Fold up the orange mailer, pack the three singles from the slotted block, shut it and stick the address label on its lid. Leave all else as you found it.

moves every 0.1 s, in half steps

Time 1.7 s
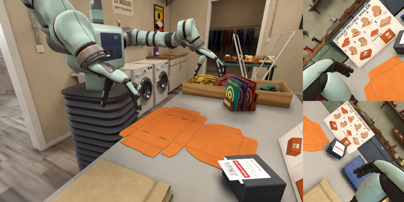C520 R480534346500600500595500468081t513490603i518589604m503590605e413435371 L558530421500600500405500532081t513510603i518411604m503411605e529496503

R498496503 L498496503
R498502503e504506498 L498504503
R499518502e505522496 L499520502e500534496
R501536503e503540495 L499536502e503560495
R501546503e501550494 L501546503e506568494
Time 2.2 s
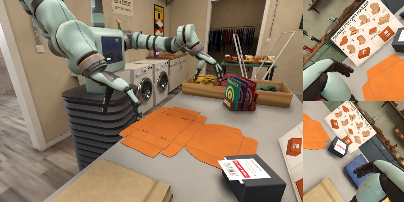C520 R480540346500600500595500468081t513490603i518589604m503590605e413440370 L558537421500600500405500532081t513510603i518411604m503411605e529503503

R499546502e496552491 L501546503e506566497
R498540503e497546494 L498540503e507560495
R497526505e509530512 L496526502e507552495
R495508504e513510517 L495506504e504534493
hold
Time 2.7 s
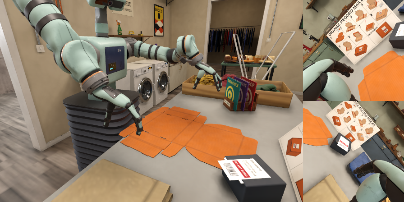C520 R481548346500600500595500468081t513490603i518589604m503590605e413450372 L558545421500600500405500532081t513510603i518411604m503411605e532518502

R497494505
hold
hold
hold
L501498503 B494503495
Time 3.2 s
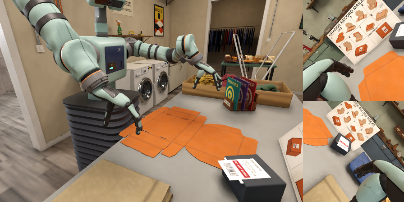C520 R480548346500600500595500468081t513490603i518589604m503590605e413449371 L558545421500600500405500532081t513510603i518411604m503411605e531518502

B481509484
B468516472
B459522464
B455524461
B457522464
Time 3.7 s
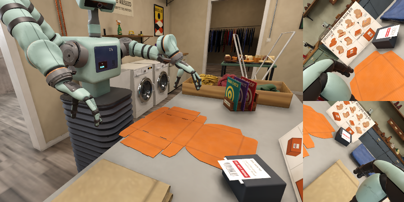C520 R448547359501600500590499457081t513490603i518589604m503590605e387449389 L534543424500600500410501544081t513510603i518411604m503411605e520518507

B466518471
B479511482
hold
hold
hold
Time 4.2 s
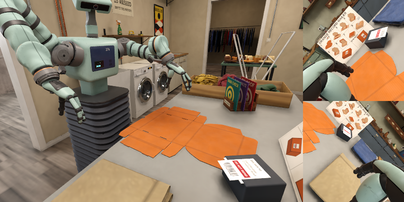C520 R438548362500600500588500453081t513490603i518589604m503590605e376449399 L528545424500600500412499547081t513510603i518411604m503411605e513518508

hold
hold
hold
hold
hold
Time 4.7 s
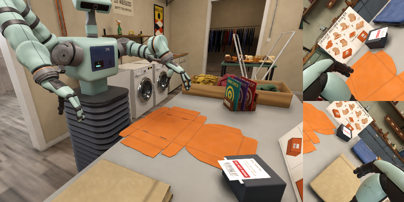C520 R438548363500600500588500453081t513490603i518589604m503590605e376449399 L527544425500600500412500547081t513510603i518411604m503411605e514518509

hold
hold
hold
Ri499500500m500489500
Ri497500500m500467492
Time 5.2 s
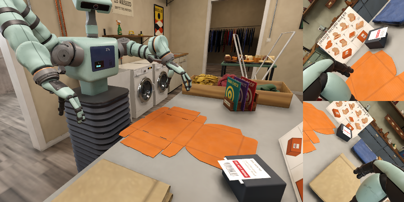C520 R438548363500600500588500453081t513490603i517589604m503583605e376449399 L527545424500600500412500547081t513510603i518411604m503411605e514518509

Ri496500500m501452473
Ri496500500m502460461
Rm502479466
hold
Rm500499493
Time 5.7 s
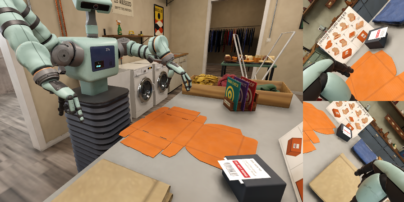C520 R438548363500600500588500453060t513490603i513588604m505537564e376449399 L527545424500600500412500547081t513510603i518411604m503411605e514518509

hold
L508504514500502500500
L534522538502510501500
L554536559502514504500
L562542568502516504500
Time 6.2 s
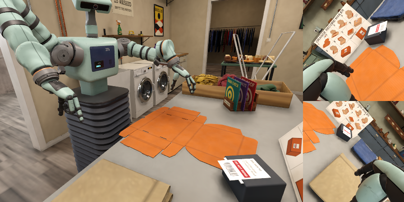C520 R438548363500600500588500453060t513489603i513588604m505537563e376449399 L533549431499600502415498553081t513510603i518411604m503411605e517521517

L562542568502516504500
L562542565502516504500
L560540564502516504500
L558542563502516504500
L560542564502516504500
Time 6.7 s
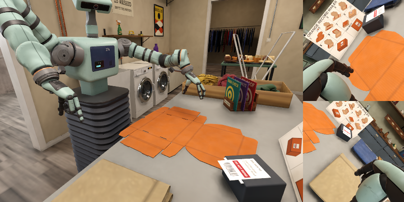C520 R438548363500600500588500453060t513489603i513588604m505537563e376449399 L552563450495600505426493566081t513510603i518411604m503411605e521528535

L562542565502516504500
L560546564502516504500
L557554558502516504500
L549564547502512501500
L538576526500508500500
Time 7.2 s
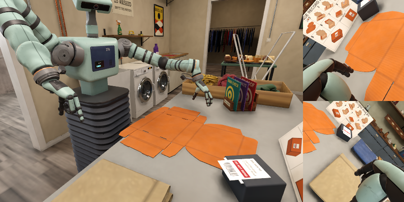C520 R438548363500600500588500453060t513489603i513588604m505537563e376449399 L568579465493599507435490576081t513510603i518411604m503410605e520534544

L525578512500504500500
L512564503
L505544499501500498500
L501518498
hold
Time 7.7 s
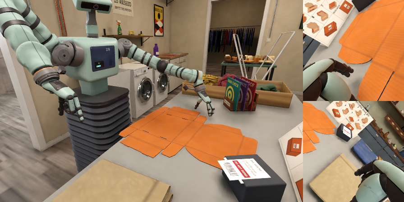C520 R438548363500600500588500453060t513489603i513588604m505537563e376449399 L571592465493599508436489576081t513510603i518411604m503410605e517539540

hold
hold
hold
L496494502
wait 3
R499496502
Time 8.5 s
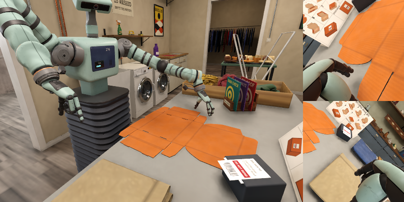C520 R438548363500600500588500453060t513489603i513588604m505537563e376449399 L570592465493599508436490576081t513510603i518411604m503410605e517539540

R502498497499500497500
R506500490499502495500
R510504483498502492500
R517506475496502491500
R524510470497504489500
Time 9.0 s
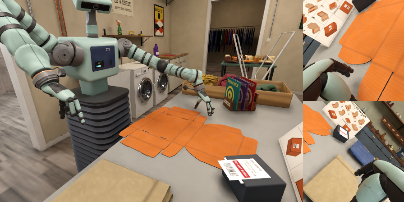C520 R441549359505600499587495452060t513489603i513588604m505537563e371456393 L570592465493599508436490576081t513510603i518411604m503410605e517539540

R529514466496504486500e465576448
R537520464497506485500e461596443
R545528466499506486500e471612442
R554534466498506487500
R565540471497506489500
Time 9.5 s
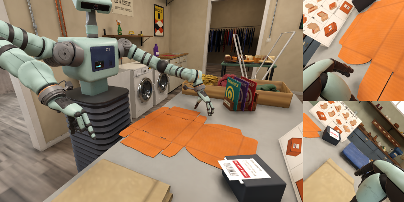C520 R453557349517599497584484447060t513489603i513588604m505537563e363481379 L570592465493599508436490576081t513510603i518411604m503410605e517539540

R573546477498506492500
R582552489498506496500
R589556505500504500500
R598556522501502503500e584638490
R603556541503498506500e596632505
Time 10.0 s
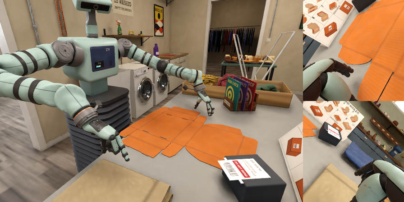C520 R476572347518598498581484444060t513489603i513588604m505537563e376520371 L570592465493599508436490576081t513510603i518411604m503410605e517539540

R604554560504494509500e606618520
R605546574504492514500e614602531
R599538585503488515500e617584542
R590532593503486515500e610568549
R579522596502484517500e603552554
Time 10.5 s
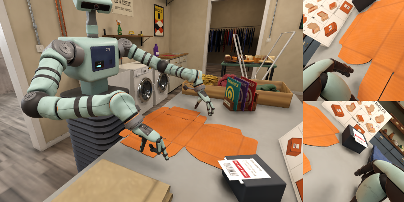C520 R503586367505600504587497451060t513489603i513588604m505537563e406545380 L571592465493599508436490576081t513510603i518411604m503410605e517539540

R566516593500484516500e592538553
R553508584499484513500e578526549
R540504571500486512500e562518545
R528500555499488509500e548510537
R518498538499492506500e533504523
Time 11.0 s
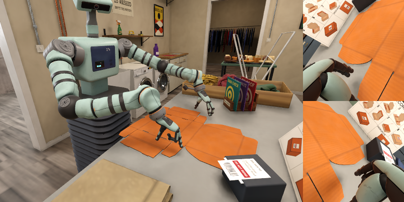C520 R516589388492600504593509464060t513489603i513588604m505537563e424552392 L571592465493599508436490576081t513510603i518411604m503410605e517539540

R506498517e516502512
R500498504
R497496501
hold
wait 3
R496494502
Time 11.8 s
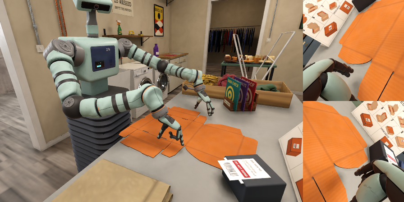C520 R517589390490599504593510465060t513489603i513588604m505537563e426552394 L571592465493599508436490576081t513510603i518411604m503410605e517539540

hold
hold
hold
R497512501 L497522501500502500500
R497528501 L497544501
R497534501 L495540501
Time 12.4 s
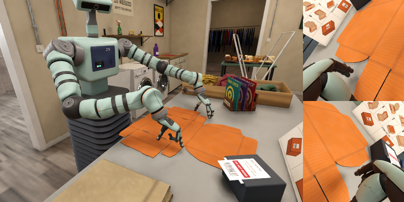C520 R517592390490599504593510465060t513489603i513588604m505537563e425553394 L571597465493599508437489577081t513510603i518411604m503410605e516541539

R496532502 L491526504
R495528504 L487512506
R494524503 L481508512
R493516505 L472506521502498501500
R492508507 L462506529502496504500m502506502
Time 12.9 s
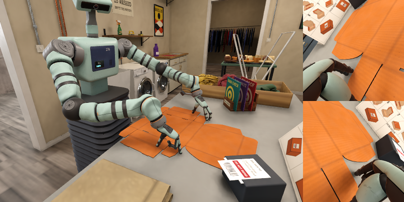C520 R516600390490599504593510465060t513489603i513588604m505537563e424556396 L567600467495600507436491576081t513510603i518411604m503405604e515544544

R484502512500498500500 L458506533502494504500m502508502
R476500518500496500500 L455506534502494504500m501509503
R470500524499494502500 L454506536502494504500m501511503
R466500527501492503500 L455506534504494505500m501511503
R465500528502490501500 L455506534504494505500m501512503
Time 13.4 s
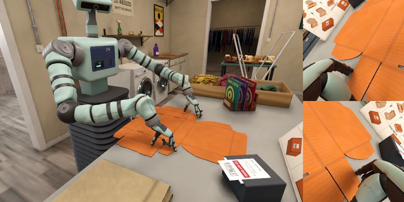C520 R510600395490600503595510469061t513489603i512589604m505537563e418559395 L556600476495600506432492573081t513510603i518410604m504406604e512547557

R465500528502490501500 L455506534504494505500i500501501m500512503
R465500528501492503500 L455508534504494505500m500512502e492502534
R466500527501492503500i501499500 L458508533504494505500m500512502
R473502524 L465508528m500512502
R479502516502496501500 L472508521503498506500
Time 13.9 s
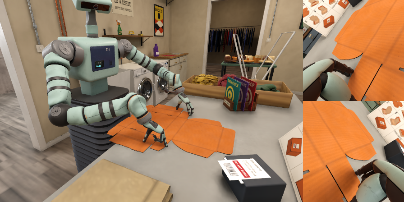C520 R501600402491600502597510476061t513489603i512589604m505537563e410562395 L546600483495600506428492569081t513510603i518412605m504411605e509548568

R488500509501496503500 L483508513
L492508507504498505500
Ri501500500 Lm500510502
Li500498499
R499498502500498500500t500503501i501496501 L493506505504502505500
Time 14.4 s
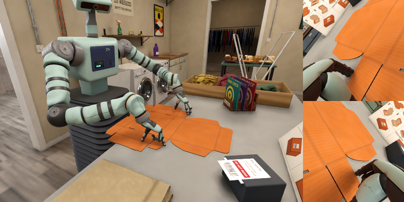C520 R500600403490599502597510477061t513489603i513588604m505537563e409562394 L544600484494600506427492568081t513511603i518412605m504410605e509549569

R506476497502490497500t500508501i500491499 L474486508504510505500i501497499m499510502
R513456494501482494500t500510498i500488493 L454466513506520506500
R517458498502476489500t500512493i500490490 L435466516507528504500m500501500
R519476504503470486500t500512487i500491487 L417480519507534504500i500499500m500493499
R519486506504468484500t500510488i500497494 L412490521507534504500m500491498
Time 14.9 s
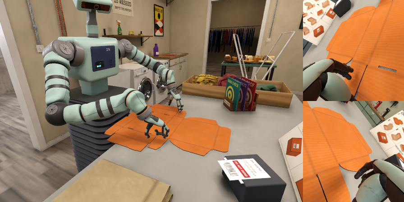C520 R504594403496600503600504492040t513503601i513573597m505537563e410558391 L533595487494599510440488579081t513511603i518410604m503419607e509545575

R521488507503468486500t500504494i500497496 L412492521507534504500i499501500
R521490507503468486500t500502499i500498499 L412492521507534504500
R520492509503468486500t500507500i501491497m500500498 L414492522505536503500
R520492509504468484500t500501499i500501500m501500500 L413492524505536503500
R518490508504468484500i500502500m500500501 L411490523507534504500
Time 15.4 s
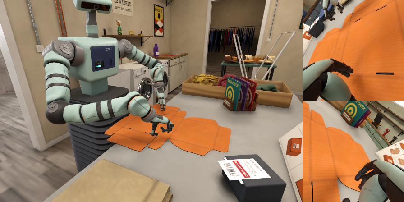C520 R511592405510599508596489526025t513513592i513565591m505537562e412556390 L508593493497598518472482594081t513511603i518411604m503411605e507543581

R519490506503470486500m500500501 L411492523507534504500
R519490506503470486500 L412492521507534504500
R521490507503468486500 L412492521507534504500
R521490507503468486500 L412496521505534503500
R521490507503468486500 L422514520505532503500
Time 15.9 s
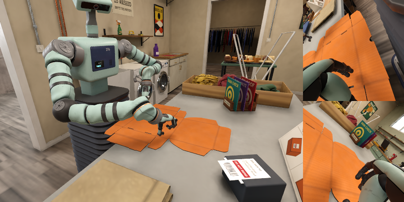C520 R517590407518597515583477550030t513510591i513569592m505537563e419555392 L486592499501597523500477597081t513511603i517411604m503411605e506544582

R518492508503470486500 L435532516505526503500
R510494506502482489500 L462532510503514502500
R503500502 L485528505
R500518500500500500500 L495526501
R501538503 L497524501m501500500
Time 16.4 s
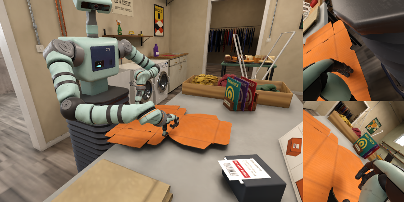C520 R521591408524595520571469563030t513510591i513569592m505537563e424555394 L476600501504597525515474596081t513511603i517411604m503411605e502550582

R501548505 L499512502
R504546505
R514528512 L499500502m501499501
R526508519
R531500522
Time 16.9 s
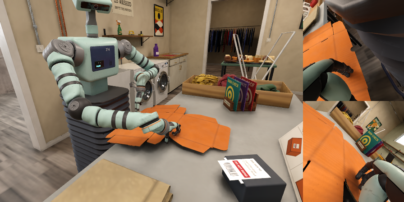C520 R524600411524595521571469563030t513510591i513569591m505537563e429557400 L475602501504597525515475596081t513511603i517411604m503411605e501551582

R529498521 L503498499
R517496514 L509472489500502500500
Rt499500500 L518448473497502501500m500498500
L531460451492502502500
L542484434489504503500m499500499e518502460
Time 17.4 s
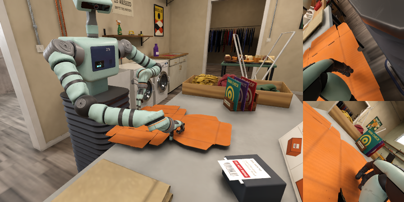C520 R528600414523595520571469563030t513510591i513569591m505537563e433556402 L480595495504598522516478596081t513511603i517411604m504410606e506548577

L546494427487504502500e513510457
Rt499500499 L547496426486504501500e511508456
L549496427485504503500e510506455
Rt500500499 L549496427485504503500e509506452
L549498427486504501500e507508451
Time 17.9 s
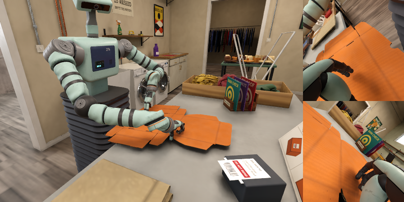C520 R528600414523595520571469563030t512510591i513569591m505537563e432556402 L493595475501600510521490597081t513511603i517411604m503410605e509550565

L548500428486504501500
L540516438487504502500
Rt501499500 L530532452490502501500
L517532475494502499500
L504524493
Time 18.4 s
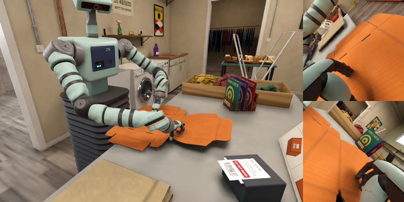C520 R528600414524595520571469563031t512510591i513569591m505537563e432556402 L503600459499600500524500597081t513511603i517411604m504411604e509553554

L499516502m499499501
hold
R500496500
Lm498498502
R500496500498500499500
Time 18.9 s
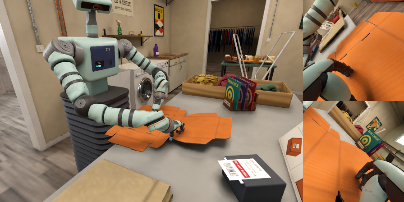C520 R528600414524595521571469563031t512509591i513569591m505537563e433556402 L503600459500600498525502597081t513511603i517411604m504411604e508553555

R497492501494498487500t502501499
R495488501492496474500
R492484502492492470500 Lm498497501
R490478501495490469500
R486472504497486468500 Lm497496501
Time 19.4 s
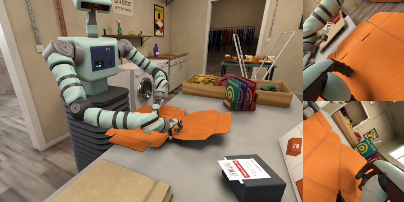C520 R528598414540590517561460568030t513510591i513569591m505537563e426561403 L503600459500600497525503597081t513511603i517411604m504412605e508554555

R484470507496484470500
R484470507496482470500
R483472506498482471500
R480472507497482473500
R476474509497480473500t500500499 Lm497496500
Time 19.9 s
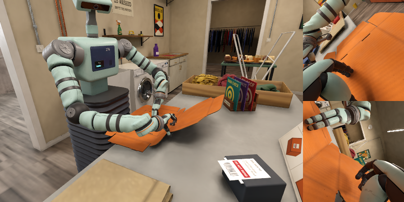C520 R524590416563574524533447578030t514510591i513569591m505537563e421565405 L503600459500600497525503597081t513511603i517411604m504411606e508554555

R475474511494484474500 Lm497495500
R474474513490490473500t499500499
R470474515486494471500 L499512502505498499500
R468476516485498470500 Lm496495500
R465480517483500469500
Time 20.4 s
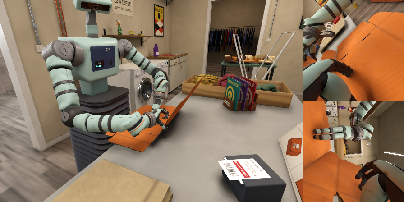C520 R517583420578557524511449585031t514510591i513569591m505537563e413570408 L503600459500600497524503597081t512511603i517411604m504411605e508554555

R464482519483500469500 Lt501500500m496495500
R465488521484500472500t499501499
R464490523484500472500
R462494522483498469500t498501499
R467498521485498473500 Lm498496500
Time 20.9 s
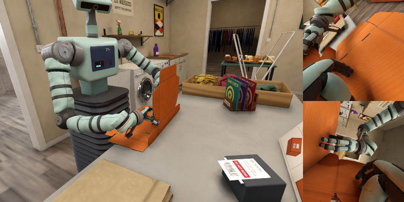C520 R507580424592536516498462593031t514509591i513569591m505537563e401577417 L503600459500600497524503597081t513511603i517411604m503410605e508554555

R494498506498500496500 Lt501499500
R524494491510500519500
R537496484515500530500t498502499
R538500482516500532500
R538506482517500535500t498502499
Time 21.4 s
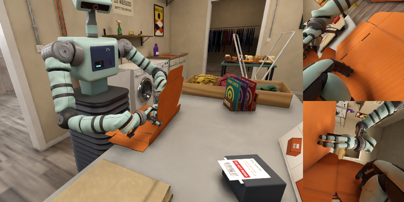C520 R512581422587546520503456590030t513510591i513569591m505537563e406574412 L503600459500600497524503597081t513511603i517411604m503409605e508554555

R536510481517500535500 Lt501499500m499497501
R534514480516500532500
R533518482516502532500 Lt501498500m499498501
R531520483513506533500 Lt501497501
R527520485512512532500
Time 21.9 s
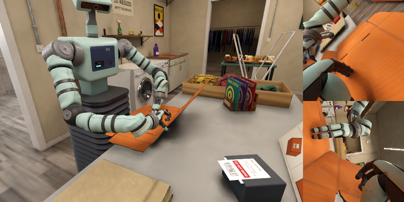C520 R521586418570566527519446582029t511511590i513569591m505537563e418567406 L503600459500600497524503597081t513510603i517411604m503409605e508554555

R523522488508516530500t501499500 Lt500497501m499499501
R517524487504518530500 L500508504t500496501
R490530469501518526500 L507486525507492500500t500495501m500499501
R466528451502516520500t501499500 L514466547506484501500t500495501m500501500
R471492442502514513500 L519468571503476499500t500501500
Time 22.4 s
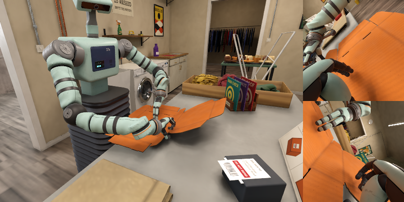C520 R521594410556580522544449574030t512511591i513569591m505537563e418565402 L505597464500600499518501598081t514505604i517411604m503408606e509551560

R490456446501514510500 L524486590501470498500t499505499m501502499
R502454460501518510500 L528498599502468501500
R508470474504526514500 L532502601502468501500e469484590
R508480482505530515500 L532500597500468500500
R509484484504530514500 L530502593500470500500t500501500
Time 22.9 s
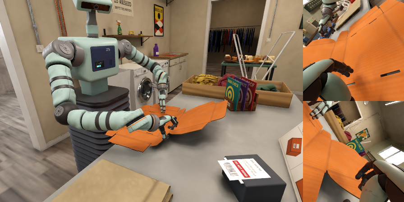C520 R521586399550586513564454561030t513510591i513569591m505537563e415560395 L514596490500600499488501599081t513510603i517411604m503410605e502546586

R508486486504530514500 L526516584502474501500
R507486488505530515500 L522530570503478499500
R507486488505530515500 L513530542501486498500
R508486486504530514500 L502520513
R508488486504530514500 L500516504m499503501
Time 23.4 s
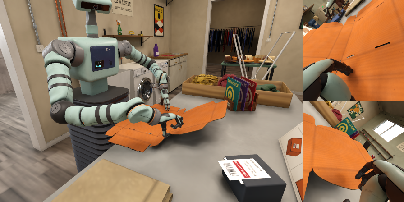C520 R523583395540592504584462538030t513510591i513569591m505537563e415557392 L518601505501600498472502596081t513511603i517411604m505407604e495543597

R510490487505530515500 Lm498504502
R512488486505530515500 L501514503
R511486488504530516500 Lm498505502
R510486490504530516500
R511486488504530514500 Lm498506503
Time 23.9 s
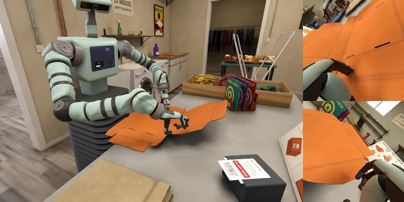C520 R525581391526596499596474511030t513510591i513569591m505537563e420555392 L518601505501600498473502596081t512511603i517411604m505408604e495543597

R511486488504530514500 Lm497507503
R510486487504530514500 Lt501499500
R510488487503530515500 Lm497507503
R511486488504530516500 Lm497508503
R515484490505530515500 Lt501498501
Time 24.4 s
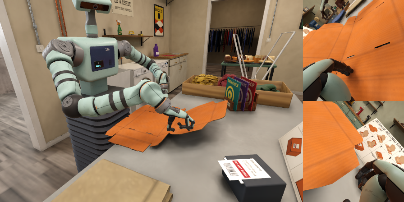C520 R527578387512599498598488482030t513510591i513569591m505537563e428551394 L518600504501600497473503596081t512511603i517411604m504408605e495543598

R518484492504530514500 Lm497509503
R530480501503528515500
R543476513504522514500 Lt501498500m497510503
R560470532500514507500 Lt501497500
R566466545
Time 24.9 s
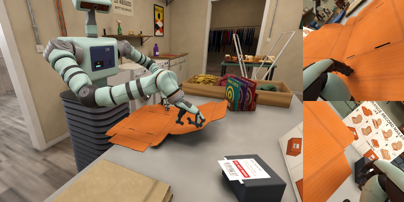C520 R537573389500600500592500460030t513510591i513569591m505537563e443543400 L518600504502600497473503596081t512511603i517411604m504408605e495543598

R543476534 Lt502496501m497511503
Lt502495502
R502498501 Lt502494502m496512502
Lt502493502m496513502
L501516503
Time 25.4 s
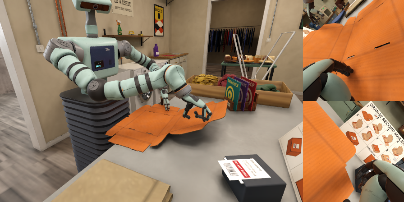C520 R542570393501600500592499460030t513510591i513569591m505537563e448540404 L518600504502600497473503596081t513510603i517411604m504408605e495543598

hold
R515504502500496500500 Lt502493501m497513502
R542516503500490500500
R549528503500490500500 Lt501495500m497514502
R533536498 Lt501497500
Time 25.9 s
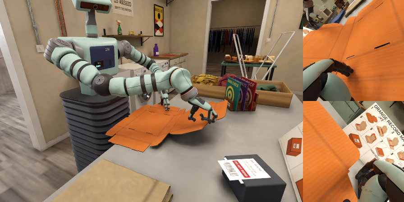C520 R548573394500600500593500464030t513510591i513569591m505537563e454534408 L518600504501600498473502596081t513509603i517411604m503408605e495543597

R507536500 Lm497514502
R483526509 Lm497515502
R474514513
R478506510
R481488510500498500500
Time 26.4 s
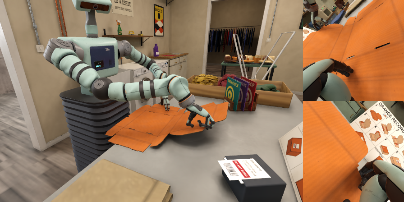C520 R546580395501600500594499465030t513510591i513569592m505537563e451540407 L518600504501600498473503596081t513509602i517411604m503409605e495543597

R477464512
R468444516500496500500
R455430523501494498500 Lm498515503
R445426528501492498500i500498499e464514470
R436428530500490500500 Lt500496501m498516503
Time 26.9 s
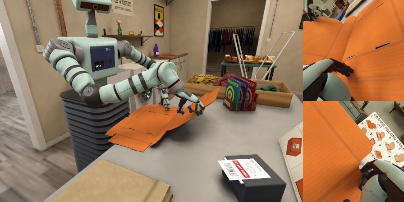C520 R537567399503600500595497468031t513510591i513570592m505537563e442545401 L518600504501600498473503596081t513509602i517411604m503409605e495543597

R433436533499490502500
R429442535501492503500i500497499
R424450537504492509500
R422456540504492516500
R420464539505492519500i500497500
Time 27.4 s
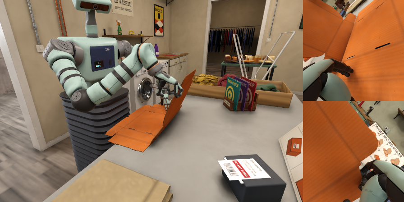C520 R515550409499600500597501477030t513510591i513569591m505537562e435547395 L518600504501600497473503596081t513509603i517411604m503409605e495543597

R419470541504492521500
R416478542504490521500 Lm499517502
R415486544504490521500
R413494543504492521500
R413504543506492522500e468456459
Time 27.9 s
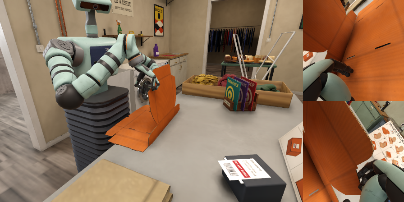C520 R491546420483598502597517485029t513510591i513568591m505537562e427538384 L518600504501600497473503596081t513509603i517411604m503410605e495543597

R415514544505492524500e471466467
R417522545503494523500e474472473
R420532544503496523500i499500500e476482482
R423542541505498524500e476494489
R429550540505498524500e480508495
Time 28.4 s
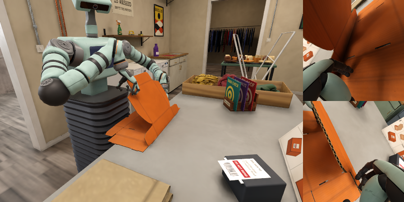C520 R467554431464593504593536490030t513510591i513568591m505537562e420533378 L518600504501600497473503596081t513510603i517411604m503410605e495543597

R432558537503500523500e481522501
R445556531502500520500
R461544524503500515500
R478528515501500510500 Lt499496500
R492512507i500501500 Lm498517501
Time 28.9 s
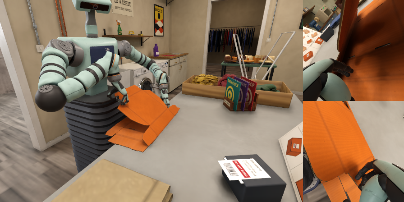C520 R454567438451587505586550491030t513510591i513568591m505537562e416539379 L518600504501600497473503596081t513509603i517411604m503410605e495543597

hold
Lm499518502
Lm499517502
R501498503
hold
hold
hold
hold
Lt500497501
Lm500516503
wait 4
Lm499515502
R505500503
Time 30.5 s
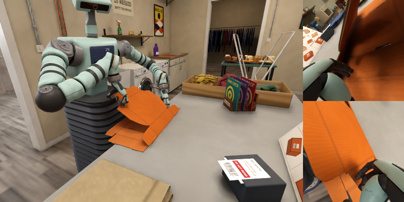C520 R453567438450587505586550491030t513510591i513568591m505537562e415539379 L518600504502600497473503596081t513508603i517411604m503411605e495543597

hold
Lm500515502
Ri500501501
Lm500514502
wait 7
Lm499513502
R504492500501500498500
R523466492500500493500e509484496
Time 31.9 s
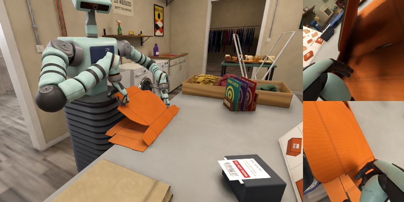C520 R455566438452587506587549491030t513510591i513569592m505537562e416539379 L518600504502600497473503596081t513508603i517411604m503411605e495543597

R545440482499500486500i500501500e520468493
R559434474498500483500e522468494
R565440471497500482500e522478499
R572448467497500482500e521488503
R575456465498500480500i500500499e522502510
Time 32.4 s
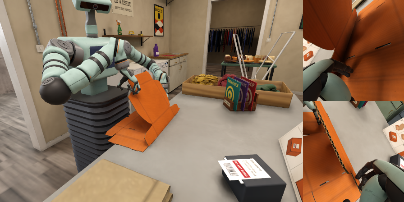C520 R470552431465594504593535490030t513510591i513570592m505537562e422532378 L518600504501600497473503596081t513508603i517411604m503411605e495543597

R578464464498504480500i500499499e522516517
R577472459497508482500e520522521 Lm499512501
R560478440496508484500e504526514 Lt499498500
R533484427496506486500e483532506
R501496434498504487500
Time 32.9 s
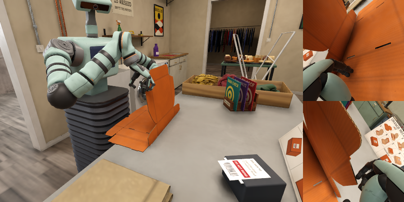C520 R488544414481598504597519485030t513510591i513569591m505537562e424538382 L518600504501600498473502596081t513508603i517411604m503411605e495543597

R474508457497504489500 Lm499512502
R453524498497500494500
R449534540498496496500e460534505
R476534569499490497500i500500501e497538521
R507532585499486497500e527538537 L501508503m500512503
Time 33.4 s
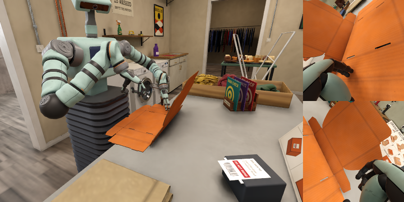C520 R479552420487599502598513489030t513510591i513569591m505537562e414547384 L518600504501600498473502596081t513508603i517411604m503411605e495543597

R520530590499484497500e540536546 L501476494505506503500
R523528589500482496500e541538553 L503444479503514502500t500500501
R521526588501482494500e538542559 L500434456502522501500t500503501m500498500
R517526586501484494500e535542564 L497444441502530501500t500504500m500491498
R517528586501484494500e528540567 L500450436502532501500m500490498
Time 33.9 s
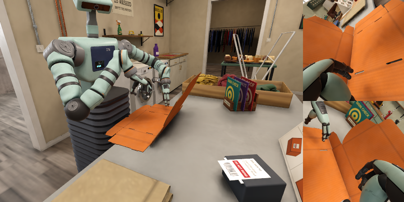C520 R486561445491600500599509504030t513510591i513569592m505537562e425558398 L519588494500600500491500600081t512510603i517411604m503415606e504538590

R515526578501484494500e521534563 L502452436500532500500m500493498
R508514546e509520537 L500454436500532500500
R501502514501496498500 L501460443500530500500
L499474465500518500500
hold
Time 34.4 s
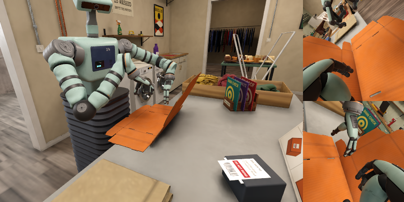C520 R488564453493600500599507511030t513510591i513569592m505537562e428562406 L520579481500600501515499599081t512511603i517411604m503410605e514535575

hold
hold
hold
hold
R498498496 L499500497
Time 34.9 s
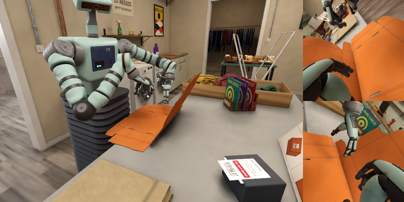C520 R488564453493600500599507511030t513510591i513569592m505537562e428562406 L520579481500600500514500599081t512511603i517411604m503410605e514535575

R496498495
hold
L497498501
hold
hold
B495499501
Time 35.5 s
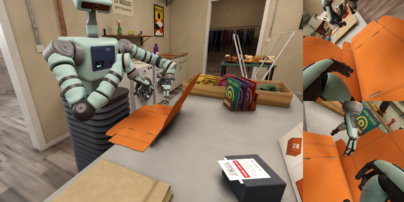C520 R488564452493600500599507511030t513510591i513569592m505537562e427562406 L520579481500600500514500599081t512511603i517411604m503410605e514535575

B483496506
B471493510
B464491512
R485492503 B467492511
B480495507
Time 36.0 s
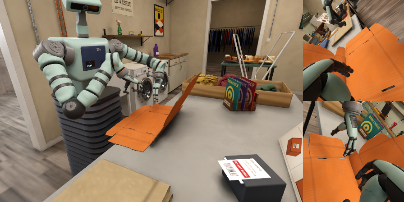C520 R473563459494600499599506514030t513510591i513569592m505537562e416562410 L505578489501600500511500599081t512511603i517411604m503410605e497535583

hold
hold
hold
hold
hold
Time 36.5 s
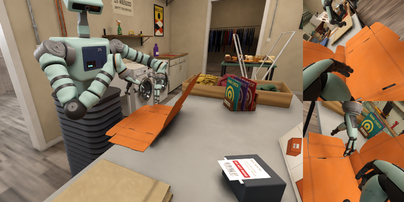C520 R475564459493600500599507514030t513510591i513569592m505537562e415562410 L506580489500600500511500599081t512511603i517411604m503410605e495535583

hold
hold
hold
hold
hold
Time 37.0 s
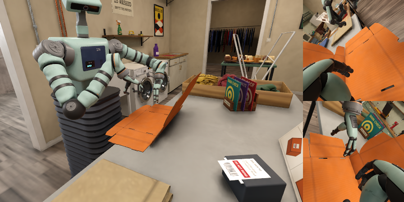C520 R474564459493600499599507514030t513510591i513569592m505537562e415562411 L505579489500600500511500599081t512511603i517411604m503410605e495535583

hold
hold
hold
hold
hold
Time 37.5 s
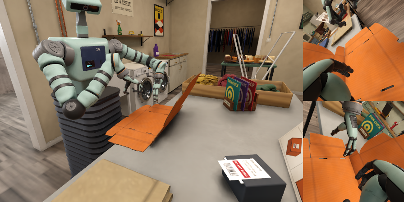C520 R473564459493600499599507514030t513510591i513569592m505537562e415562410 L505579489500600500511500599081t512511603i517411604m503410605e495535583

hold
hold
hold
hold
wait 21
R495504501 L496500495500502500500
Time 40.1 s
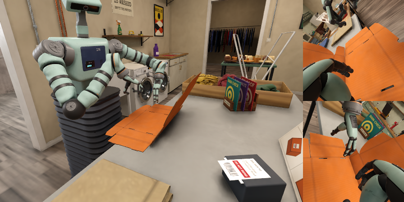C520 R473564459493600499599507514030t513510591i513569592m505537562e415562411 L505579489500600500511500599081t512511603i517411604m503410605e495535583

R476534509 L496514470500510500500
R457568519500502496500 L496530442500518500500
R450584522 L494536430500522500500
R451584521501504494500 L492536429500524500500
R456584516502508485500 L493536427499524497500
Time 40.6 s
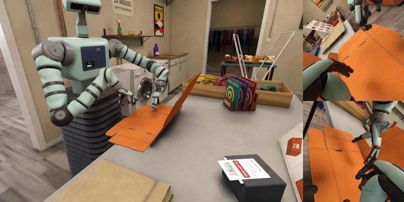C520 R463584464498600500599502511030t513510591i513569592m505537562e398572414 L504589473499600501529500596081t512511603i517411604m503410605e497542567

R465584512502512476500 L493540432499522497500
R472580509501514470500e412504484 L494548446498518499500
R478572506502512469500 L497556461498514499500
R493560500501508475500 L498542480
R506546497500506484500 L499522495
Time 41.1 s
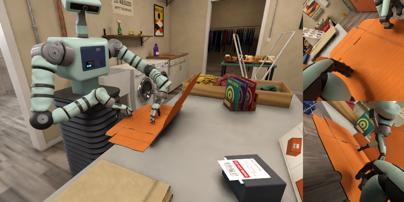C520 R459604466521598500598479501030t513510591i513569592m505537562e376574412 L503600461499600500541501591081t512511603i517411604m503411604e495548551

R527526497501504491500 L501518503
R541506493501502494500 L501522503m500499501
R532482493501500494500 L501522503
R518462492502500489500e509496492 Lt501500500m501499502
R513452494501500487500e505496491
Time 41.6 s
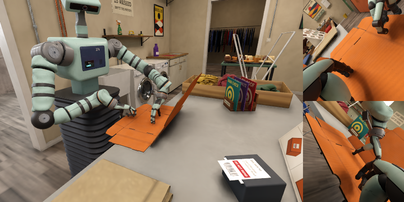C520 R465601465530595500595470500031t514509591i513569592m505537562e378574411 L504601461500600497540503591081t512511603i517411604m503411604e494549551

R514450492500500484500t499502500e504496493 Lt502499501m501499503
R517456491499500486500t498502499e507494492
R518464489500500488500t498503499e509494492 Lm501498503
R521470487500500493500e514494492 Lt502499500
R525474484500502496500t498503498e518494492
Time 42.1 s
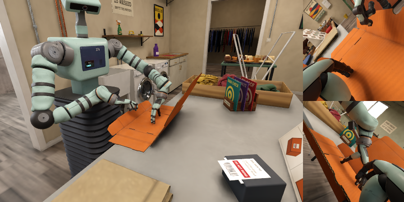C520 R469592463540592500592460500031t514509591i513569592m505537562e380573409 L504600461500600496540504591081t512510603i517411604m503411605e494549551

R528478484t498503498
R530484485t498503498 Lt503499500
R531486483500500500500
R531490483t498502499 Lm502498501
R533494482 Lt503498500
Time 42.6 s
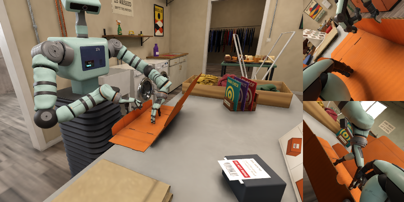C520 R476589460541591500591459500030t513510591i513569592m505537562e385571408 L504600462500600496540504591081t512510603i517411604m503410605e494549551

R534498480 Lt503497500
R534504480
R532510481 Lt503496501
R529512482499500502500e523488488 Lt504495501
R526516483501500503500 Lm501500501
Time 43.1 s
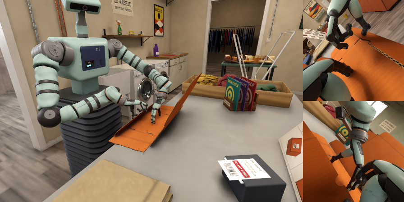C520 R484592456540592500592460500029t512511590i513569592m505537562e391569406 L504600462500600497540503591081t513510602i517411604m504409605e494549551

R519510488
R506502494
R487490502t499500500 Lt503496501
R470478513499500497500 L496522500
R455482518 Lt503497501m501501502
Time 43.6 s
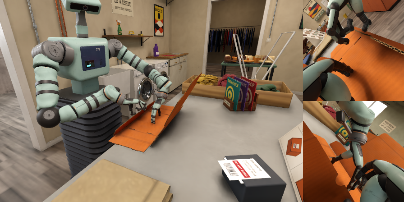C520 R480589458540591500591460500029t512511590i513569592m505537562e389569406 L504600462500600497540503591081t514510602i517411604m504410605e494549551

R450484520t500499500
R460462505501500503500t500499500e484500496
R473438482500498504500t500499500
R490446448500496512500
R504468417499496518500t501499500
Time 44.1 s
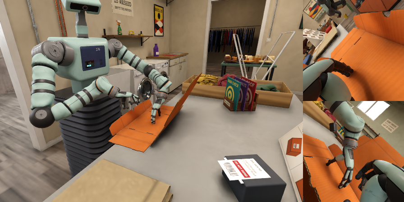C520 R473579452535594500594465502030t512510591i513569592m505537562e385567402 L504600462500600497540503591081t513510603i517411604m504410605e494549551

R509480404499494518500
R509482404499494518500
R509482404500496521500
R513484406501496519500 Lt502496501m500501502
R527496409499492518500
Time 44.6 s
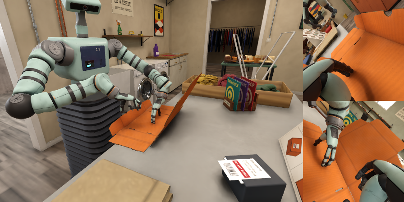C520 R476576427518598501598482507030t513510591i513569592m505537562e384547383 L504600461500600497540503591081t513510603i517411604m504410605e494549551

R542508415497490517500
R552518421497490517500
R555524423497490517500 Lt501496500
R556524426498488515500
R556524426498488515500
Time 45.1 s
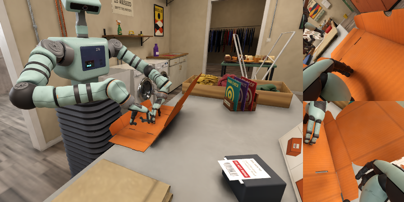C520 R490582405502600500598498518030t513510591i513569592m505537562e395537379 L504600461500600497540503591081t514509602i517411604m504410605e494549551

R556526426496488516500
R552524433497490514500 Lt501497501
R530514460498494508500
R510504487
hold
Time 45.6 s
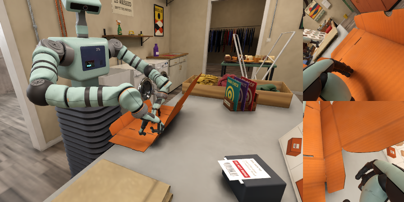C520 R498586394494600499597507524030t513510591i513569592m505537562e407535382 L504600461500600497540503591081t514509602i517411604m504411605e494549551

R498500499 Lt500497500m500500501
hold
Rt500500501i500501502m500500501
Rt501496508i500507509m499502513 Lm501500501
Rt501489512i502514512m499513530 Lt500497501
Rt499483511i503514510m498539539
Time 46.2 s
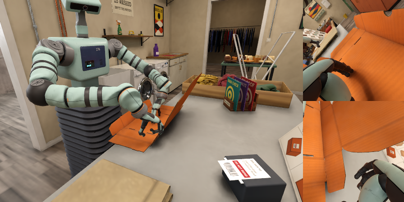C520 R498586394494600498597506524039t514506598i513577601m504538576e407535382 L504600461500600497540503591081t514509602i517411604m503410605e494549551

Rt500485505i505510504m499549529
Rt500491501i503504501m499536513
Rt500495500i502503500m500521502 Lm500499502
Rm500509500
Lt499497500
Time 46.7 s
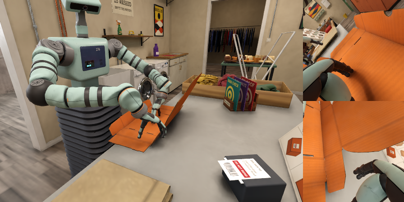C520 R498586394494600498597506524081t513490603i517589604m503588606e407535382 L504600461500600497540503591081t513509602i517411604m503410605e494549551

hold
hold
hold
Lt499497501
hold
Lm501499502
Lm501499502
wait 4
Lt499497500
hold
hold
Lm501499501
hold
hold
hold
L495522501507502500500
hold
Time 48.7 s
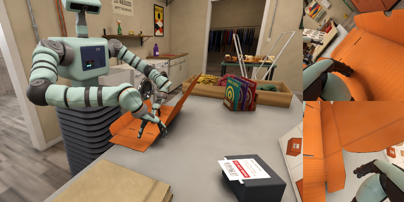C520 R498586394494600498597507524081t513489603i518589604m503590606e407535382 L504600461500600497540503591081t513509602i517411604m503410605e494549551

hold
hold
Lt498497500
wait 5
Lm502499501
R500500500
R502522501
R505548503499500502500
R508560502
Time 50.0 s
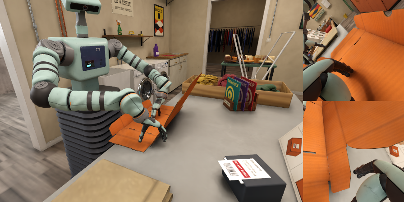C520 R499593395493600498597507524081t513489603i518589604m503590606e408537384 L504600461500600497540503591081t513509602i517411604m503410605e494549551

R504560505 L497522501
R477528508
R446486513
R432466526 L495522501
R433464540
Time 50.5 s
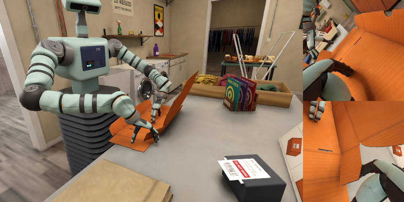C520 R490595399493600497597507524081t513489603i517589604m503590606e400539382 L504600461500600497540503591081t514509602i517411604m504410605e494549551

R448470555i500501500
R463476569
R483484578i501501500
R501490583
R520498581
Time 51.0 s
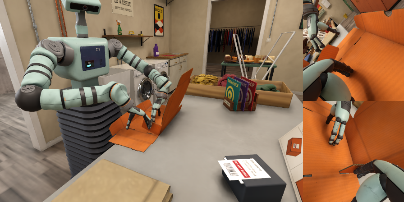C520 R482590418493600497597507524081t513489603i518589604m503590606e397539381 L504600461500600497540503591081t513509602i517411604m504410605e494549551

R539504573
R555510557
R564518541
R547514522
R518506508
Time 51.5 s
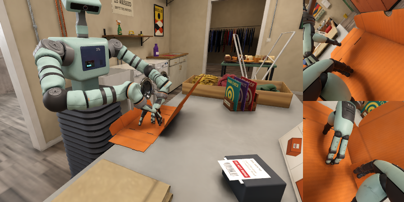C520 R496593432492600498597508524081t513489603i518590604m503589606e412545391 L504600461500600497540503591081t513509602i517411604m504410605e494549551

Lm501500501
R498496496m501501499
R479470488
R459436479 Lt497497501m501500502
R449418476503498499500
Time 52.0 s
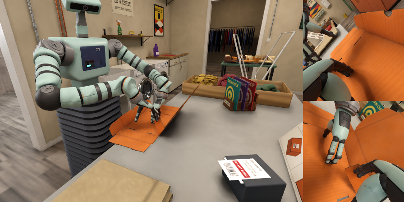C520 R490584430494600498597507524081t513489603i518590604m504590605e409541387 L504600461500600497540503591081t513509602i517411604m503410605e494549551

R449414476504494498500
R434434474505488491500m499500500
R414462469506484485500 Lm501499502
R401478468508482482500
R398484469510480483500 Lt497497500
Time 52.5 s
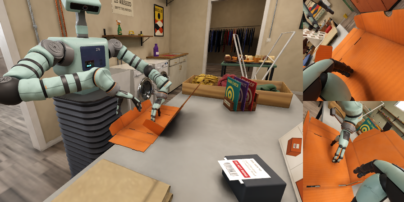C520 R469571422507600503593493536081t513489603i518590604m503590605e385531376 L504600461500600497540503591081t513509603i517411604m503411605e494549551

R398496485508482486500
R400514505506488490500
R402524518504492493500e402470511
R402528522503492495500e409470517 Lt498497500m502498501
R403532525503492495500e417462519
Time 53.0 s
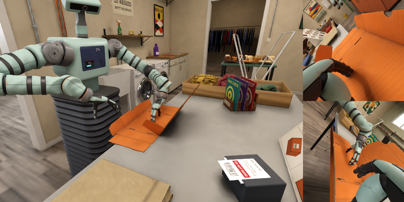C520 R442576425516598508588482545081t513489603i518590604m503590605e355521376 L504600461500600497540503591081t513508602i517411604m503410605e494549551

R407538525505492496500e421476526
R435560516504494498500e439522530
R472584505
R497596498
R508596493500500500500
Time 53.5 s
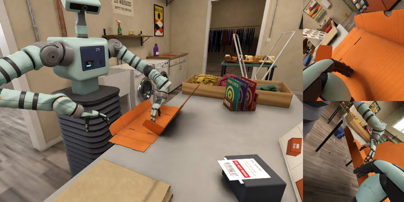C520 R431597428518598510586479547081t513489603i518590604m503590605e343529383 L504600461500600497540503592081t512508602i517411604m503410605e494549551

R526554478
R543498460 Lt499498500
R560470460
R570466471
R575470490
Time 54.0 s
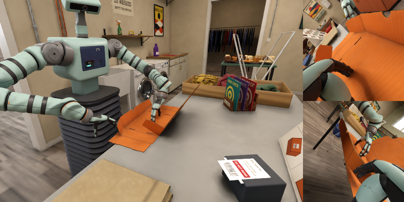C520 R445596421518598510586479547081t513489603i518590604m503590605e354530379 L504600461500600497540503591081t513508602i517411604m503410605e494549551

R576476512
R573484530 Lt499497501
R564492546m500500501
R550498558
R536502569i499500500
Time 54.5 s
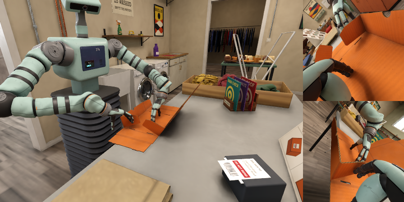C520 R462593433518598510586480547081t513489603i518589604m503590606e369545382 L504600461500600497540503591081t513509602i517411604m504411605e494549551

R515508575
R497514574i500501500m500500499
R492510551
R496504519
hold
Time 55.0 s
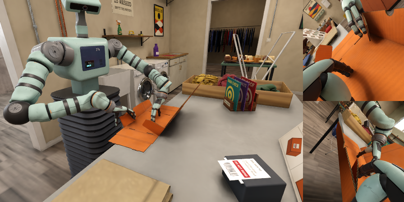C520 R462596446518598510586479547081t513489603i517589604m503589605e373557390 L504600461500600497540503591081t513508603i517411604m504410605e494549551

R500498496 Lt499498500m501498501
R504472477e500480484
R509440452e504452461
R499422446501502498500e492434454
R480420454503504495500e470432460
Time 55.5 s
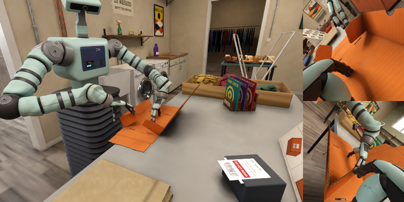C520 R462585438519598510586479547081t513489603i518589604m503590605e373548384 L504600461500600497540503591081t513508602i517411604m504410605e494549551

R451444456506508490500e425440478
R423478453508514486500
R408496452508516482500
R405502452509516480500
R421514457508514477500
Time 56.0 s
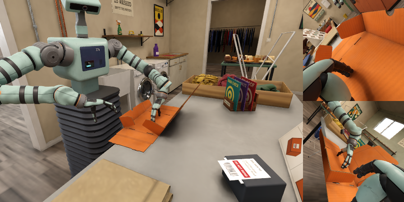C520 R441578424536592514586461533081t513489603i518589604m503590605e343529383 L504600461500600497540503591081t513508602i517411604m503410605e494549551

R440530461509514473500
R461546464508514470500i500501500
R478558469508514470500
R487562474509512468500
R491562476507512467500
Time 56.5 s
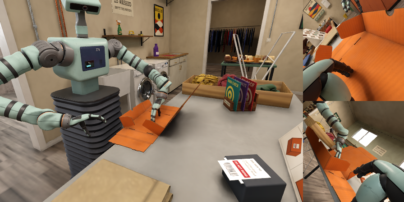C520 R434591416563576515574435519081t513489603i518589604m503590605e330532392 L504600461500600497540503591081t513508602i517411604m503410605e494549551

R492562477506512469500 Lt500498500
R491560479508512470500
R494550483508510474500 Lm502498501
R496536486504506481500
R498520492502504489500
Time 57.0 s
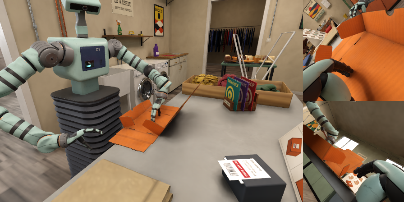C520 R432604412580558513557419510081t513489603i518589604m503590605e332547400 L504600461500600497540503591081t513508602i517411604m503410605e494549551

R500506496
hold
Lt500498501
hold
hold
R503500499
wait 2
Lt501498500
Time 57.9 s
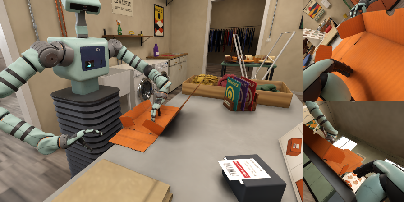C520 R432605411581558513557418509081t513489603i518589604m503590605e333548401 L504600461500600497540503591081t513508602i517411604m503410605e494549551

Lm502497501
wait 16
Lm502497501
hold
hold
hold
hold
hold
hold
hold
hold
hold
hold
hold
hold
R505520499
R507540500
R507548500
R510544499
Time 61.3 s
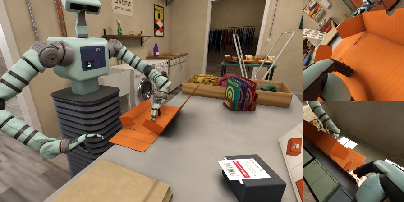C520 R433612411581557513557418509081t513489603i518589604m503590605e336553402 L504600461500600497540503591081t513508602i517411604m504410605e494549551

R520532498
R529520498 Lm501497501
R532510497
R530500496
R530496496
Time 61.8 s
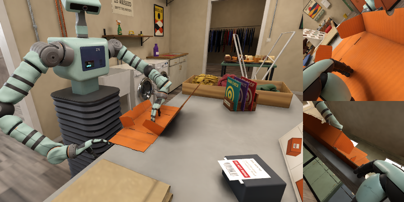C520 R440617411581557513557418509081t513489603i518589604m503590605e343559403 L504600461500600497541503591081t513508602i517411604m504410605e494549551

R528492495
R516464496500498504500
R506432497498492511500
R506420501498484515500
R512418507497478517500m500501500
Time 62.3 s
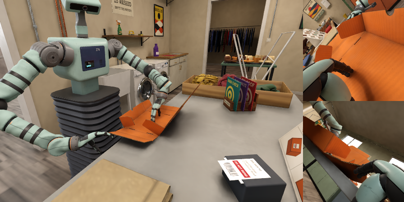C520 R444605411576563517562423514081t513489603i518589604m503589605e341550396 L504600461500600497541503591081t513508602i517411604m503410605e494549551

R520420514496474519500
R525426521494474519500m501502500
R530432529493472517500
R535438536493472517500
R540448543492472518500i501503499
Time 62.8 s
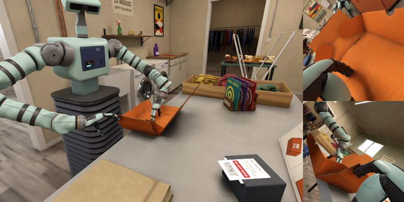C520 R451586418558577528569436534081t513489603i517587605m504590605e351530380 L504600461500600497541503591081t513508602i517411604m503410605e494549551

R541458549493472517500
R544470553492470514500i501504499
R543482554493472512500
R526490536495482509500i501503499
R509494512 Lm501496501
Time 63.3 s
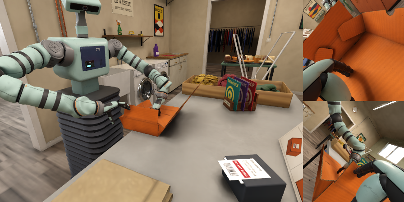C520 R460580431540585534566447554081t513489603i518589604m504590605e373519372 L504600461500600497541503591081t514508602i517411604m504410605e494549551

hold
hold
Lt500498500
hold
hold
R498500496501500498500
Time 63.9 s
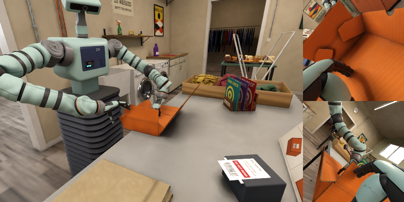C520 R460580431540585535565447554081t513489603i518590604m504590605e374518372 L504600461500600497541503591081t513508602i517411604m504410605e494549551

R481506480503510495500
R462512462505520491500
R447516456507524488500 Lt499498500
R440518463507524488500i500499500 Lm500497501
R431518484505520491500
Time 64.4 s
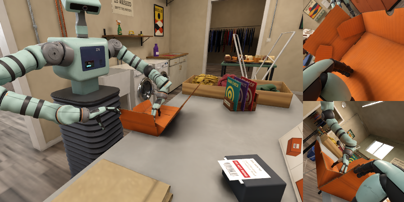C520 R448584423553579531569439539081t513489603i518590604m504590605e354525377 L504600461500600497541503591081t513508602i517411604m503410605e494549551

R431514504503512495500
R465494510495498504500m499500500
R504472509487484515500 L496516502
R526462508483478522500i500499501 L499482502t501498501
R528462504483478522500 L499442502t501498501m502497501
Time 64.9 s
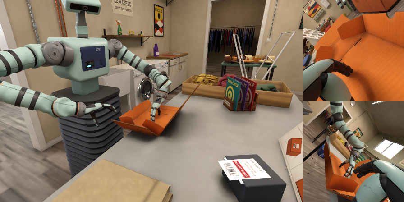C520 R444580425541587527571450551081t513489603i518590604m503590605e353516376 L504597461500600499541501591081t513507602i517411604m504407606e495548552

R520462505485480522500 L504420505505498499500t500502502m501501500
R514464508487482518500 L506424513503494499500t500504501m500503499
R513466510487484515500 L512438519502490501500
R516468512486484517500 L524460527502484501500
R524470511487482518500e585426505 L536480534502478501500
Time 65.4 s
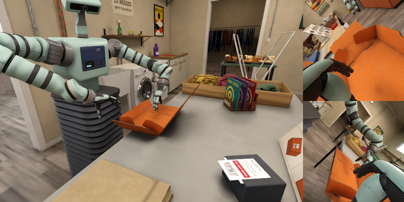C520 R449571426523595521567469567081t513489603i518589604m503590605e373493372 L508582466500600501531499595081t513510603i517411604m504410605e500539556

R539476516485482519500e601432512 L545490538502472501500
R561484530483482518500 L551492543503468499500
R578492545486484513500 L553494549503468499500
R587500552488486509500 L553492549503468499500
R590504556489486507500 L552492546503468499500
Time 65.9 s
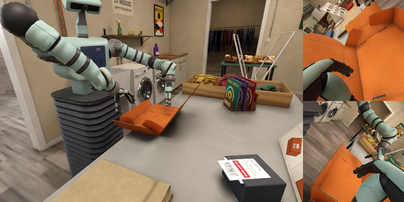C520 R468570436507599510559487580081t513489603i518589604m503590605e406479380 L523580478499600503502497600081t513510603i517411604m504410605e500535567

R589506558490486506500 L550492545503468499500
R590506556491488504500 L550492545504466500500
R592506557491488504500 L552492546504466500500
R586518554493488505500 L552494546503468499500
R576532548493490505500 L555496545503468499500
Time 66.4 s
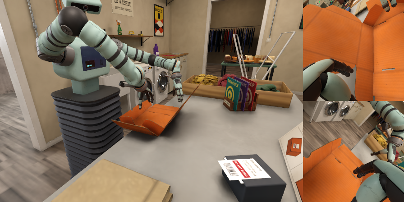C520 R492574450500600502549499587081t513489603i518589604m503590605e435479400 L538579490497600506470494595081t513510603i517411604m504410605e500531575

R552558534495494501500 L560514532503474499500
R521586516 L561542514501482498500
R501600503 L543542502
R495604497 L516518496501498498500
R493582500
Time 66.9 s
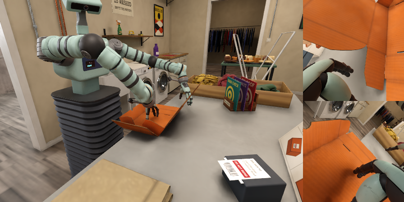C520 R497599453499600500547501588081t513489603i518589604m503590605e445499407 L549586493497600506460493591081t513510603i517411604m504410605e500533572

R494546503
R495520501
R495518501499500502500m501499501
Rm501498502
hold
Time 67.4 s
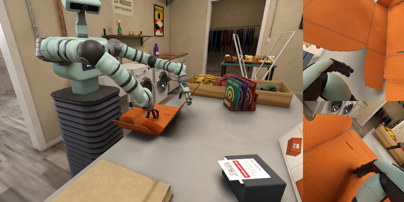C520 R497601453501600501547498588081t513489603i518589604m503590604e445504406 L549586493497600506460493591081t513510603i517411604m504410605e500533571

Rm501498503
Ri499501500m501498503
hold
Rt499502501 L502496501
Ri500501500
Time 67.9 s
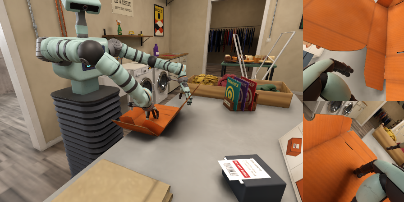C520 R497600453502600502547497588081t513489603i517588604m503590605e444505406 L549586493497600506460493591081t513510603i517411604m504410605e500533571

hold
Rm501498503
hold
L498506499
L495532493
L493558489
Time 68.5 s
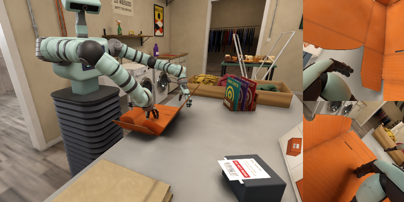C520 R497600453502600502547497588081t513489603i517589604m503590606e444505406 L548589493497600506460493591081t513510603i517411604m504410605e499535570

Rt499502500 L493570489
L488558493500498500500
L472516516
L451474537
L439458539
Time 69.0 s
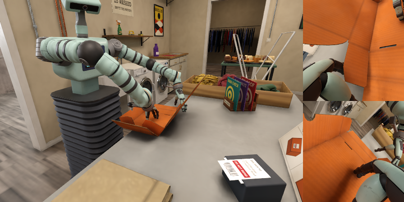C520 R498600453502600502547497588081t513490603i517589604m504590606e444505406 L540596496498600506459493591081t513510603i517411604m504410605e496539574

Rt500502500m501497501 L430458526
Rt500502500 L425462506
Rt500502500 L424468484i501500500
Rt500503501 L429478464
Rt501504501 L436486447
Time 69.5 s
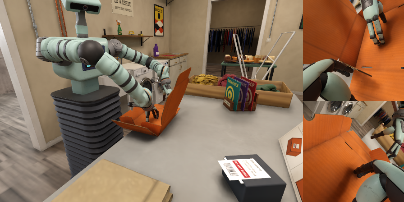C520 R498600453502600502547497588081t512490603i517589604m504590605e444505406 L521589492497600506459493591081t513510603i518411604m504410605e495537583

Rt501505501m500497502 L448494433
L464502426i501500500
L485512422
Rt501503500 L498510432
L500470479
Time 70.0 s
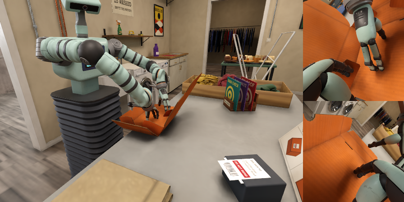C520 R497600453502600502547498588081t513492603i517589604m503590605e445504406 L514590475497600507459492591081t513510603i518411604m504410605e497542566

L495428529498502499500i499500500
Rt501503501 L488414553496504500500
L485422563492508498500
R495518501 L476446578486514497500
L465472593483518497500e455480615
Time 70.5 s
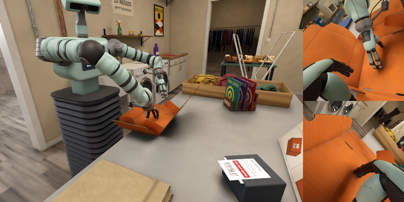C520 R498600453502600502547498588081t513491603i517589604m503590605e445504406 L509571490500600498466502594081t513510603i518411604m504410605e497531583

Rm501496503 L459484599481518496500
L455492599481518496500
L441506586486516497500
L429522572492510498500
Rt501502500 L422530564494508499500
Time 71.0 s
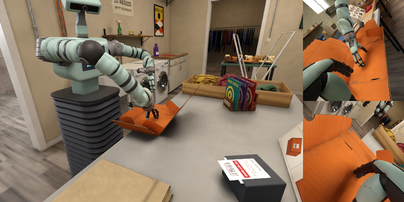C520 R498600453502600502547497588081t513492603i517589604m504590606e444505406 L494573513503599485479516596081t513510603i517411604m504410605e478522611

L422530559494508499500
L434528547496506500500
Rm500496501 L446524538497506501500
L453524533497506501500e433528533
L467548525e421576526
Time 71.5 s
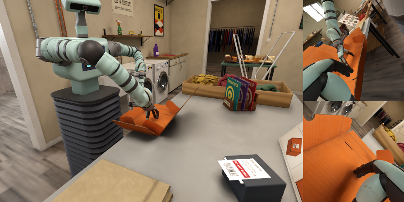C520 R498600453502600502547498588081t513492603i517589604m504590605e445505406 L478582524503598480484520597081t513510603i517411604m504410605e462519623

L486580517e441584506
L498596503500500500500
L507596495
L530552492
L556496491
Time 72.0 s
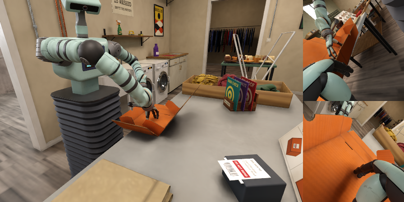C520 R498600453502600501547498588081t513492603i517589604m503590605e445505406 L481601525503598479485521597081t513510603i517411604m504410605e455537620

L565466480
L563460467
L551464451
L539472437
L521480427m499500500
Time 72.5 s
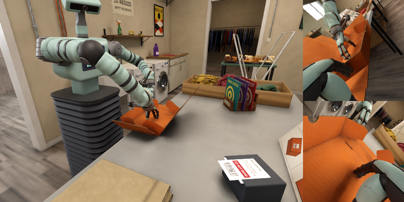C520 R498600453502600501547498588081t513492603i517589604m503590605e445505406 L494594514503598480485520597081t513510603i517411604m504411605e469538612

Rm501496503 L505488422
L486494423
L473498427
L455506437
L446510450i501498500
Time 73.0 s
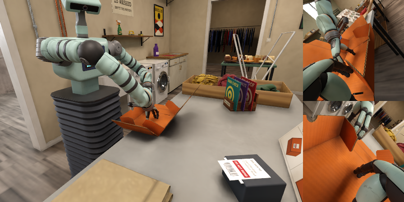C520 R498600453502600502547497588081t514492603i517589604m504590605e444505406 L488594493503598480484520597081t513510603i517412604m503411605e473554597

L475480479e494520483
L517440510e523470513
L527424534496498500500e525444537
L515426550492496498500e503440555
L499450571488492497500i500501500e461444579
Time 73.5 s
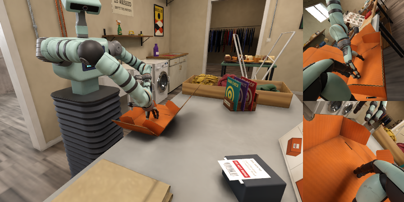C520 R498600453502600502547497588081t514493603i517589604m504590606e444505406 L490578499505597476482525595081t513510603i518410604m503411605e474547602

R493516500 L488482590483486497500
R493486500t500502500 L483500601480484495500
R494446503m500495501 L482504603480484495500
R507418520t499497501m500499499 L485516586476486493500
R513420542496500502500t499496500m499503498 L491532568474486490500
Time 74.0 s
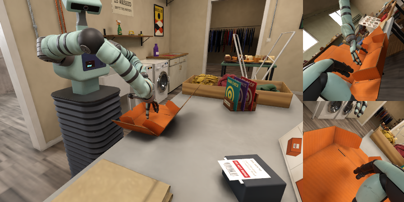C520 R499588456500600500547500588081t513492603i517589604m504586606e445494408 L487580524514590458471544585081t513510603i518411604m503411605e451529625

R521434560495500504500t499496500 L500546548471486486500
R530446572495500504500 L509556533471486486500
R535466580496500502500 L511560525470488488500
R536486583e528506576 L510560522471490486500
R526524563500500500500e524538555 L509558521471490486500
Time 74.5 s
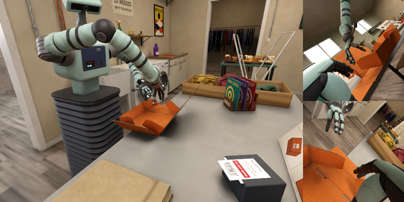C520 R507580477497600496547505588081t513489603i517589604m503589605e452485428 L490595532530572437470570565081t513510603i518411604m503411605e446533625

R514562536e521568535 L506556517470488488500
R504586514e515586518 L504546514476490489500
R496594502e508590509 L504534509483494493500
R497572498e502572504 L501518505491496495500
R497544498
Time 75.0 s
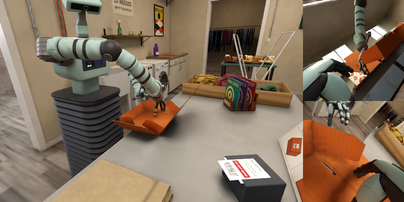C520 R509600480498600497547504588081t513489603i517589604m503589604e455505433 L492604534540557428472582550081t513510603i518411604m503411605e442546620

R495520497
R495518497
hold
R497516498m501500502
hold
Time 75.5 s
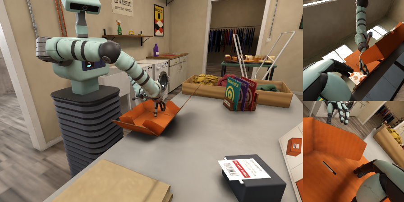C520 R509600480500600499547501588081t513489603i517589604m504590604e455507432 L492604534540557428472582550081t513510603i518411604m503411605e442546620

Rm500500503
Rm500500503
Rm500500503 L501500498
L504518498
L505538496
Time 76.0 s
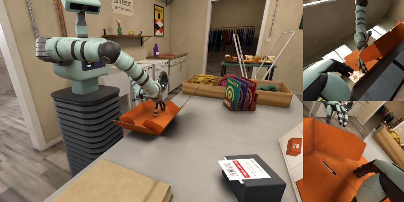C520 R509600480500600499548500588081t513489603i517589604m504590605e455507431 L492607534540557428472582550081t513510603i518411604m503411605e443548619

L506546494
L508546493
L515534486
L519520479
L520508477
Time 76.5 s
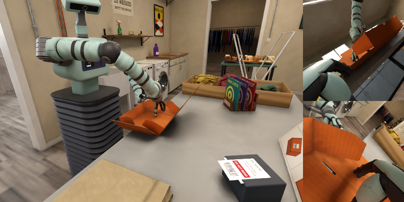C520 R509600480501600499548500588081t513489603i517589604m504589605e455507431 L496617530540557428473582550081t513510603i518411604m503411605e445556612

L520500477
Rm499501502 L521498480
L521494480
L516470488507506504500
L512442495514514508500m501499500
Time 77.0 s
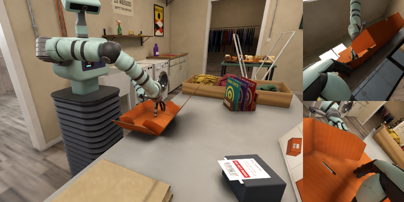C520 R509600480501600499548500588081t513489603i517589604m504589605e455507431 L500613526536561429472580554081t513510603i518411604m503412606e449556610

L508434493517522510500
L508438486520526509500
L505446475521530507500m501497499
Rm499502502 L500452468522530506500m500497499
L490464457516520504500
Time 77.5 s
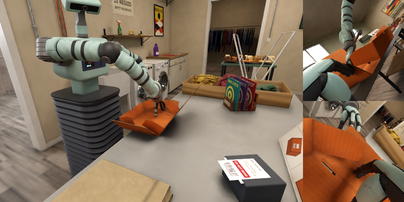C520 R509600481501600499547500588081t513489603i517589604m504589606e455507431 L500599521515576437483565574081t513510603i517417606m504410605e465537616

L479478451i501494499m499500500
Rm499503501 L495496488i501493498
L518510538496498500500i502492497m500501500
L520528550488488497500i502494497
L509542540482478495500
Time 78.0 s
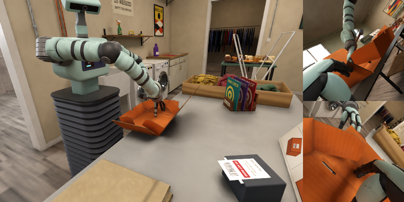C520 R509600480501600500547500588081t513489603i517589604m504589606e455507431 L501602524518572434480569570081t513510603i518409603m504410605e465537616

Rm499503500 L503532523487482495500i501500500
L502514508i500502501
Li499503502
L500500500
hold
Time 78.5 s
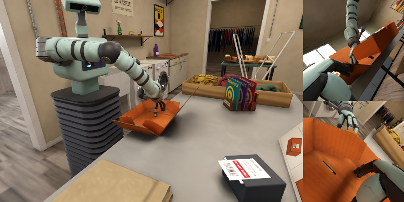C520 R509600480500600499547500588081t513489603i517589604m504590605e455507431 L502605525523569432477572566081t513510603i518410604m504410605e460542616

hold
hold
hold
hold
hold
hold
Rm499502502
hold
hold
hold
hold
hold
hold
hold
Rm499502501
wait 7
Rm499502500
hold
hold
hold
hold
Rm499502502
hold
hold
hold
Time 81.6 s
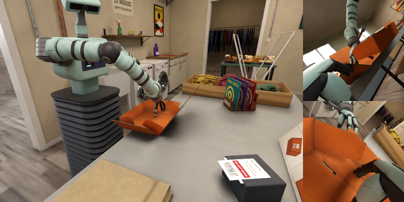C520 R509600480500600499547500588081t513489603i517589604m503590605e455507431 L502605526524569432477572566081t513510603i518411604m504410605e459542616

R486492480m499502502 L497500494492488507500t500496501i500508501m500506500e485516498
R477470459 L494502487481476512500t500490501i500513501m500511500
R470470439498500503500m500499501 L491500483478472515500t500488501i500514501m500513500
R458486425m501498499 L487498483478472515500t500487500i500510500m500512500
R453496420503498499500m501498499 L487498483479474513500t500496500i500505500m500505500
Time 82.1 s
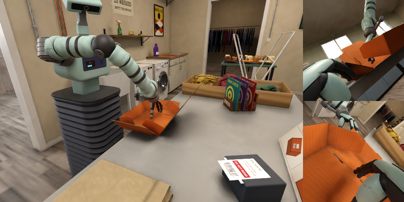C520 R502596467499600498547502588081t513489603i517589604m503591606e452499420 L501605522531560426456577545058t513496605i518427605m504425605e450551614

R457502422 L491498483479472513500t500496500m500505500
R465514429503500499500 L496498484478472515500t500495500i500503500m500502500
R471524442 L497498485478472515500t500485500i500509500m500505500
R482528467 L496498486476472514500t500498500i500501500m500501500
R491526488 L496498486477472512500i500498500
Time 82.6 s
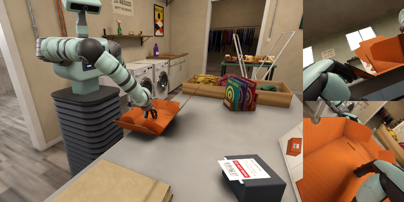C520 R495600452501600501547499588081t513489603i517589604m504592604e444503405 L500605518543549424437577514045t513488605i518432606m504429605e435563607

R495520497 L498496487479472513500
Rm500497501 L500496484478474515500
Rm500496502 L502498485478474515500
Rm500495502 L503498486478472515500
Rm500495503 L501496487479472516500
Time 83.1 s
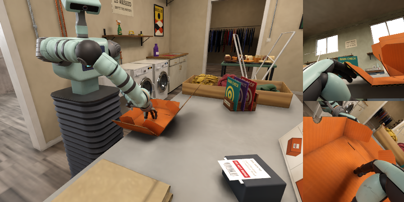C520 R495601452501600502547498588081t512489603i517589604m504592604e443505404 L501604514556540427428566481051t513492605i518429605m504429605e421572595

Rm500494503 L499496486479472516500
L501498487478474515500e462518446
Rt501501500m500493503 L503498488479474513500e466516446
L503496488479472513500e469514445
Rt501502500m499492503 L502494485479474513500e473512447
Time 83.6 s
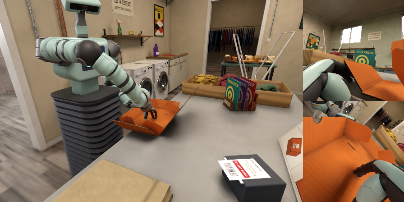C520 R495601452502600502547498588081t513489603i517589604m504592604e443505404 L501603511569534436429549450051t513492605i518429605m504428605e410577580

L500488484488484509500e481506461
Rm499491504 L499484486497496501500e490502481
L500480488506504490500e505500503
Rt501503501m499490504 L501480494513508482500
R497518501t501504501m500489503 L500486496514510480500i500499500
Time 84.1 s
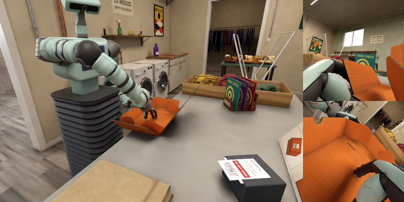C520 R495600452502600502547497588081t513489603i517589604m503592605e443505404 L501599508571531437432555451052t512493605i518429605m504428605e409578577

Rt501505501 L501490498513510482500
Rm500489502 L499492497512508484500t501500500
Rt502506501m500488502 L500492496512508484500
Rt502507501 L500490496514514480500t501500500
Rt502507502m500487503 L499486495516518477500
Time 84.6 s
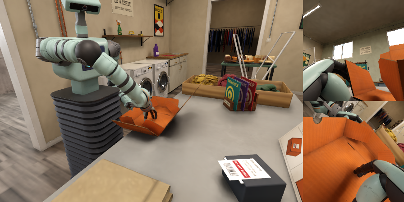C520 R495600452502600502547498588081t513490603i517589604m504592605e443505404 L501597507570527434439570463053t512493605i517428605m504428605e416577582

Rt501506501 L498484492518518476500
Rt501505501m499487503 L498482492520520477500
Rt501504501m499487503 L499482490520522477500i501500500
Rt501504500m499486502 L500482488521522480500
Rt501503500 L503482488522522482500
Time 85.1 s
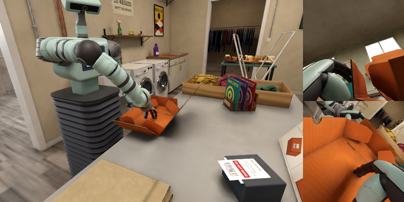C520 R495600452502600502547498588081t513491603i517589604m503591605e443505404 L500593505561526425452587492053t513494605i517428605m504428605e426575591

L503482483522524482500
Rm500486503 L501482482523524483500i501500499
Rt500503501m500486503 L502484480525522484500
Rm500486503 L502486480527522485500t501498500
L502486480528522488500i501500500
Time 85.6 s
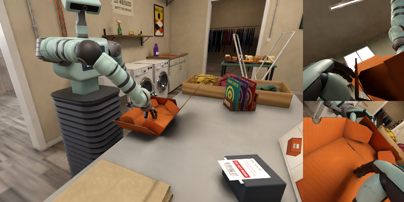C520 R495600453502600502547497588081t513491602i517589604m503590605e443505404 L500589500549536421467592522053t513494604i518428604m504428605e438569599

Rm500486503 L500486479525524489500
L500488479522528490500i501501501
L501490478523530492500t501498500
L504490477522530494500
Rt500504501 L507490476521528496500
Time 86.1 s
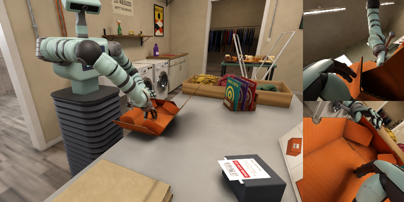C520 R495600453502600502547497588081t513491603i517589604m503590605e443505404 L499587495531550419484587547053t513493604i519428605m504428605e456560604

Rm501485503 L509492475523528497500t500498500
L509494475526528499500
L510494474528528500500
L510496474528526500500t500498500i499502500
L509496473530524501500
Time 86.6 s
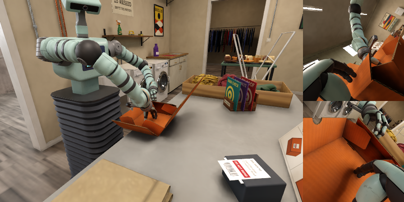C520 R495600453502600502547497588081t514491603i517589604m504590605e443505404 L501586489513568428499573568052t513492604i518427605m504428605e478544600

Rt499503500m500485503 L508498474530524501500
L508498474530524501500t500499500i499503501
Rt499504500 L508500477531524502500
Rt499503500 L507500479531524502500t500501500
L509502480531522502500i500505500
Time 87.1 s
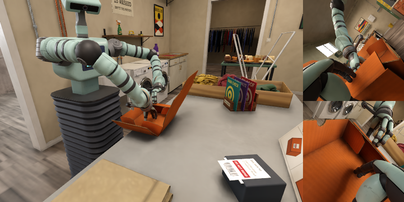C520 R495600452502600502547497588081t513492602i517589604m503591605e443505404 L503587484498585447516553584052t513492604i517426606m504428605e498523587

L507504479531522502500
Rm500484502 L509506480534522501500
L510508483532520500500
Rm500483502 L509508489521512500500i500505500
Li499505499m499502501
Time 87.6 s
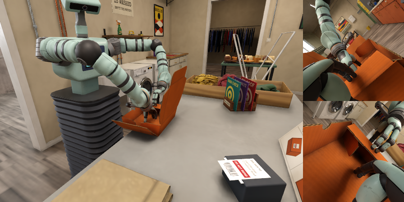C520 R495600453502600502547497588081t513492602i517589604m503591605e443505404 L504587482491594467529534589053t513492604i519427606m504427604e507504567

hold
Li499506499
Rt500504502i500497501m501484502 Lm498503501
R496492495t500513503i500491501m501489501 Li500505500
R496450495t500512502i500486501m501487500
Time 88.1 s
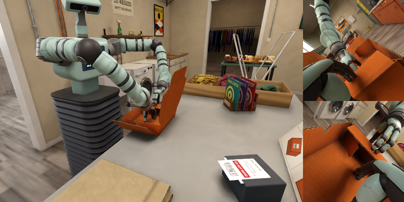C520 R495598452501600501547499588071t513498604i517583605m504580606e443503404 L505587482490594467529534589052t513493604i518429605m504427605e507504567

R501412498t500507501i500487500m500491499 Lm498503502
R499396502t500503500i500496500m500496499 Li499504501m499504502
R485404489503504499500t500503500i500497500m500496500 Li499503501
R470422469508510493500m500497500
R455446449512516486500t500499500i500499500m500499500 Li499503500
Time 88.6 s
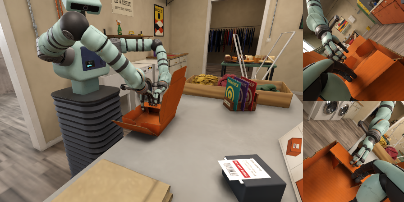C520 R491575448505600504552494585056t513505605i517574605m504573605e436483399 L505587482491594467529535589052t513493604i518429606m503427606e507503567

R443466435514520483500t501517499i500488500m500493500 L498512496505500499500i499503500
R437476429517522482500t500501500i500499500m500499500 Lm499505500
R436480431518522480500t500511499i500493499m500496499 Li499502500m499505500
R436482431518522480500t499493500i500505500m500503500 Lm499505500
R438482432518522480500 L498512499
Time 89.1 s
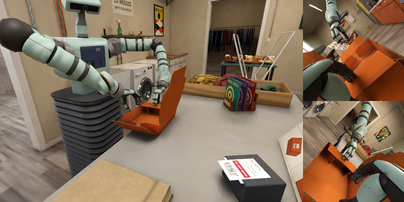C520 R474569430525595516565471570047t513511605i517569605m504571605e403489376 L505587481491594467530534589051t513493604i517430605m503428605e507503567

R437486436518522480500 Li500501500
R439492442518522480500 Li500501500
R444496449517522482500 Li500499500m500505500
R450502458515520481500
R454504464515518481500
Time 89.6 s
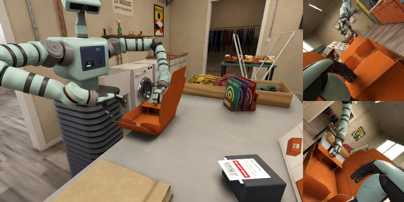C520 R461567417543587523570452553054t512506605i517572606m504573605e366506372 L505587481491594467530534589051t513493604i517430605m503428605e507503566

R452506463515520481500 Li500499500
R449506464515522481500 Li500499500
R447506463516524479500 Li500499500
R448512461516524479500 Li500499500m499506501
R460536465514520483500
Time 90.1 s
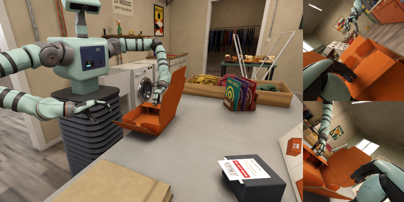C520 R446570406563573525568432528054t512506605i517572606m504573605e341519382 L505587481491594467530534589052t513493604i517429605m503428605e507503566

R474564476510514487500 Li501499500
R492584491506508494500
R504588500
R507556504
Lm500505501
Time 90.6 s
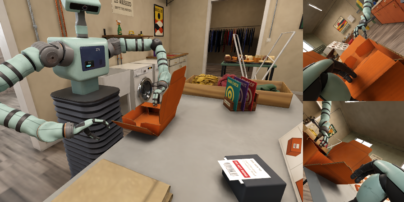C520 R445588404568569524566428522054t512506605i517572606m504573605e339537389 L505587481491594467530534589052t513493604i518428605m503428605e507503566

Li499500500
hold
hold
hold
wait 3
R505498507499498502500
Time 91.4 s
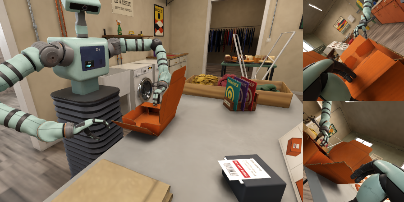C520 R445588404568570524566428523054t512506605i517572606m504573605e339537389 L505587481491594467530534589052t513493604i517428605m504428605e507503566

R510504515497494505500
R516520532
R524530546
R523510545
R519480539499498502500
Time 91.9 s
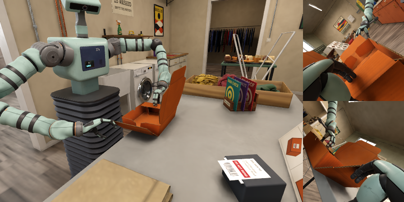C520 R450592414565572525567430525054t512506605i517572606m504573605e343543390 L505587481491594467530534589052t513493604i517428605m504428605e507503566

R523458536496488507500
R531448539495478513500
R536452541493474517500
R537458544490474517500i501501500 Lm499506500
R542466543491474516500
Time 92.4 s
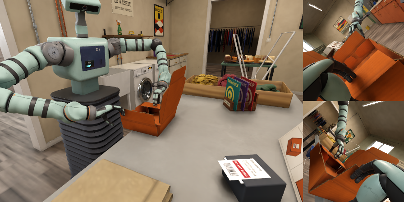C520 R458581425550581531568441544054t512506605i518572606m504573605e358530378 L505587481491594468530534589052t513493604i517428605m504428605e507503566

R549476540492472514500
R551484532491470511500i500502499
R549490523491470511500 Lm500506501
R550498517490470513500
R549504514487468511500i500505500
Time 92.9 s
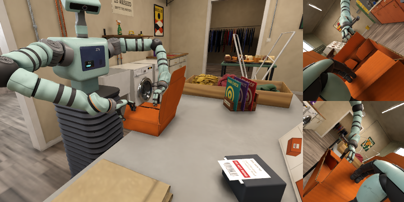C520 R471579432532588536558452566053t512506605i518569605m504573605e388514372 L505587481491594468530533589052t513493604i517428605m504429605e507503566

R549510512487468511500
R547518511487470511500i500506501
R540532511489476507500i500506500 Lm499505501
R532542512491482504500
R520532509491494504500i499501500 Lm499505501
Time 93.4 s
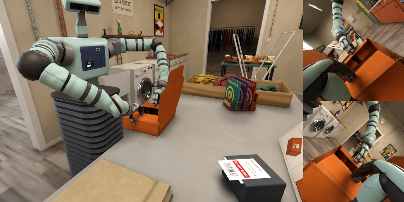C520 R480586434519592533545462581056t512506605i518576605m504572605e410511378 L505587481491594468530533589052t513493604i517428605m503428605e507503566

R509516508491506504500i500498501
R506508506489510503500i500497501
R504506505489510503500i500497500m499500501 L496508500500498500500
R502504504492508502500m499499501 L494506503493492500500m500503501
L491504508484486500500
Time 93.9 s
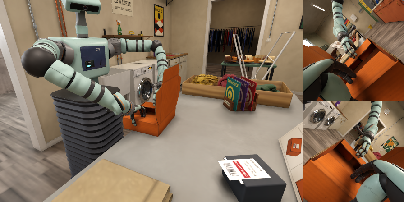C520 R482589435518595524551470581055t512506605i518573605m504574605e414509379 L505587482493593463526537589051t513493604i517428605m503431606e506505569

L489502512479484500500m500501501
L488498514478482499500
Rm499498500 L488496514475482499500m501500500
L488496514475482499500m501500500
Rm499497500 L489498512475482499500
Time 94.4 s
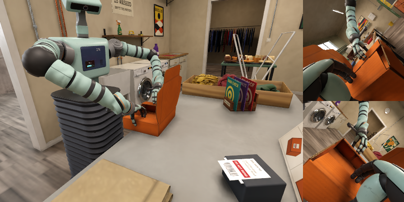C520 R482589435518596523551470581055t512506605i518573605m503574605e414508379 L503586485502583444512555582052t513493604i517428605m503429606e497523588

Rm500497500 L491498511478482499500m500500499
L494498506485488498500
L496500500496496500500
L500502493506506501500i501501500m500499499
L502500489516514500500m500499500
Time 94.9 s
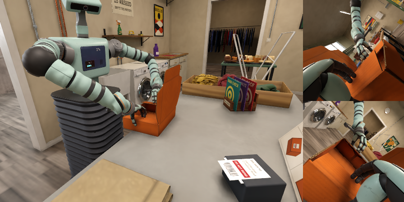C520 R482589435518596523551471581055t512506605i518573605m503573605e414508379 L502587485504580441509559580052t513493604i518427605m503429605e492530592

Rm501497500 L504500489522518501500
L504500489522518501500i500502500
L506500490522518501500
R497500501 L504500489522518501500
L504502489522516501500
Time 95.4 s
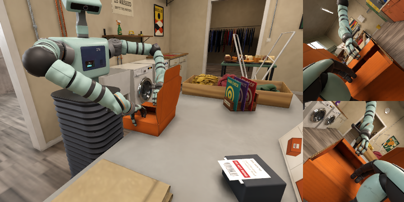C520 R482589435518596523551471581055t512506605i518573605m504573605e414508379 L504587483495590456522544587052t513493604i518429605m503428605e503513578

Rm500496500 L503506490522514499500
L502506489520514498500
L501506491517512498500i500499500
L500504496512508500500
L499500497
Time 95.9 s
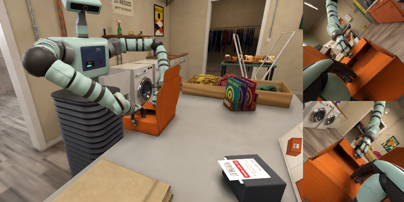C520 R482589435518595523551470581054t512506605i518573605m504573605e414508379 L505589481491595471532530590052t513493604i518429605m503428605e507503564

L498498499
L497498501501500498500
Rm500497499
Lm501500500
hold
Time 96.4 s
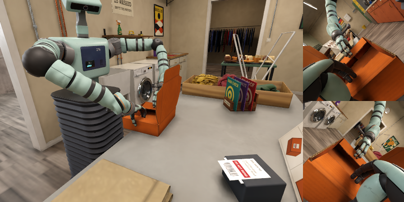C520 R482589435518596523551470581054t512506605i518573605m503571605e414508379 L505589481492595471532530590052t513493604i518428605m503428605e507502564

hold
hold
R496508502490492506500t500503500i500495500m500495501 L493508500510506494500t500495500i500505500m500505500
R494516503482486511500t500509500i500489500m500489501 L491516499519514490500t500489500i500511500m500511500
R495516501480488511500t500510500i500488500m500494501 L496516500521512491500t500488500i500509500m499500500
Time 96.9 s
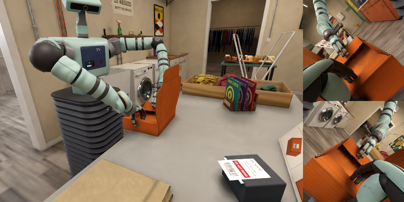C520 R482591435513598516547480586045t512510605i518567606m503569606e418505381 L504592481495598480539520590043t513488605i518433605m504432606e508500558

R497516498481492512500t500510500i500502500m501501500 L496514502520508493500t500495500i500502500m500500499
R497512498481496512500t501505499i500497499m501498499 L496512502520504493500
R496510500482498511500t501502499i500496499 L498512503520502493500i500501500
R496512500485500510500m500496499 L500512504517500494500
R497514498490500510500i500496500m500498500 L500514504515500495500i500502500
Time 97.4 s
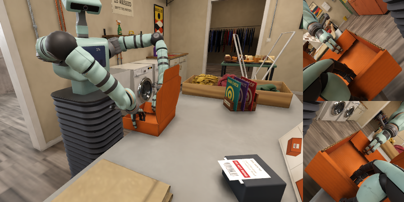C520 R481595434502600502546497589037t513515604i517564605m504566605e428497388 L504595483500600497542503591041t513485605i518432605m504430604e507493546

R497514498497502505500i500498500 L501514503507498500500
R497514498503502499500 L501514503498498503500t500495499i500506499m500504500
R498514499 L499514502496498502500
R498514499t500504500i500494500m500496500 L499512502m500504500
L499508502t500497499i500505500m500504500
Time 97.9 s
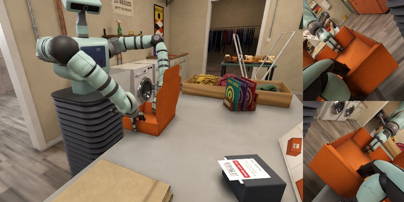C520 R481599433502600503547497588037t513516604i517564605m504566605e429500389 L505599483498600497541503591034t513481604i518436604m504434604e507496545

Rt500504500m500496500 Lt500496499i500505500
Rt500504500i500495500m500496500 Lt500495499i500505500m500503500
Rt500504499i500495499 Lt500493499i500506500m500503500
Rt500504499i500494499m500496499 Lt500492499i500506499m500503500
Rt500506499i500493499m500496499 Lt501491499i500507499m500503500
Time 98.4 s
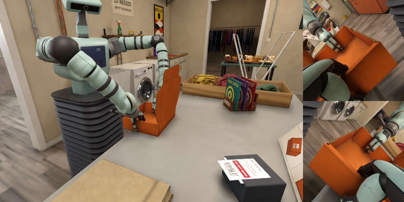C520 R481599433502600503547497588028t513520604i518559605m504560605e429501389 L505599483499600497541503591027t513478603i518440605m504438605e507497545

Rt500507499 Lt501490498i499507498m500504499
Rt500509498i500494499 L497496501t501489498i499508499
R496498502t500510498i500493499m500497500 Lt501487497i499509498m500505499
Rt501512497i500492498m500496499 L498496499t501486496i500510498
Rt501513497 Lt501485496i500511498
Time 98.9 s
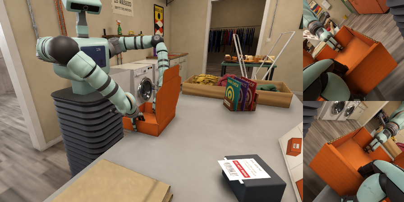C520 R480599433502600503547497588024t513521604i518556605m504558605e429501388 L505599483499600497541503591025t513478604i517441605m504440605e507497545

Ri499491498m500496499 Lt502483495m500505499
Rt501511498i499493499m500497500 L497496501i500511497
Rt501508498i500495499m500498500
Rt501506499i500497499m500499500 Lt501487497i500508498m500503500
R497498501502500501500t501509499i500496499 Lt502485496i499508498m500503499
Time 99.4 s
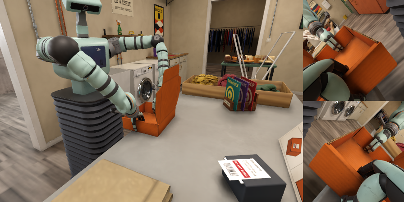C520 R480599433502600503547497588024t513520604i518556605m504557605e429501388 L505599483499600497541503591023t513478604i518443605m504441605e507497546

R496500500503500499500t502521494i500488496m500495498 L499498502497500501500t502478492i499513496m500505498
R497502498504500498500t502522493 L498500503t502477492m500506498
R496502495t502523493i499485496m500493498 L499500506497500501500t503475491i500516495m500508498
R494500494t502523492i499485495m500492498 L502498508t503475491i500517495
R494500494i499483494 L504500509t503475490i499518494m500509497
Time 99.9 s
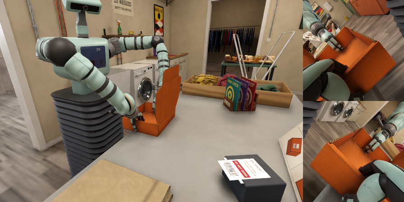C520 R480599432502600505547494588021t513524604i517558606m503559606e427502387 L505599484498600495541506591021t513474604i518441605m503440605e508498548

R493502492t503522491i500481493m500489496 L504500509i499520493m500510496
R493502489 L503500511
R492502486t503522491i499479492m501488495 L505498512t503478490i500522492m501512496
R492500486 L505498512
R491500488t502520492i498478492m501488496 L505498512i498521492
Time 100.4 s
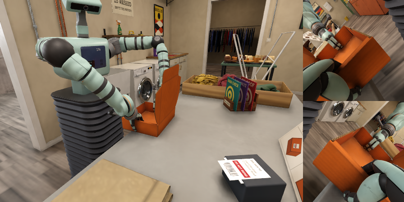C520 R479599430503600505546494588012t514530602i517555604m504556604e425503386 L506600486498600495541506591004t514463600i519447604m504446603e508498549

Rt502520491i499479492 Lt502484492i498520491m500509497
R496498495i500479492m500489497 L502496508t502484492i498522491m500510497
Rt503517492i501480492m500491497 Lt503482491i501522491
Rt503517492i501479491m500490497 Lt505481490i502523490m500510496
Rt502518491i499478490m500490496 Lt504480489m500511495
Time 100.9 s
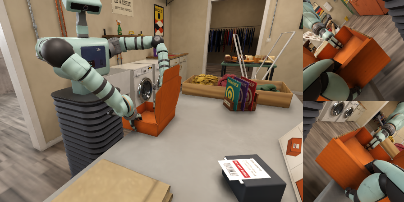C520 R479600430502600505547494588004t515535601i519551604m504552604e425503386 L506599486497600495541506591004t513463601i518448605m504446604e508498550

Rt502519490m500489495 Li498524488
Rt502520489i498478489 Lt503479488i499525488m500512495
Rt502521489i498477489 Li499525487
Rt502522488i498476488m500489494 Lt504478487i499526487m500513494
Lt505477486i500526486 B506501500
Rt503523487i498475487m500488494 B517504499
B529507497
Rt503524486i498474486m501487494 B539509496
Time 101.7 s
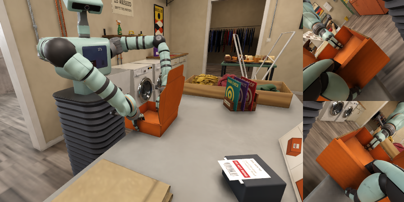C520 R482599429503600505547494588003t514535601i518550605m503551604e432503384 L509599485498600495541506591003t513463601i517448604m503447604e515498547

B548511496
B554513496
B555513495
Lt504478487m501513493 B554513495
B550512496
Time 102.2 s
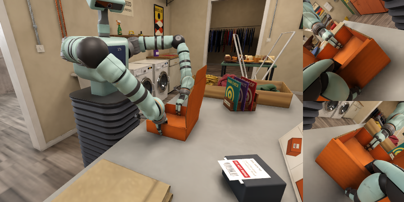C520 R513600420502600505548494587003t514535601i518550604m505551604e458502377 L541600475497600495543506590003t513463601i517448604m503447604e544498539

B544510497
Rm499487493 B534508497
B522505498
B510502499
hold
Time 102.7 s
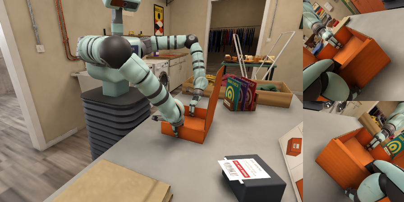C520 R528600415502600505549494587003t514535601i518550604m505551604e472502372 L557600470497600495544506590003t513463601i517448604m504447604e560497534

hold
hold
Lt504479488i500527486m500514493
hold
Rm499486492
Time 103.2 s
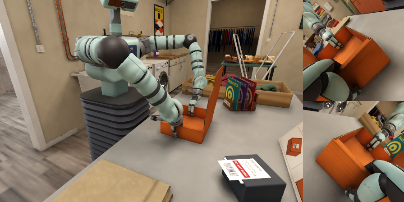C520 R527600415502600505549494587003t514535601i518550604m505551604e473503373 L556599470497600495544506590003t512463601i517448604m502447604e560498534

Rt502523487
hold
hold
R499498502500500500500t502519490i499479489m503488493 L499498502500500500500t503483491i500522489m502511494
Rt501508497i500491497m501496498 Lt501493497i500509497m501504498
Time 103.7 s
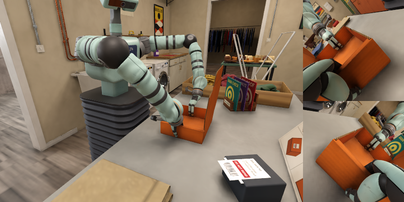C520 R527600416502600505549494587003t513534602i517549604m501550603e473503373 L556599470497600495544506590003t512464601i517449604m502448603e560498533

R498496499t500501500i500501500m500501500 Lt500499500i500499500m500499500
Rt500500499i499502500m499502500 L499496502t500500499i500498500m499498500
Rt500499499i500502500m499502500 Lt500501500i500498500m499498500
Rt500498500i500502500m499502500 Lt500502500i500498500m499498500
Rt500494501i500505500m499505500 Lt500506501i500495500m500495500
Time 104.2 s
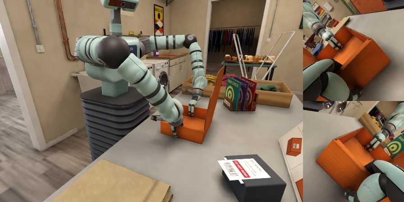C520 R527600415502600505549494587009t513532601i517553605m501554604e473503373 L556599470497600495544506590010t512466601i517445605m501444604e560498534

Rt499487502i500509500m500509501 Lt501513502i501492500m501492501
Ri500507500m502507501 Lt501513502i501494500m502494501
Rt500492502i500503500m503503501 Lt501510502i501498500m502498501
Rt500496501 Lm501502500
Lt500503501m500502500
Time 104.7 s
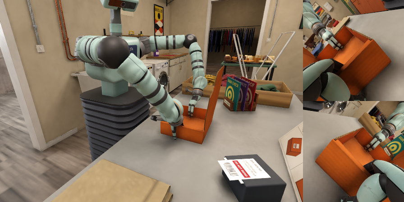C520 R527600415502600505549494587029t513519604i517560605m503561605e473503373 L556599470497600495544506590030t513481604i518439605m503439605e560498534

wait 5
R496498502
hold
hold
hold
R510466499487502506500 L507468488513502494500
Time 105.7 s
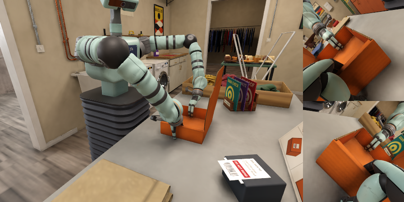C520 R527600415502600505549494587029t513519604i517560605m503561605e473503372 L556599470497600495544506590030t513482605i518439605m503439605e560498534

R519434495477504512500 L516436479523502488500
R511416493483502509500 L514418487518500489500
R500416493 L506416501
R491442488497500501500 L504440514
R488472481 L508472523
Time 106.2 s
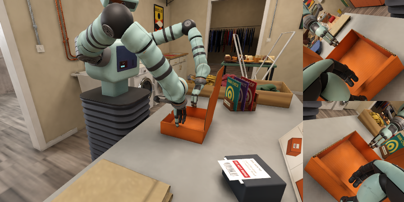C520 R529582413497600494550507586029t513519604i517560605m503561605e476481379 L560582469504600506544493590030t513482605i518439605m503439605e555477526

R492488486 L509490517
hold
hold
hold
hold
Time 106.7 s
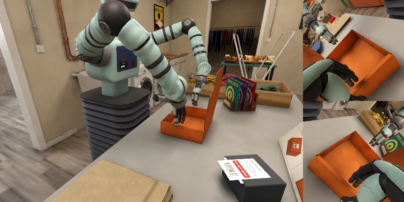C520 R528581411497600494550507586029t513519604i517560605m503561605e474480378 L561581471503600506544493589030t513482605i518439605m503439605e555476527

hold
hold
L496498502
hold
hold
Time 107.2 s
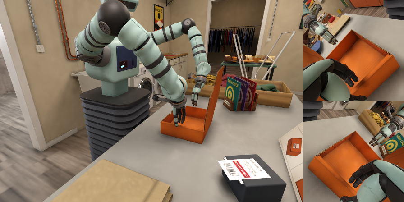C520 R528581411497600494550507586029t513519604i517560605m503561605e474480378 L561581471503600506544493589030t513482605i518439605m503439605e555476527

R498510499 L499510502
R498524499 L499522502
R498532499 L499530502
R498532499 L499532502
R497532498499500502500i500502501m500501501 L500528504502500501500i500500501m500498502
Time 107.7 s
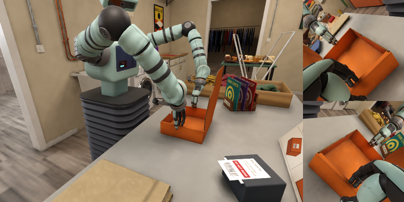C520 R528584411498600495551506586027t513519604i517558603m503559604e475484377 L560585471504600505544494590028t513482605i518440604m503442602e556480527

Ri501504503 L501526505i500499501m501497504
Ri501505503m500504502 Lm501495505
Ri501507503m500504503 Lm501493506
Ri501508503m500505503 Li500498502m500492506
R497530494m500506503 Li500497502m500490507
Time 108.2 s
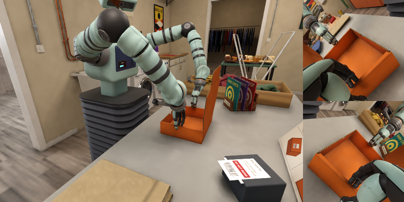C520 R528584411498600496551505586026t513519604i517557604m504558604e475485377 L560585471503600504544495590028t513482605i518439605m504445601e556481527

R497524494i501509503 L505516507m500489507
R492492493498502503500i501510503m499506503 L503484511502498501500m500488508
R482454495502504501500i501510503m499506503 L497448517498496503500i500501500m500486508
R468424500508508493500i501504501 L485422530490492506500i500502499
R446412501514512487500i500496499m500498499 L469412547483488506500m500503498
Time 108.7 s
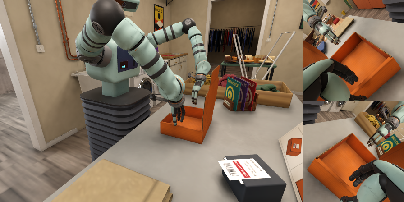C520 R525576410499600499554501584035t513519604i518567607m503565607e467478374 L560576474500600501541499591035t513482605i518438606m504431609e555474535

R435416502517516487500i499494498m501496498 L460416553479484509500m500507496
R440426500519516488500 L465426549481484510500m500507496e477482609
R466456499513508494500m500498499 L483456529487492506500
R491486499505502499500 L498486508
hold
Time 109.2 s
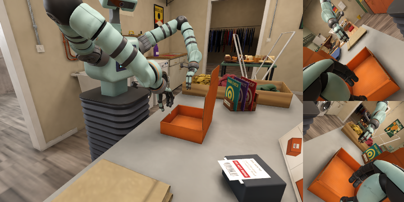C520 R514562411509599511561486578030t512518604i517561605m503561605e447474368 L553561483496599487531514594030t513482605i518439605m504439605e550469557

hold
hold
hold
R494494503
R494496503 L495496504
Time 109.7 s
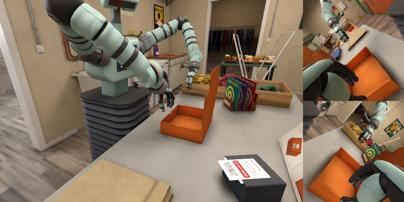C520 R514562410509599511561486578030t512518604i517561605m503561605e447473367 L553562483496599487531514594030t513482605i518439605m504439605e550468557

hold
R498498499
hold
hold
hold
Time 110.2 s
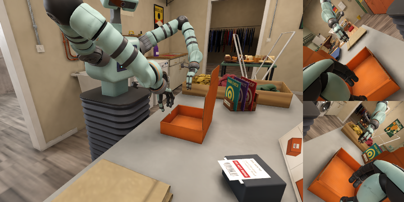C520 R514562410509599511561486578030t512518604i517561605m503561605e446473367 L553562483495599487531514594030t513482605i518439605m504439605e550468557

R501496505501500498500
R509496512503502495500
R520494518506504490500
R529492526511508485500
R536490530513512482500
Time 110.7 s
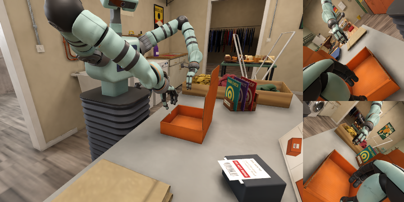C520 R520561415517597516563476574030t513518604i517561605m503561605e447477366 L553562483495599487531514594030t513482605i518439605m504439605e550468557

R540484530513516477500
R543480525513520477500
R542480515513526477500
R539480504513532482500e480572482 Le502504497
R530482487510536487500e471574483
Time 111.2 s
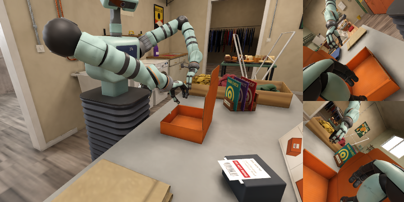C520 R532556419538590520573458554030t513518604i517561605m503561605e445492362 L553562483495599487531514594030t513482605i518439605m504439605e550468558

R517488471506536494500e461580487
R503492458503538499500e450582490
R486500448500536507500e447572495
R468510443498530515500e441568498
R454512444495524520500e436558503
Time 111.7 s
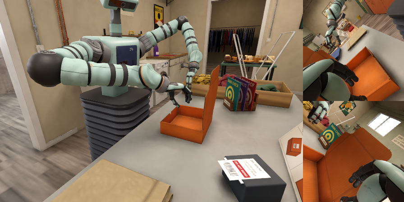C520 R529556405536593508588463529030t513518604i517561605m503561605e431511360 L553562483495599487531514594030t513482605i518439605m504439605e550469558

R440514447493518524500e436548507
R428514452494512527500e434540511
R422512462496506528500e436532512
R421508469497500526500e442522513
R424504475495496525500e449516512
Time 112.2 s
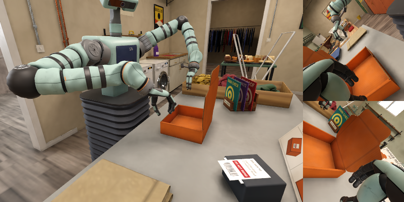C520 R509560394513599502596486524030t513518604i517561605m503561605e413520362 L553562483495599487531514594030t513482605i518439605m504439605e550468557

R432502482495494520500e458510513
R442498488497492517500e464506511
R454496492498492515500e474504508
R467496497498494511500e485502505
R481498501e492502502
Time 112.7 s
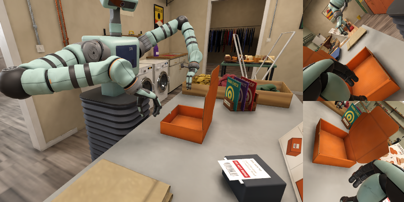C520 R496560391501600500595499530030t513518604i517561605m503561605e403522365 L553562483496599487531514594030t513482605i518439605m504439605e550468557

R493498500
R497496501499500502500
hold
hold
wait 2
R502498501
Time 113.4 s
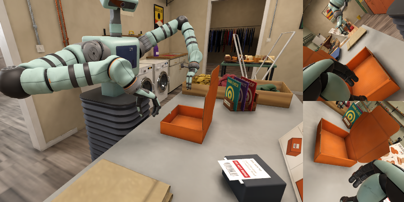C520 R495560391500600500595500530030t513518604i517561605m503561605e403521365 L553562483496599487531514594030t513482605i518439605m504439605e550468557

R504500500
hold
hold
hold
B500500499
B497503493
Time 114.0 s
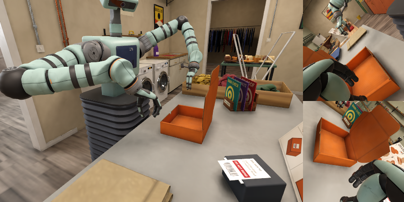C520 R496561390500600500596500530030t513518604i517561605m503561605e403522365 L553562483495599487532514594030t513482605i518439605m504439605e550468557

B493507482
B488512469
B484516458
B480521448
B477524439
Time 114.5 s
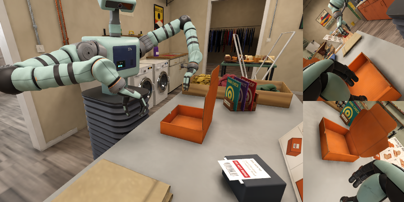C520 R482561393500600500598500519030t513518604i517561605m503561605e384522381 L549562479494599488541514590030t513482605i518439605m504439605e554468554

B475527432
B473529428
B472530425
B472530424
B473530426
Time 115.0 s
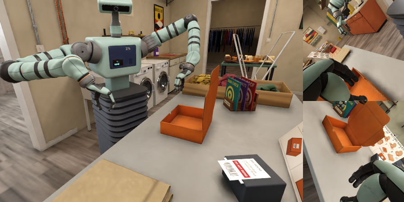C520 R447561410500600500599500489030t513518604i517561605m503561605e352522423 L536562473491599490566514574030t513482605i518439605m504439605e563469542

B474528430
B476525435
B478522443
B482519453
B486515463
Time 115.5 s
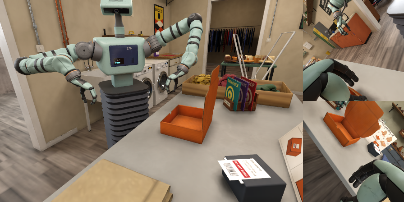C520 R424560430500600500594500467030t513518604i517561605m503561605e335522465 L525562470489599492581514556030t513482605i518439605m504439605e567469531

B490510475
B495505487
hold
hold
hold
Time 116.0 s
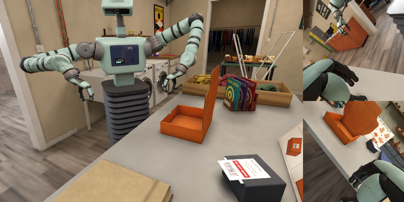C520 R420561434500600500593500462030t513518604i517561605m503561605e332522474 L523562469488599493584514552030t513482605i518439605m504439605e567469529

hold
hold
L501496505
hold
hold
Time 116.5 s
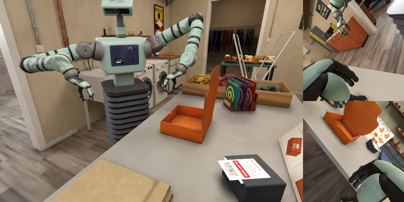C520 R420560435500600500593500462030t513518604i517561605m503561605e332522474 L523561470488599493584514552030t513482605i518439605m504439605e567468529

hold
hold
L499496502
L500496493497496501500
L499494478493490500500
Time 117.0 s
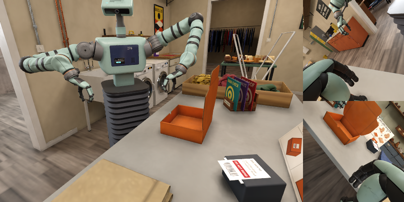C520 R420561434500600500593500462030t513518604i517561605m503561605e332522474 L523561469488599492583514553030t513482605i518439605m504439605e568469529

L497492461490484501500
L498488448486478504500
L501482434484472504500
L509476424483464506500
L519468419482454508500
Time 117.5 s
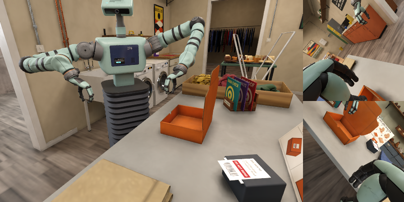C520 R420561434500600500593500462030t513518604i517561605m503561605e332522474 L523558452489597478569524569030t513482605i518439605m504439605e570475528

L533462418482446511500
L552458421484440512500e526560515
L574458432488432514500e527568518
Re501502498 L593458450493426517500e526566524
L612462470499424518500e523566532
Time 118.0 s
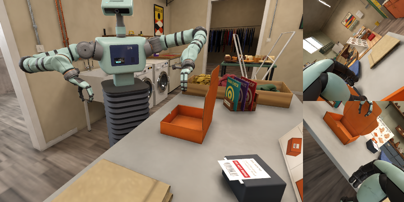C520 R420561434500600500593500462030t513518604i517561605m503561605e332522474 L539548432496593463516537591030t513482605i518439605m504439605e576489531

L624468493505422519500e521566535
L630472515510424519500e517560535
L618478528509432517500e512562528
L606480536507438511500e508566523
L607482547507442508500e504568525
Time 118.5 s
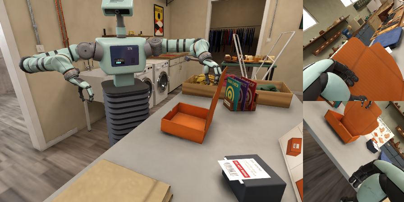C520 R420561435500600500593500462030t513518604i517561605m503561605e332522474 L571541435502595470451527583030t513482605i518439605m504439605e580506540

L613486565508442507500e502562529
L615492585511442509500e500560532
L613498600513442510500e497562537
L608502613513444510500e496554539
L599506621514448508500e495546541
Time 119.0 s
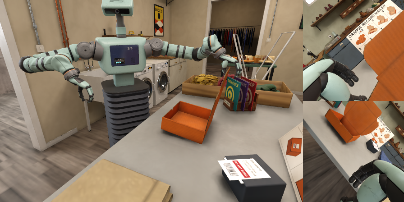C520 R420561434500600500593500462030t513518604i517561605m503561605e332522474 L601540459505598481414514549030t513482605i518439605m504439605e580521550

L590508625516452509500e493542540
L579508624516456509500e492534537
L565508616515460506500e492528534
L550506605514466503500e492522530
L540504592512474503500e494516527
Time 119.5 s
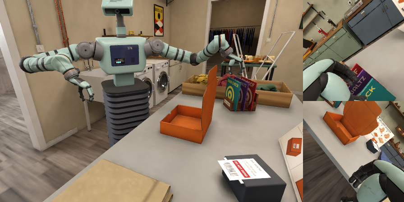C520 R420560435500600500593500462030t513518604i517561605m503561605e332522474 L621543490502600495401502514030t513482605i518439605m504439605e578530562

L530502572510480503500e496512519
L518500549508486502500e497508510
L509498528504492500500e498504503
L502496513503496499500
hold
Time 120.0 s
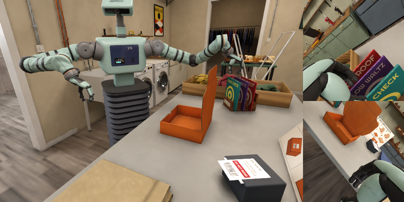C520 R420561434500600500593500462030t513518604i517561605m503561605e332522474 L626544502500600500400500503030t513482605i518439605m504439605e577532565

hold
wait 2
L499498502
L499498497
L499498497
hold
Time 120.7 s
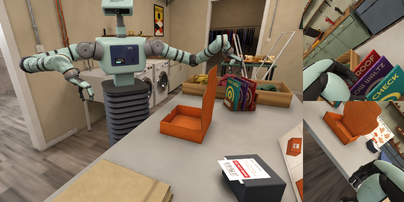C520 R420561434500600500593500462030t513518604i517561605m503561605e332522474 L626544502500600500400500502030t513482605i518439605m504439605e577532565

hold
L499540502500496500500t500496500i500505500m500504500
L499576502500494500500t500495500m500505500
L499562502i500506500
L498534503t500495500i500506500m500505500
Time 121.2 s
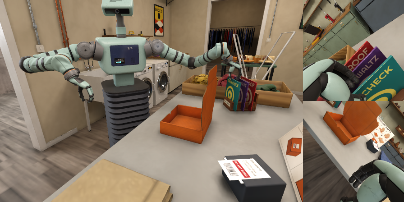C520 R420561434500600500593500462030t513518604i517561605m503561605e332522474 L626555501500600500400500500022t513478605i518444606m504443605e575537566

L498520503t500496500i500506500m500505500
L497514501t500496500i500506500m500505500
L499506502t500496500i500506500m500505500
L499500502t500495500i500506500m500505500
Lt500495500i500507500m500505500
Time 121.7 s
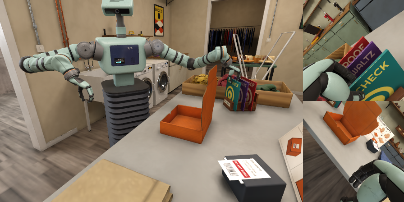C520 R420561434500600500593500462030t513518604i517561605m503561605e332522474 L626559502500600500400500500008t513472605i518453606m504451605e574539567

Lt500495500m500505500
Lm500505500
Lt500499500m500503500
Lt501483493i499513494m500504497
Lt504468483i498522488m500509494
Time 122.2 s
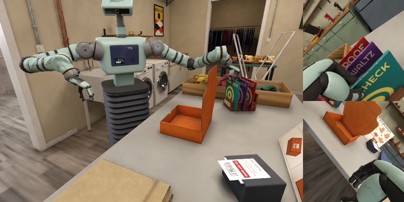C520 R420561434500600500593500462030t513518604i517561605m503561605e332522474 L626559502500600500400500500001t513470605i518457606m504456605e574539567

Lt506459473i496528483m501512492
Lt506461474
Lt507461474i496529482m502512493
hold
L499494502
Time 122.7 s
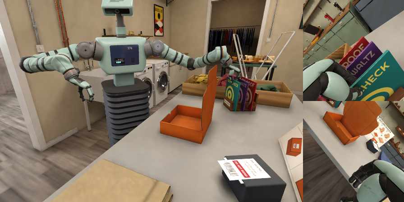C520 R420561434500600500593500462030t513518604i517561605m503561605e332522474 L626559502500600500400500500000t513467604i518457606m504456604e574539567

L499486502
L497474501
L497452501
L498430503
L498414503499500502500
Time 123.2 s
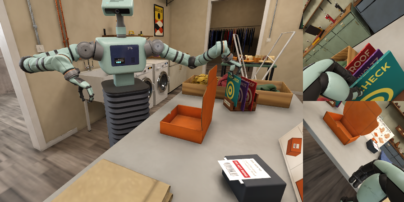C520 R420561434500600500593500462030t513518604i517561605m503561605e332522474 L626550502500600500400500500000t513468604i518457606m505456604e576535565

L499412502
L499440502
hold
hold
L499498502
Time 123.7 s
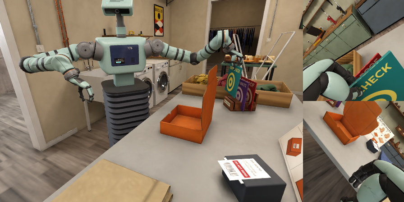C520 R420561434500600500593500462030t513518604i517561605m503561605e332522474 L626538502499600500400499500000t513467604i518457606m505455605e578529563

L496492502
L486464501500506500500
L472438500501516498500
L456446500501526498500e503484511
L443468502500532500500e498502520
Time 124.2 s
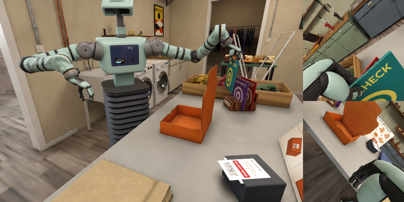C520 R420561434500600500593500462030t513518604i517561605m503561605e332522474 L621529501500600500401500511000t513467604i518457606m505455605e579525565

L441482503499536502500e496510523
L442490501499536502500e495514520
L442494501499536502500e494516515
L440496500502538501500e493518512
L435498497502538501500
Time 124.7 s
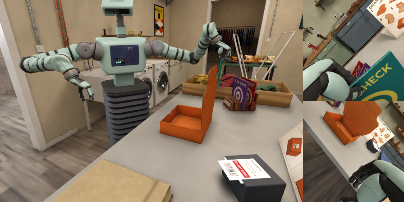C520 R420560434500600500593500462030t513518604i517561605m503561605e332522474 L605527501501600500410501544000t513467604i518457606m505455605e577529570

L427500490499536502500
L419502477499532502500e499506495
L412502461498526499500e504498481
L416504442497514498500e510480467
L420508431497504498500e514468448
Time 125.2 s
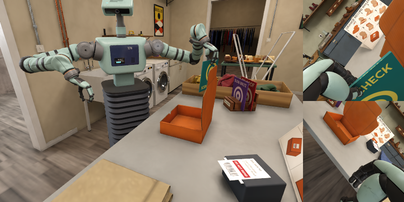C520 R420561435500600500593500462030t513518604i517561605m503561605e332522474 L585528494502600499424503565000t512467604i518457606m505455605e578528567

L424508424497496498500e514464435
L427508421495492497500t508462475m499514492e509468420
L430510421493492496500e499480409
L431516419491492495500e492480405
L434520418492490493500e487478405
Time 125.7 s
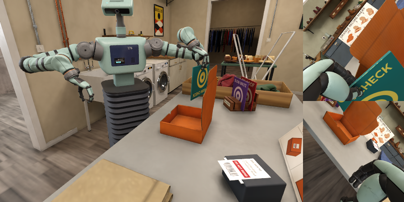C520 R420561434500600500593500462030t513518604i517561605m503561605e332522474 L564532470508600496420509560000t513467604i518457606m505455605e579519545

L437524418492488491500e481476404
L439528417490488490500e471484402
L443532419488488489500
L449542429487490483500
L455554442484492475500
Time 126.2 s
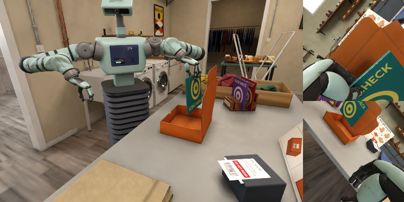C520 R420561434500600500593500462030t513518604i517561605m503561605e332522474 L550542448520597490416523549000t513467604i518457606m505455605e571517519

L467562458480494470500
L478566474478496469500
L488568489481500468500
L495566497481502468500e476562502
L504560500487500479500e481554510
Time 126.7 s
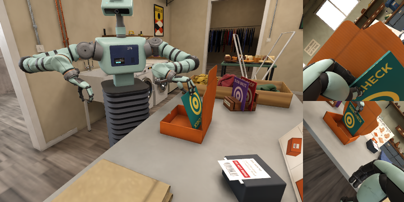C520 R420561434500600500593500462030t513518604i517561605m503561605e332522474 L545560440547585475426553540000t513467604i518457606m505455605e561532513

L510548499493500489500t509462474e491532508
L508526498e497512505
hold
hold
hold
hold
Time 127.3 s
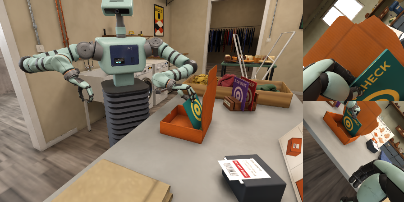C520 R420561434500600500593500462030t513518604i517561605m503561605e332522474 L547566439551581473428558538000t514467604i518457606m505455605e560537514

hold
hold
L502498504
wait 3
L494500506501500503500t504479490i498516492m500507496
L491504508503500506500t499500500i500501500m500501500e495516504
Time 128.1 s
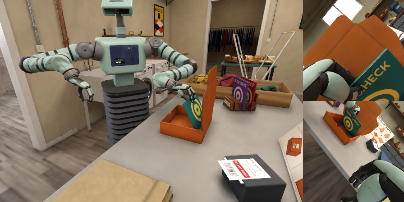C520 R420561434500600500593500462030t513518604i517561605m503561605e332522474 L547567440551582473428557539000t514467604i518457606m505455605e560537514

L490508510503500506500t500501500i500499500m500499500e492522507
L490510510503500506500t500501500i500498500m500498500e492522507
L491510508t500501500i500498500m500497500e490520506
L491510508502500504500t501501499i500496500m500497500e490520506
L492510507503500506500t500506499i500486499m500492500e490518506
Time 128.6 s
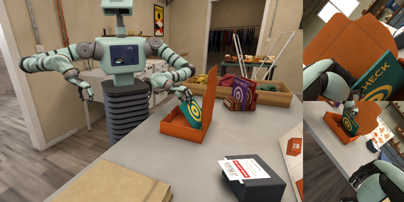C520 R420561434500600500593500462030t513518604i517561605m503561605e332522474 L543570442546585475425552540005t513472605i518456606m505452605e557543516

L492512507503500506500t500513499i501478497m499487500e493518505
L493512508503500506500t500518500i500477498m499483500e493516505
L494512506505500507500t500518500i500481499m499482500e492516507
L494510506504500509500t500517500i499485501m499481500e492514507
L493512508504500509500t500517500i500485501m500481500e494514506
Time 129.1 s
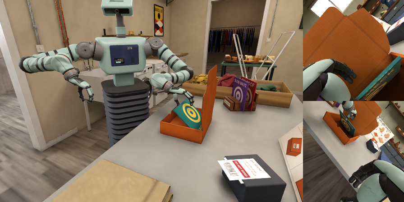C520 R420561434500600500593500462030t513518604i517561605m503561605e332522474 L541574443540589479421545542052t513493604i518428605m504429605e555548518

L493514508504500509500t500517499i500485500m500481500e495510504
L493516505504500509500t500512499i500489499
L494514506504500509500i500493499
L494514506504500509500
L494514506505500507500
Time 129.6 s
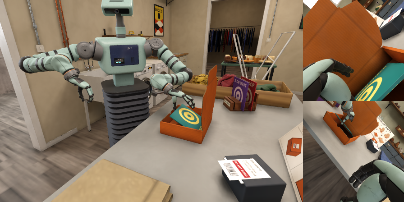C520 R420561434500600500593500462030t513518604i517561605m503561605e332522474 L539579444532593483418536544081t513511603i518411604m504411605e554550519

L495514504505500507500
L497514505504500509500
L497514505504500509500
L497514505505500507500
L497514505505500507500
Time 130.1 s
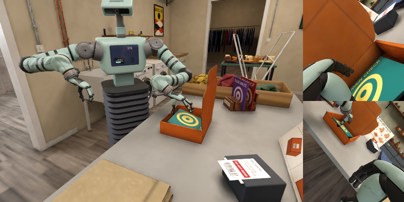C520 R420561434500600500593500462030t513518604i517561605m503561605e332522474 L537584445525596487415528545081t513511603i518413605m504411605e553551520

L498514503502500508500
L498514503502500508500
L500514504503500506500
L500514504502500504500e504494498
L501514503502500504500
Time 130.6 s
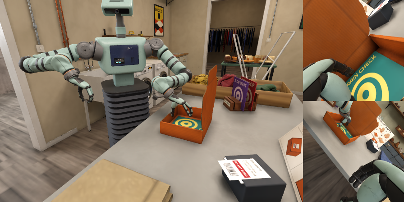C520 R420561434500600500593500462030t513518604i517561605m503561605e332522474 L537588445519598490414522546081t513510603i518413605m504411605e554551520

L499514502501500505500
L501514503501500505500
L501514503501500505500
L501514503
L501516503
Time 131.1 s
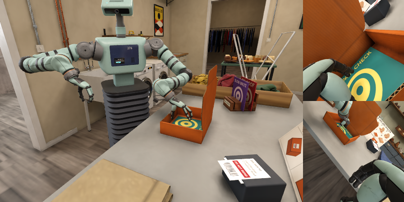C520 R420561434500600500593500462030t513518604i517561605m503561605e332522474 L536593445515598492413517546081t513510603i518413605m504411605e554551520

L501516503
L499516502
L499516502
L501514503
hold
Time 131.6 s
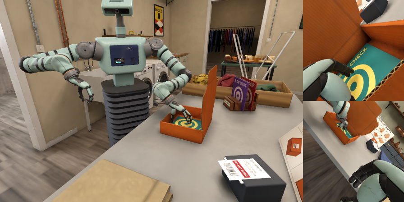C520 R420561434500600500593500462030t513518604i517561605m503561605e332522474 L536598445515598491413517546081t513511603i518413605m504411605e553553521

hold
L504456500502500501500t500495502i500503501m500502500e510486494
L510410499502502504500i500508501m500508500e518476492
L519394506503502506500i500511500m500512500e525472501
L528396519507504508500t500502499m500512500e532468509
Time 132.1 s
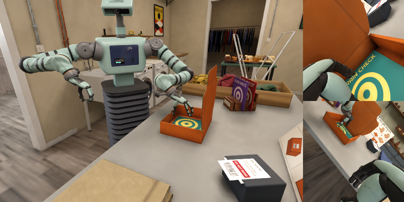C520 R420561434500600500593500462030t513518604i517561605m503561605e332522474 L538584446512599493413514547075t513507604i518421607m504418605e557549521

L541406533507506508500i500504498m500512500e542464524
L552416546505508507500i500506499m500512500
L561430558503510506500i500511500m500512500
L569442565504510505500i500512500m500505500
L570448568505510503500i500505500m500505500
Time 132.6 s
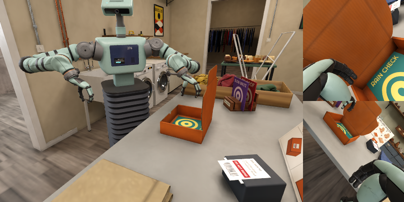C520 R420561434500600500593500462030t513518604i517561605m503561605e332522474 L550565456505600496416507554064t513510603i518432605m504434605e570538534

L570448570503512502500t500498501i500502500m500501500
L570448570502512504500t500483503i500505499m500504499
L569450569502510504500t500493501i500502500m500502500
L570452568503510502500t500491500i500502500e516454592
L573452565503508502500t500492499e508456590
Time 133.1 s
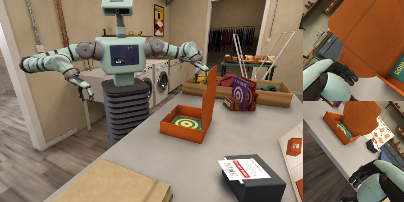C520 R420561435500600500593500462030t513518604i517561605m503561605e332522474 L571550477502600498423502564049t513500605i518438605m504438605e579525561

L578458561503502502500t499490499e502460582
L583464557502494501500t500489500e496466567
L589472549502482501500t500495500i500502500m500501500e495474548
L593482542502474501500t501481497i500512497m500507498e496486528
L594490533501468498500t500498500i500499500m499500500
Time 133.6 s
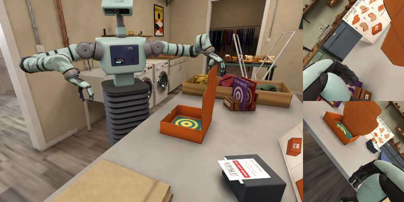C520 R420560435500600500593500462030t513518604i517561605m503561605e332522474 L595542491499600499417500556033t513486604i518442605m504440605e579516577

L591496527501464498500t500497500i500499500m499500500
L588498523501462498500i500493502m500497501
L587500522501462498500m500498500
L588502523501462498500i500498500e505506475
L588504523501462498500e504510472
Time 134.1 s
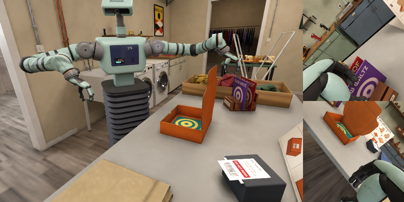C520 R420561434500600500593500462030t513518604i517561605m503561605e332522474 L620542497499600500403499525032t513483604i518439606m503438605e579515574

L587508522501462498500e505512464
L582512522499464497500
L554528515499476497500
L521538507502488497500
L505526503
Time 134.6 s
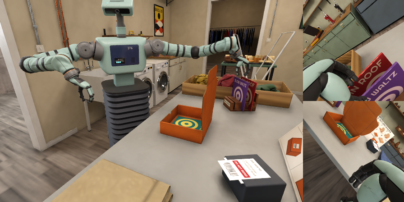C520 R420561434500600500593500462030t513518604i517561605m503561605e332522474 L637548502499600500400499500032t513483604i518438605m503438605e580518568

hold
L496498500
hold
L497502501t500497500i500502500m500502500
L497518498498500499500t500495500i500504500m500505500
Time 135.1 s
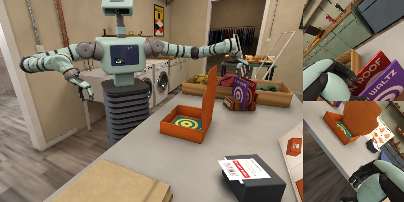C520 R420561435500600500593500462030t513518604i517561605m503561605e332522474 L637550502500600500400500500032t513483604i518439605m503438605e580519567

L495534497498502499500
L497532498t500496500i500504500m500505500
L499524502t500497500i500504500m500505500
L497518501t499497500i500504500m500505500
L497514501t499497500i500504500m500505500
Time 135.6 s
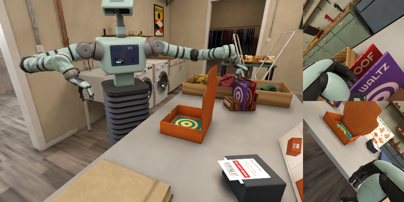C520 R420561434500600500593500462030t513518604i517561605m503561605e332522474 L637558501500600500400500501019t513477604i518445605m503446605e579523568

L499508502t500496500i500504500m500505500
Lt500496500i500504500m500505500
Lt500496500i500504500m500505500
Lt500496500i500504500m500505500
Lt500496500i500504500m500505500
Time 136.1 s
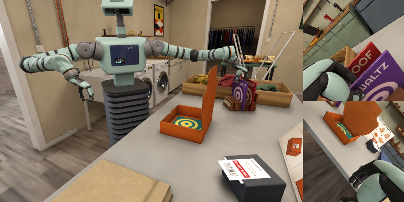C520 R420561434500600500593500462030t513518604i517561605m503561605e332522474 L637560501500600500400500501007t513471604i518451605m503453605e579524568

Lt500496500i500505500m500505500
Lt500501500i500505500m500501500
Lt500501500i500505500m500500499
Lt501490497i500504498m501504498
Lt503473488i499513492m501510495
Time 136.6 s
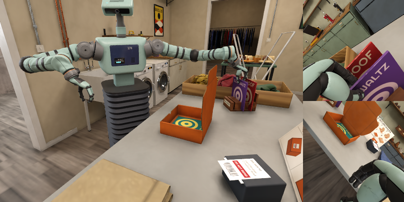C520 R420561434500600500593500462030t513518604i517561605m503561605e332522474 L637559501500600500400500501003t513471605i518456606m503455605e579524568

Lt505462477i498521486m501514492
Lt506461475i497524485m501516491
Li496523486
hold
L496496502i498523485
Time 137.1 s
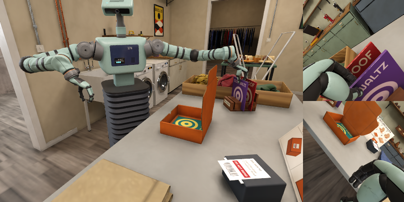C520 R420561434500600500593500462030t513518604i517561605m503561605e332522474 L637559501500600500400500501000t513468604i517457604m503456605e579524568

L495496501m502516490
hold
hold
L499486502
L501472503
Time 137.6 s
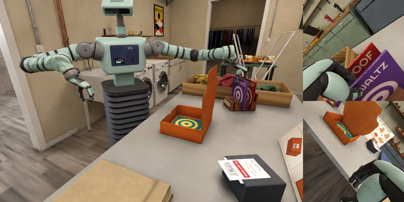C520 R420561435500600500593500462030t513518604i517561605m503561605e332522474 L637559501500600500400500501000t512468604i518457604m503456605e579523568

L501450503
L499430502
L497414501
L496410502
L498440503
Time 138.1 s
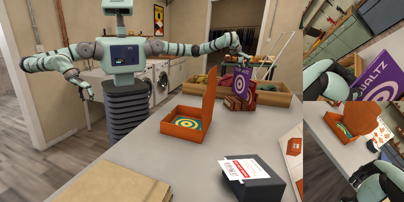C520 R420561434500600500593500462030t513518604i517561605m503561605e332522474 L637539501500600500400500501000t513468604i518457604m503457605e581515567

hold
L499496502
hold
hold
hold
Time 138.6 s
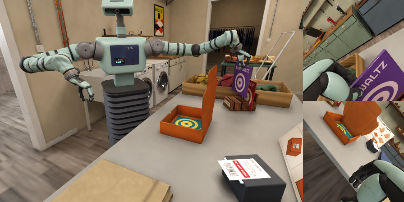C520 R420561434500600500593500462030t513518604i517561605m503561605e332522474 L637538501500600500400500501000t513468604i518457604m503457605e581514566

L483462502500506500500
L469432501500512500500
L450440503500522500500
L432464502502530501500e495480536
L425482503502534501500e492496542
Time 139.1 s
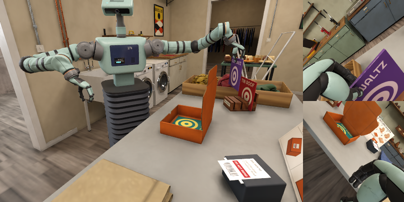C520 R420561435500600500593500462030t513518604i517561605m503561605e332522474 L625527501501600500402501520000t513468604i518457604m503457605e580508572

L425492503499536502500
L426496504499534502500
L425496503501534503500i498522486m502516490
L423498502501536503500
L422498499502534501500e495526518
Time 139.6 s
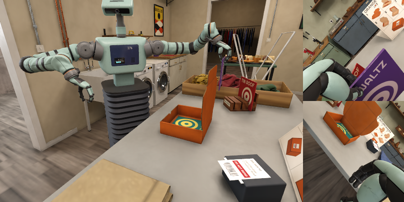C520 R420561434500600500593500462030t513518604i517561605m503561605e332522474 L604527501501600500414501550000t513468604i518457604m503457605e578511582

L415498491500532500500e498520503
L409502478499530502500
L409504462500522500500
Re500498500 L414502449498512499500e510450467
L423504437497502498500e514450443
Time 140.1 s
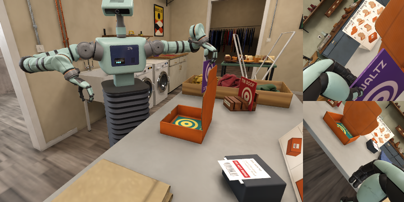C520 R420560434500600500593500462030t513518604i517561605m503561605e332522473 L581528491503600499425502566000t513468604i518457604m503457605e579507578

Re500498500 L430506430494494499500e516476419
L433508427494492499500e515514398
L433510424495492497500
L435516424494492494500
L438516423493492492500
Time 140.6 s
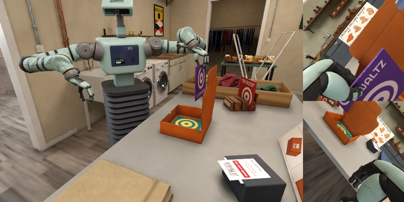C520 R420561434500600500593500462030t513518604i517561605m503561605e332521473 L566532472506600496420507560000t513468604i518456604m503457605e581508551

L440520424492490491500
L443524423492490491500e468528392
L445528423490490490500e458530395
L448532426489490487500e455514405
L455544437488490481500e457512422
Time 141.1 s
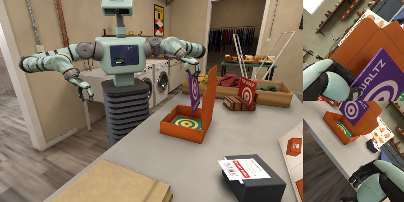C520 R420561434500600500593500462030t513518604i517561605m503561605e332521474 L550541448520598490416522550000t514468604i518456604m503457605e573513522

L463552449484492475500e456528436
L472556465481496473500
L484560479480498470500e468562475
L495562493482498471500e473570491
L500562500484500472500e476572505
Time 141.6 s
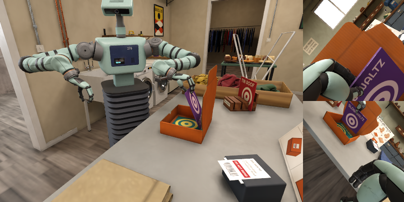C520 R420561434500600500593500462030t513518604i517561605m503561605e332521474 L545557440545586477424551541000t514467604i518456604m503457605e563526511

L506554501489500480500e483554509
L512544500493500489500t504463476i498523486m501516489e491532508
L509526501e497514505
Le499504502
hold
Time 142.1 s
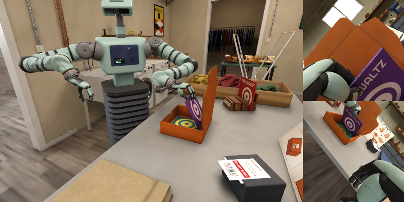C520 R420561434500600500593500462030t513518604i517561605m503561605e332521474 L547565439551581473428558539000t513467604i518456604m504457605e560534513

hold
L499504506501500503500t502479491i499512494m500509495
L495508509503500506500t500501500i500501500m500501500e497516505
L492510509503500506500i500499500m500499500e493524508
L492510509502500504500t500501500i500498500m501499500e492524507
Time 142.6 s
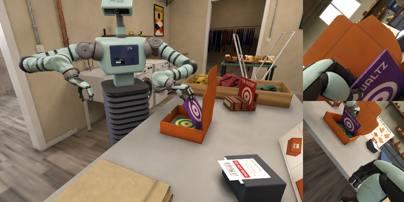C520 R420561434500600500593500462030t513518604i517561605m503561605e332521474 L545567440548584474426555540003t513470604i518455605m503456606e560537514

L492508509502500504500t500500499i500498499m500498499e493520505
L491510508503500506500t500501500i500497500m500497500e493520505
L491512508501500505500t500508500i500491501m500489500e490520506
L491512508501500505500t500514500i500485501m500484500e492518507
L493510508503500506500t500517500i500482501m500484500e493516505
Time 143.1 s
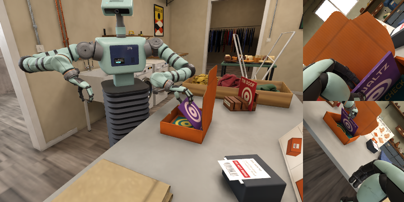C520 R420561434500600500593500462030t513518604i517561605m503561605e332521474 L542571442544587477424550541024t513480604i518443605m504443605e558543516

L494512506505500507500t500517500i500481500m500482500e493516505
L494510506504500509500t500517500i500481500m500482500e493514505
L493512508504500509500t500518500i500481500m500481500e493514505
L493514508504500509500t500518499i500485500m500481500
L493514508506500510500i500489498
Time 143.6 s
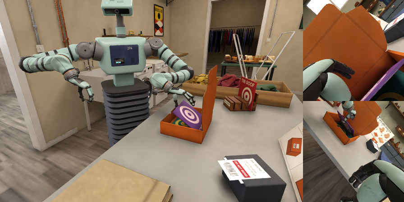C520 R420561434500600500593500462030t513518604i517561605m503561605e332521474 L540575444536591481420541543080t513507604i518414605m503415606e556547518

L494514506506500510500
L494516506504500509500
L495514504505500507500
L495514504505500507500
L495514504504500509500
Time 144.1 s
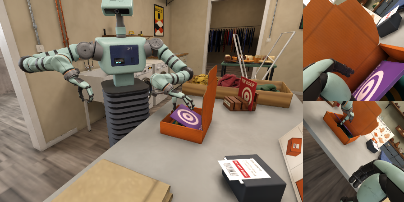C520 R420561434500600500593500462030t513518604i517561605m503561605e332521474 L538580444529595485417532545081t513511603i518414605m503411606e555548518

L497514505504500509500
L497514505502500508500
L497514505503500506500
L500514504505500507500
L500514504503500506500e503494499
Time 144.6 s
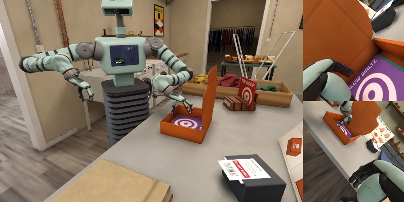C520 R420561434500600500593500462030t513518604i517561605m503561605e332521474 L537585445522597489415524546081t513511603i518414605m503411606e555549519

L500514504501500505500e503494499
L498514503501500505500
L498514503503500506500
L501514503
L502514501502500504500
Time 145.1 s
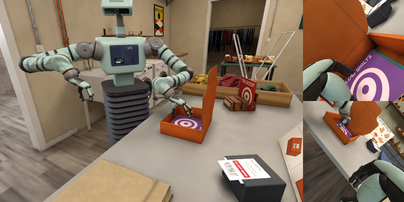C520 R420561434500600500593500462030t513518604i517561605m503561605e332521474 L537590445518598491414520546081t513511603i518414605m503411606e555549519

L502514501501500505500
L501514503
L500516504
L500516504
L501516503
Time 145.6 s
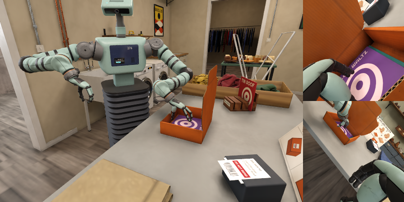C520 R420561434500600500593500462030t513518604i517561605m503561605e332521474 L537595445516598492413518546081t513511603i518414605m503411606e555550520

L501516503
L501514503
L501508503
hold
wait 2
L502498501500500500500t500498501
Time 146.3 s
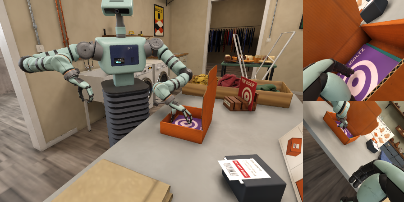C520 R420561434500600500593500462030t513518604i517561605m503561605e332521474 L537598446516598492413518546081t513512603i518414605m503411606e554551520

L502490501i500501500m500502500
L504454500501500503500t500499501i500506500m500508500e511484493
L509416501502500504500i500509500m500511500e520472493
L518402508503502506500m500511500e525468501
L527402518506504510500i500508499m500511500e533464510
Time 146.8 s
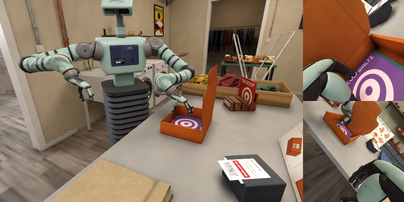C520 R420561434500600500593500462030t513518604i517561605m503561605e332521474 L539583446513599493413514547076t513511603i517424606m503421606e558546520

L539412532507506508500i500510500m500512500e542462524
L550422542505506507500i500511500m500512500e549458540
L559434554505508507500t500497501i500503500m500505500e553456556
L564444562504510505500t500483503i500506499m500503499
L566448566503510502500t500494501i500503499m500503499
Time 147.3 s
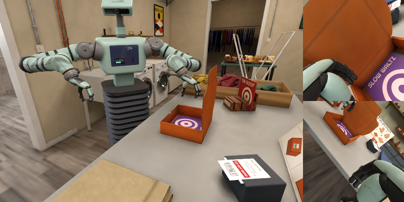C520 R420561434500600500593500462030t513518604i517561605m503561605e332521474 L552564458505600497416506554060t513506604i517434605m504434605e572535533

L566450566503510502500t500492500i500504500m500505500
L566452566503512502500t500492499
L566452566502512504500t500491499
L564454565502510504500t500489500e517448595
L567454564503508502500t500489500e508444590
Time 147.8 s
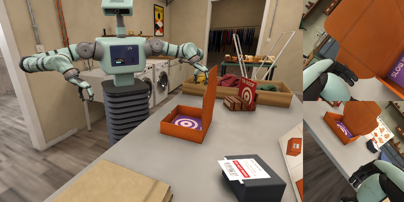C520 R420561434500600500593500462030t513518604i517561605m503561605e332521474 L568553473503600498422503562042t513493604i517438605m504439605e580520559

L572458560503506502500t501483498i500511497m500505498e501442583
L577462555503500502500t500499500i500501500m500499500e495444578
L582468549502492501500t500499500i500499500m500499500e491454560
L586476543502484501500i500494501
L592486532502478501500
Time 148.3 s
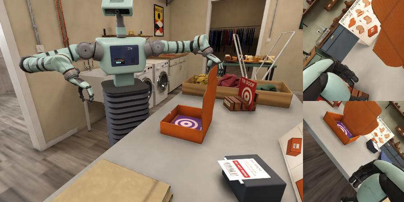C520 R420561435500600500593500462030t513518604i517561605m503561605e332522473 L591543489500600500420500561032t513484604i517440605m504439605e579507578

L596490525501472498500
L597494523499468497500
L597496523499466497500e503514486
L597498523501466498500
L596500521501466498500
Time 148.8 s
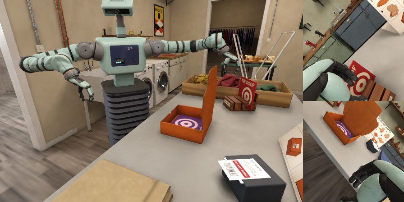C520 R420560434500600500593500462030t513518604i517561605m503561605e332521474 L619541496499600500406499535032t513483604i517438605m504439605e579507576

L597500519499464497500
L596502518499466497500
L595508520501466498500
L589514518502468497500
L556528511500480496500
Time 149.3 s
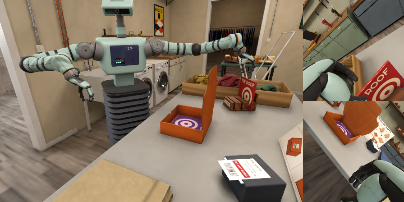C520 R420561434500600500593500462030t513518604i517561605m503561605e332521474 L645544501499600500400499504032t513483604i517438605m504439605e581513563

L520536505500492496500
L503524502
hold
hold
hold
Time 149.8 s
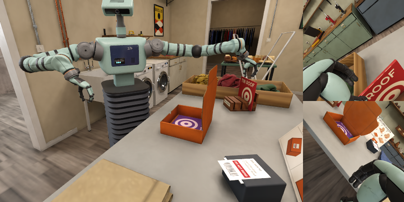C520 R420560435500600500593500462030t513518604i517561605m503561605e332521474 L649549502500600500400500501032t513483604i517438605m504439605e581516562

hold
hold
L497518501t500495500i500504500m500505500
L498538499
L500534500t500495500i500504500m500505500
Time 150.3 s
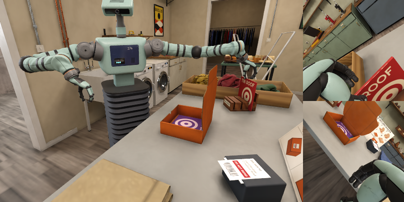C520 R420561435500600500593500462030t513518604i517561605m503561605e332521474 L648554501500600500400500501026t513480604i517441605m504442605e581518562

L499522502t500496500i500504500m500505500
L496518502t499496500i500504500m500505500
L497514501t499496500i500504500m500505500
L499506502t500496500i500504500m500505500
L499500502t500496500i500504500m500505500
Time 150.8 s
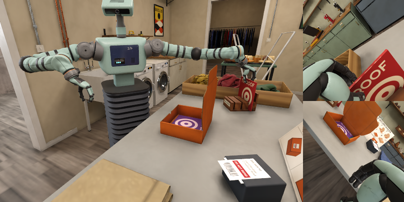C520 R420561435500600500593500462030t513518604i517561605m503561605e332521474 L649559501501600500400501501014t513474604i517446605m504449605e580520562

Lt500496500i500504500m500505500
L497496501t500496500i500504500m500505500
Lt500496500i500505500m500505500
Lt500496500i500505500m500505500
Lt500501500i500505500m500500499
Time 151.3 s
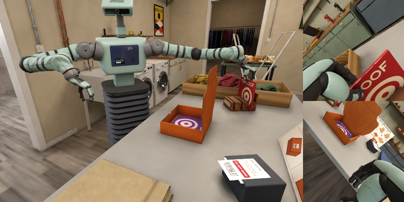C520 R420561434500600500593500462030t513518604i517561605m503561605e332521474 L649559501501600500400501501004t513470605i517453605m503455606e580520562

Li500505500
Lt501490497i500504498m500505498
Lt503474489i499513493m501510496
Lt505462478i498521486m501515493
Lt506460474i499524485m501516491
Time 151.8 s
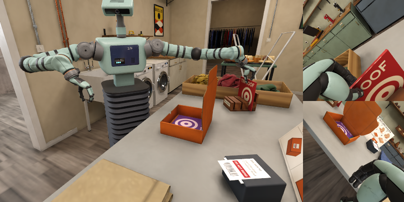C520 R420561434500600500593500462030t513518604i517561605m503561605e332521474 L649559501501600500400501501000t513468604i517457604m504456605e580520562

Lm500516490
L496486502499498502500
L496472502
L499450502t506462475
L499430502
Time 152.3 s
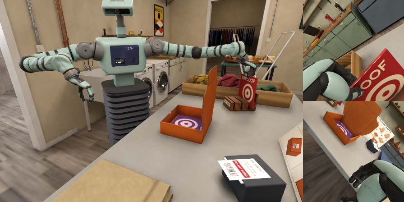C520 R420561435500600500593500462030t513518604i517561605m503561605e332521474 L649552501500600500400500500000t513468604i517457604m504456605e581518561

L496414502
L496410502
L497440501
hold
L499496502
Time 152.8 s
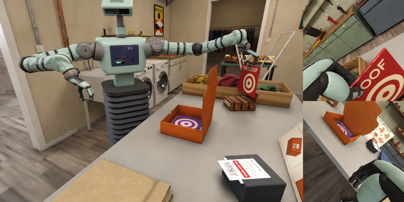C520 R420561434500600500593500462030t513518604i517561605m503561605e332521474 L648538501500600500400500500000t513467604i517457604m504457605e581512560

hold
hold
hold
L482460503500506500500
L464430502500514500500m501517489
L436440503500522500500
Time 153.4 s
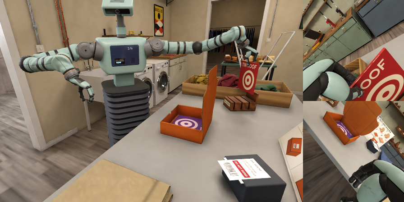C520 R420561434500600500593500462030t513518604i517561605m503561605e332521474 L645531501500600500400500505000t513467604i517457604m504457605e581508562

L415462504500530500500
L406482504500534500500
L404492503501536503500
L404496503501536503500e485482554
L402498502501536503500e490514542
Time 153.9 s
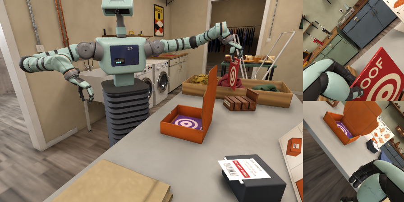C520 R420560435500600500593500462030t513518604i517561605m503561605e332521474 L621526501502600500407501536000t514468604i517456604m503458605e578500580

L404498503501536503500
L405498501500534504500
L402500494501532503500
L401500484499530502500
L403500468499522502500
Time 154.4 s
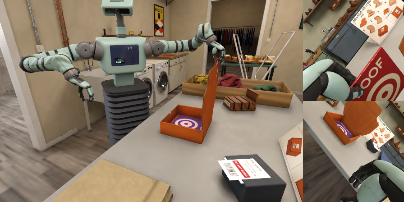C520 R420561435500600500593500462030t513518604i517561605m503561605e332521474 L597527500501600500420501560000t514468604i517456604m503458605e577506586

L411502454498512499500e503438474
L429504450498504499500e500420463
L447504456497498501500t503462475i499523486e503444458
L457502459496494500500e517510443
L451506449496494500500
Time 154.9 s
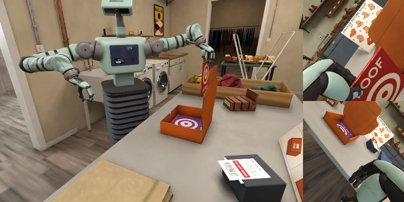C520 R420561434500600500593500462030t513518604i517561605m503561605e332521474 L577529487503600498423504564000t514468604i517456604m503458605e579494575

L441510434495494497500
L435512424494492494500
L435514421494492494500
L437518420493490492500
L441522422493490489500
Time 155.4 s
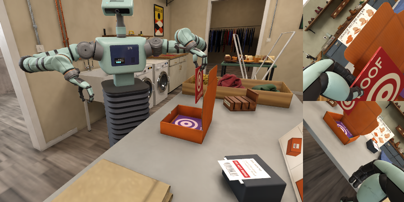C520 R420561434500600500593500462030t513518604i517561605m503561605e332521474 L561533466509599495419510558000t514468604i517456605m503458605e580507542

L443526423491490488500
L446530425490488490500
L454538432488488484500
L459548442485490478500
L469554457483494474500
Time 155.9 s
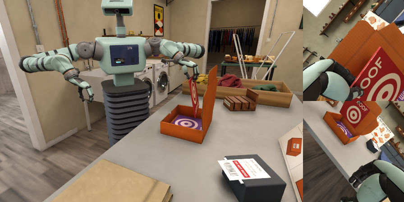C520 R420561434500600500593500462030t513518604i517561605m503561605e332521474 L548544445525596487416528547000t514467604i517456605m503458605e569514516

L479558472482496471500e464564466
L489560487480498470500t502462476e471568483
L498560499482500471500e476564498
L506556501486500476500e483552506
L512550500492500486500e489538507
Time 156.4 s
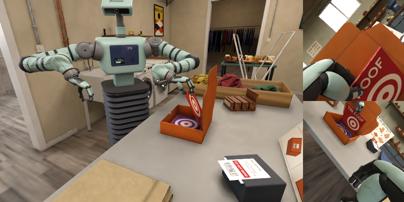C520 R420561434500600500593500462030t513518604i517561605m503561605e332521474 L546559440549583474427555539000t514468604i517456605m503458605e561530512

L512532500496500495500e495520504
L506512501
Lt503463476m502517488
L502498504
L502498504498500499500
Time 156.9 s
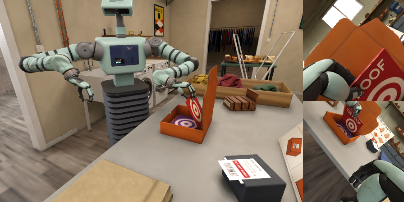C520 R420561434500600500593500462030t513518604i517561605m503561605e332521474 L547564439551582473428558539000t513467604i517456604m503457605e561532512

hold
L500500504500500500500t501474487i499515492m501512493
L498504508502500504500t500493498i500504499m500503499
L495508509503500506500t500501500i500499500m500499500e496518507
L492508509503500506500t500501500i499499500e493526508
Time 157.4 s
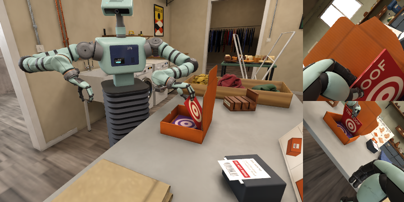C520 R420561434500600500593500462030t513518604i517561605m503561605e332521474 L546565440549583474427556539001t513469605i518455605m503456606e561534513

L491510508t500501499i499498499m500498499e492524507
L491512508502500504500t500501500i499498500m500498500e491522504
L491512508503500506500t500506500i500492500m500491500e493520505
L492512507501500505500t500513500i500487501m500486500e492520507
L493510508501500505500t500516500i501483501m500484500e490518506
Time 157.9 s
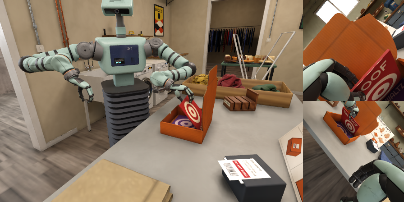C520 R420561434500600500593500462030t513518604i517561605m503561605e332521474 L543569442545586476424551541021t513478605i517445605m503445605e558541515

L493510508503500506500t500517500i501481500m500482500e493516505
L493510508504500509500t500517500i501481500m500482500e494516503
L494512506506500510500t500517500i500481500m500481500e493516505
L494514506504500509500t500518499i500484500m500482500e493516505
L493514508504500509500t500514498i500489499m500485500e493514505
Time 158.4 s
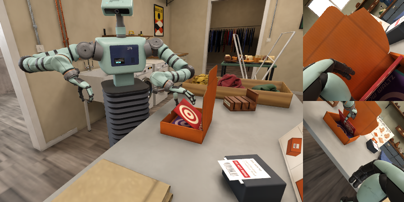C520 R420561434500600500593500462030t513518604i517561605m503561605e332521474 L541573443537591480420542543076t513505604i518416606m503417606e557545517

L493514508504500509500i500493499e493516505
L494514506505500507500e491514504
L494516506505500507500e491514504
L494514506504500509500
L496514507504500509500
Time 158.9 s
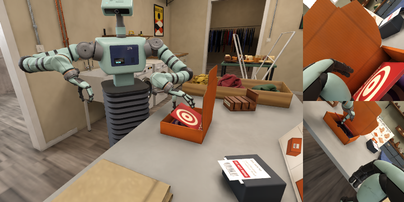C520 R420561434500600500593500462030t513518604i517561605m503561605e332521474 L539578444530594484417534544081t513510603i518411604m503411605e555549519

L497514505505500507500
L497514505505500507500
L497514505504500509500
L498514503502500508500
L498514503503500506500
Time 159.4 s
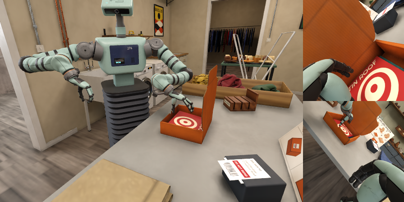C520 R420561434500600500593500462030t513518604i517561605m503561605e332521474 L538583445523597488415526546081t513511603i518411604m503411605e555550519

L498514503503500506500
L498514503503500506500
L500514504501500505500
L501514503501500505500
L501514503502500504500e502494497
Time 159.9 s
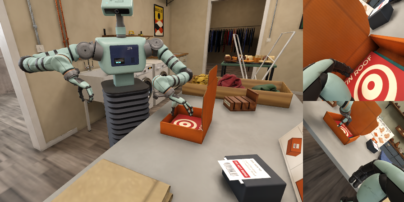C520 R420561434500600500593500462030t513518604i517561605m503561605e332521474 L537587445518598490414521546081t513510603i518411604m503411605e555551520

L501514503502500504500
L502514501501500505500
L502514501
L501514503
L500516504
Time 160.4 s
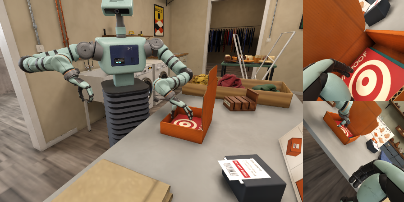C520 R420561434500600500593500462030t513518604i517561605m503561605e332521474 L537593445516598492413518546081t513510603i518411604m503411605e555550520

L500516504
L499516502
L499514502
L501508503
hold
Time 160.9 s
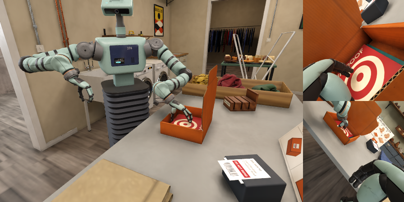C520 R420561434500600500593500462030t513518604i517561605m503561605e332521474 L537596445516598492413518546081t513511603i518411604m503411605e554551520

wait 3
Lt500498500
hold
Lt500497501
Lt500497501
Lt500495502
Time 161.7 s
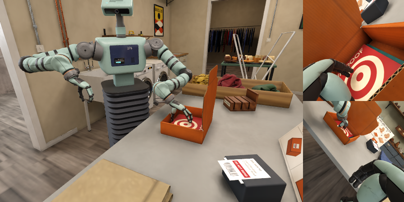C520 R420561434500600500593500462030t513518604i517561605m503561605e332521474 L537597445516598492413518546081t513510603i518411604m503411605e554551520

hold
Lt501495501
Lt501495501
hold
hold
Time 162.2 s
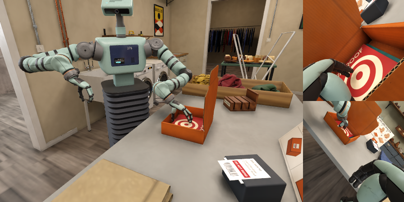C520 R420561434500600500593500462030t513518604i517561605m503561605e332521474 L537597445516598492413518546081t513506604i518411604m503411605e554551520

Lt500499500
Lt500500499
hold
hold
Lt500499500
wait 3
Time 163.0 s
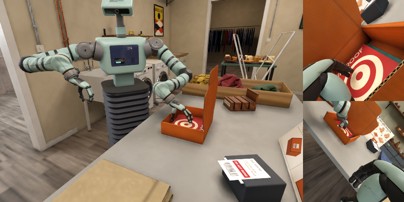C520 R420561434500600500593500462030t513518604i517561605m503561605e332521474 L537597445516598492413518546081t513507603i518411604m503411605e554552520

hold
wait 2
R519480499500484500500t500495500i500504500m500504500 L504452500501500503500t499493503i500507501m500503500e510484494
R539462497500468500500t500492500i500507500m500508500 L508408498502502504500t499494502i500512501m500508500e518472492
R545456494500464500500m500507500 L509402501506512506500t500496501i500515501m500512500e527464497
R545456494500464500500 L508416507506524506500t500501500i500512500m500512500
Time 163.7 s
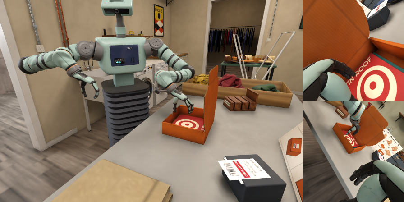C520 R427554433500600500599500484043t512512604i517567605m503568605e338522466 L538580445512599494416513553067t513502605i518425605m503420605e558546520

R546456496500464500500 L506432510506532506500i500505500m500512500
R546454496498464499500 L502444513504536505500i500504500m500510500
R544454495498464499500 L499456513505536503500t500501500i500504500m500505500
R544456495500464500500 L498462515503534502500t500496501i500503500m500501500
R545458494500464500500 L498466515503534502500t500481502i500511499m500504499
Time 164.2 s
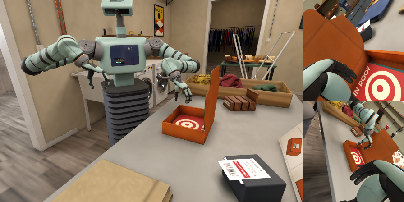C520 R440542431500600500598500519045t512511604i517568605m503568605e352521452 L538567448507600494438509578060t513504605i518432605m503430605e567537525

R540460495500468500500 L498470515503536502500t500497500i500501500m500501500
R524474498500480500500 L498472515503536502500t500496499m500501500
R508488502 L497474514502534501500t500499498
L496474516502534501500t500495499
L496476516502536501500t500494500
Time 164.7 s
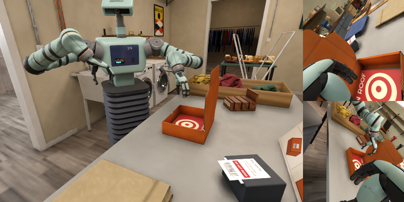C520 R444538430499600500595501531045t512511604i517568605m503568605e360519446 L537561452505600495467506594049t513493605i518433605m503432605e573531533

L496478516502536501500t501485499i500511498m500506499
L496478516502536501500t500499500i500499500m501500500
L497478514502536501500t500496499i500501500m500501500
L497478514502534501500t499504500i500494501m500497501
L496476516502534501500t500502500m500498500
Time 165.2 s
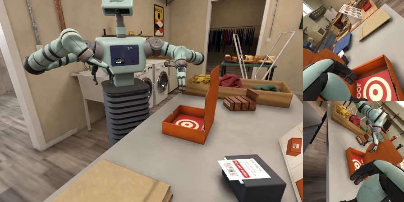C520 R444538430500600500595500531045t512511604i517568605m503568605e360519446 L536555455503600495501505600042t513488605i518434605m503433605e577526540

L496476516503536499500
L497478514503536499500
L495478513502536501500
L494478515502536501500
L496478516502534501500
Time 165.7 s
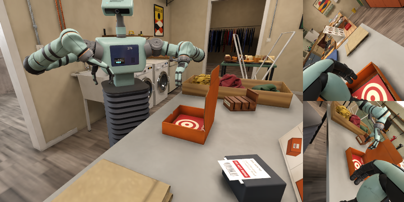C520 R444538430500600500595500531045t512511604i517568605m503568605e360519446 L535550459502600496534503594045t513489605i518432606m504432605e579521544

L496476516502534501500
L494478515502536501500
L497478514503536499500
L497478514503536499500
L494478515503536499500
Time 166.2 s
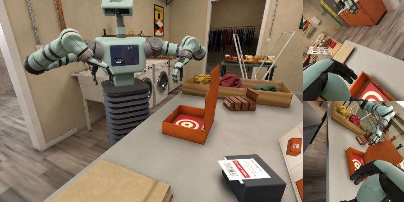C520 R444538430500600500595500531045t512511604i517568605m503568605e360519446 L533545463501600498564501577045t513489605i518432606m504432605e579519545

L494476515502534501500
L496476516502534501500
L496478516503536499500
L497478514503536499500
L495480513503532499500
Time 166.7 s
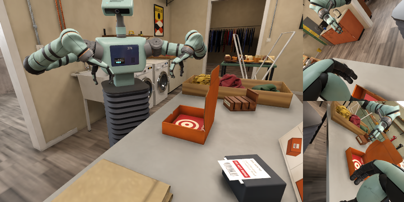C520 R444538430499600500595501531045t512511604i517568605m503568605e360519446 L532539466500600499586500552045t513489605i518432606m504432605e579516542

L495486509502520501500
hold
hold
hold
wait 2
L501500503
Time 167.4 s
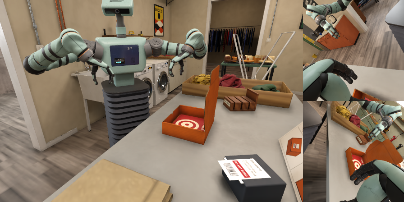C520 R444538430499600500595501531045t512511604i517568605m503568605e360519447 L532538467500600500588500547045t513489605i518432606m504432605e579516540

hold
hold
hold
B501499503
B505496511
B510491523
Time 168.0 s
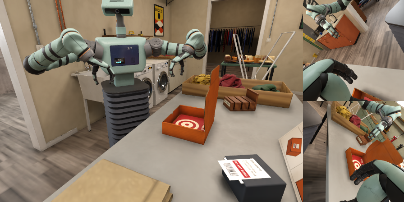C520 R446538430500600500595501532045t512511604i517568605m503568605e361519444 L533538468500600500588500548045t513489605i518432606m504432605e579516541

B516487536
R497500494501500498500 L496498495501500498500 B521483547
L498498496 B525480556
B529478564
B532476571
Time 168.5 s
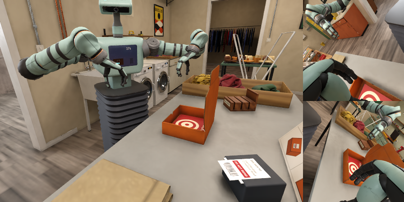C520 R461538417500600500588500547045t512511604i517568605m503568605e378519415 L541538469500600500579500562045t513489605i518432606m504432605e574516551

B534474575
R501498503 B534474575
B534475574
B533475572
B530477567
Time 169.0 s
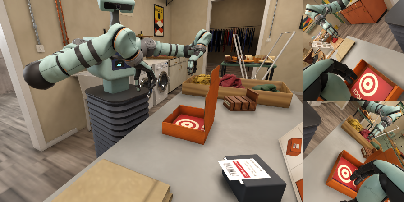C520 R496538403500600500570500572045t512511604i517568605m503568605e414519378 L556538477500600500556500583045t513489605i518432606m504432605e563516564

B527479560
B523482551
B518485541
B513489530
B507494517
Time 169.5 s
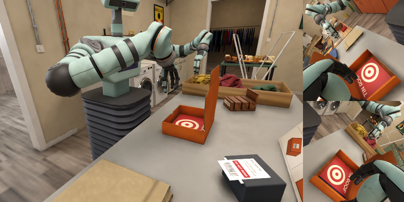C520 R517538400500600500556500583045t512511604i517568605m503568605e441519361 L564538483500600500540500591045t513489605i518432606m504432605e555516571

hold
hold
hold
hold
hold
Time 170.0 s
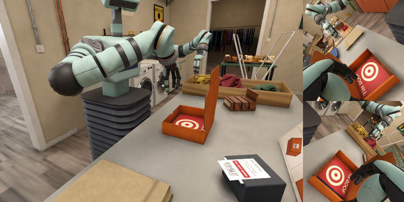C520 R518538401500600500555500584045t512511604i517568605m503568605e443519360 L564538485500600500539500592045t513489605i518432606m504432605e554516571

hold
hold
hold
R517494494502486497500 L517494491496514500500
R538492485504474493500 L535492479493526500500
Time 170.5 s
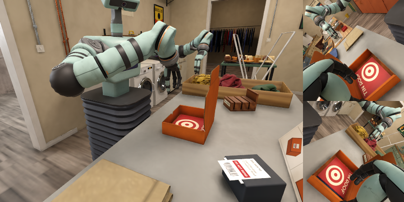C520 R520538400501600501551499586045t512511604i517568605m503568605e445520361 L565538484500600499544501590045t513489605i518432606m504432605e555516569

R549492479504470493500 L544492472493530500500
R547492478504470493500 L545492470491530499500
R544492479504470493500 L541492473491530499500
R542490483502470492500 L537490475492530498500
R542490483503470490500 L539490476490530497500
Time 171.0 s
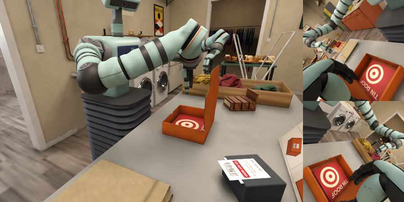C520 R532537395505600506527492596045t512511604i517568605m503568605e460519365 L577537476498600492565507575045t513489605i518432606m504432605e560517553

R542490483503470490500 L540490475490530497500
R546492485502470492500 L539492472492530498500
R545498489502472492500 L532496468491530499500
R541510509502472492500 L514510460492528498500
R535524532502476492500 L493524452492526498500
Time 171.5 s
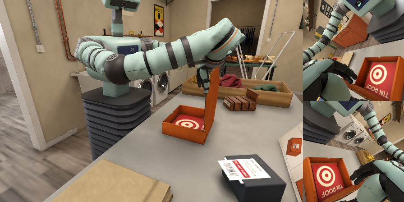C520 R547537392511598514495487599045t512511604i517568605m503568605e477515375 L587537466494598483586513550045t513489605i518432606m504432605e562513533

R527540541501486494500 L482542455
R519548539499500497500 L478550462
R510532527499516497500 L482532478498486499500
R502510513501528498500 L488508493498472499500
R493498508500534500500 L491496499498466499500
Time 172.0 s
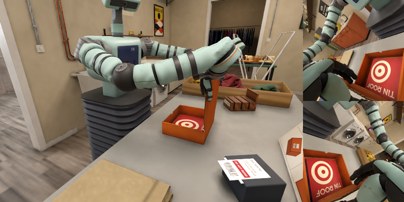C520 R552546399513598514496486599045t512511604i517568605m503568605e479522378 L584546458495598481585514550045t513489605i518432606m504432605e561521530

R492496507500536500500 L492496502498464499500
R492496507501534498500 L489498503500464500500
R491498508501534498500 L488498505500466500500
R491498508500534500500 L489496503498466499500
R492498509500534500500 L487498502499466502500
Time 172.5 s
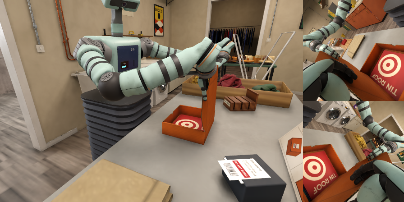C520 R550546401518598508532487594046t510510604i517568605m504568605e469528373 L581546458503598481562513577046t511490605i518432606m504432605e560526542

R493498512501534498500t503501501 L486498501499466502500t503499500
R493498512503534499500t505502501 L487496499500466500500t504498500
R493498512502534501500 L487498499500464500500t505498500m498500501
R495498513500534500500t506504500 L486498497500464500500
R496498516500536500500t507503500e488512497 L485498494500464500500t506497500m498499501
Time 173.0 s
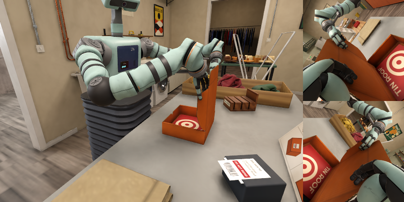C520 R549546404520598502560486579045t510509605i517568605m504567605e462531370 L578546457509598483534514593045t510491604i518432606m504434605e558528550

R497498517500536500500t507503500 L485498494500466500500t506497500m498498500
R500498521500534500500m499502501 L483498490500466500500t507497500m498497500
R500498523500534500500t506502500m499503501 L480498486500464500500t507498500m499496500
R506498529500532500500t506502500 L478496478499468502500t507498500
R511498536501526498500t506502500m499503500 L476496470499474502500m499495500
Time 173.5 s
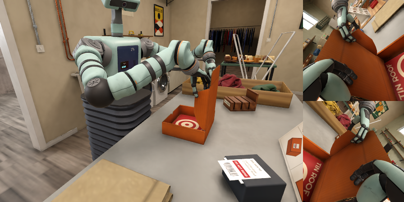C520 R550546409519598496582486556045t513510604i517568605m503567606e461531369 L574546454513598486503514599044t513490604i518432606m503434605e558527552

R517498539500508500500 L477498464500492500500t506498500m500495500
R518498533500492500500 L480498466501508498500
R501498505500494500500m500501500 L496498495500506500500t503497500
R481496477t502504500 L509496528500500500500
R475496467500492500500m501499500 L513496537500508500500t500496500m500501500
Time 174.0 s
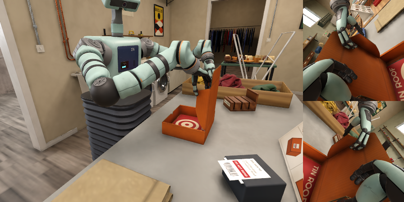C520 R551546412520598496582486555046t517510605i517568605m503570606e463531370 L572546451514598486501514599047t517490604i518432606m503429605e559527550

R482496471500480500500t499503500 L514496531500520500500t499497500m500502500
R490496478500472500500 L515498522500528500500m501503500
R494490483500472500500t498502500 L513494514500528500500t498498500
R498454492502486501500t498501500 L509462508500514504500
R499416502502504501500t498501500 L507432504500500512500t498499500
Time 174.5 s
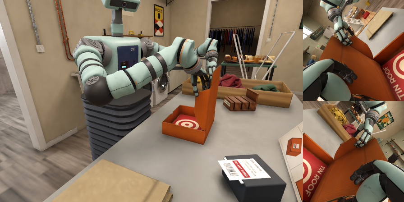C520 R549542407520598500570486570044t515512605i517568605m504569606e461528368 L576543456509598483520515597043t515488604i518432606m504432605e559525552

R498418511504520500500t498500500 L509440505500494521500t498500500
R500440516507530500500t499498500 L512464507500490528500t498501500
R502458520507534500500t499498500 L518480505499488530500t499502500
R505468519507536500500e511484502 L519490504498486531500
R505474519507536500500 L519494504498486531500
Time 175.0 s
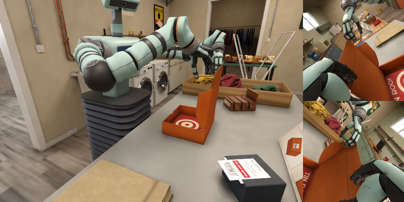C520 R550527411520598500586482548045t513511605i517568605m504569606e463518367 L579534457486597482507519598044t513489604i518432606m504432605e560519550

R503476518508534498500 L518496505499488530500m499500500
R503478518506534497500 L516496504499488530500
R504480516505536499500 L516498504500486532500
R507480516505536499500 L515500506500486532500
R513482514506536497500 L517502507498488531500
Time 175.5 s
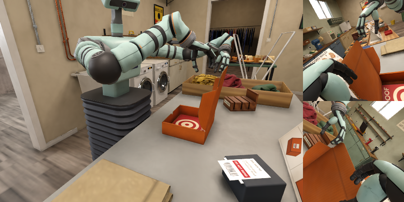C520 R552522415521598499597479515045t513511605i517568605m504569606e468512368 L584533458460589479489519598045t513489604i518432606m503432605e561520548

R515484513505536496500 L518502505499488530500
R516488512503536495500 L516500504499488530500
R517490510503536495500 L514500503498488531500
R520490509500536496500 L513500505498486531500
R526492508499536495500 L515502506501486531500
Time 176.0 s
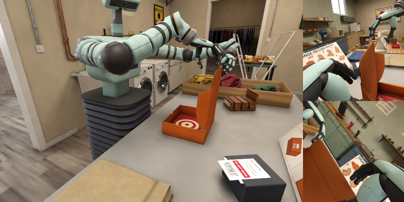C520 R557519418524597495596476484045t513511605i517568605m504569606e476506373 L588534459440575472475515596044t513489604i518432606m503432605e561521546

R528494507499536495500 L515504506501488531500e498516480
R528494504499534495500 L514506503499488530500e495524476
R525494505498532492500 L512508503499488530500e494526478
R514494503499520495500 L510512503498488531500e493526480
L508522502499488530500e490530481
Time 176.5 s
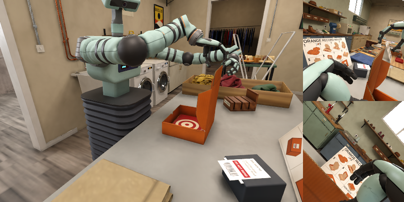C520 R565518419526596486584471455045t513511605i517568605m504569606e485502381 L592536460423552463459504591045t513489604i518432606m503432605e560527542

L500540500500490523500e488536481
L493554496500494516500
L493536496500496507500
L496512500499498502500
hold
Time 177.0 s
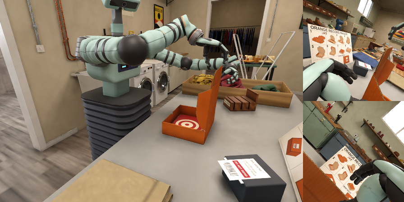C520 R565518419526596486584470455045t513511605i517568605m504569606e485502381 L592545460419541459454498589045t513489604i518432606m503432605e557534540

hold
hold
hold
R497498498 L497494498
L495494497
R497498498
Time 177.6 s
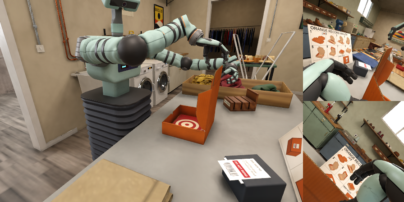C520 R565518418526596486584470455045t513511605i517568605m504569606e485502381 L592545460419541458454499589045t513489604i518432606m503432605e557534540

R496498500
hold
hold
R496506500500502500500t500505500i500494500m500494500
R496518500t500511500i500489500m500488500
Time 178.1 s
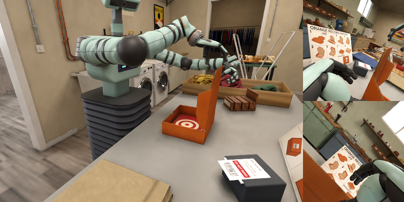C520 R565520418526596486584470454040t513513605i517565605m504566606e485502381 L592545460419541458454499589045t513489604i518432606m503432605e557534540

R497528501t500512500i500488500m500487500
R498534499t500511500i500488500m500487500
R497536498t500511500i500490500m500494500
R496536500t500504500i500495500m500494500
R496538500t500505500i500496500m500496500
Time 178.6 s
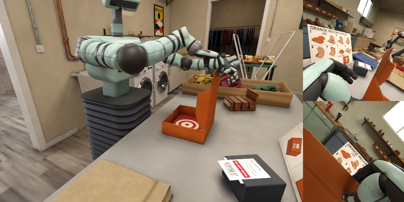C520 R565530418526596486584471454011t513527605i517550605m504551606e484508380 L592545460419541458454499589045t513489604i518432606m503432605e557534540

R497536501t500504499i500497499m500497499
R496518502t501513495i500491497m500495497
R496504500499500497500t500501500i500499500m500499500
R496500500494500487500i500502501
R495500501486500476500t499500500i500499500m500501500
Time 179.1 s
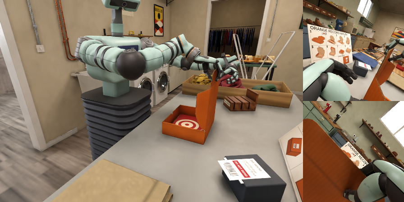C520 R565534418532593482582463455005t513531604i518548605m504548605e483513380 L592545460419541458454499589045t513489604i518432606m503432605e557534540

R494500503483502469500t501508497i500495498m500498499
R495502501482500467500t501510496
R495502501482500467500t501508498
R495502501481500468500t501506498i500498500
R496504500481500468500
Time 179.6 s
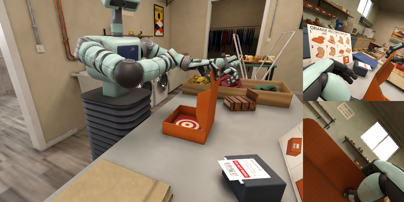C520 R565535418557576468566435464003t513531604i518546604m504546604e481520379 L592545460419541458454499589045t513489604i518432606m503432605e557534540

R496506500482500467500t501506498i500499500
R496506500482500467500t500505498e496518502
R498506499482500467500t500504499i499498499m500501500
R499508497480500466500 L498496499
R498510499480500466500t501507498i499497499
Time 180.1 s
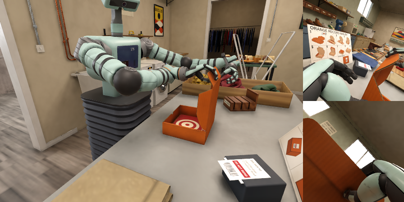C520 R565535418576549458543413476004t513531604i517548605m504547604e480526380 L592545460419541458454499589045t513489604i518432606m503432605e557534539

R499510497480500466500t501509497i500495498m500499499e502516508
R499510497481500468500t501510497i500494498m500498499
R501510498481500468500i500494498
R502510497480500466500t501511496i500494498m500498499
R502510497480500466500
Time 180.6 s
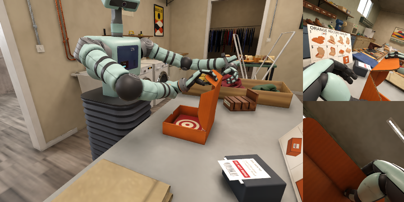C520 R565537418586520453518402490001t513533603i518546604m504546604e480532383 L592545460419541458454499589045t513489604i518432606m503432605e557534539

R499510497482500467500t501509497i500495499e508520518
R501508498482500467500t501507498i499496499m500498500
R503508495479500467500t500506498
R503510495479500467500t500505498i500497499
R503510495482500467500t500503499i500498500m500499500
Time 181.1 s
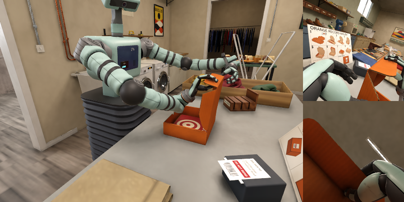C520 R566539418586482453484402509000t513533603i518546604m503546605e482538389 L592545460419541458454499589045t513489604i518432606m503432605e557534539

R503508495482502467500t500501500i500499500m500500499e505540540
R505508496483502469500t500499500i500499500e502540540
R502506497489500482500i500500499e502526529
Rt500499500i500501500m500500501
Rt500501500i500499500m500500501
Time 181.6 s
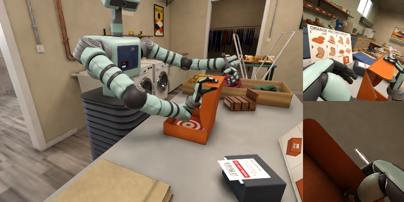C520 R567540417582464455468407517004t513532604i518549605m503548605e482545396 L592545460419541458454499589045t513489604i518432606m503432605e557534539

Rt501505499i500496499m500499500
Rt500495501i500503500m500505500
R493494500506500510500t500487501i500511500m500511500
R488490505513500521500t500478500i500519500m500516500
R485488505515502527500t500478500i500522499m500516500
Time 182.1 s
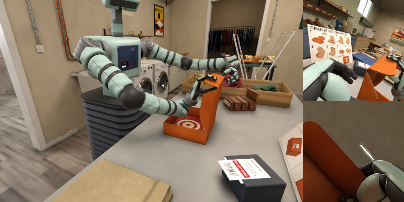C520 R566539418585476453479403511030t513519604i518562605m503560605e481544392 L592545460419541458454499589045t513489604i518432606m503432605e557534539

R486486504515502527500t500481499i500518498m500510500
R486484504515500527500t500487499
R486482504515500527500t500492499e495476476
R488482505515500527500t500502500i500499501m500499500
R488482505515500527500t501521499i500485501m500494499
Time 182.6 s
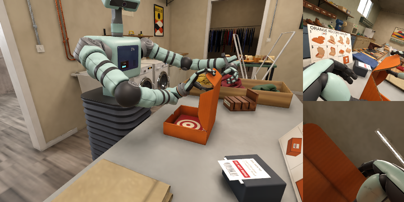C520 R563536419587506452505400497053t513506604i518575604m503566605e478538385 L592545460419541458454499589045t513489604i518432606m503432605e557534539

R488480505516500525500t502537493i499474499m500489498
R491480504516500525500t500501501i500494501m500502501
R491480504515500527500t499490502i500504501e500482488
R489476503515500527500m500507501e500480488
R475464504516496525500e491482483
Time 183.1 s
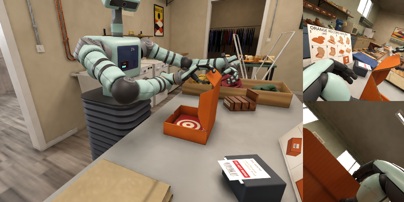C520 R560532421582535455530406483041t513513605i518567605m503567605e477534381 L592545460419541458454499589045t513489604i518432606m503432605e557534539

R460452502519492523500e483480474
R458458492521486519500e470472464
R466472478522482517500e457462455
R471484470523480516500e447454451
R476490465524478514500e438446448
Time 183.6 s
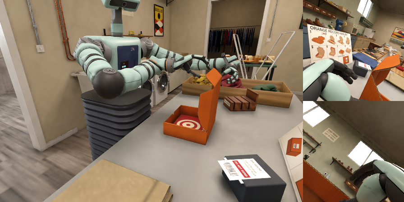C520 R551525417579557478550418471043t513512605i518567605m503567605e467525371 L592545460419541458454499589045t513489604i518432606m503432605e557534539

R479492465524478514500
R479492465523478516500
R479492465523478516500
R479492465524478514500
R479494465524478514500
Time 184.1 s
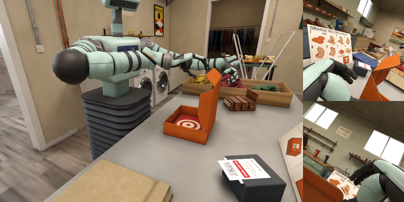C520 R545524408572569508567433467043t513512605i518567605m503567605e447510360 L592545460419541458454499589045t513489604i518432606m503432605e557534540

R480496466524478514500
R486496469524478514500
R489498471523478516500
R495502472523478516500
R501504475523478516500
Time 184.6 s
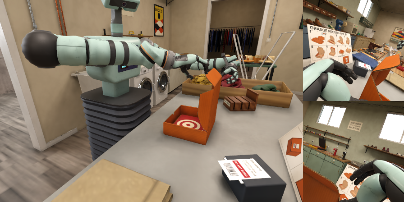C520 R543525400557573537582452469043t513512605i518567605m503567605e433499358 L592545460419541458454499589045t513489604i518432606m503432605e557534539

R506508478523478516500
R510510483523478516500
R512508486523480513500
R512504486519484511500e556390535
R512506484516486512500e564416537
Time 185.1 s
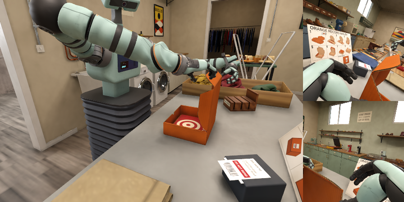C520 R546528396539568561592468477043t513512605i518567605m503567605e440478363 L592545459419541458454499589045t513489604i518432606m503432605e557534539

R512510484519484515500e571442536
R515512481521482516500e575472529
R518516480521478519500e571502520
R519518483521478519500e566524513
R518520485522480517500e561542507
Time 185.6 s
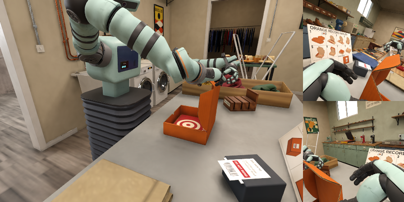C520 R550532391515559579599487491043t513512605i518567605m503567605e458473370 L592545459419541458454499589045t513489604i518432606m503432605e557534539

R517520487523480516500e563554506
R518524489523480516500e563568506
R516532496522480515500e557580510
R511554504518484513500e550588510
R507558511514490508500e541576512
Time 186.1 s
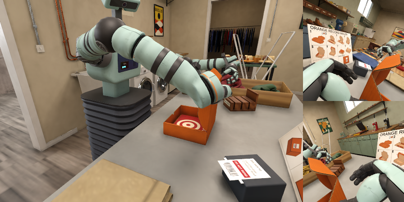C520 R554543390492543590600501508043t513512605i518567605m503567605e473491372 L592545460419541458454499589045t513489604i518432606m503432605e557535540

R499530509
R495508504502500501500
R496496502
hold
hold
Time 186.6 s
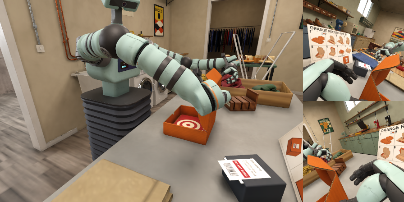C520 R554545391491541591600502509043t513512605i518567605m503567605e475495373 L592545460419541458454499589045t513489604i518432606m503432605e557534540

hold
R499498502
R499496502
hold
hold
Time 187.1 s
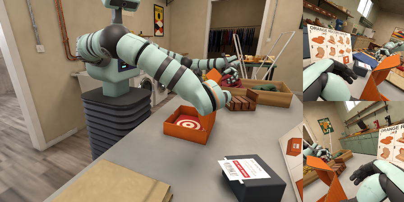C520 R555545391491541591600502509043t513512605i518567605m503567605e475495373 L592545460419541458454499589045t513489604i518432606m503432605e557534540

R501504514 L487504495t500499500m500501500
R503510527 L477510487
R503514532498498499500 L475512483
R501512531 L475512483
R497508533 L470508485
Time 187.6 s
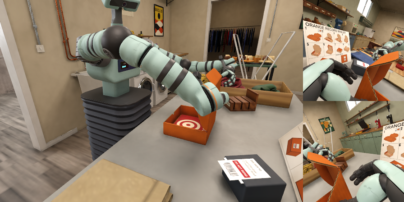C520 R556549396491542590600501510043t513512605i518567605m503567605e476496373 L588548456419541458454499589043t513488605i518432606m503433605e555538540

R492504537 L466504487
R493498535 L469500487
R499496530 L474498485
R503496527 L479498484
R502496524t502502499 L479498484498500499500t501499500
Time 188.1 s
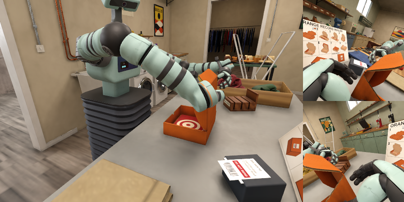C520 R556549405491542590600501510045t511510605i518567605m503567605e476494373 L580549451419541459454499589045t512490604i518432606m503433605e554541542

R486500524494500487500 L471498497494500487500
R467502525486500476500 L463500513488498477500
R458502524485500470500t502504500 L456504521484498472500t502497500i500501500
R458506524485500470500t502504500 L455508523483500469500
R459510523485500470500t502504500 L456512521483500469500
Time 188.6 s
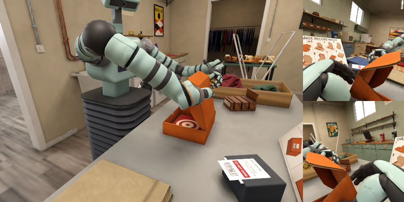C520 R548551411500552585598482511044t513510604i518567605m503567605e466493368 L572551454429552453455518588044t512490604i518433606m503433605e548549551

R462514522485500470500t502504500 L459514520484500472500t502497500
R463518520485500470500 L461516519484502472500
R463520520485500470500t501503501 L463518520483502469500t501497500
R465520521485500470500 L464522519483500469500
R465524521485500470500t499502501 L465526517485500470500
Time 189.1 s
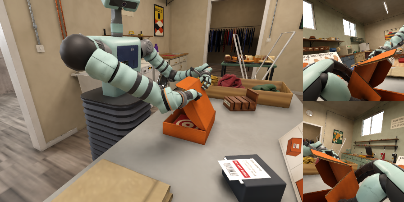C520 R538558416519563575588455516042t514512605i518568605m503567605e453501362 L562557460447563443465545582043t514489604i518433606m503433605e537559559

R468526519486500471500i500499500e468546491 L467528518484500472500
R471528518486500471500 L468530516482500471500
R472532516485498470500 L471532514483500469500
R473534515485500470500 L474534513485502470500t499498500i500501499
R476536514485500470500t499501499 L474536513485502470500
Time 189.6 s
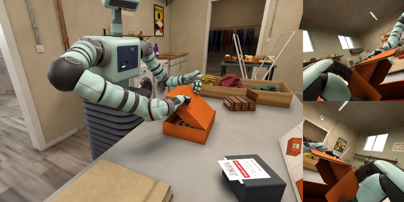C520 R531567420537566566573436524043t513512605i518568605m503567605e443515360 L555566464465566434481564574043t514488604i518433605m503433605e522570562

R479536513485500470500 L477538512485500470500
R481538512485500470500 L479540509485500470500
R484536512485500473500i500498499 L482536508484500472500
R491522508491500483500 L490522506489500482500
L496508502i500501501
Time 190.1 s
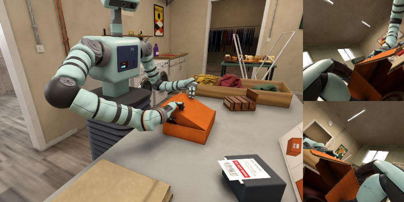C520 R528575422551564558558425532044t512511604i518568605m503567605e437529362 L551574465480564426496575566043t513489604i518433605m503433605e508577560

R499500502
Ri500498500
R498496499 Lt499501501i500498500m500497500
R492490486i501498501 Lt499507501i500491500m500491500
R484484475 Lt499515500i500483499m500486500
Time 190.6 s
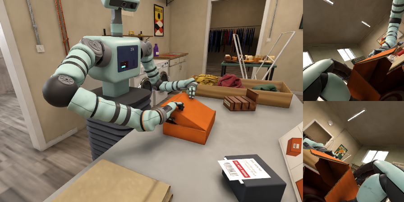C520 R527574420550564558558425532043t512512604i518567605m503567605e436527361 L551574466479564426496575566053t512493605i518427606m503428605e508577560

R490484478 Lt500521497i500478497m500483500
R503490488498500499500t500500501i500499500 Lt501522495i500488499m500485500
R524502486492502493500t500499500i499500500 Lt501511497i500494499
R543512481486504488500t500499500i499501500 Lt501502500
R550516480483506486500
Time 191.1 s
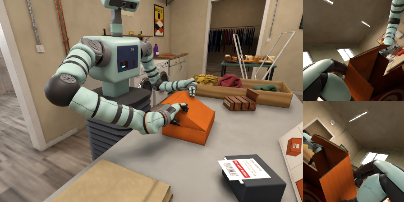C520 R533575414555564553554424537042t512512604i518567606m503567605e437527361 L551575465479564426496575566081t512513602i518411604m503410606e508577560

R548518481482506487500
R530522496 Lt500498501
R515524511497502498500
R503524511
R499522506 L500492504
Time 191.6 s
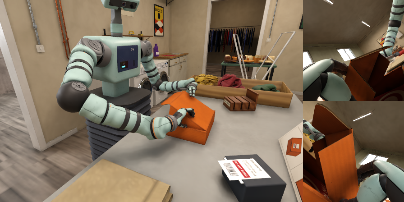C520 R539580413559565548551424540042t512515604i518570606m503567605e443533364 L551574465479564426496575566081t513511603i518411604m503410606e508577560

R499518502 L511466520503496499500
R502514504t501493501i500494499 L521438533507492500500
Rt501489501i500492499 L522432515513484501500
Rt501488501i500491499 L519438488518476501500e535480511
Rt501486502i500491500 L504450472518472501500
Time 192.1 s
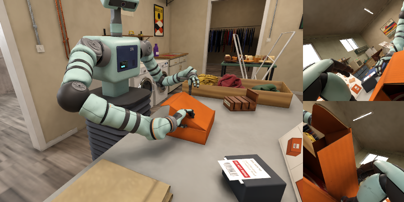C520 R539581413559565547551424540038t513519603i518571605m503567605e443533364 L555560467490572432485567573081t513511603i518411604m503410605e515572566

Rt501485502i500491500 L488462465518472501500
Rt501483502i500490500 L474470462516474500500
Rt501482501i500490500 L467476461516472500500
Rt501481500i500490499 L466480460518472501500
Rt501480500 L465482461518472501500
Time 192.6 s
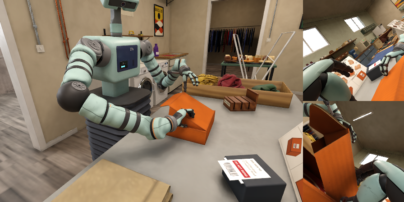C520 R539581413559565547551424540037t513518604i518568605m503567605e443533364 L548554457505583444466554577081t513511603i518411604m503410605e519573557

Rt501479499i500491499 L463484460519472499500e491520412
Rt501478499i500491499 L457486462519472499500
Rt501477499 L453492466518472501500e485510410
Rt501476499 L448498470520472502500e494500423
Rt501475499 L441506475520472502500e494496430
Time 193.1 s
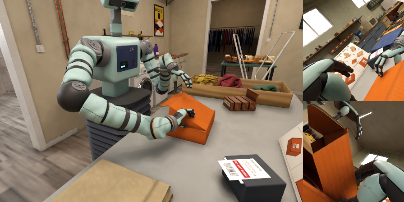C520 R539580413559565547551424540038t513516604i518566605m503567605e443533364 L535553448518591463445541573081t513511603i518411604m503410605e516577534

Rt501474498 L433518480518472501500e485498438
Rt501474498 L434534483519474499500e469504450
Rt501473498i500494500 L442546485518478501500e453510466
Rt501474498 L466550492511486502500e471510497
Ri500495500 L489546498e501506522
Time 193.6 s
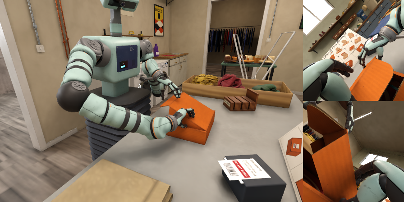C520 R539580413559565547551424540038t513516604i518565606m503567605e443533364 L521563445523595479431532565081t513511603i518411604m503410605e508578524

R500518504t501474497 L501526503
Rt502475497i500495499 L503508502
Rt502477497
Rt503479498i500496499 L500498500
Rt503481498
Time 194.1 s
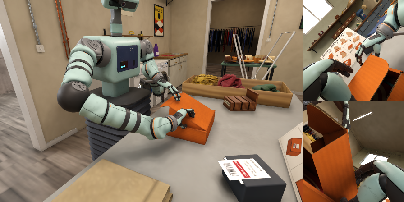C520 R539581413559565547551424540038t513516602i518566605m503567605e443533364 L521567445523595479431531566081t513511603i518411604m503410605e509578526

Rt504483499i499496500
L503498502
Ri499496500
L503498502
hold
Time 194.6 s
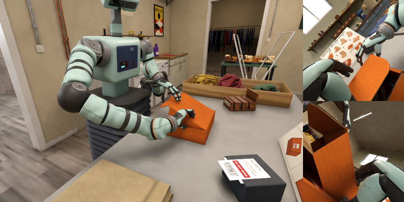C520 R539581413559565547551424540038t514517601i517567605m503567605e443533364 L522567445523595479431531566081t513511603i518411604m503410605e510578526

hold
Ri501496499 L506490497
L512486491499498502500
Ri501496500 L515492490
L514502492498498499500
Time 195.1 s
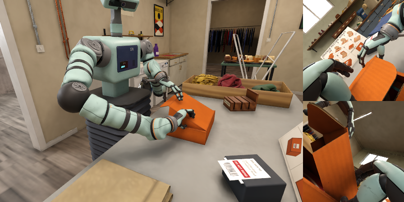C520 R539581413559565547551424540038t514517601i518567605m503567605e443533364 L524566443522595479430531565081t513511603i518411604m503410605e510577524

L509514496
L504522500
L504524500498500499500
L504526500t500498501e520494521
L508522498498500496500t500497501e524492518
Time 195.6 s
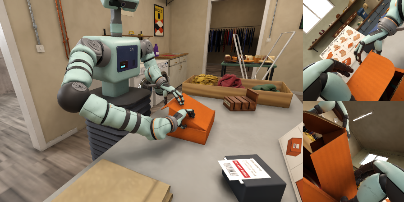C520 R539581413559565547551424540037t514517601i518566605m503567605e443533364 L526572442524595478430533564081t513513602i518411604m503410605e514577528

L515520495496500495500
L517518494496500495500t500496501
L520514493
Rt504482500 L521514491497500498500
L522514490t499495502i500502501m501501500
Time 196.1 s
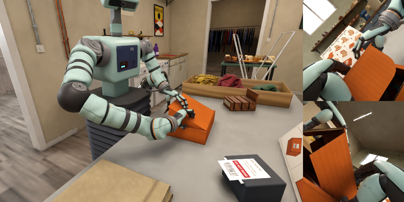C520 R539581413559565547551424541037t514517600i518566605m503567605e443533364 L530577439527593475432537563081t514513602i518409603m503409605e519575531

Ri499498499 L522514490502502501500t499494502
L522510490504502505500t499493502
L515506495t499492502i500503501
Ri500499500 Lt499492502i500504501m500502500
hold
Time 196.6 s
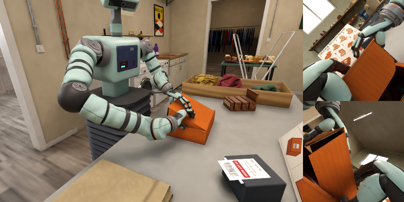C520 R539581413559565547551424541036t514518600i517566605m503567605e443533364 L533578438526594476432535564081t514511603i518409603m504409605e521573531

Ri500500501 Lt498493502
Li500504502
Li500505502m499503501
Ri501500500 L502500501t499493502
hold
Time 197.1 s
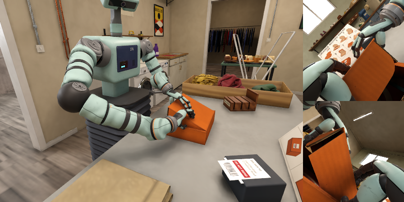C520 R539581413559565547551424541037t514518600i517566606m503567605e443533364 L534578438526593476432535564081t513511603i518409604m503410605e521573531

Lt499492501i500506501
hold
Lt499493501
Li500507502
Ri500501500 Lt499495501i499508502m500503501
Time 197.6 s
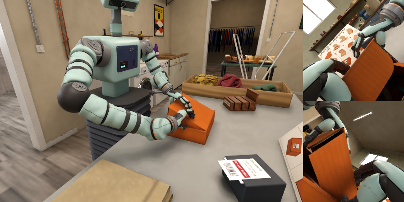C520 R539581413559565547551424541037t514518600i518567606m503567605e443533364 L534578437526593476432536564081t513507604i518410603m503410605e521573531

Rt503481501 Lt499496501i499510503
L502504501506498506500t499497500i499512503
L500508500512498511500t499498499i499514503
Rt503482501 L500512500513500514500t499498500i499515504
R498506503 L502512501513500514500t499498500e497500485
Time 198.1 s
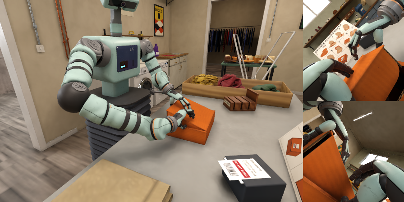C520 R539581413559565547551424541037t514517600i518567605m503567605e443533364 L533580437520596481429527565081t513510602i517415605m503412606e520574529

R486486488 L501512503514500515500t499496501e501496482
R473458471500502500500 L498510503514500515500i500510502m500499500e503496483
R454444467498506503500t500492501 L488508509514500515500m500498499e504494489
R439446474495510504500t497506503 L478510518514502515500t498495501e505496496
R430450481494512506500t497509503 L480510519510502510500e508496502
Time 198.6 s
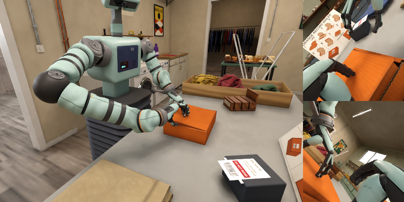C520 R528571405560568542556427539050t515505603i518567605m503567605e431523360 L531583440508599493427511568078t512506603i517421607m503411605e521573526

R433454485496512507500t497509502 L487512515506500506500t500503500i501505500e510496506
R458470492498508503500 L493514512t501504500i501503500e508496507
R487488499 L498514511502500504500t501504500i501501500
Rt500501500 L500510507
Li499502500
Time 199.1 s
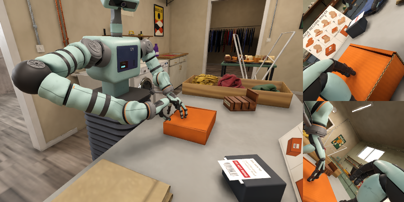C520 R521566403560570538560429538043t513511604i518567605m503567605e421516359 L529586442505600494427508568081t513510603i519420606m503411605e522572528

L499502502
R498498503 Li498502500
hold
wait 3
R500496504 Li498503501
hold
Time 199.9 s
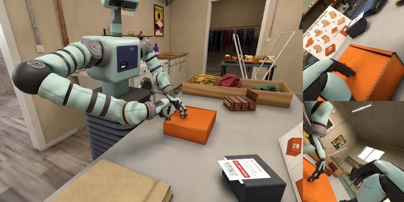C520 R520566403560570538559429538043t513512604i518567605m503567605e421517359 L529586442505600494427508568081t513510603i518420606m503411605e522573528

R500498504 Li498504501
hold
R501498503 Li499503500
Li499502500
R504496484500504500500t500505500i500495500m500495500 L504484505502502501500t500496501i500504500m500506500
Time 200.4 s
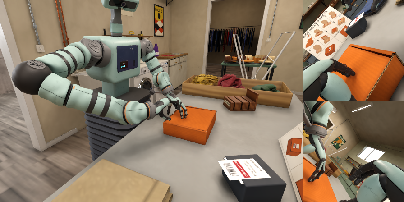C520 R520566404560570538559429538043t513512604i518567605m503567605e421517359 L529586442505600494427508568081t513510603i517420606m503411605e522572528

R511492444500514496500 L511446509500508500500i500502499
R518490413502520492500i500495500m500495500 L521428512498516499500t500494501m500506500
R520490405503522490500t500504500i500494500m500495500 L529446517498526499500t500493500i501500499m500506500e548472521
R521490404503524490500t500504500i500495500m500495500 L537468524496534500500i501503499m500506500e561466546
R522488405502524489500 L541478526494536499500t500495500i500505500m500506500e555466557
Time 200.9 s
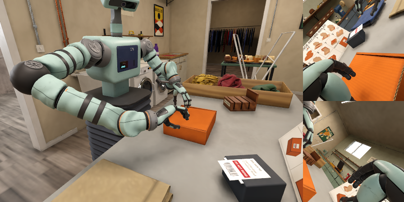C520 R526564378571565527560424524028t513518604i518559606m503559605e419517360 L537573446504600491444510583066t513501604i518425605m503421605e531567532

R521490406502524489500i500497500m500499500 L542484524494534499500t500495500i500505500m500505500
R520490405503524490500t501512498i499491498m500496499 L540486523496534500500t500494500i500506500m500506500
R519492403503526490500t499500500i500499500m500499500 L540488523496536500500t500495500i500505500m500505500
R522492402503526490500t499500500i500502500m500501500e525518501 L540486523496536500500t500495500i500505500m500505500
R523508412503522490500t499496501m500502501 L540486523494534499500t500495500i500505500m500505500
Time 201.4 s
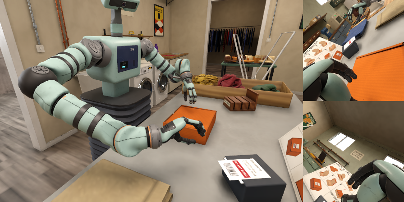C520 R533562351581557513556418509022t512522604i518556605m503557605e423521360 L548570451502599486475514596051t513494604i518432605m503429605e541558547

R526540434501518491500 L540486523494534499500t500495500i500505500m500505500
R530570460500514496500 L540486523497536498500t500495500i500505500m500505500
R536586486 L542486524497536498500t500495500i500505500m500505500
R538580501 L540488523494534499500t500495500i500505500m500505500
R538558506 L540486523494534499500t500496500i500505500m500504500
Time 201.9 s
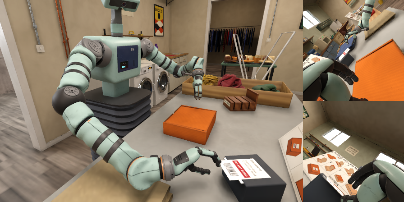C520 R541580343583555508554416505025t512521605i518558605m503558606e438536365 L558567456498598482505519598038t513487604i518439605m503435605e546551554

R531532506 L536486521497532498500t500496500i500505500m500504500
R515512506 L527490518497526498500t500496500i500505500m500504500
L516492512498516499500t500496500i500505500m500504500
L506494506500506500500t500496500i500505500m500504500
Lt500496500i500505500m500504500
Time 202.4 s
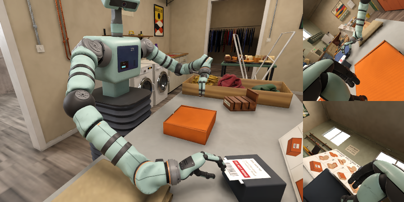C520 R545585344583555507555416505025t512521605i518558605m503558606e444540367 L564565459495598480524521595025t513482604i518447605m503441605e549547555

Lt500495500i500505500m500504500
Lt500495500i500505500m500504500
Lt500495500i500505500m500504500
Lt500495500i500505500m500504500
R496494502 L496498502t500495500i500505500m500504500
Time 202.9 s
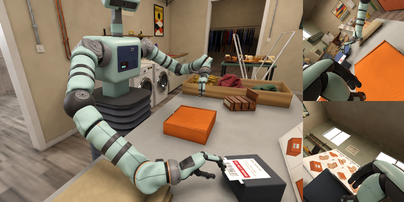C520 R545585344583555507555416505025t512521605i518558605m503558606e444540367 L564565459495598480524521595011t513474605i518455606m503448605e549547555

Lt500495500i500504500m500504500
Lt500495500m500504500
R499496502 Lt500495500m500504500
Lt499495500m500505500
R501496503 Lt499495500i500501500m500505500
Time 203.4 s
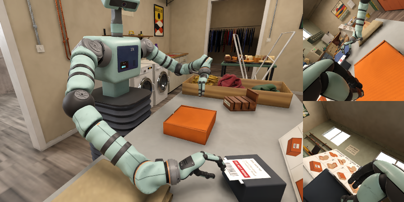C520 R545584344583555507555416505025t512521605i518558605m503558606e443540367 L564565459495598480524521595000t513468605i518457606m503454605e548547555

R514496503 Lt500495500m500505500
R527498506 Lt501490497i499507498m500502499
R527498506 Lt503476489i498516492m501507496
R520496505 Lt503476488i498517492
R516496504 Lt503480490i498514493
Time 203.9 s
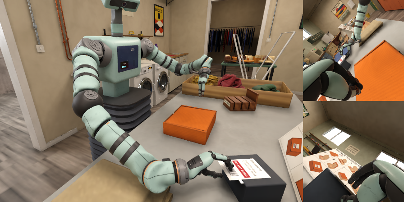C520 R551585345583555507555416505025t512521605i518558605m503558606e449541369 L564565459495598480524521595000t511462603i518460605m504458604e548547555

R514496503 Lt503489495i499508497m499503499
R510496503 Lt501498498i500502499m499500500
Lt501501500i499500500m499499501
Li500501500
Lt501498499
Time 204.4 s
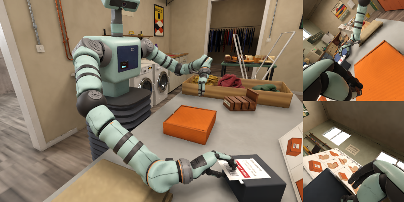C520 R553585345583555507555416505025t512521605i518558605m503558606e452541370 L564565459495598480524521595000t511465604i519458605m503457605e548547555

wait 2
Rt500507500i500495500m500494500
Lm500501499
Ri500495500m500494500
Rt500505500i500495500m500494500
Rt500505500i500495500m500494500
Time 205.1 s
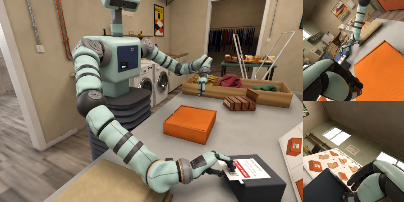C520 R553585345583555507555416505011t512528605i518552605m503551606e452541370 L564565459495598480524521595000t511464603i519458605m503457605e548547555

Rt500505500i500495500m500494500 Li499502499
Rt500505500i500494500m500499499
Rt500505500i500494500m500499499
Ri500498499m500497498
Rt501507497i499495497m500495498
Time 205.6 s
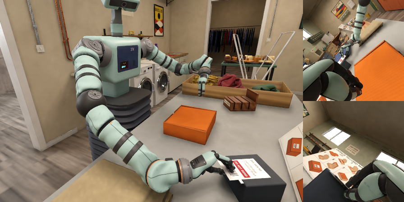C520 R553584345583555507554416505003t512532605i518547607m503548606e452541370 L564565459495598480524521595000t511464603i519458605m503457605e548547555

Rt502513495i499491496m500493498
Rt502516493i499488495m501492497
R499498502500500500500m501492497
Rt502512494
Rt501511495m500492496
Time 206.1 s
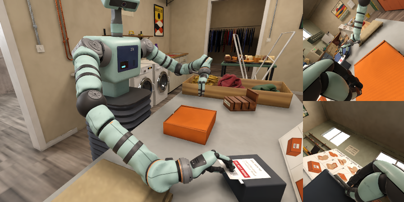C520 R553584345584554507554416505000t513537603i518546605m503548606e452541370 L564565460495598480524521595000t511464603i519458605m503457605e548547555

hold
hold
hold
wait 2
R497496501
R497486501
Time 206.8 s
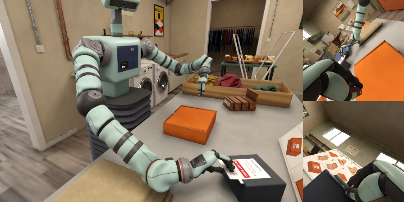C520 R553584345584554507554416505000t512536603i518546605m503547605e452541370 L564565460495598480524521595000t511464603i519458605m503457605e548547555

R497468501
R495446501
R493430500m501495499
R495426501
R498428503
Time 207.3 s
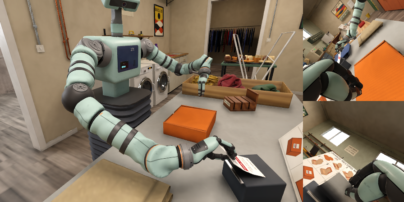C520 R553570344584555506554416504000t513536603i518544605m503545605e444533365 L564565459495598480524521595000t511464603i519458605m503457605e548547555

R500430504e487458483
R499442502
R499468502
hold
hold
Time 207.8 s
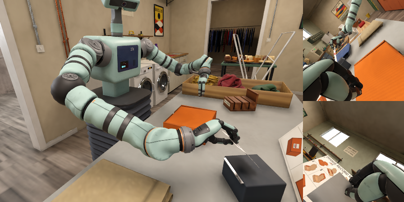C520 R553559345583555507554416504000t513536603i518544605m504544605e441526362 L564565459495598480524521595000t511464603i519458605m503457605e548547555

hold
hold
Re510492499 Lt501497499
Re514484496
R496494523501504498500
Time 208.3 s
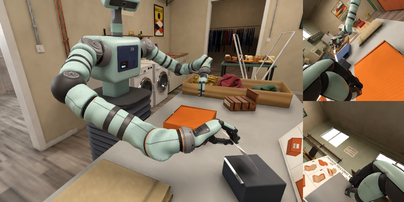C520 R553559345584554507554416504000t513536603i518544605m504544605e442524361 L564565459495598480524521595000t511464603i519458605m503457605e548547555

R493494565499512497500
R488490593499516497500e445558512
R488488601499516497500e447594532
R488488597499516497500e461608547
R489488584499514495500e479562532
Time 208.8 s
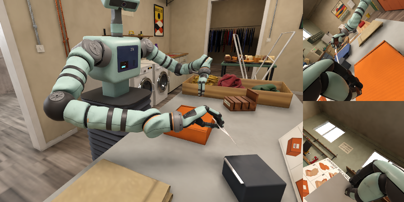C520 R550558366585553495553415497000t513536603i518544605m504544605e429543367 L564565460495598480524521595000t511464603i519458605m503457605e548547555

R491488580499514495500e499510506
R492492586499516497500e512500500 L499498502
R490494594498516499500e519514506
R488492597498516499500e524530518
R488492597498518499500
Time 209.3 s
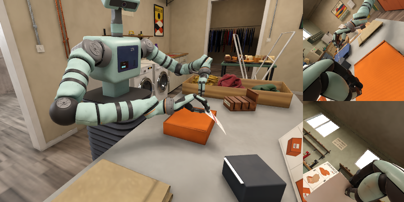C520 R548556390584551482550414490000t513536603i518544605m504545606e431547370 L564565459495598480524521595000t511464603i519458605m503457605e549547555

R488490597499518497500
R490490598499518497500
R490490598498518496500
R490490598499518497500
R490492598499518497500
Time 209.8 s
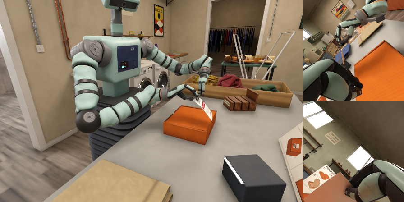C520 R545554416581549468545413482000t513536603i518544605m504545606e442565387 L564565460495598480524521595000t511464603i519458605m503457605e548547555

R490496598499516497500
R496510592499514497500
R502526584499512497500
R506534561
R510534535498502499500e514504524
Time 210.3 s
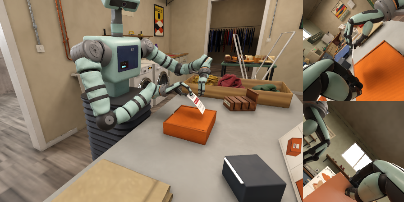C520 R545559439578547458541412477000t513536603i518544605m504545606e448577413 L564565460495598480524521595000t511464603i519458605m503457605e548547555

R505524515e512496503
hold
hold
hold
hold
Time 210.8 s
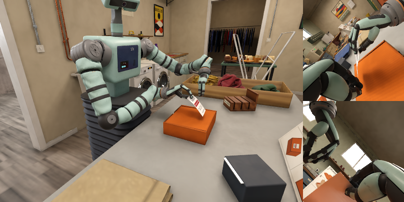C520 R546562441577547457541411478000t513536603i518544605m504545606e449577413 L564565460495598480524521595000t511464603i519458605m503457605e548547555

hold
hold
R498498496
hold
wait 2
R498518499
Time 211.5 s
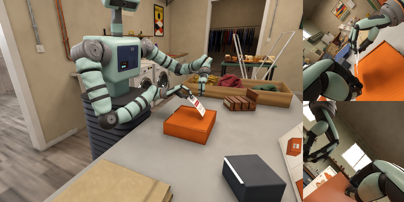C520 R546562440577547457541412478000t513536603i518544605m504545606e449577413 L564565460495598480524521595000t511464603i519458605m503457605e548547555

R497538501
R490534506
R483522509502500501500t501511496m500495497 L494500494
R481520510 L478514466
R481520510 L461530436
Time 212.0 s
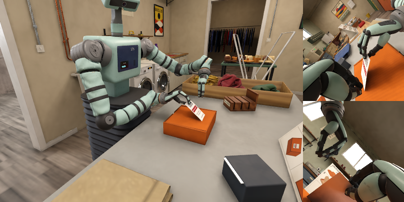C520 R544570442577547457541412477000t513536603i518544605m503544605e446578414 L563566458495598480524521595000t511464603i519458605m503457605e548548552

R481522505 L454538423
R484522504 L454542423e481536433
R485522505 L462554437
R487524506 L471562454
R489524507 L483540477
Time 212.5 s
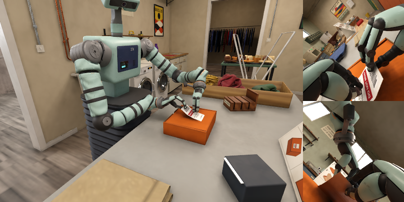C520 R540578444577547457541412477000t513536603i518544605m503544605e442579415 L552581439494598480524521595000t511464603i519458605m503457605e543557537

R490522506 L492514493
R494514503 L497508501498500499500
L499510502
L499512502
L499516502t503484494i498512495m501505498
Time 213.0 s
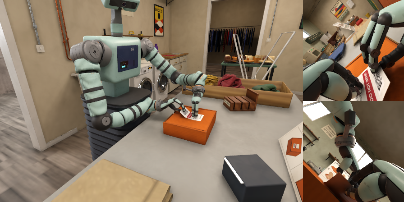C520 R539581444577547457541412477000t512536604i518544604m503544605e441580416 L552584438495598479524522595000t511463603i519458605m503457605e541559537

L498516499t506470483i496522488m501510494
L498514499t507465476i494527483m501513492
R497494501 Lt506469478i494522486
Lt506472479i496522485
Rt500511496i499493497m500497498 Lt505476483i497520487m501510494
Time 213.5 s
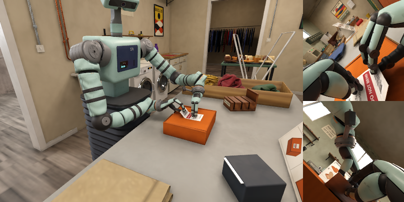C520 R539582444577547457541412477000t513535604i518544604m503544605e441580416 L551585437494598479524522595000t512454600i518462604m504458604e541559536

Rt500505498i500497499m500498499 Lt507473479i497522485m501512493
R499492502t500499500i500501500m500501500 Lt507474480
R499490502 Lm502511494
R497490501t500499500i500502500m500502500 Lt506479485i498518489m502509495
Rt500499499i500503500m500503500 Lt504485491i499513491m501507496
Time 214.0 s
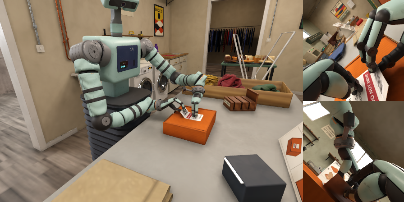C520 R539581444577547457541412477000t513532605i518544604m503545605e441580416 L551585437494598479524522595000t511452599i517465603m503459603e541559536

R499494502t500498499i500505500m500505500 Lt503492497i500508494m501504498
Rt500493499i500509500m500509500 Lt502499502i501503496m502501500
Rt500492499i500508501m500508500 Lt501507505i502498499m501499501
Rt500492500i500506501 Lt499510505i503496501m500498502
hold
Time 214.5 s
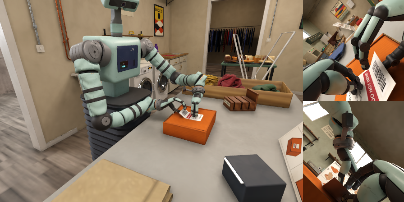C520 R539580444577547457541412477020t512522604i518554605m503555605e441580416 L552585437495598479524522595000t512453602i520461602m503459603e541559537

Rt500497500 Lt498510503i501497501
Lt497510503
Lt499503500i500502499m500500501
R502498501t500501500 Lt500492495i498509497m501504499
Lt502484489i497514494m501507498
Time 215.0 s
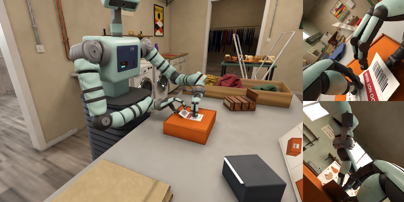C520 R539580445577547457541412477023t512520604i518555605m503555605e441580416 L552585437495598479524522595000t513453602i520461602m503459603e541559537

Rt501502501 Lt505475478i495518490m501511494
Rt501502501 Lt505477480i496518489m501511494
Lt506480483i498519488
R499498502t501501500
R493498505t501501500e501500498
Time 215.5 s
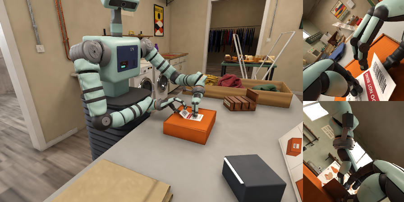C520 R539580444577547457541412477021t512522605i518555605m503555605e441580416 L552585437495598479524522595000t512447597i517466601m504464600e541559536

R485496510 Lt505483486i499517488m500505497
R481492512t501503500 Lt503488493i500513491m500502499
R478490515t500504499 L500510504t502494498i501508494m499500500
R475490516t499505499 Lt501501503i501500498m499497502
R476490514 Lt501507506i503496501m499493504
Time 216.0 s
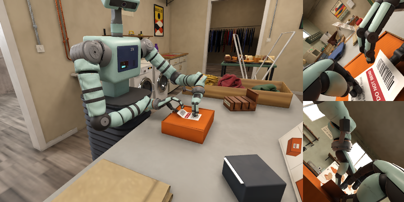C520 R535580447577547457541412477022t514520605i518555605m503555605e439581417 L552586438495598479524521595000t510448598i517468599m504465599e541559537

R481492510t499505498 Lt500514506i504493502m498491505
Rt499506498 Lt499514505i503492503
Rt499506498 Lt499504501i501499501m499495503
Rt499506498 Lt502486490i498511495m500502500
Lt505476480i497518491m500505498
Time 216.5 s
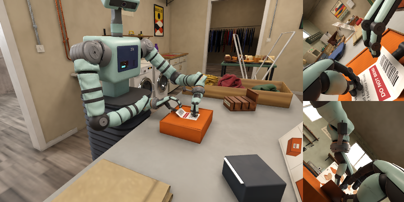C520 R533579448577547457541412477020t513523604i518555605m503555605e437581418 L552585438495598479524522595000t512449600i519464600m503463600e541559537

R490494506 L500510500
R482492511 L501514503t506483485i499517490m500505498
R479490513 L501516503t504486488
R475490516
R477494512t499500500 Li499515491
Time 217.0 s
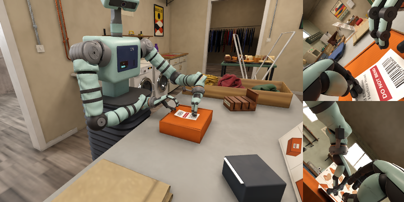C520 R530578450577547457541412477017t513526603i518555605m503555605e434582419 L551585438495598479524522595000t513444595i517468599m504467599e541559536

R483494509t500497501 Lt504486490m499501500
R490496506 Lt502491496i500510494m499498501
Lt500497501i501506496m498495502
Lt499503504i501503497m498493502
Lt501510506i503497501m497491504
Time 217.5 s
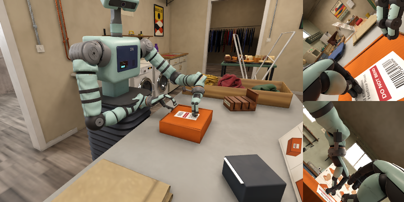C520 R526578452577547457541412477019t512524604i518555605m503555605e432582420 L551586438495598479524521595000t509445597i516468599m504466598e541559536

Lt501517507i504492504m497489505
Lt501518508i504492505
Lm497491504
Lt499513505
Lt501503500i502498502m498497502
Lt503489490i500507498m499502500
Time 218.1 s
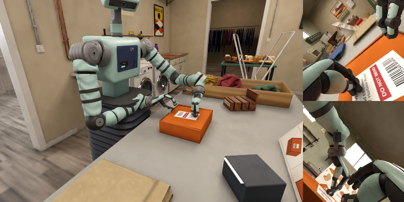C520 R526578452577547457541412477019t512524604i518555605m503555605e432582420 L552586438495598479524522595000t511449600i517467599m503461600e541559536

Lt505480481i499513494m500506498
Lt506482483i499513493
R495488493 L502508504t506484487i499514492m500506498
R479464476e483496477 L505490503500502500500t504485488
R466446460e469492461 L507478500500504500500m500501501
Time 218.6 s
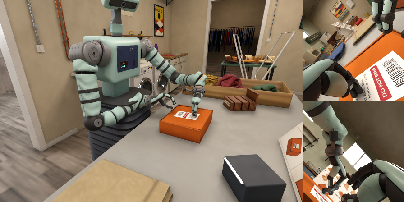C520 R525576450577547457541412477019t512524604i518555605m503555605e430582418 L552585438495598480524521595000t514444595i517468600m504467598e542559536

R460448445e463486451 L510480494i499516489m500501500
R457456434e461480443 L507496495t502489493i499514490m500499501
R460464429e462474434 L502510497t502495498i500509495m499497502
R464468426e464466431 L498516499t502502501i501503498m498494503
R465470425e463458428 Lt502509504i502497502m497492504
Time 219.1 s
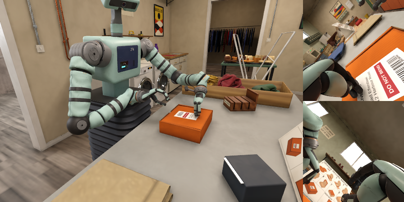C520 R515564433577548458542412477019t512524604i518555605m503555605e420575401 L554585437494598480526521594000t510445595i516468601m504467598e542558535

R465472425 L495498504t501516507i503493504m497489505
R468472424 L488488509t501518509i504491505
R470474432 L471480518t499517509i503493503
R477478455e457468478 L447486532i502495501
R485484470e411526576 L433496540i502496500m498494503
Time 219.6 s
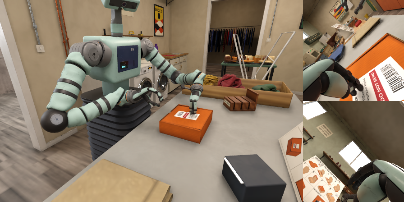C520 R507557412577548458542412477019t512524604i518555605m503555605e408562385 L548583440495598480525521594000t511449598i519463603m503461600e541559540

R488492481e413540600 L453508530500500500500t498514507
R489498491e458518552 L480518514i502496500
Re492504514 L497516501
R504500498 L502506497
L497490501t499503500i500501500m500500501
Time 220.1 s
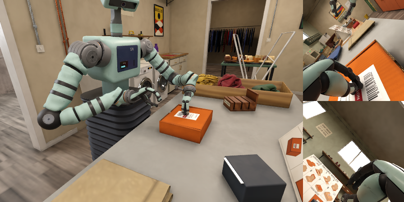C520 R505556410577547458541412477019t512523604i518555605m503555605e397567398 L541585444495598479525521594000t512455602i520460602m502458602e538562544

L489480507t501488492i498511495m501505498
L474480517t504477482i496519490m502510495
L460492525t506474479i498522487m502511494
L468508519e481516517
L487518506m499511494e482516503
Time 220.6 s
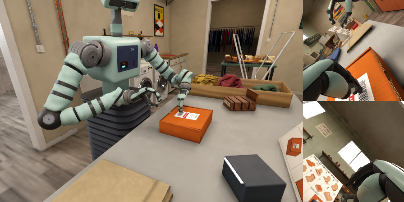C520 R505556410577547457541412477019t512523604i518555605m503555605e397567398 L535584448495598479525521594000t513454600i517465601m505460602e536563548

L497514501t505474480i499518488
hold
Lt504479485i499515490m499508496
Lt502485491i500510493m499504498
Lt502492497i501505496m498498503
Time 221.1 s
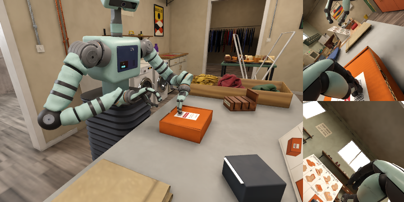C520 R505556410577547457541412477019t512523604i518555605m503555605e397567398 L535586448495598480525521594000t512454600i517466601m505465599e535564548

Lt500499501i502500499m497495505
Lt500506504i504495503m497492507
Lt500507503i505495503m497491507
L500484504t499509503m497491505
L501452505t499518504i501488504m497484506
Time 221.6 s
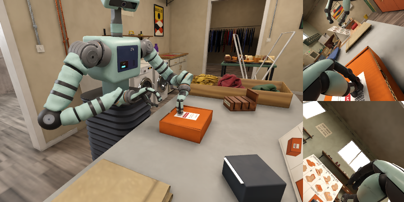C520 R505556410577547457541412477019t512523604i518555605m503555605e397567398 L535585448495598480525521594000t512454602i520462603m503464602e536563548

L508426514t500525503i500478503m499475504
L520426530t500528503i500478502m500477502
L530436545t501521500i499482500m501485499
L537446556i498490500m502492499e520464546
L541454561i498495500e512466551
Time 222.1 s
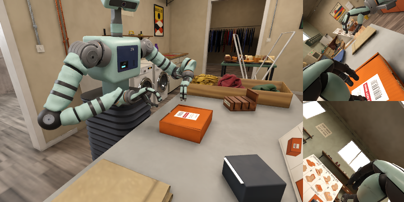C520 R505556410577547457541412477019t512523604i518555605m503555605e397567398 L541567457495598479525521594036t512484605i520436606m502436606e544553556

L542458563e509464553
L539462557t501501500i499499500m501500499
L529472542
L519480527
hold
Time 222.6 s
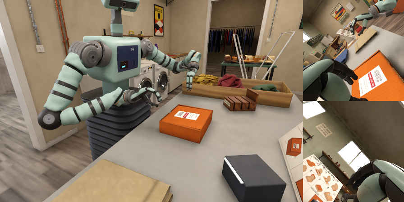C520 R505556410577547457541412477019t512523604i518555605m503555605e397567398 L551558470495598479525521594040t513487604i518434606m504435605e546545567

L501496503
L497498501
hold
hold
hold
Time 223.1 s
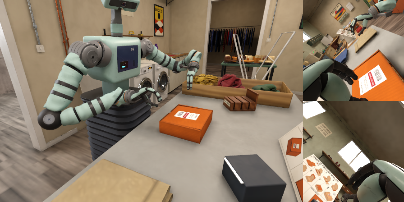C520 R505556410577547457541412477019t512523604i518555605m503555605e397567398 L551558470495598480525521594040t513487604i518434606m504435605e546544567

hold
hold
hold
hold
hold
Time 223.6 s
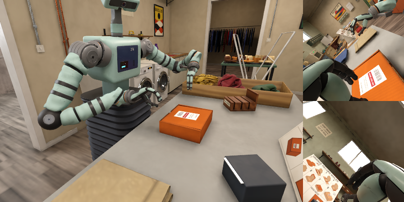C520 R505556410577547457541412477019t512523604i518555605m503555605e397567398 L551558470495598480525521594040t513487604i518434606m504435605e546544567

done
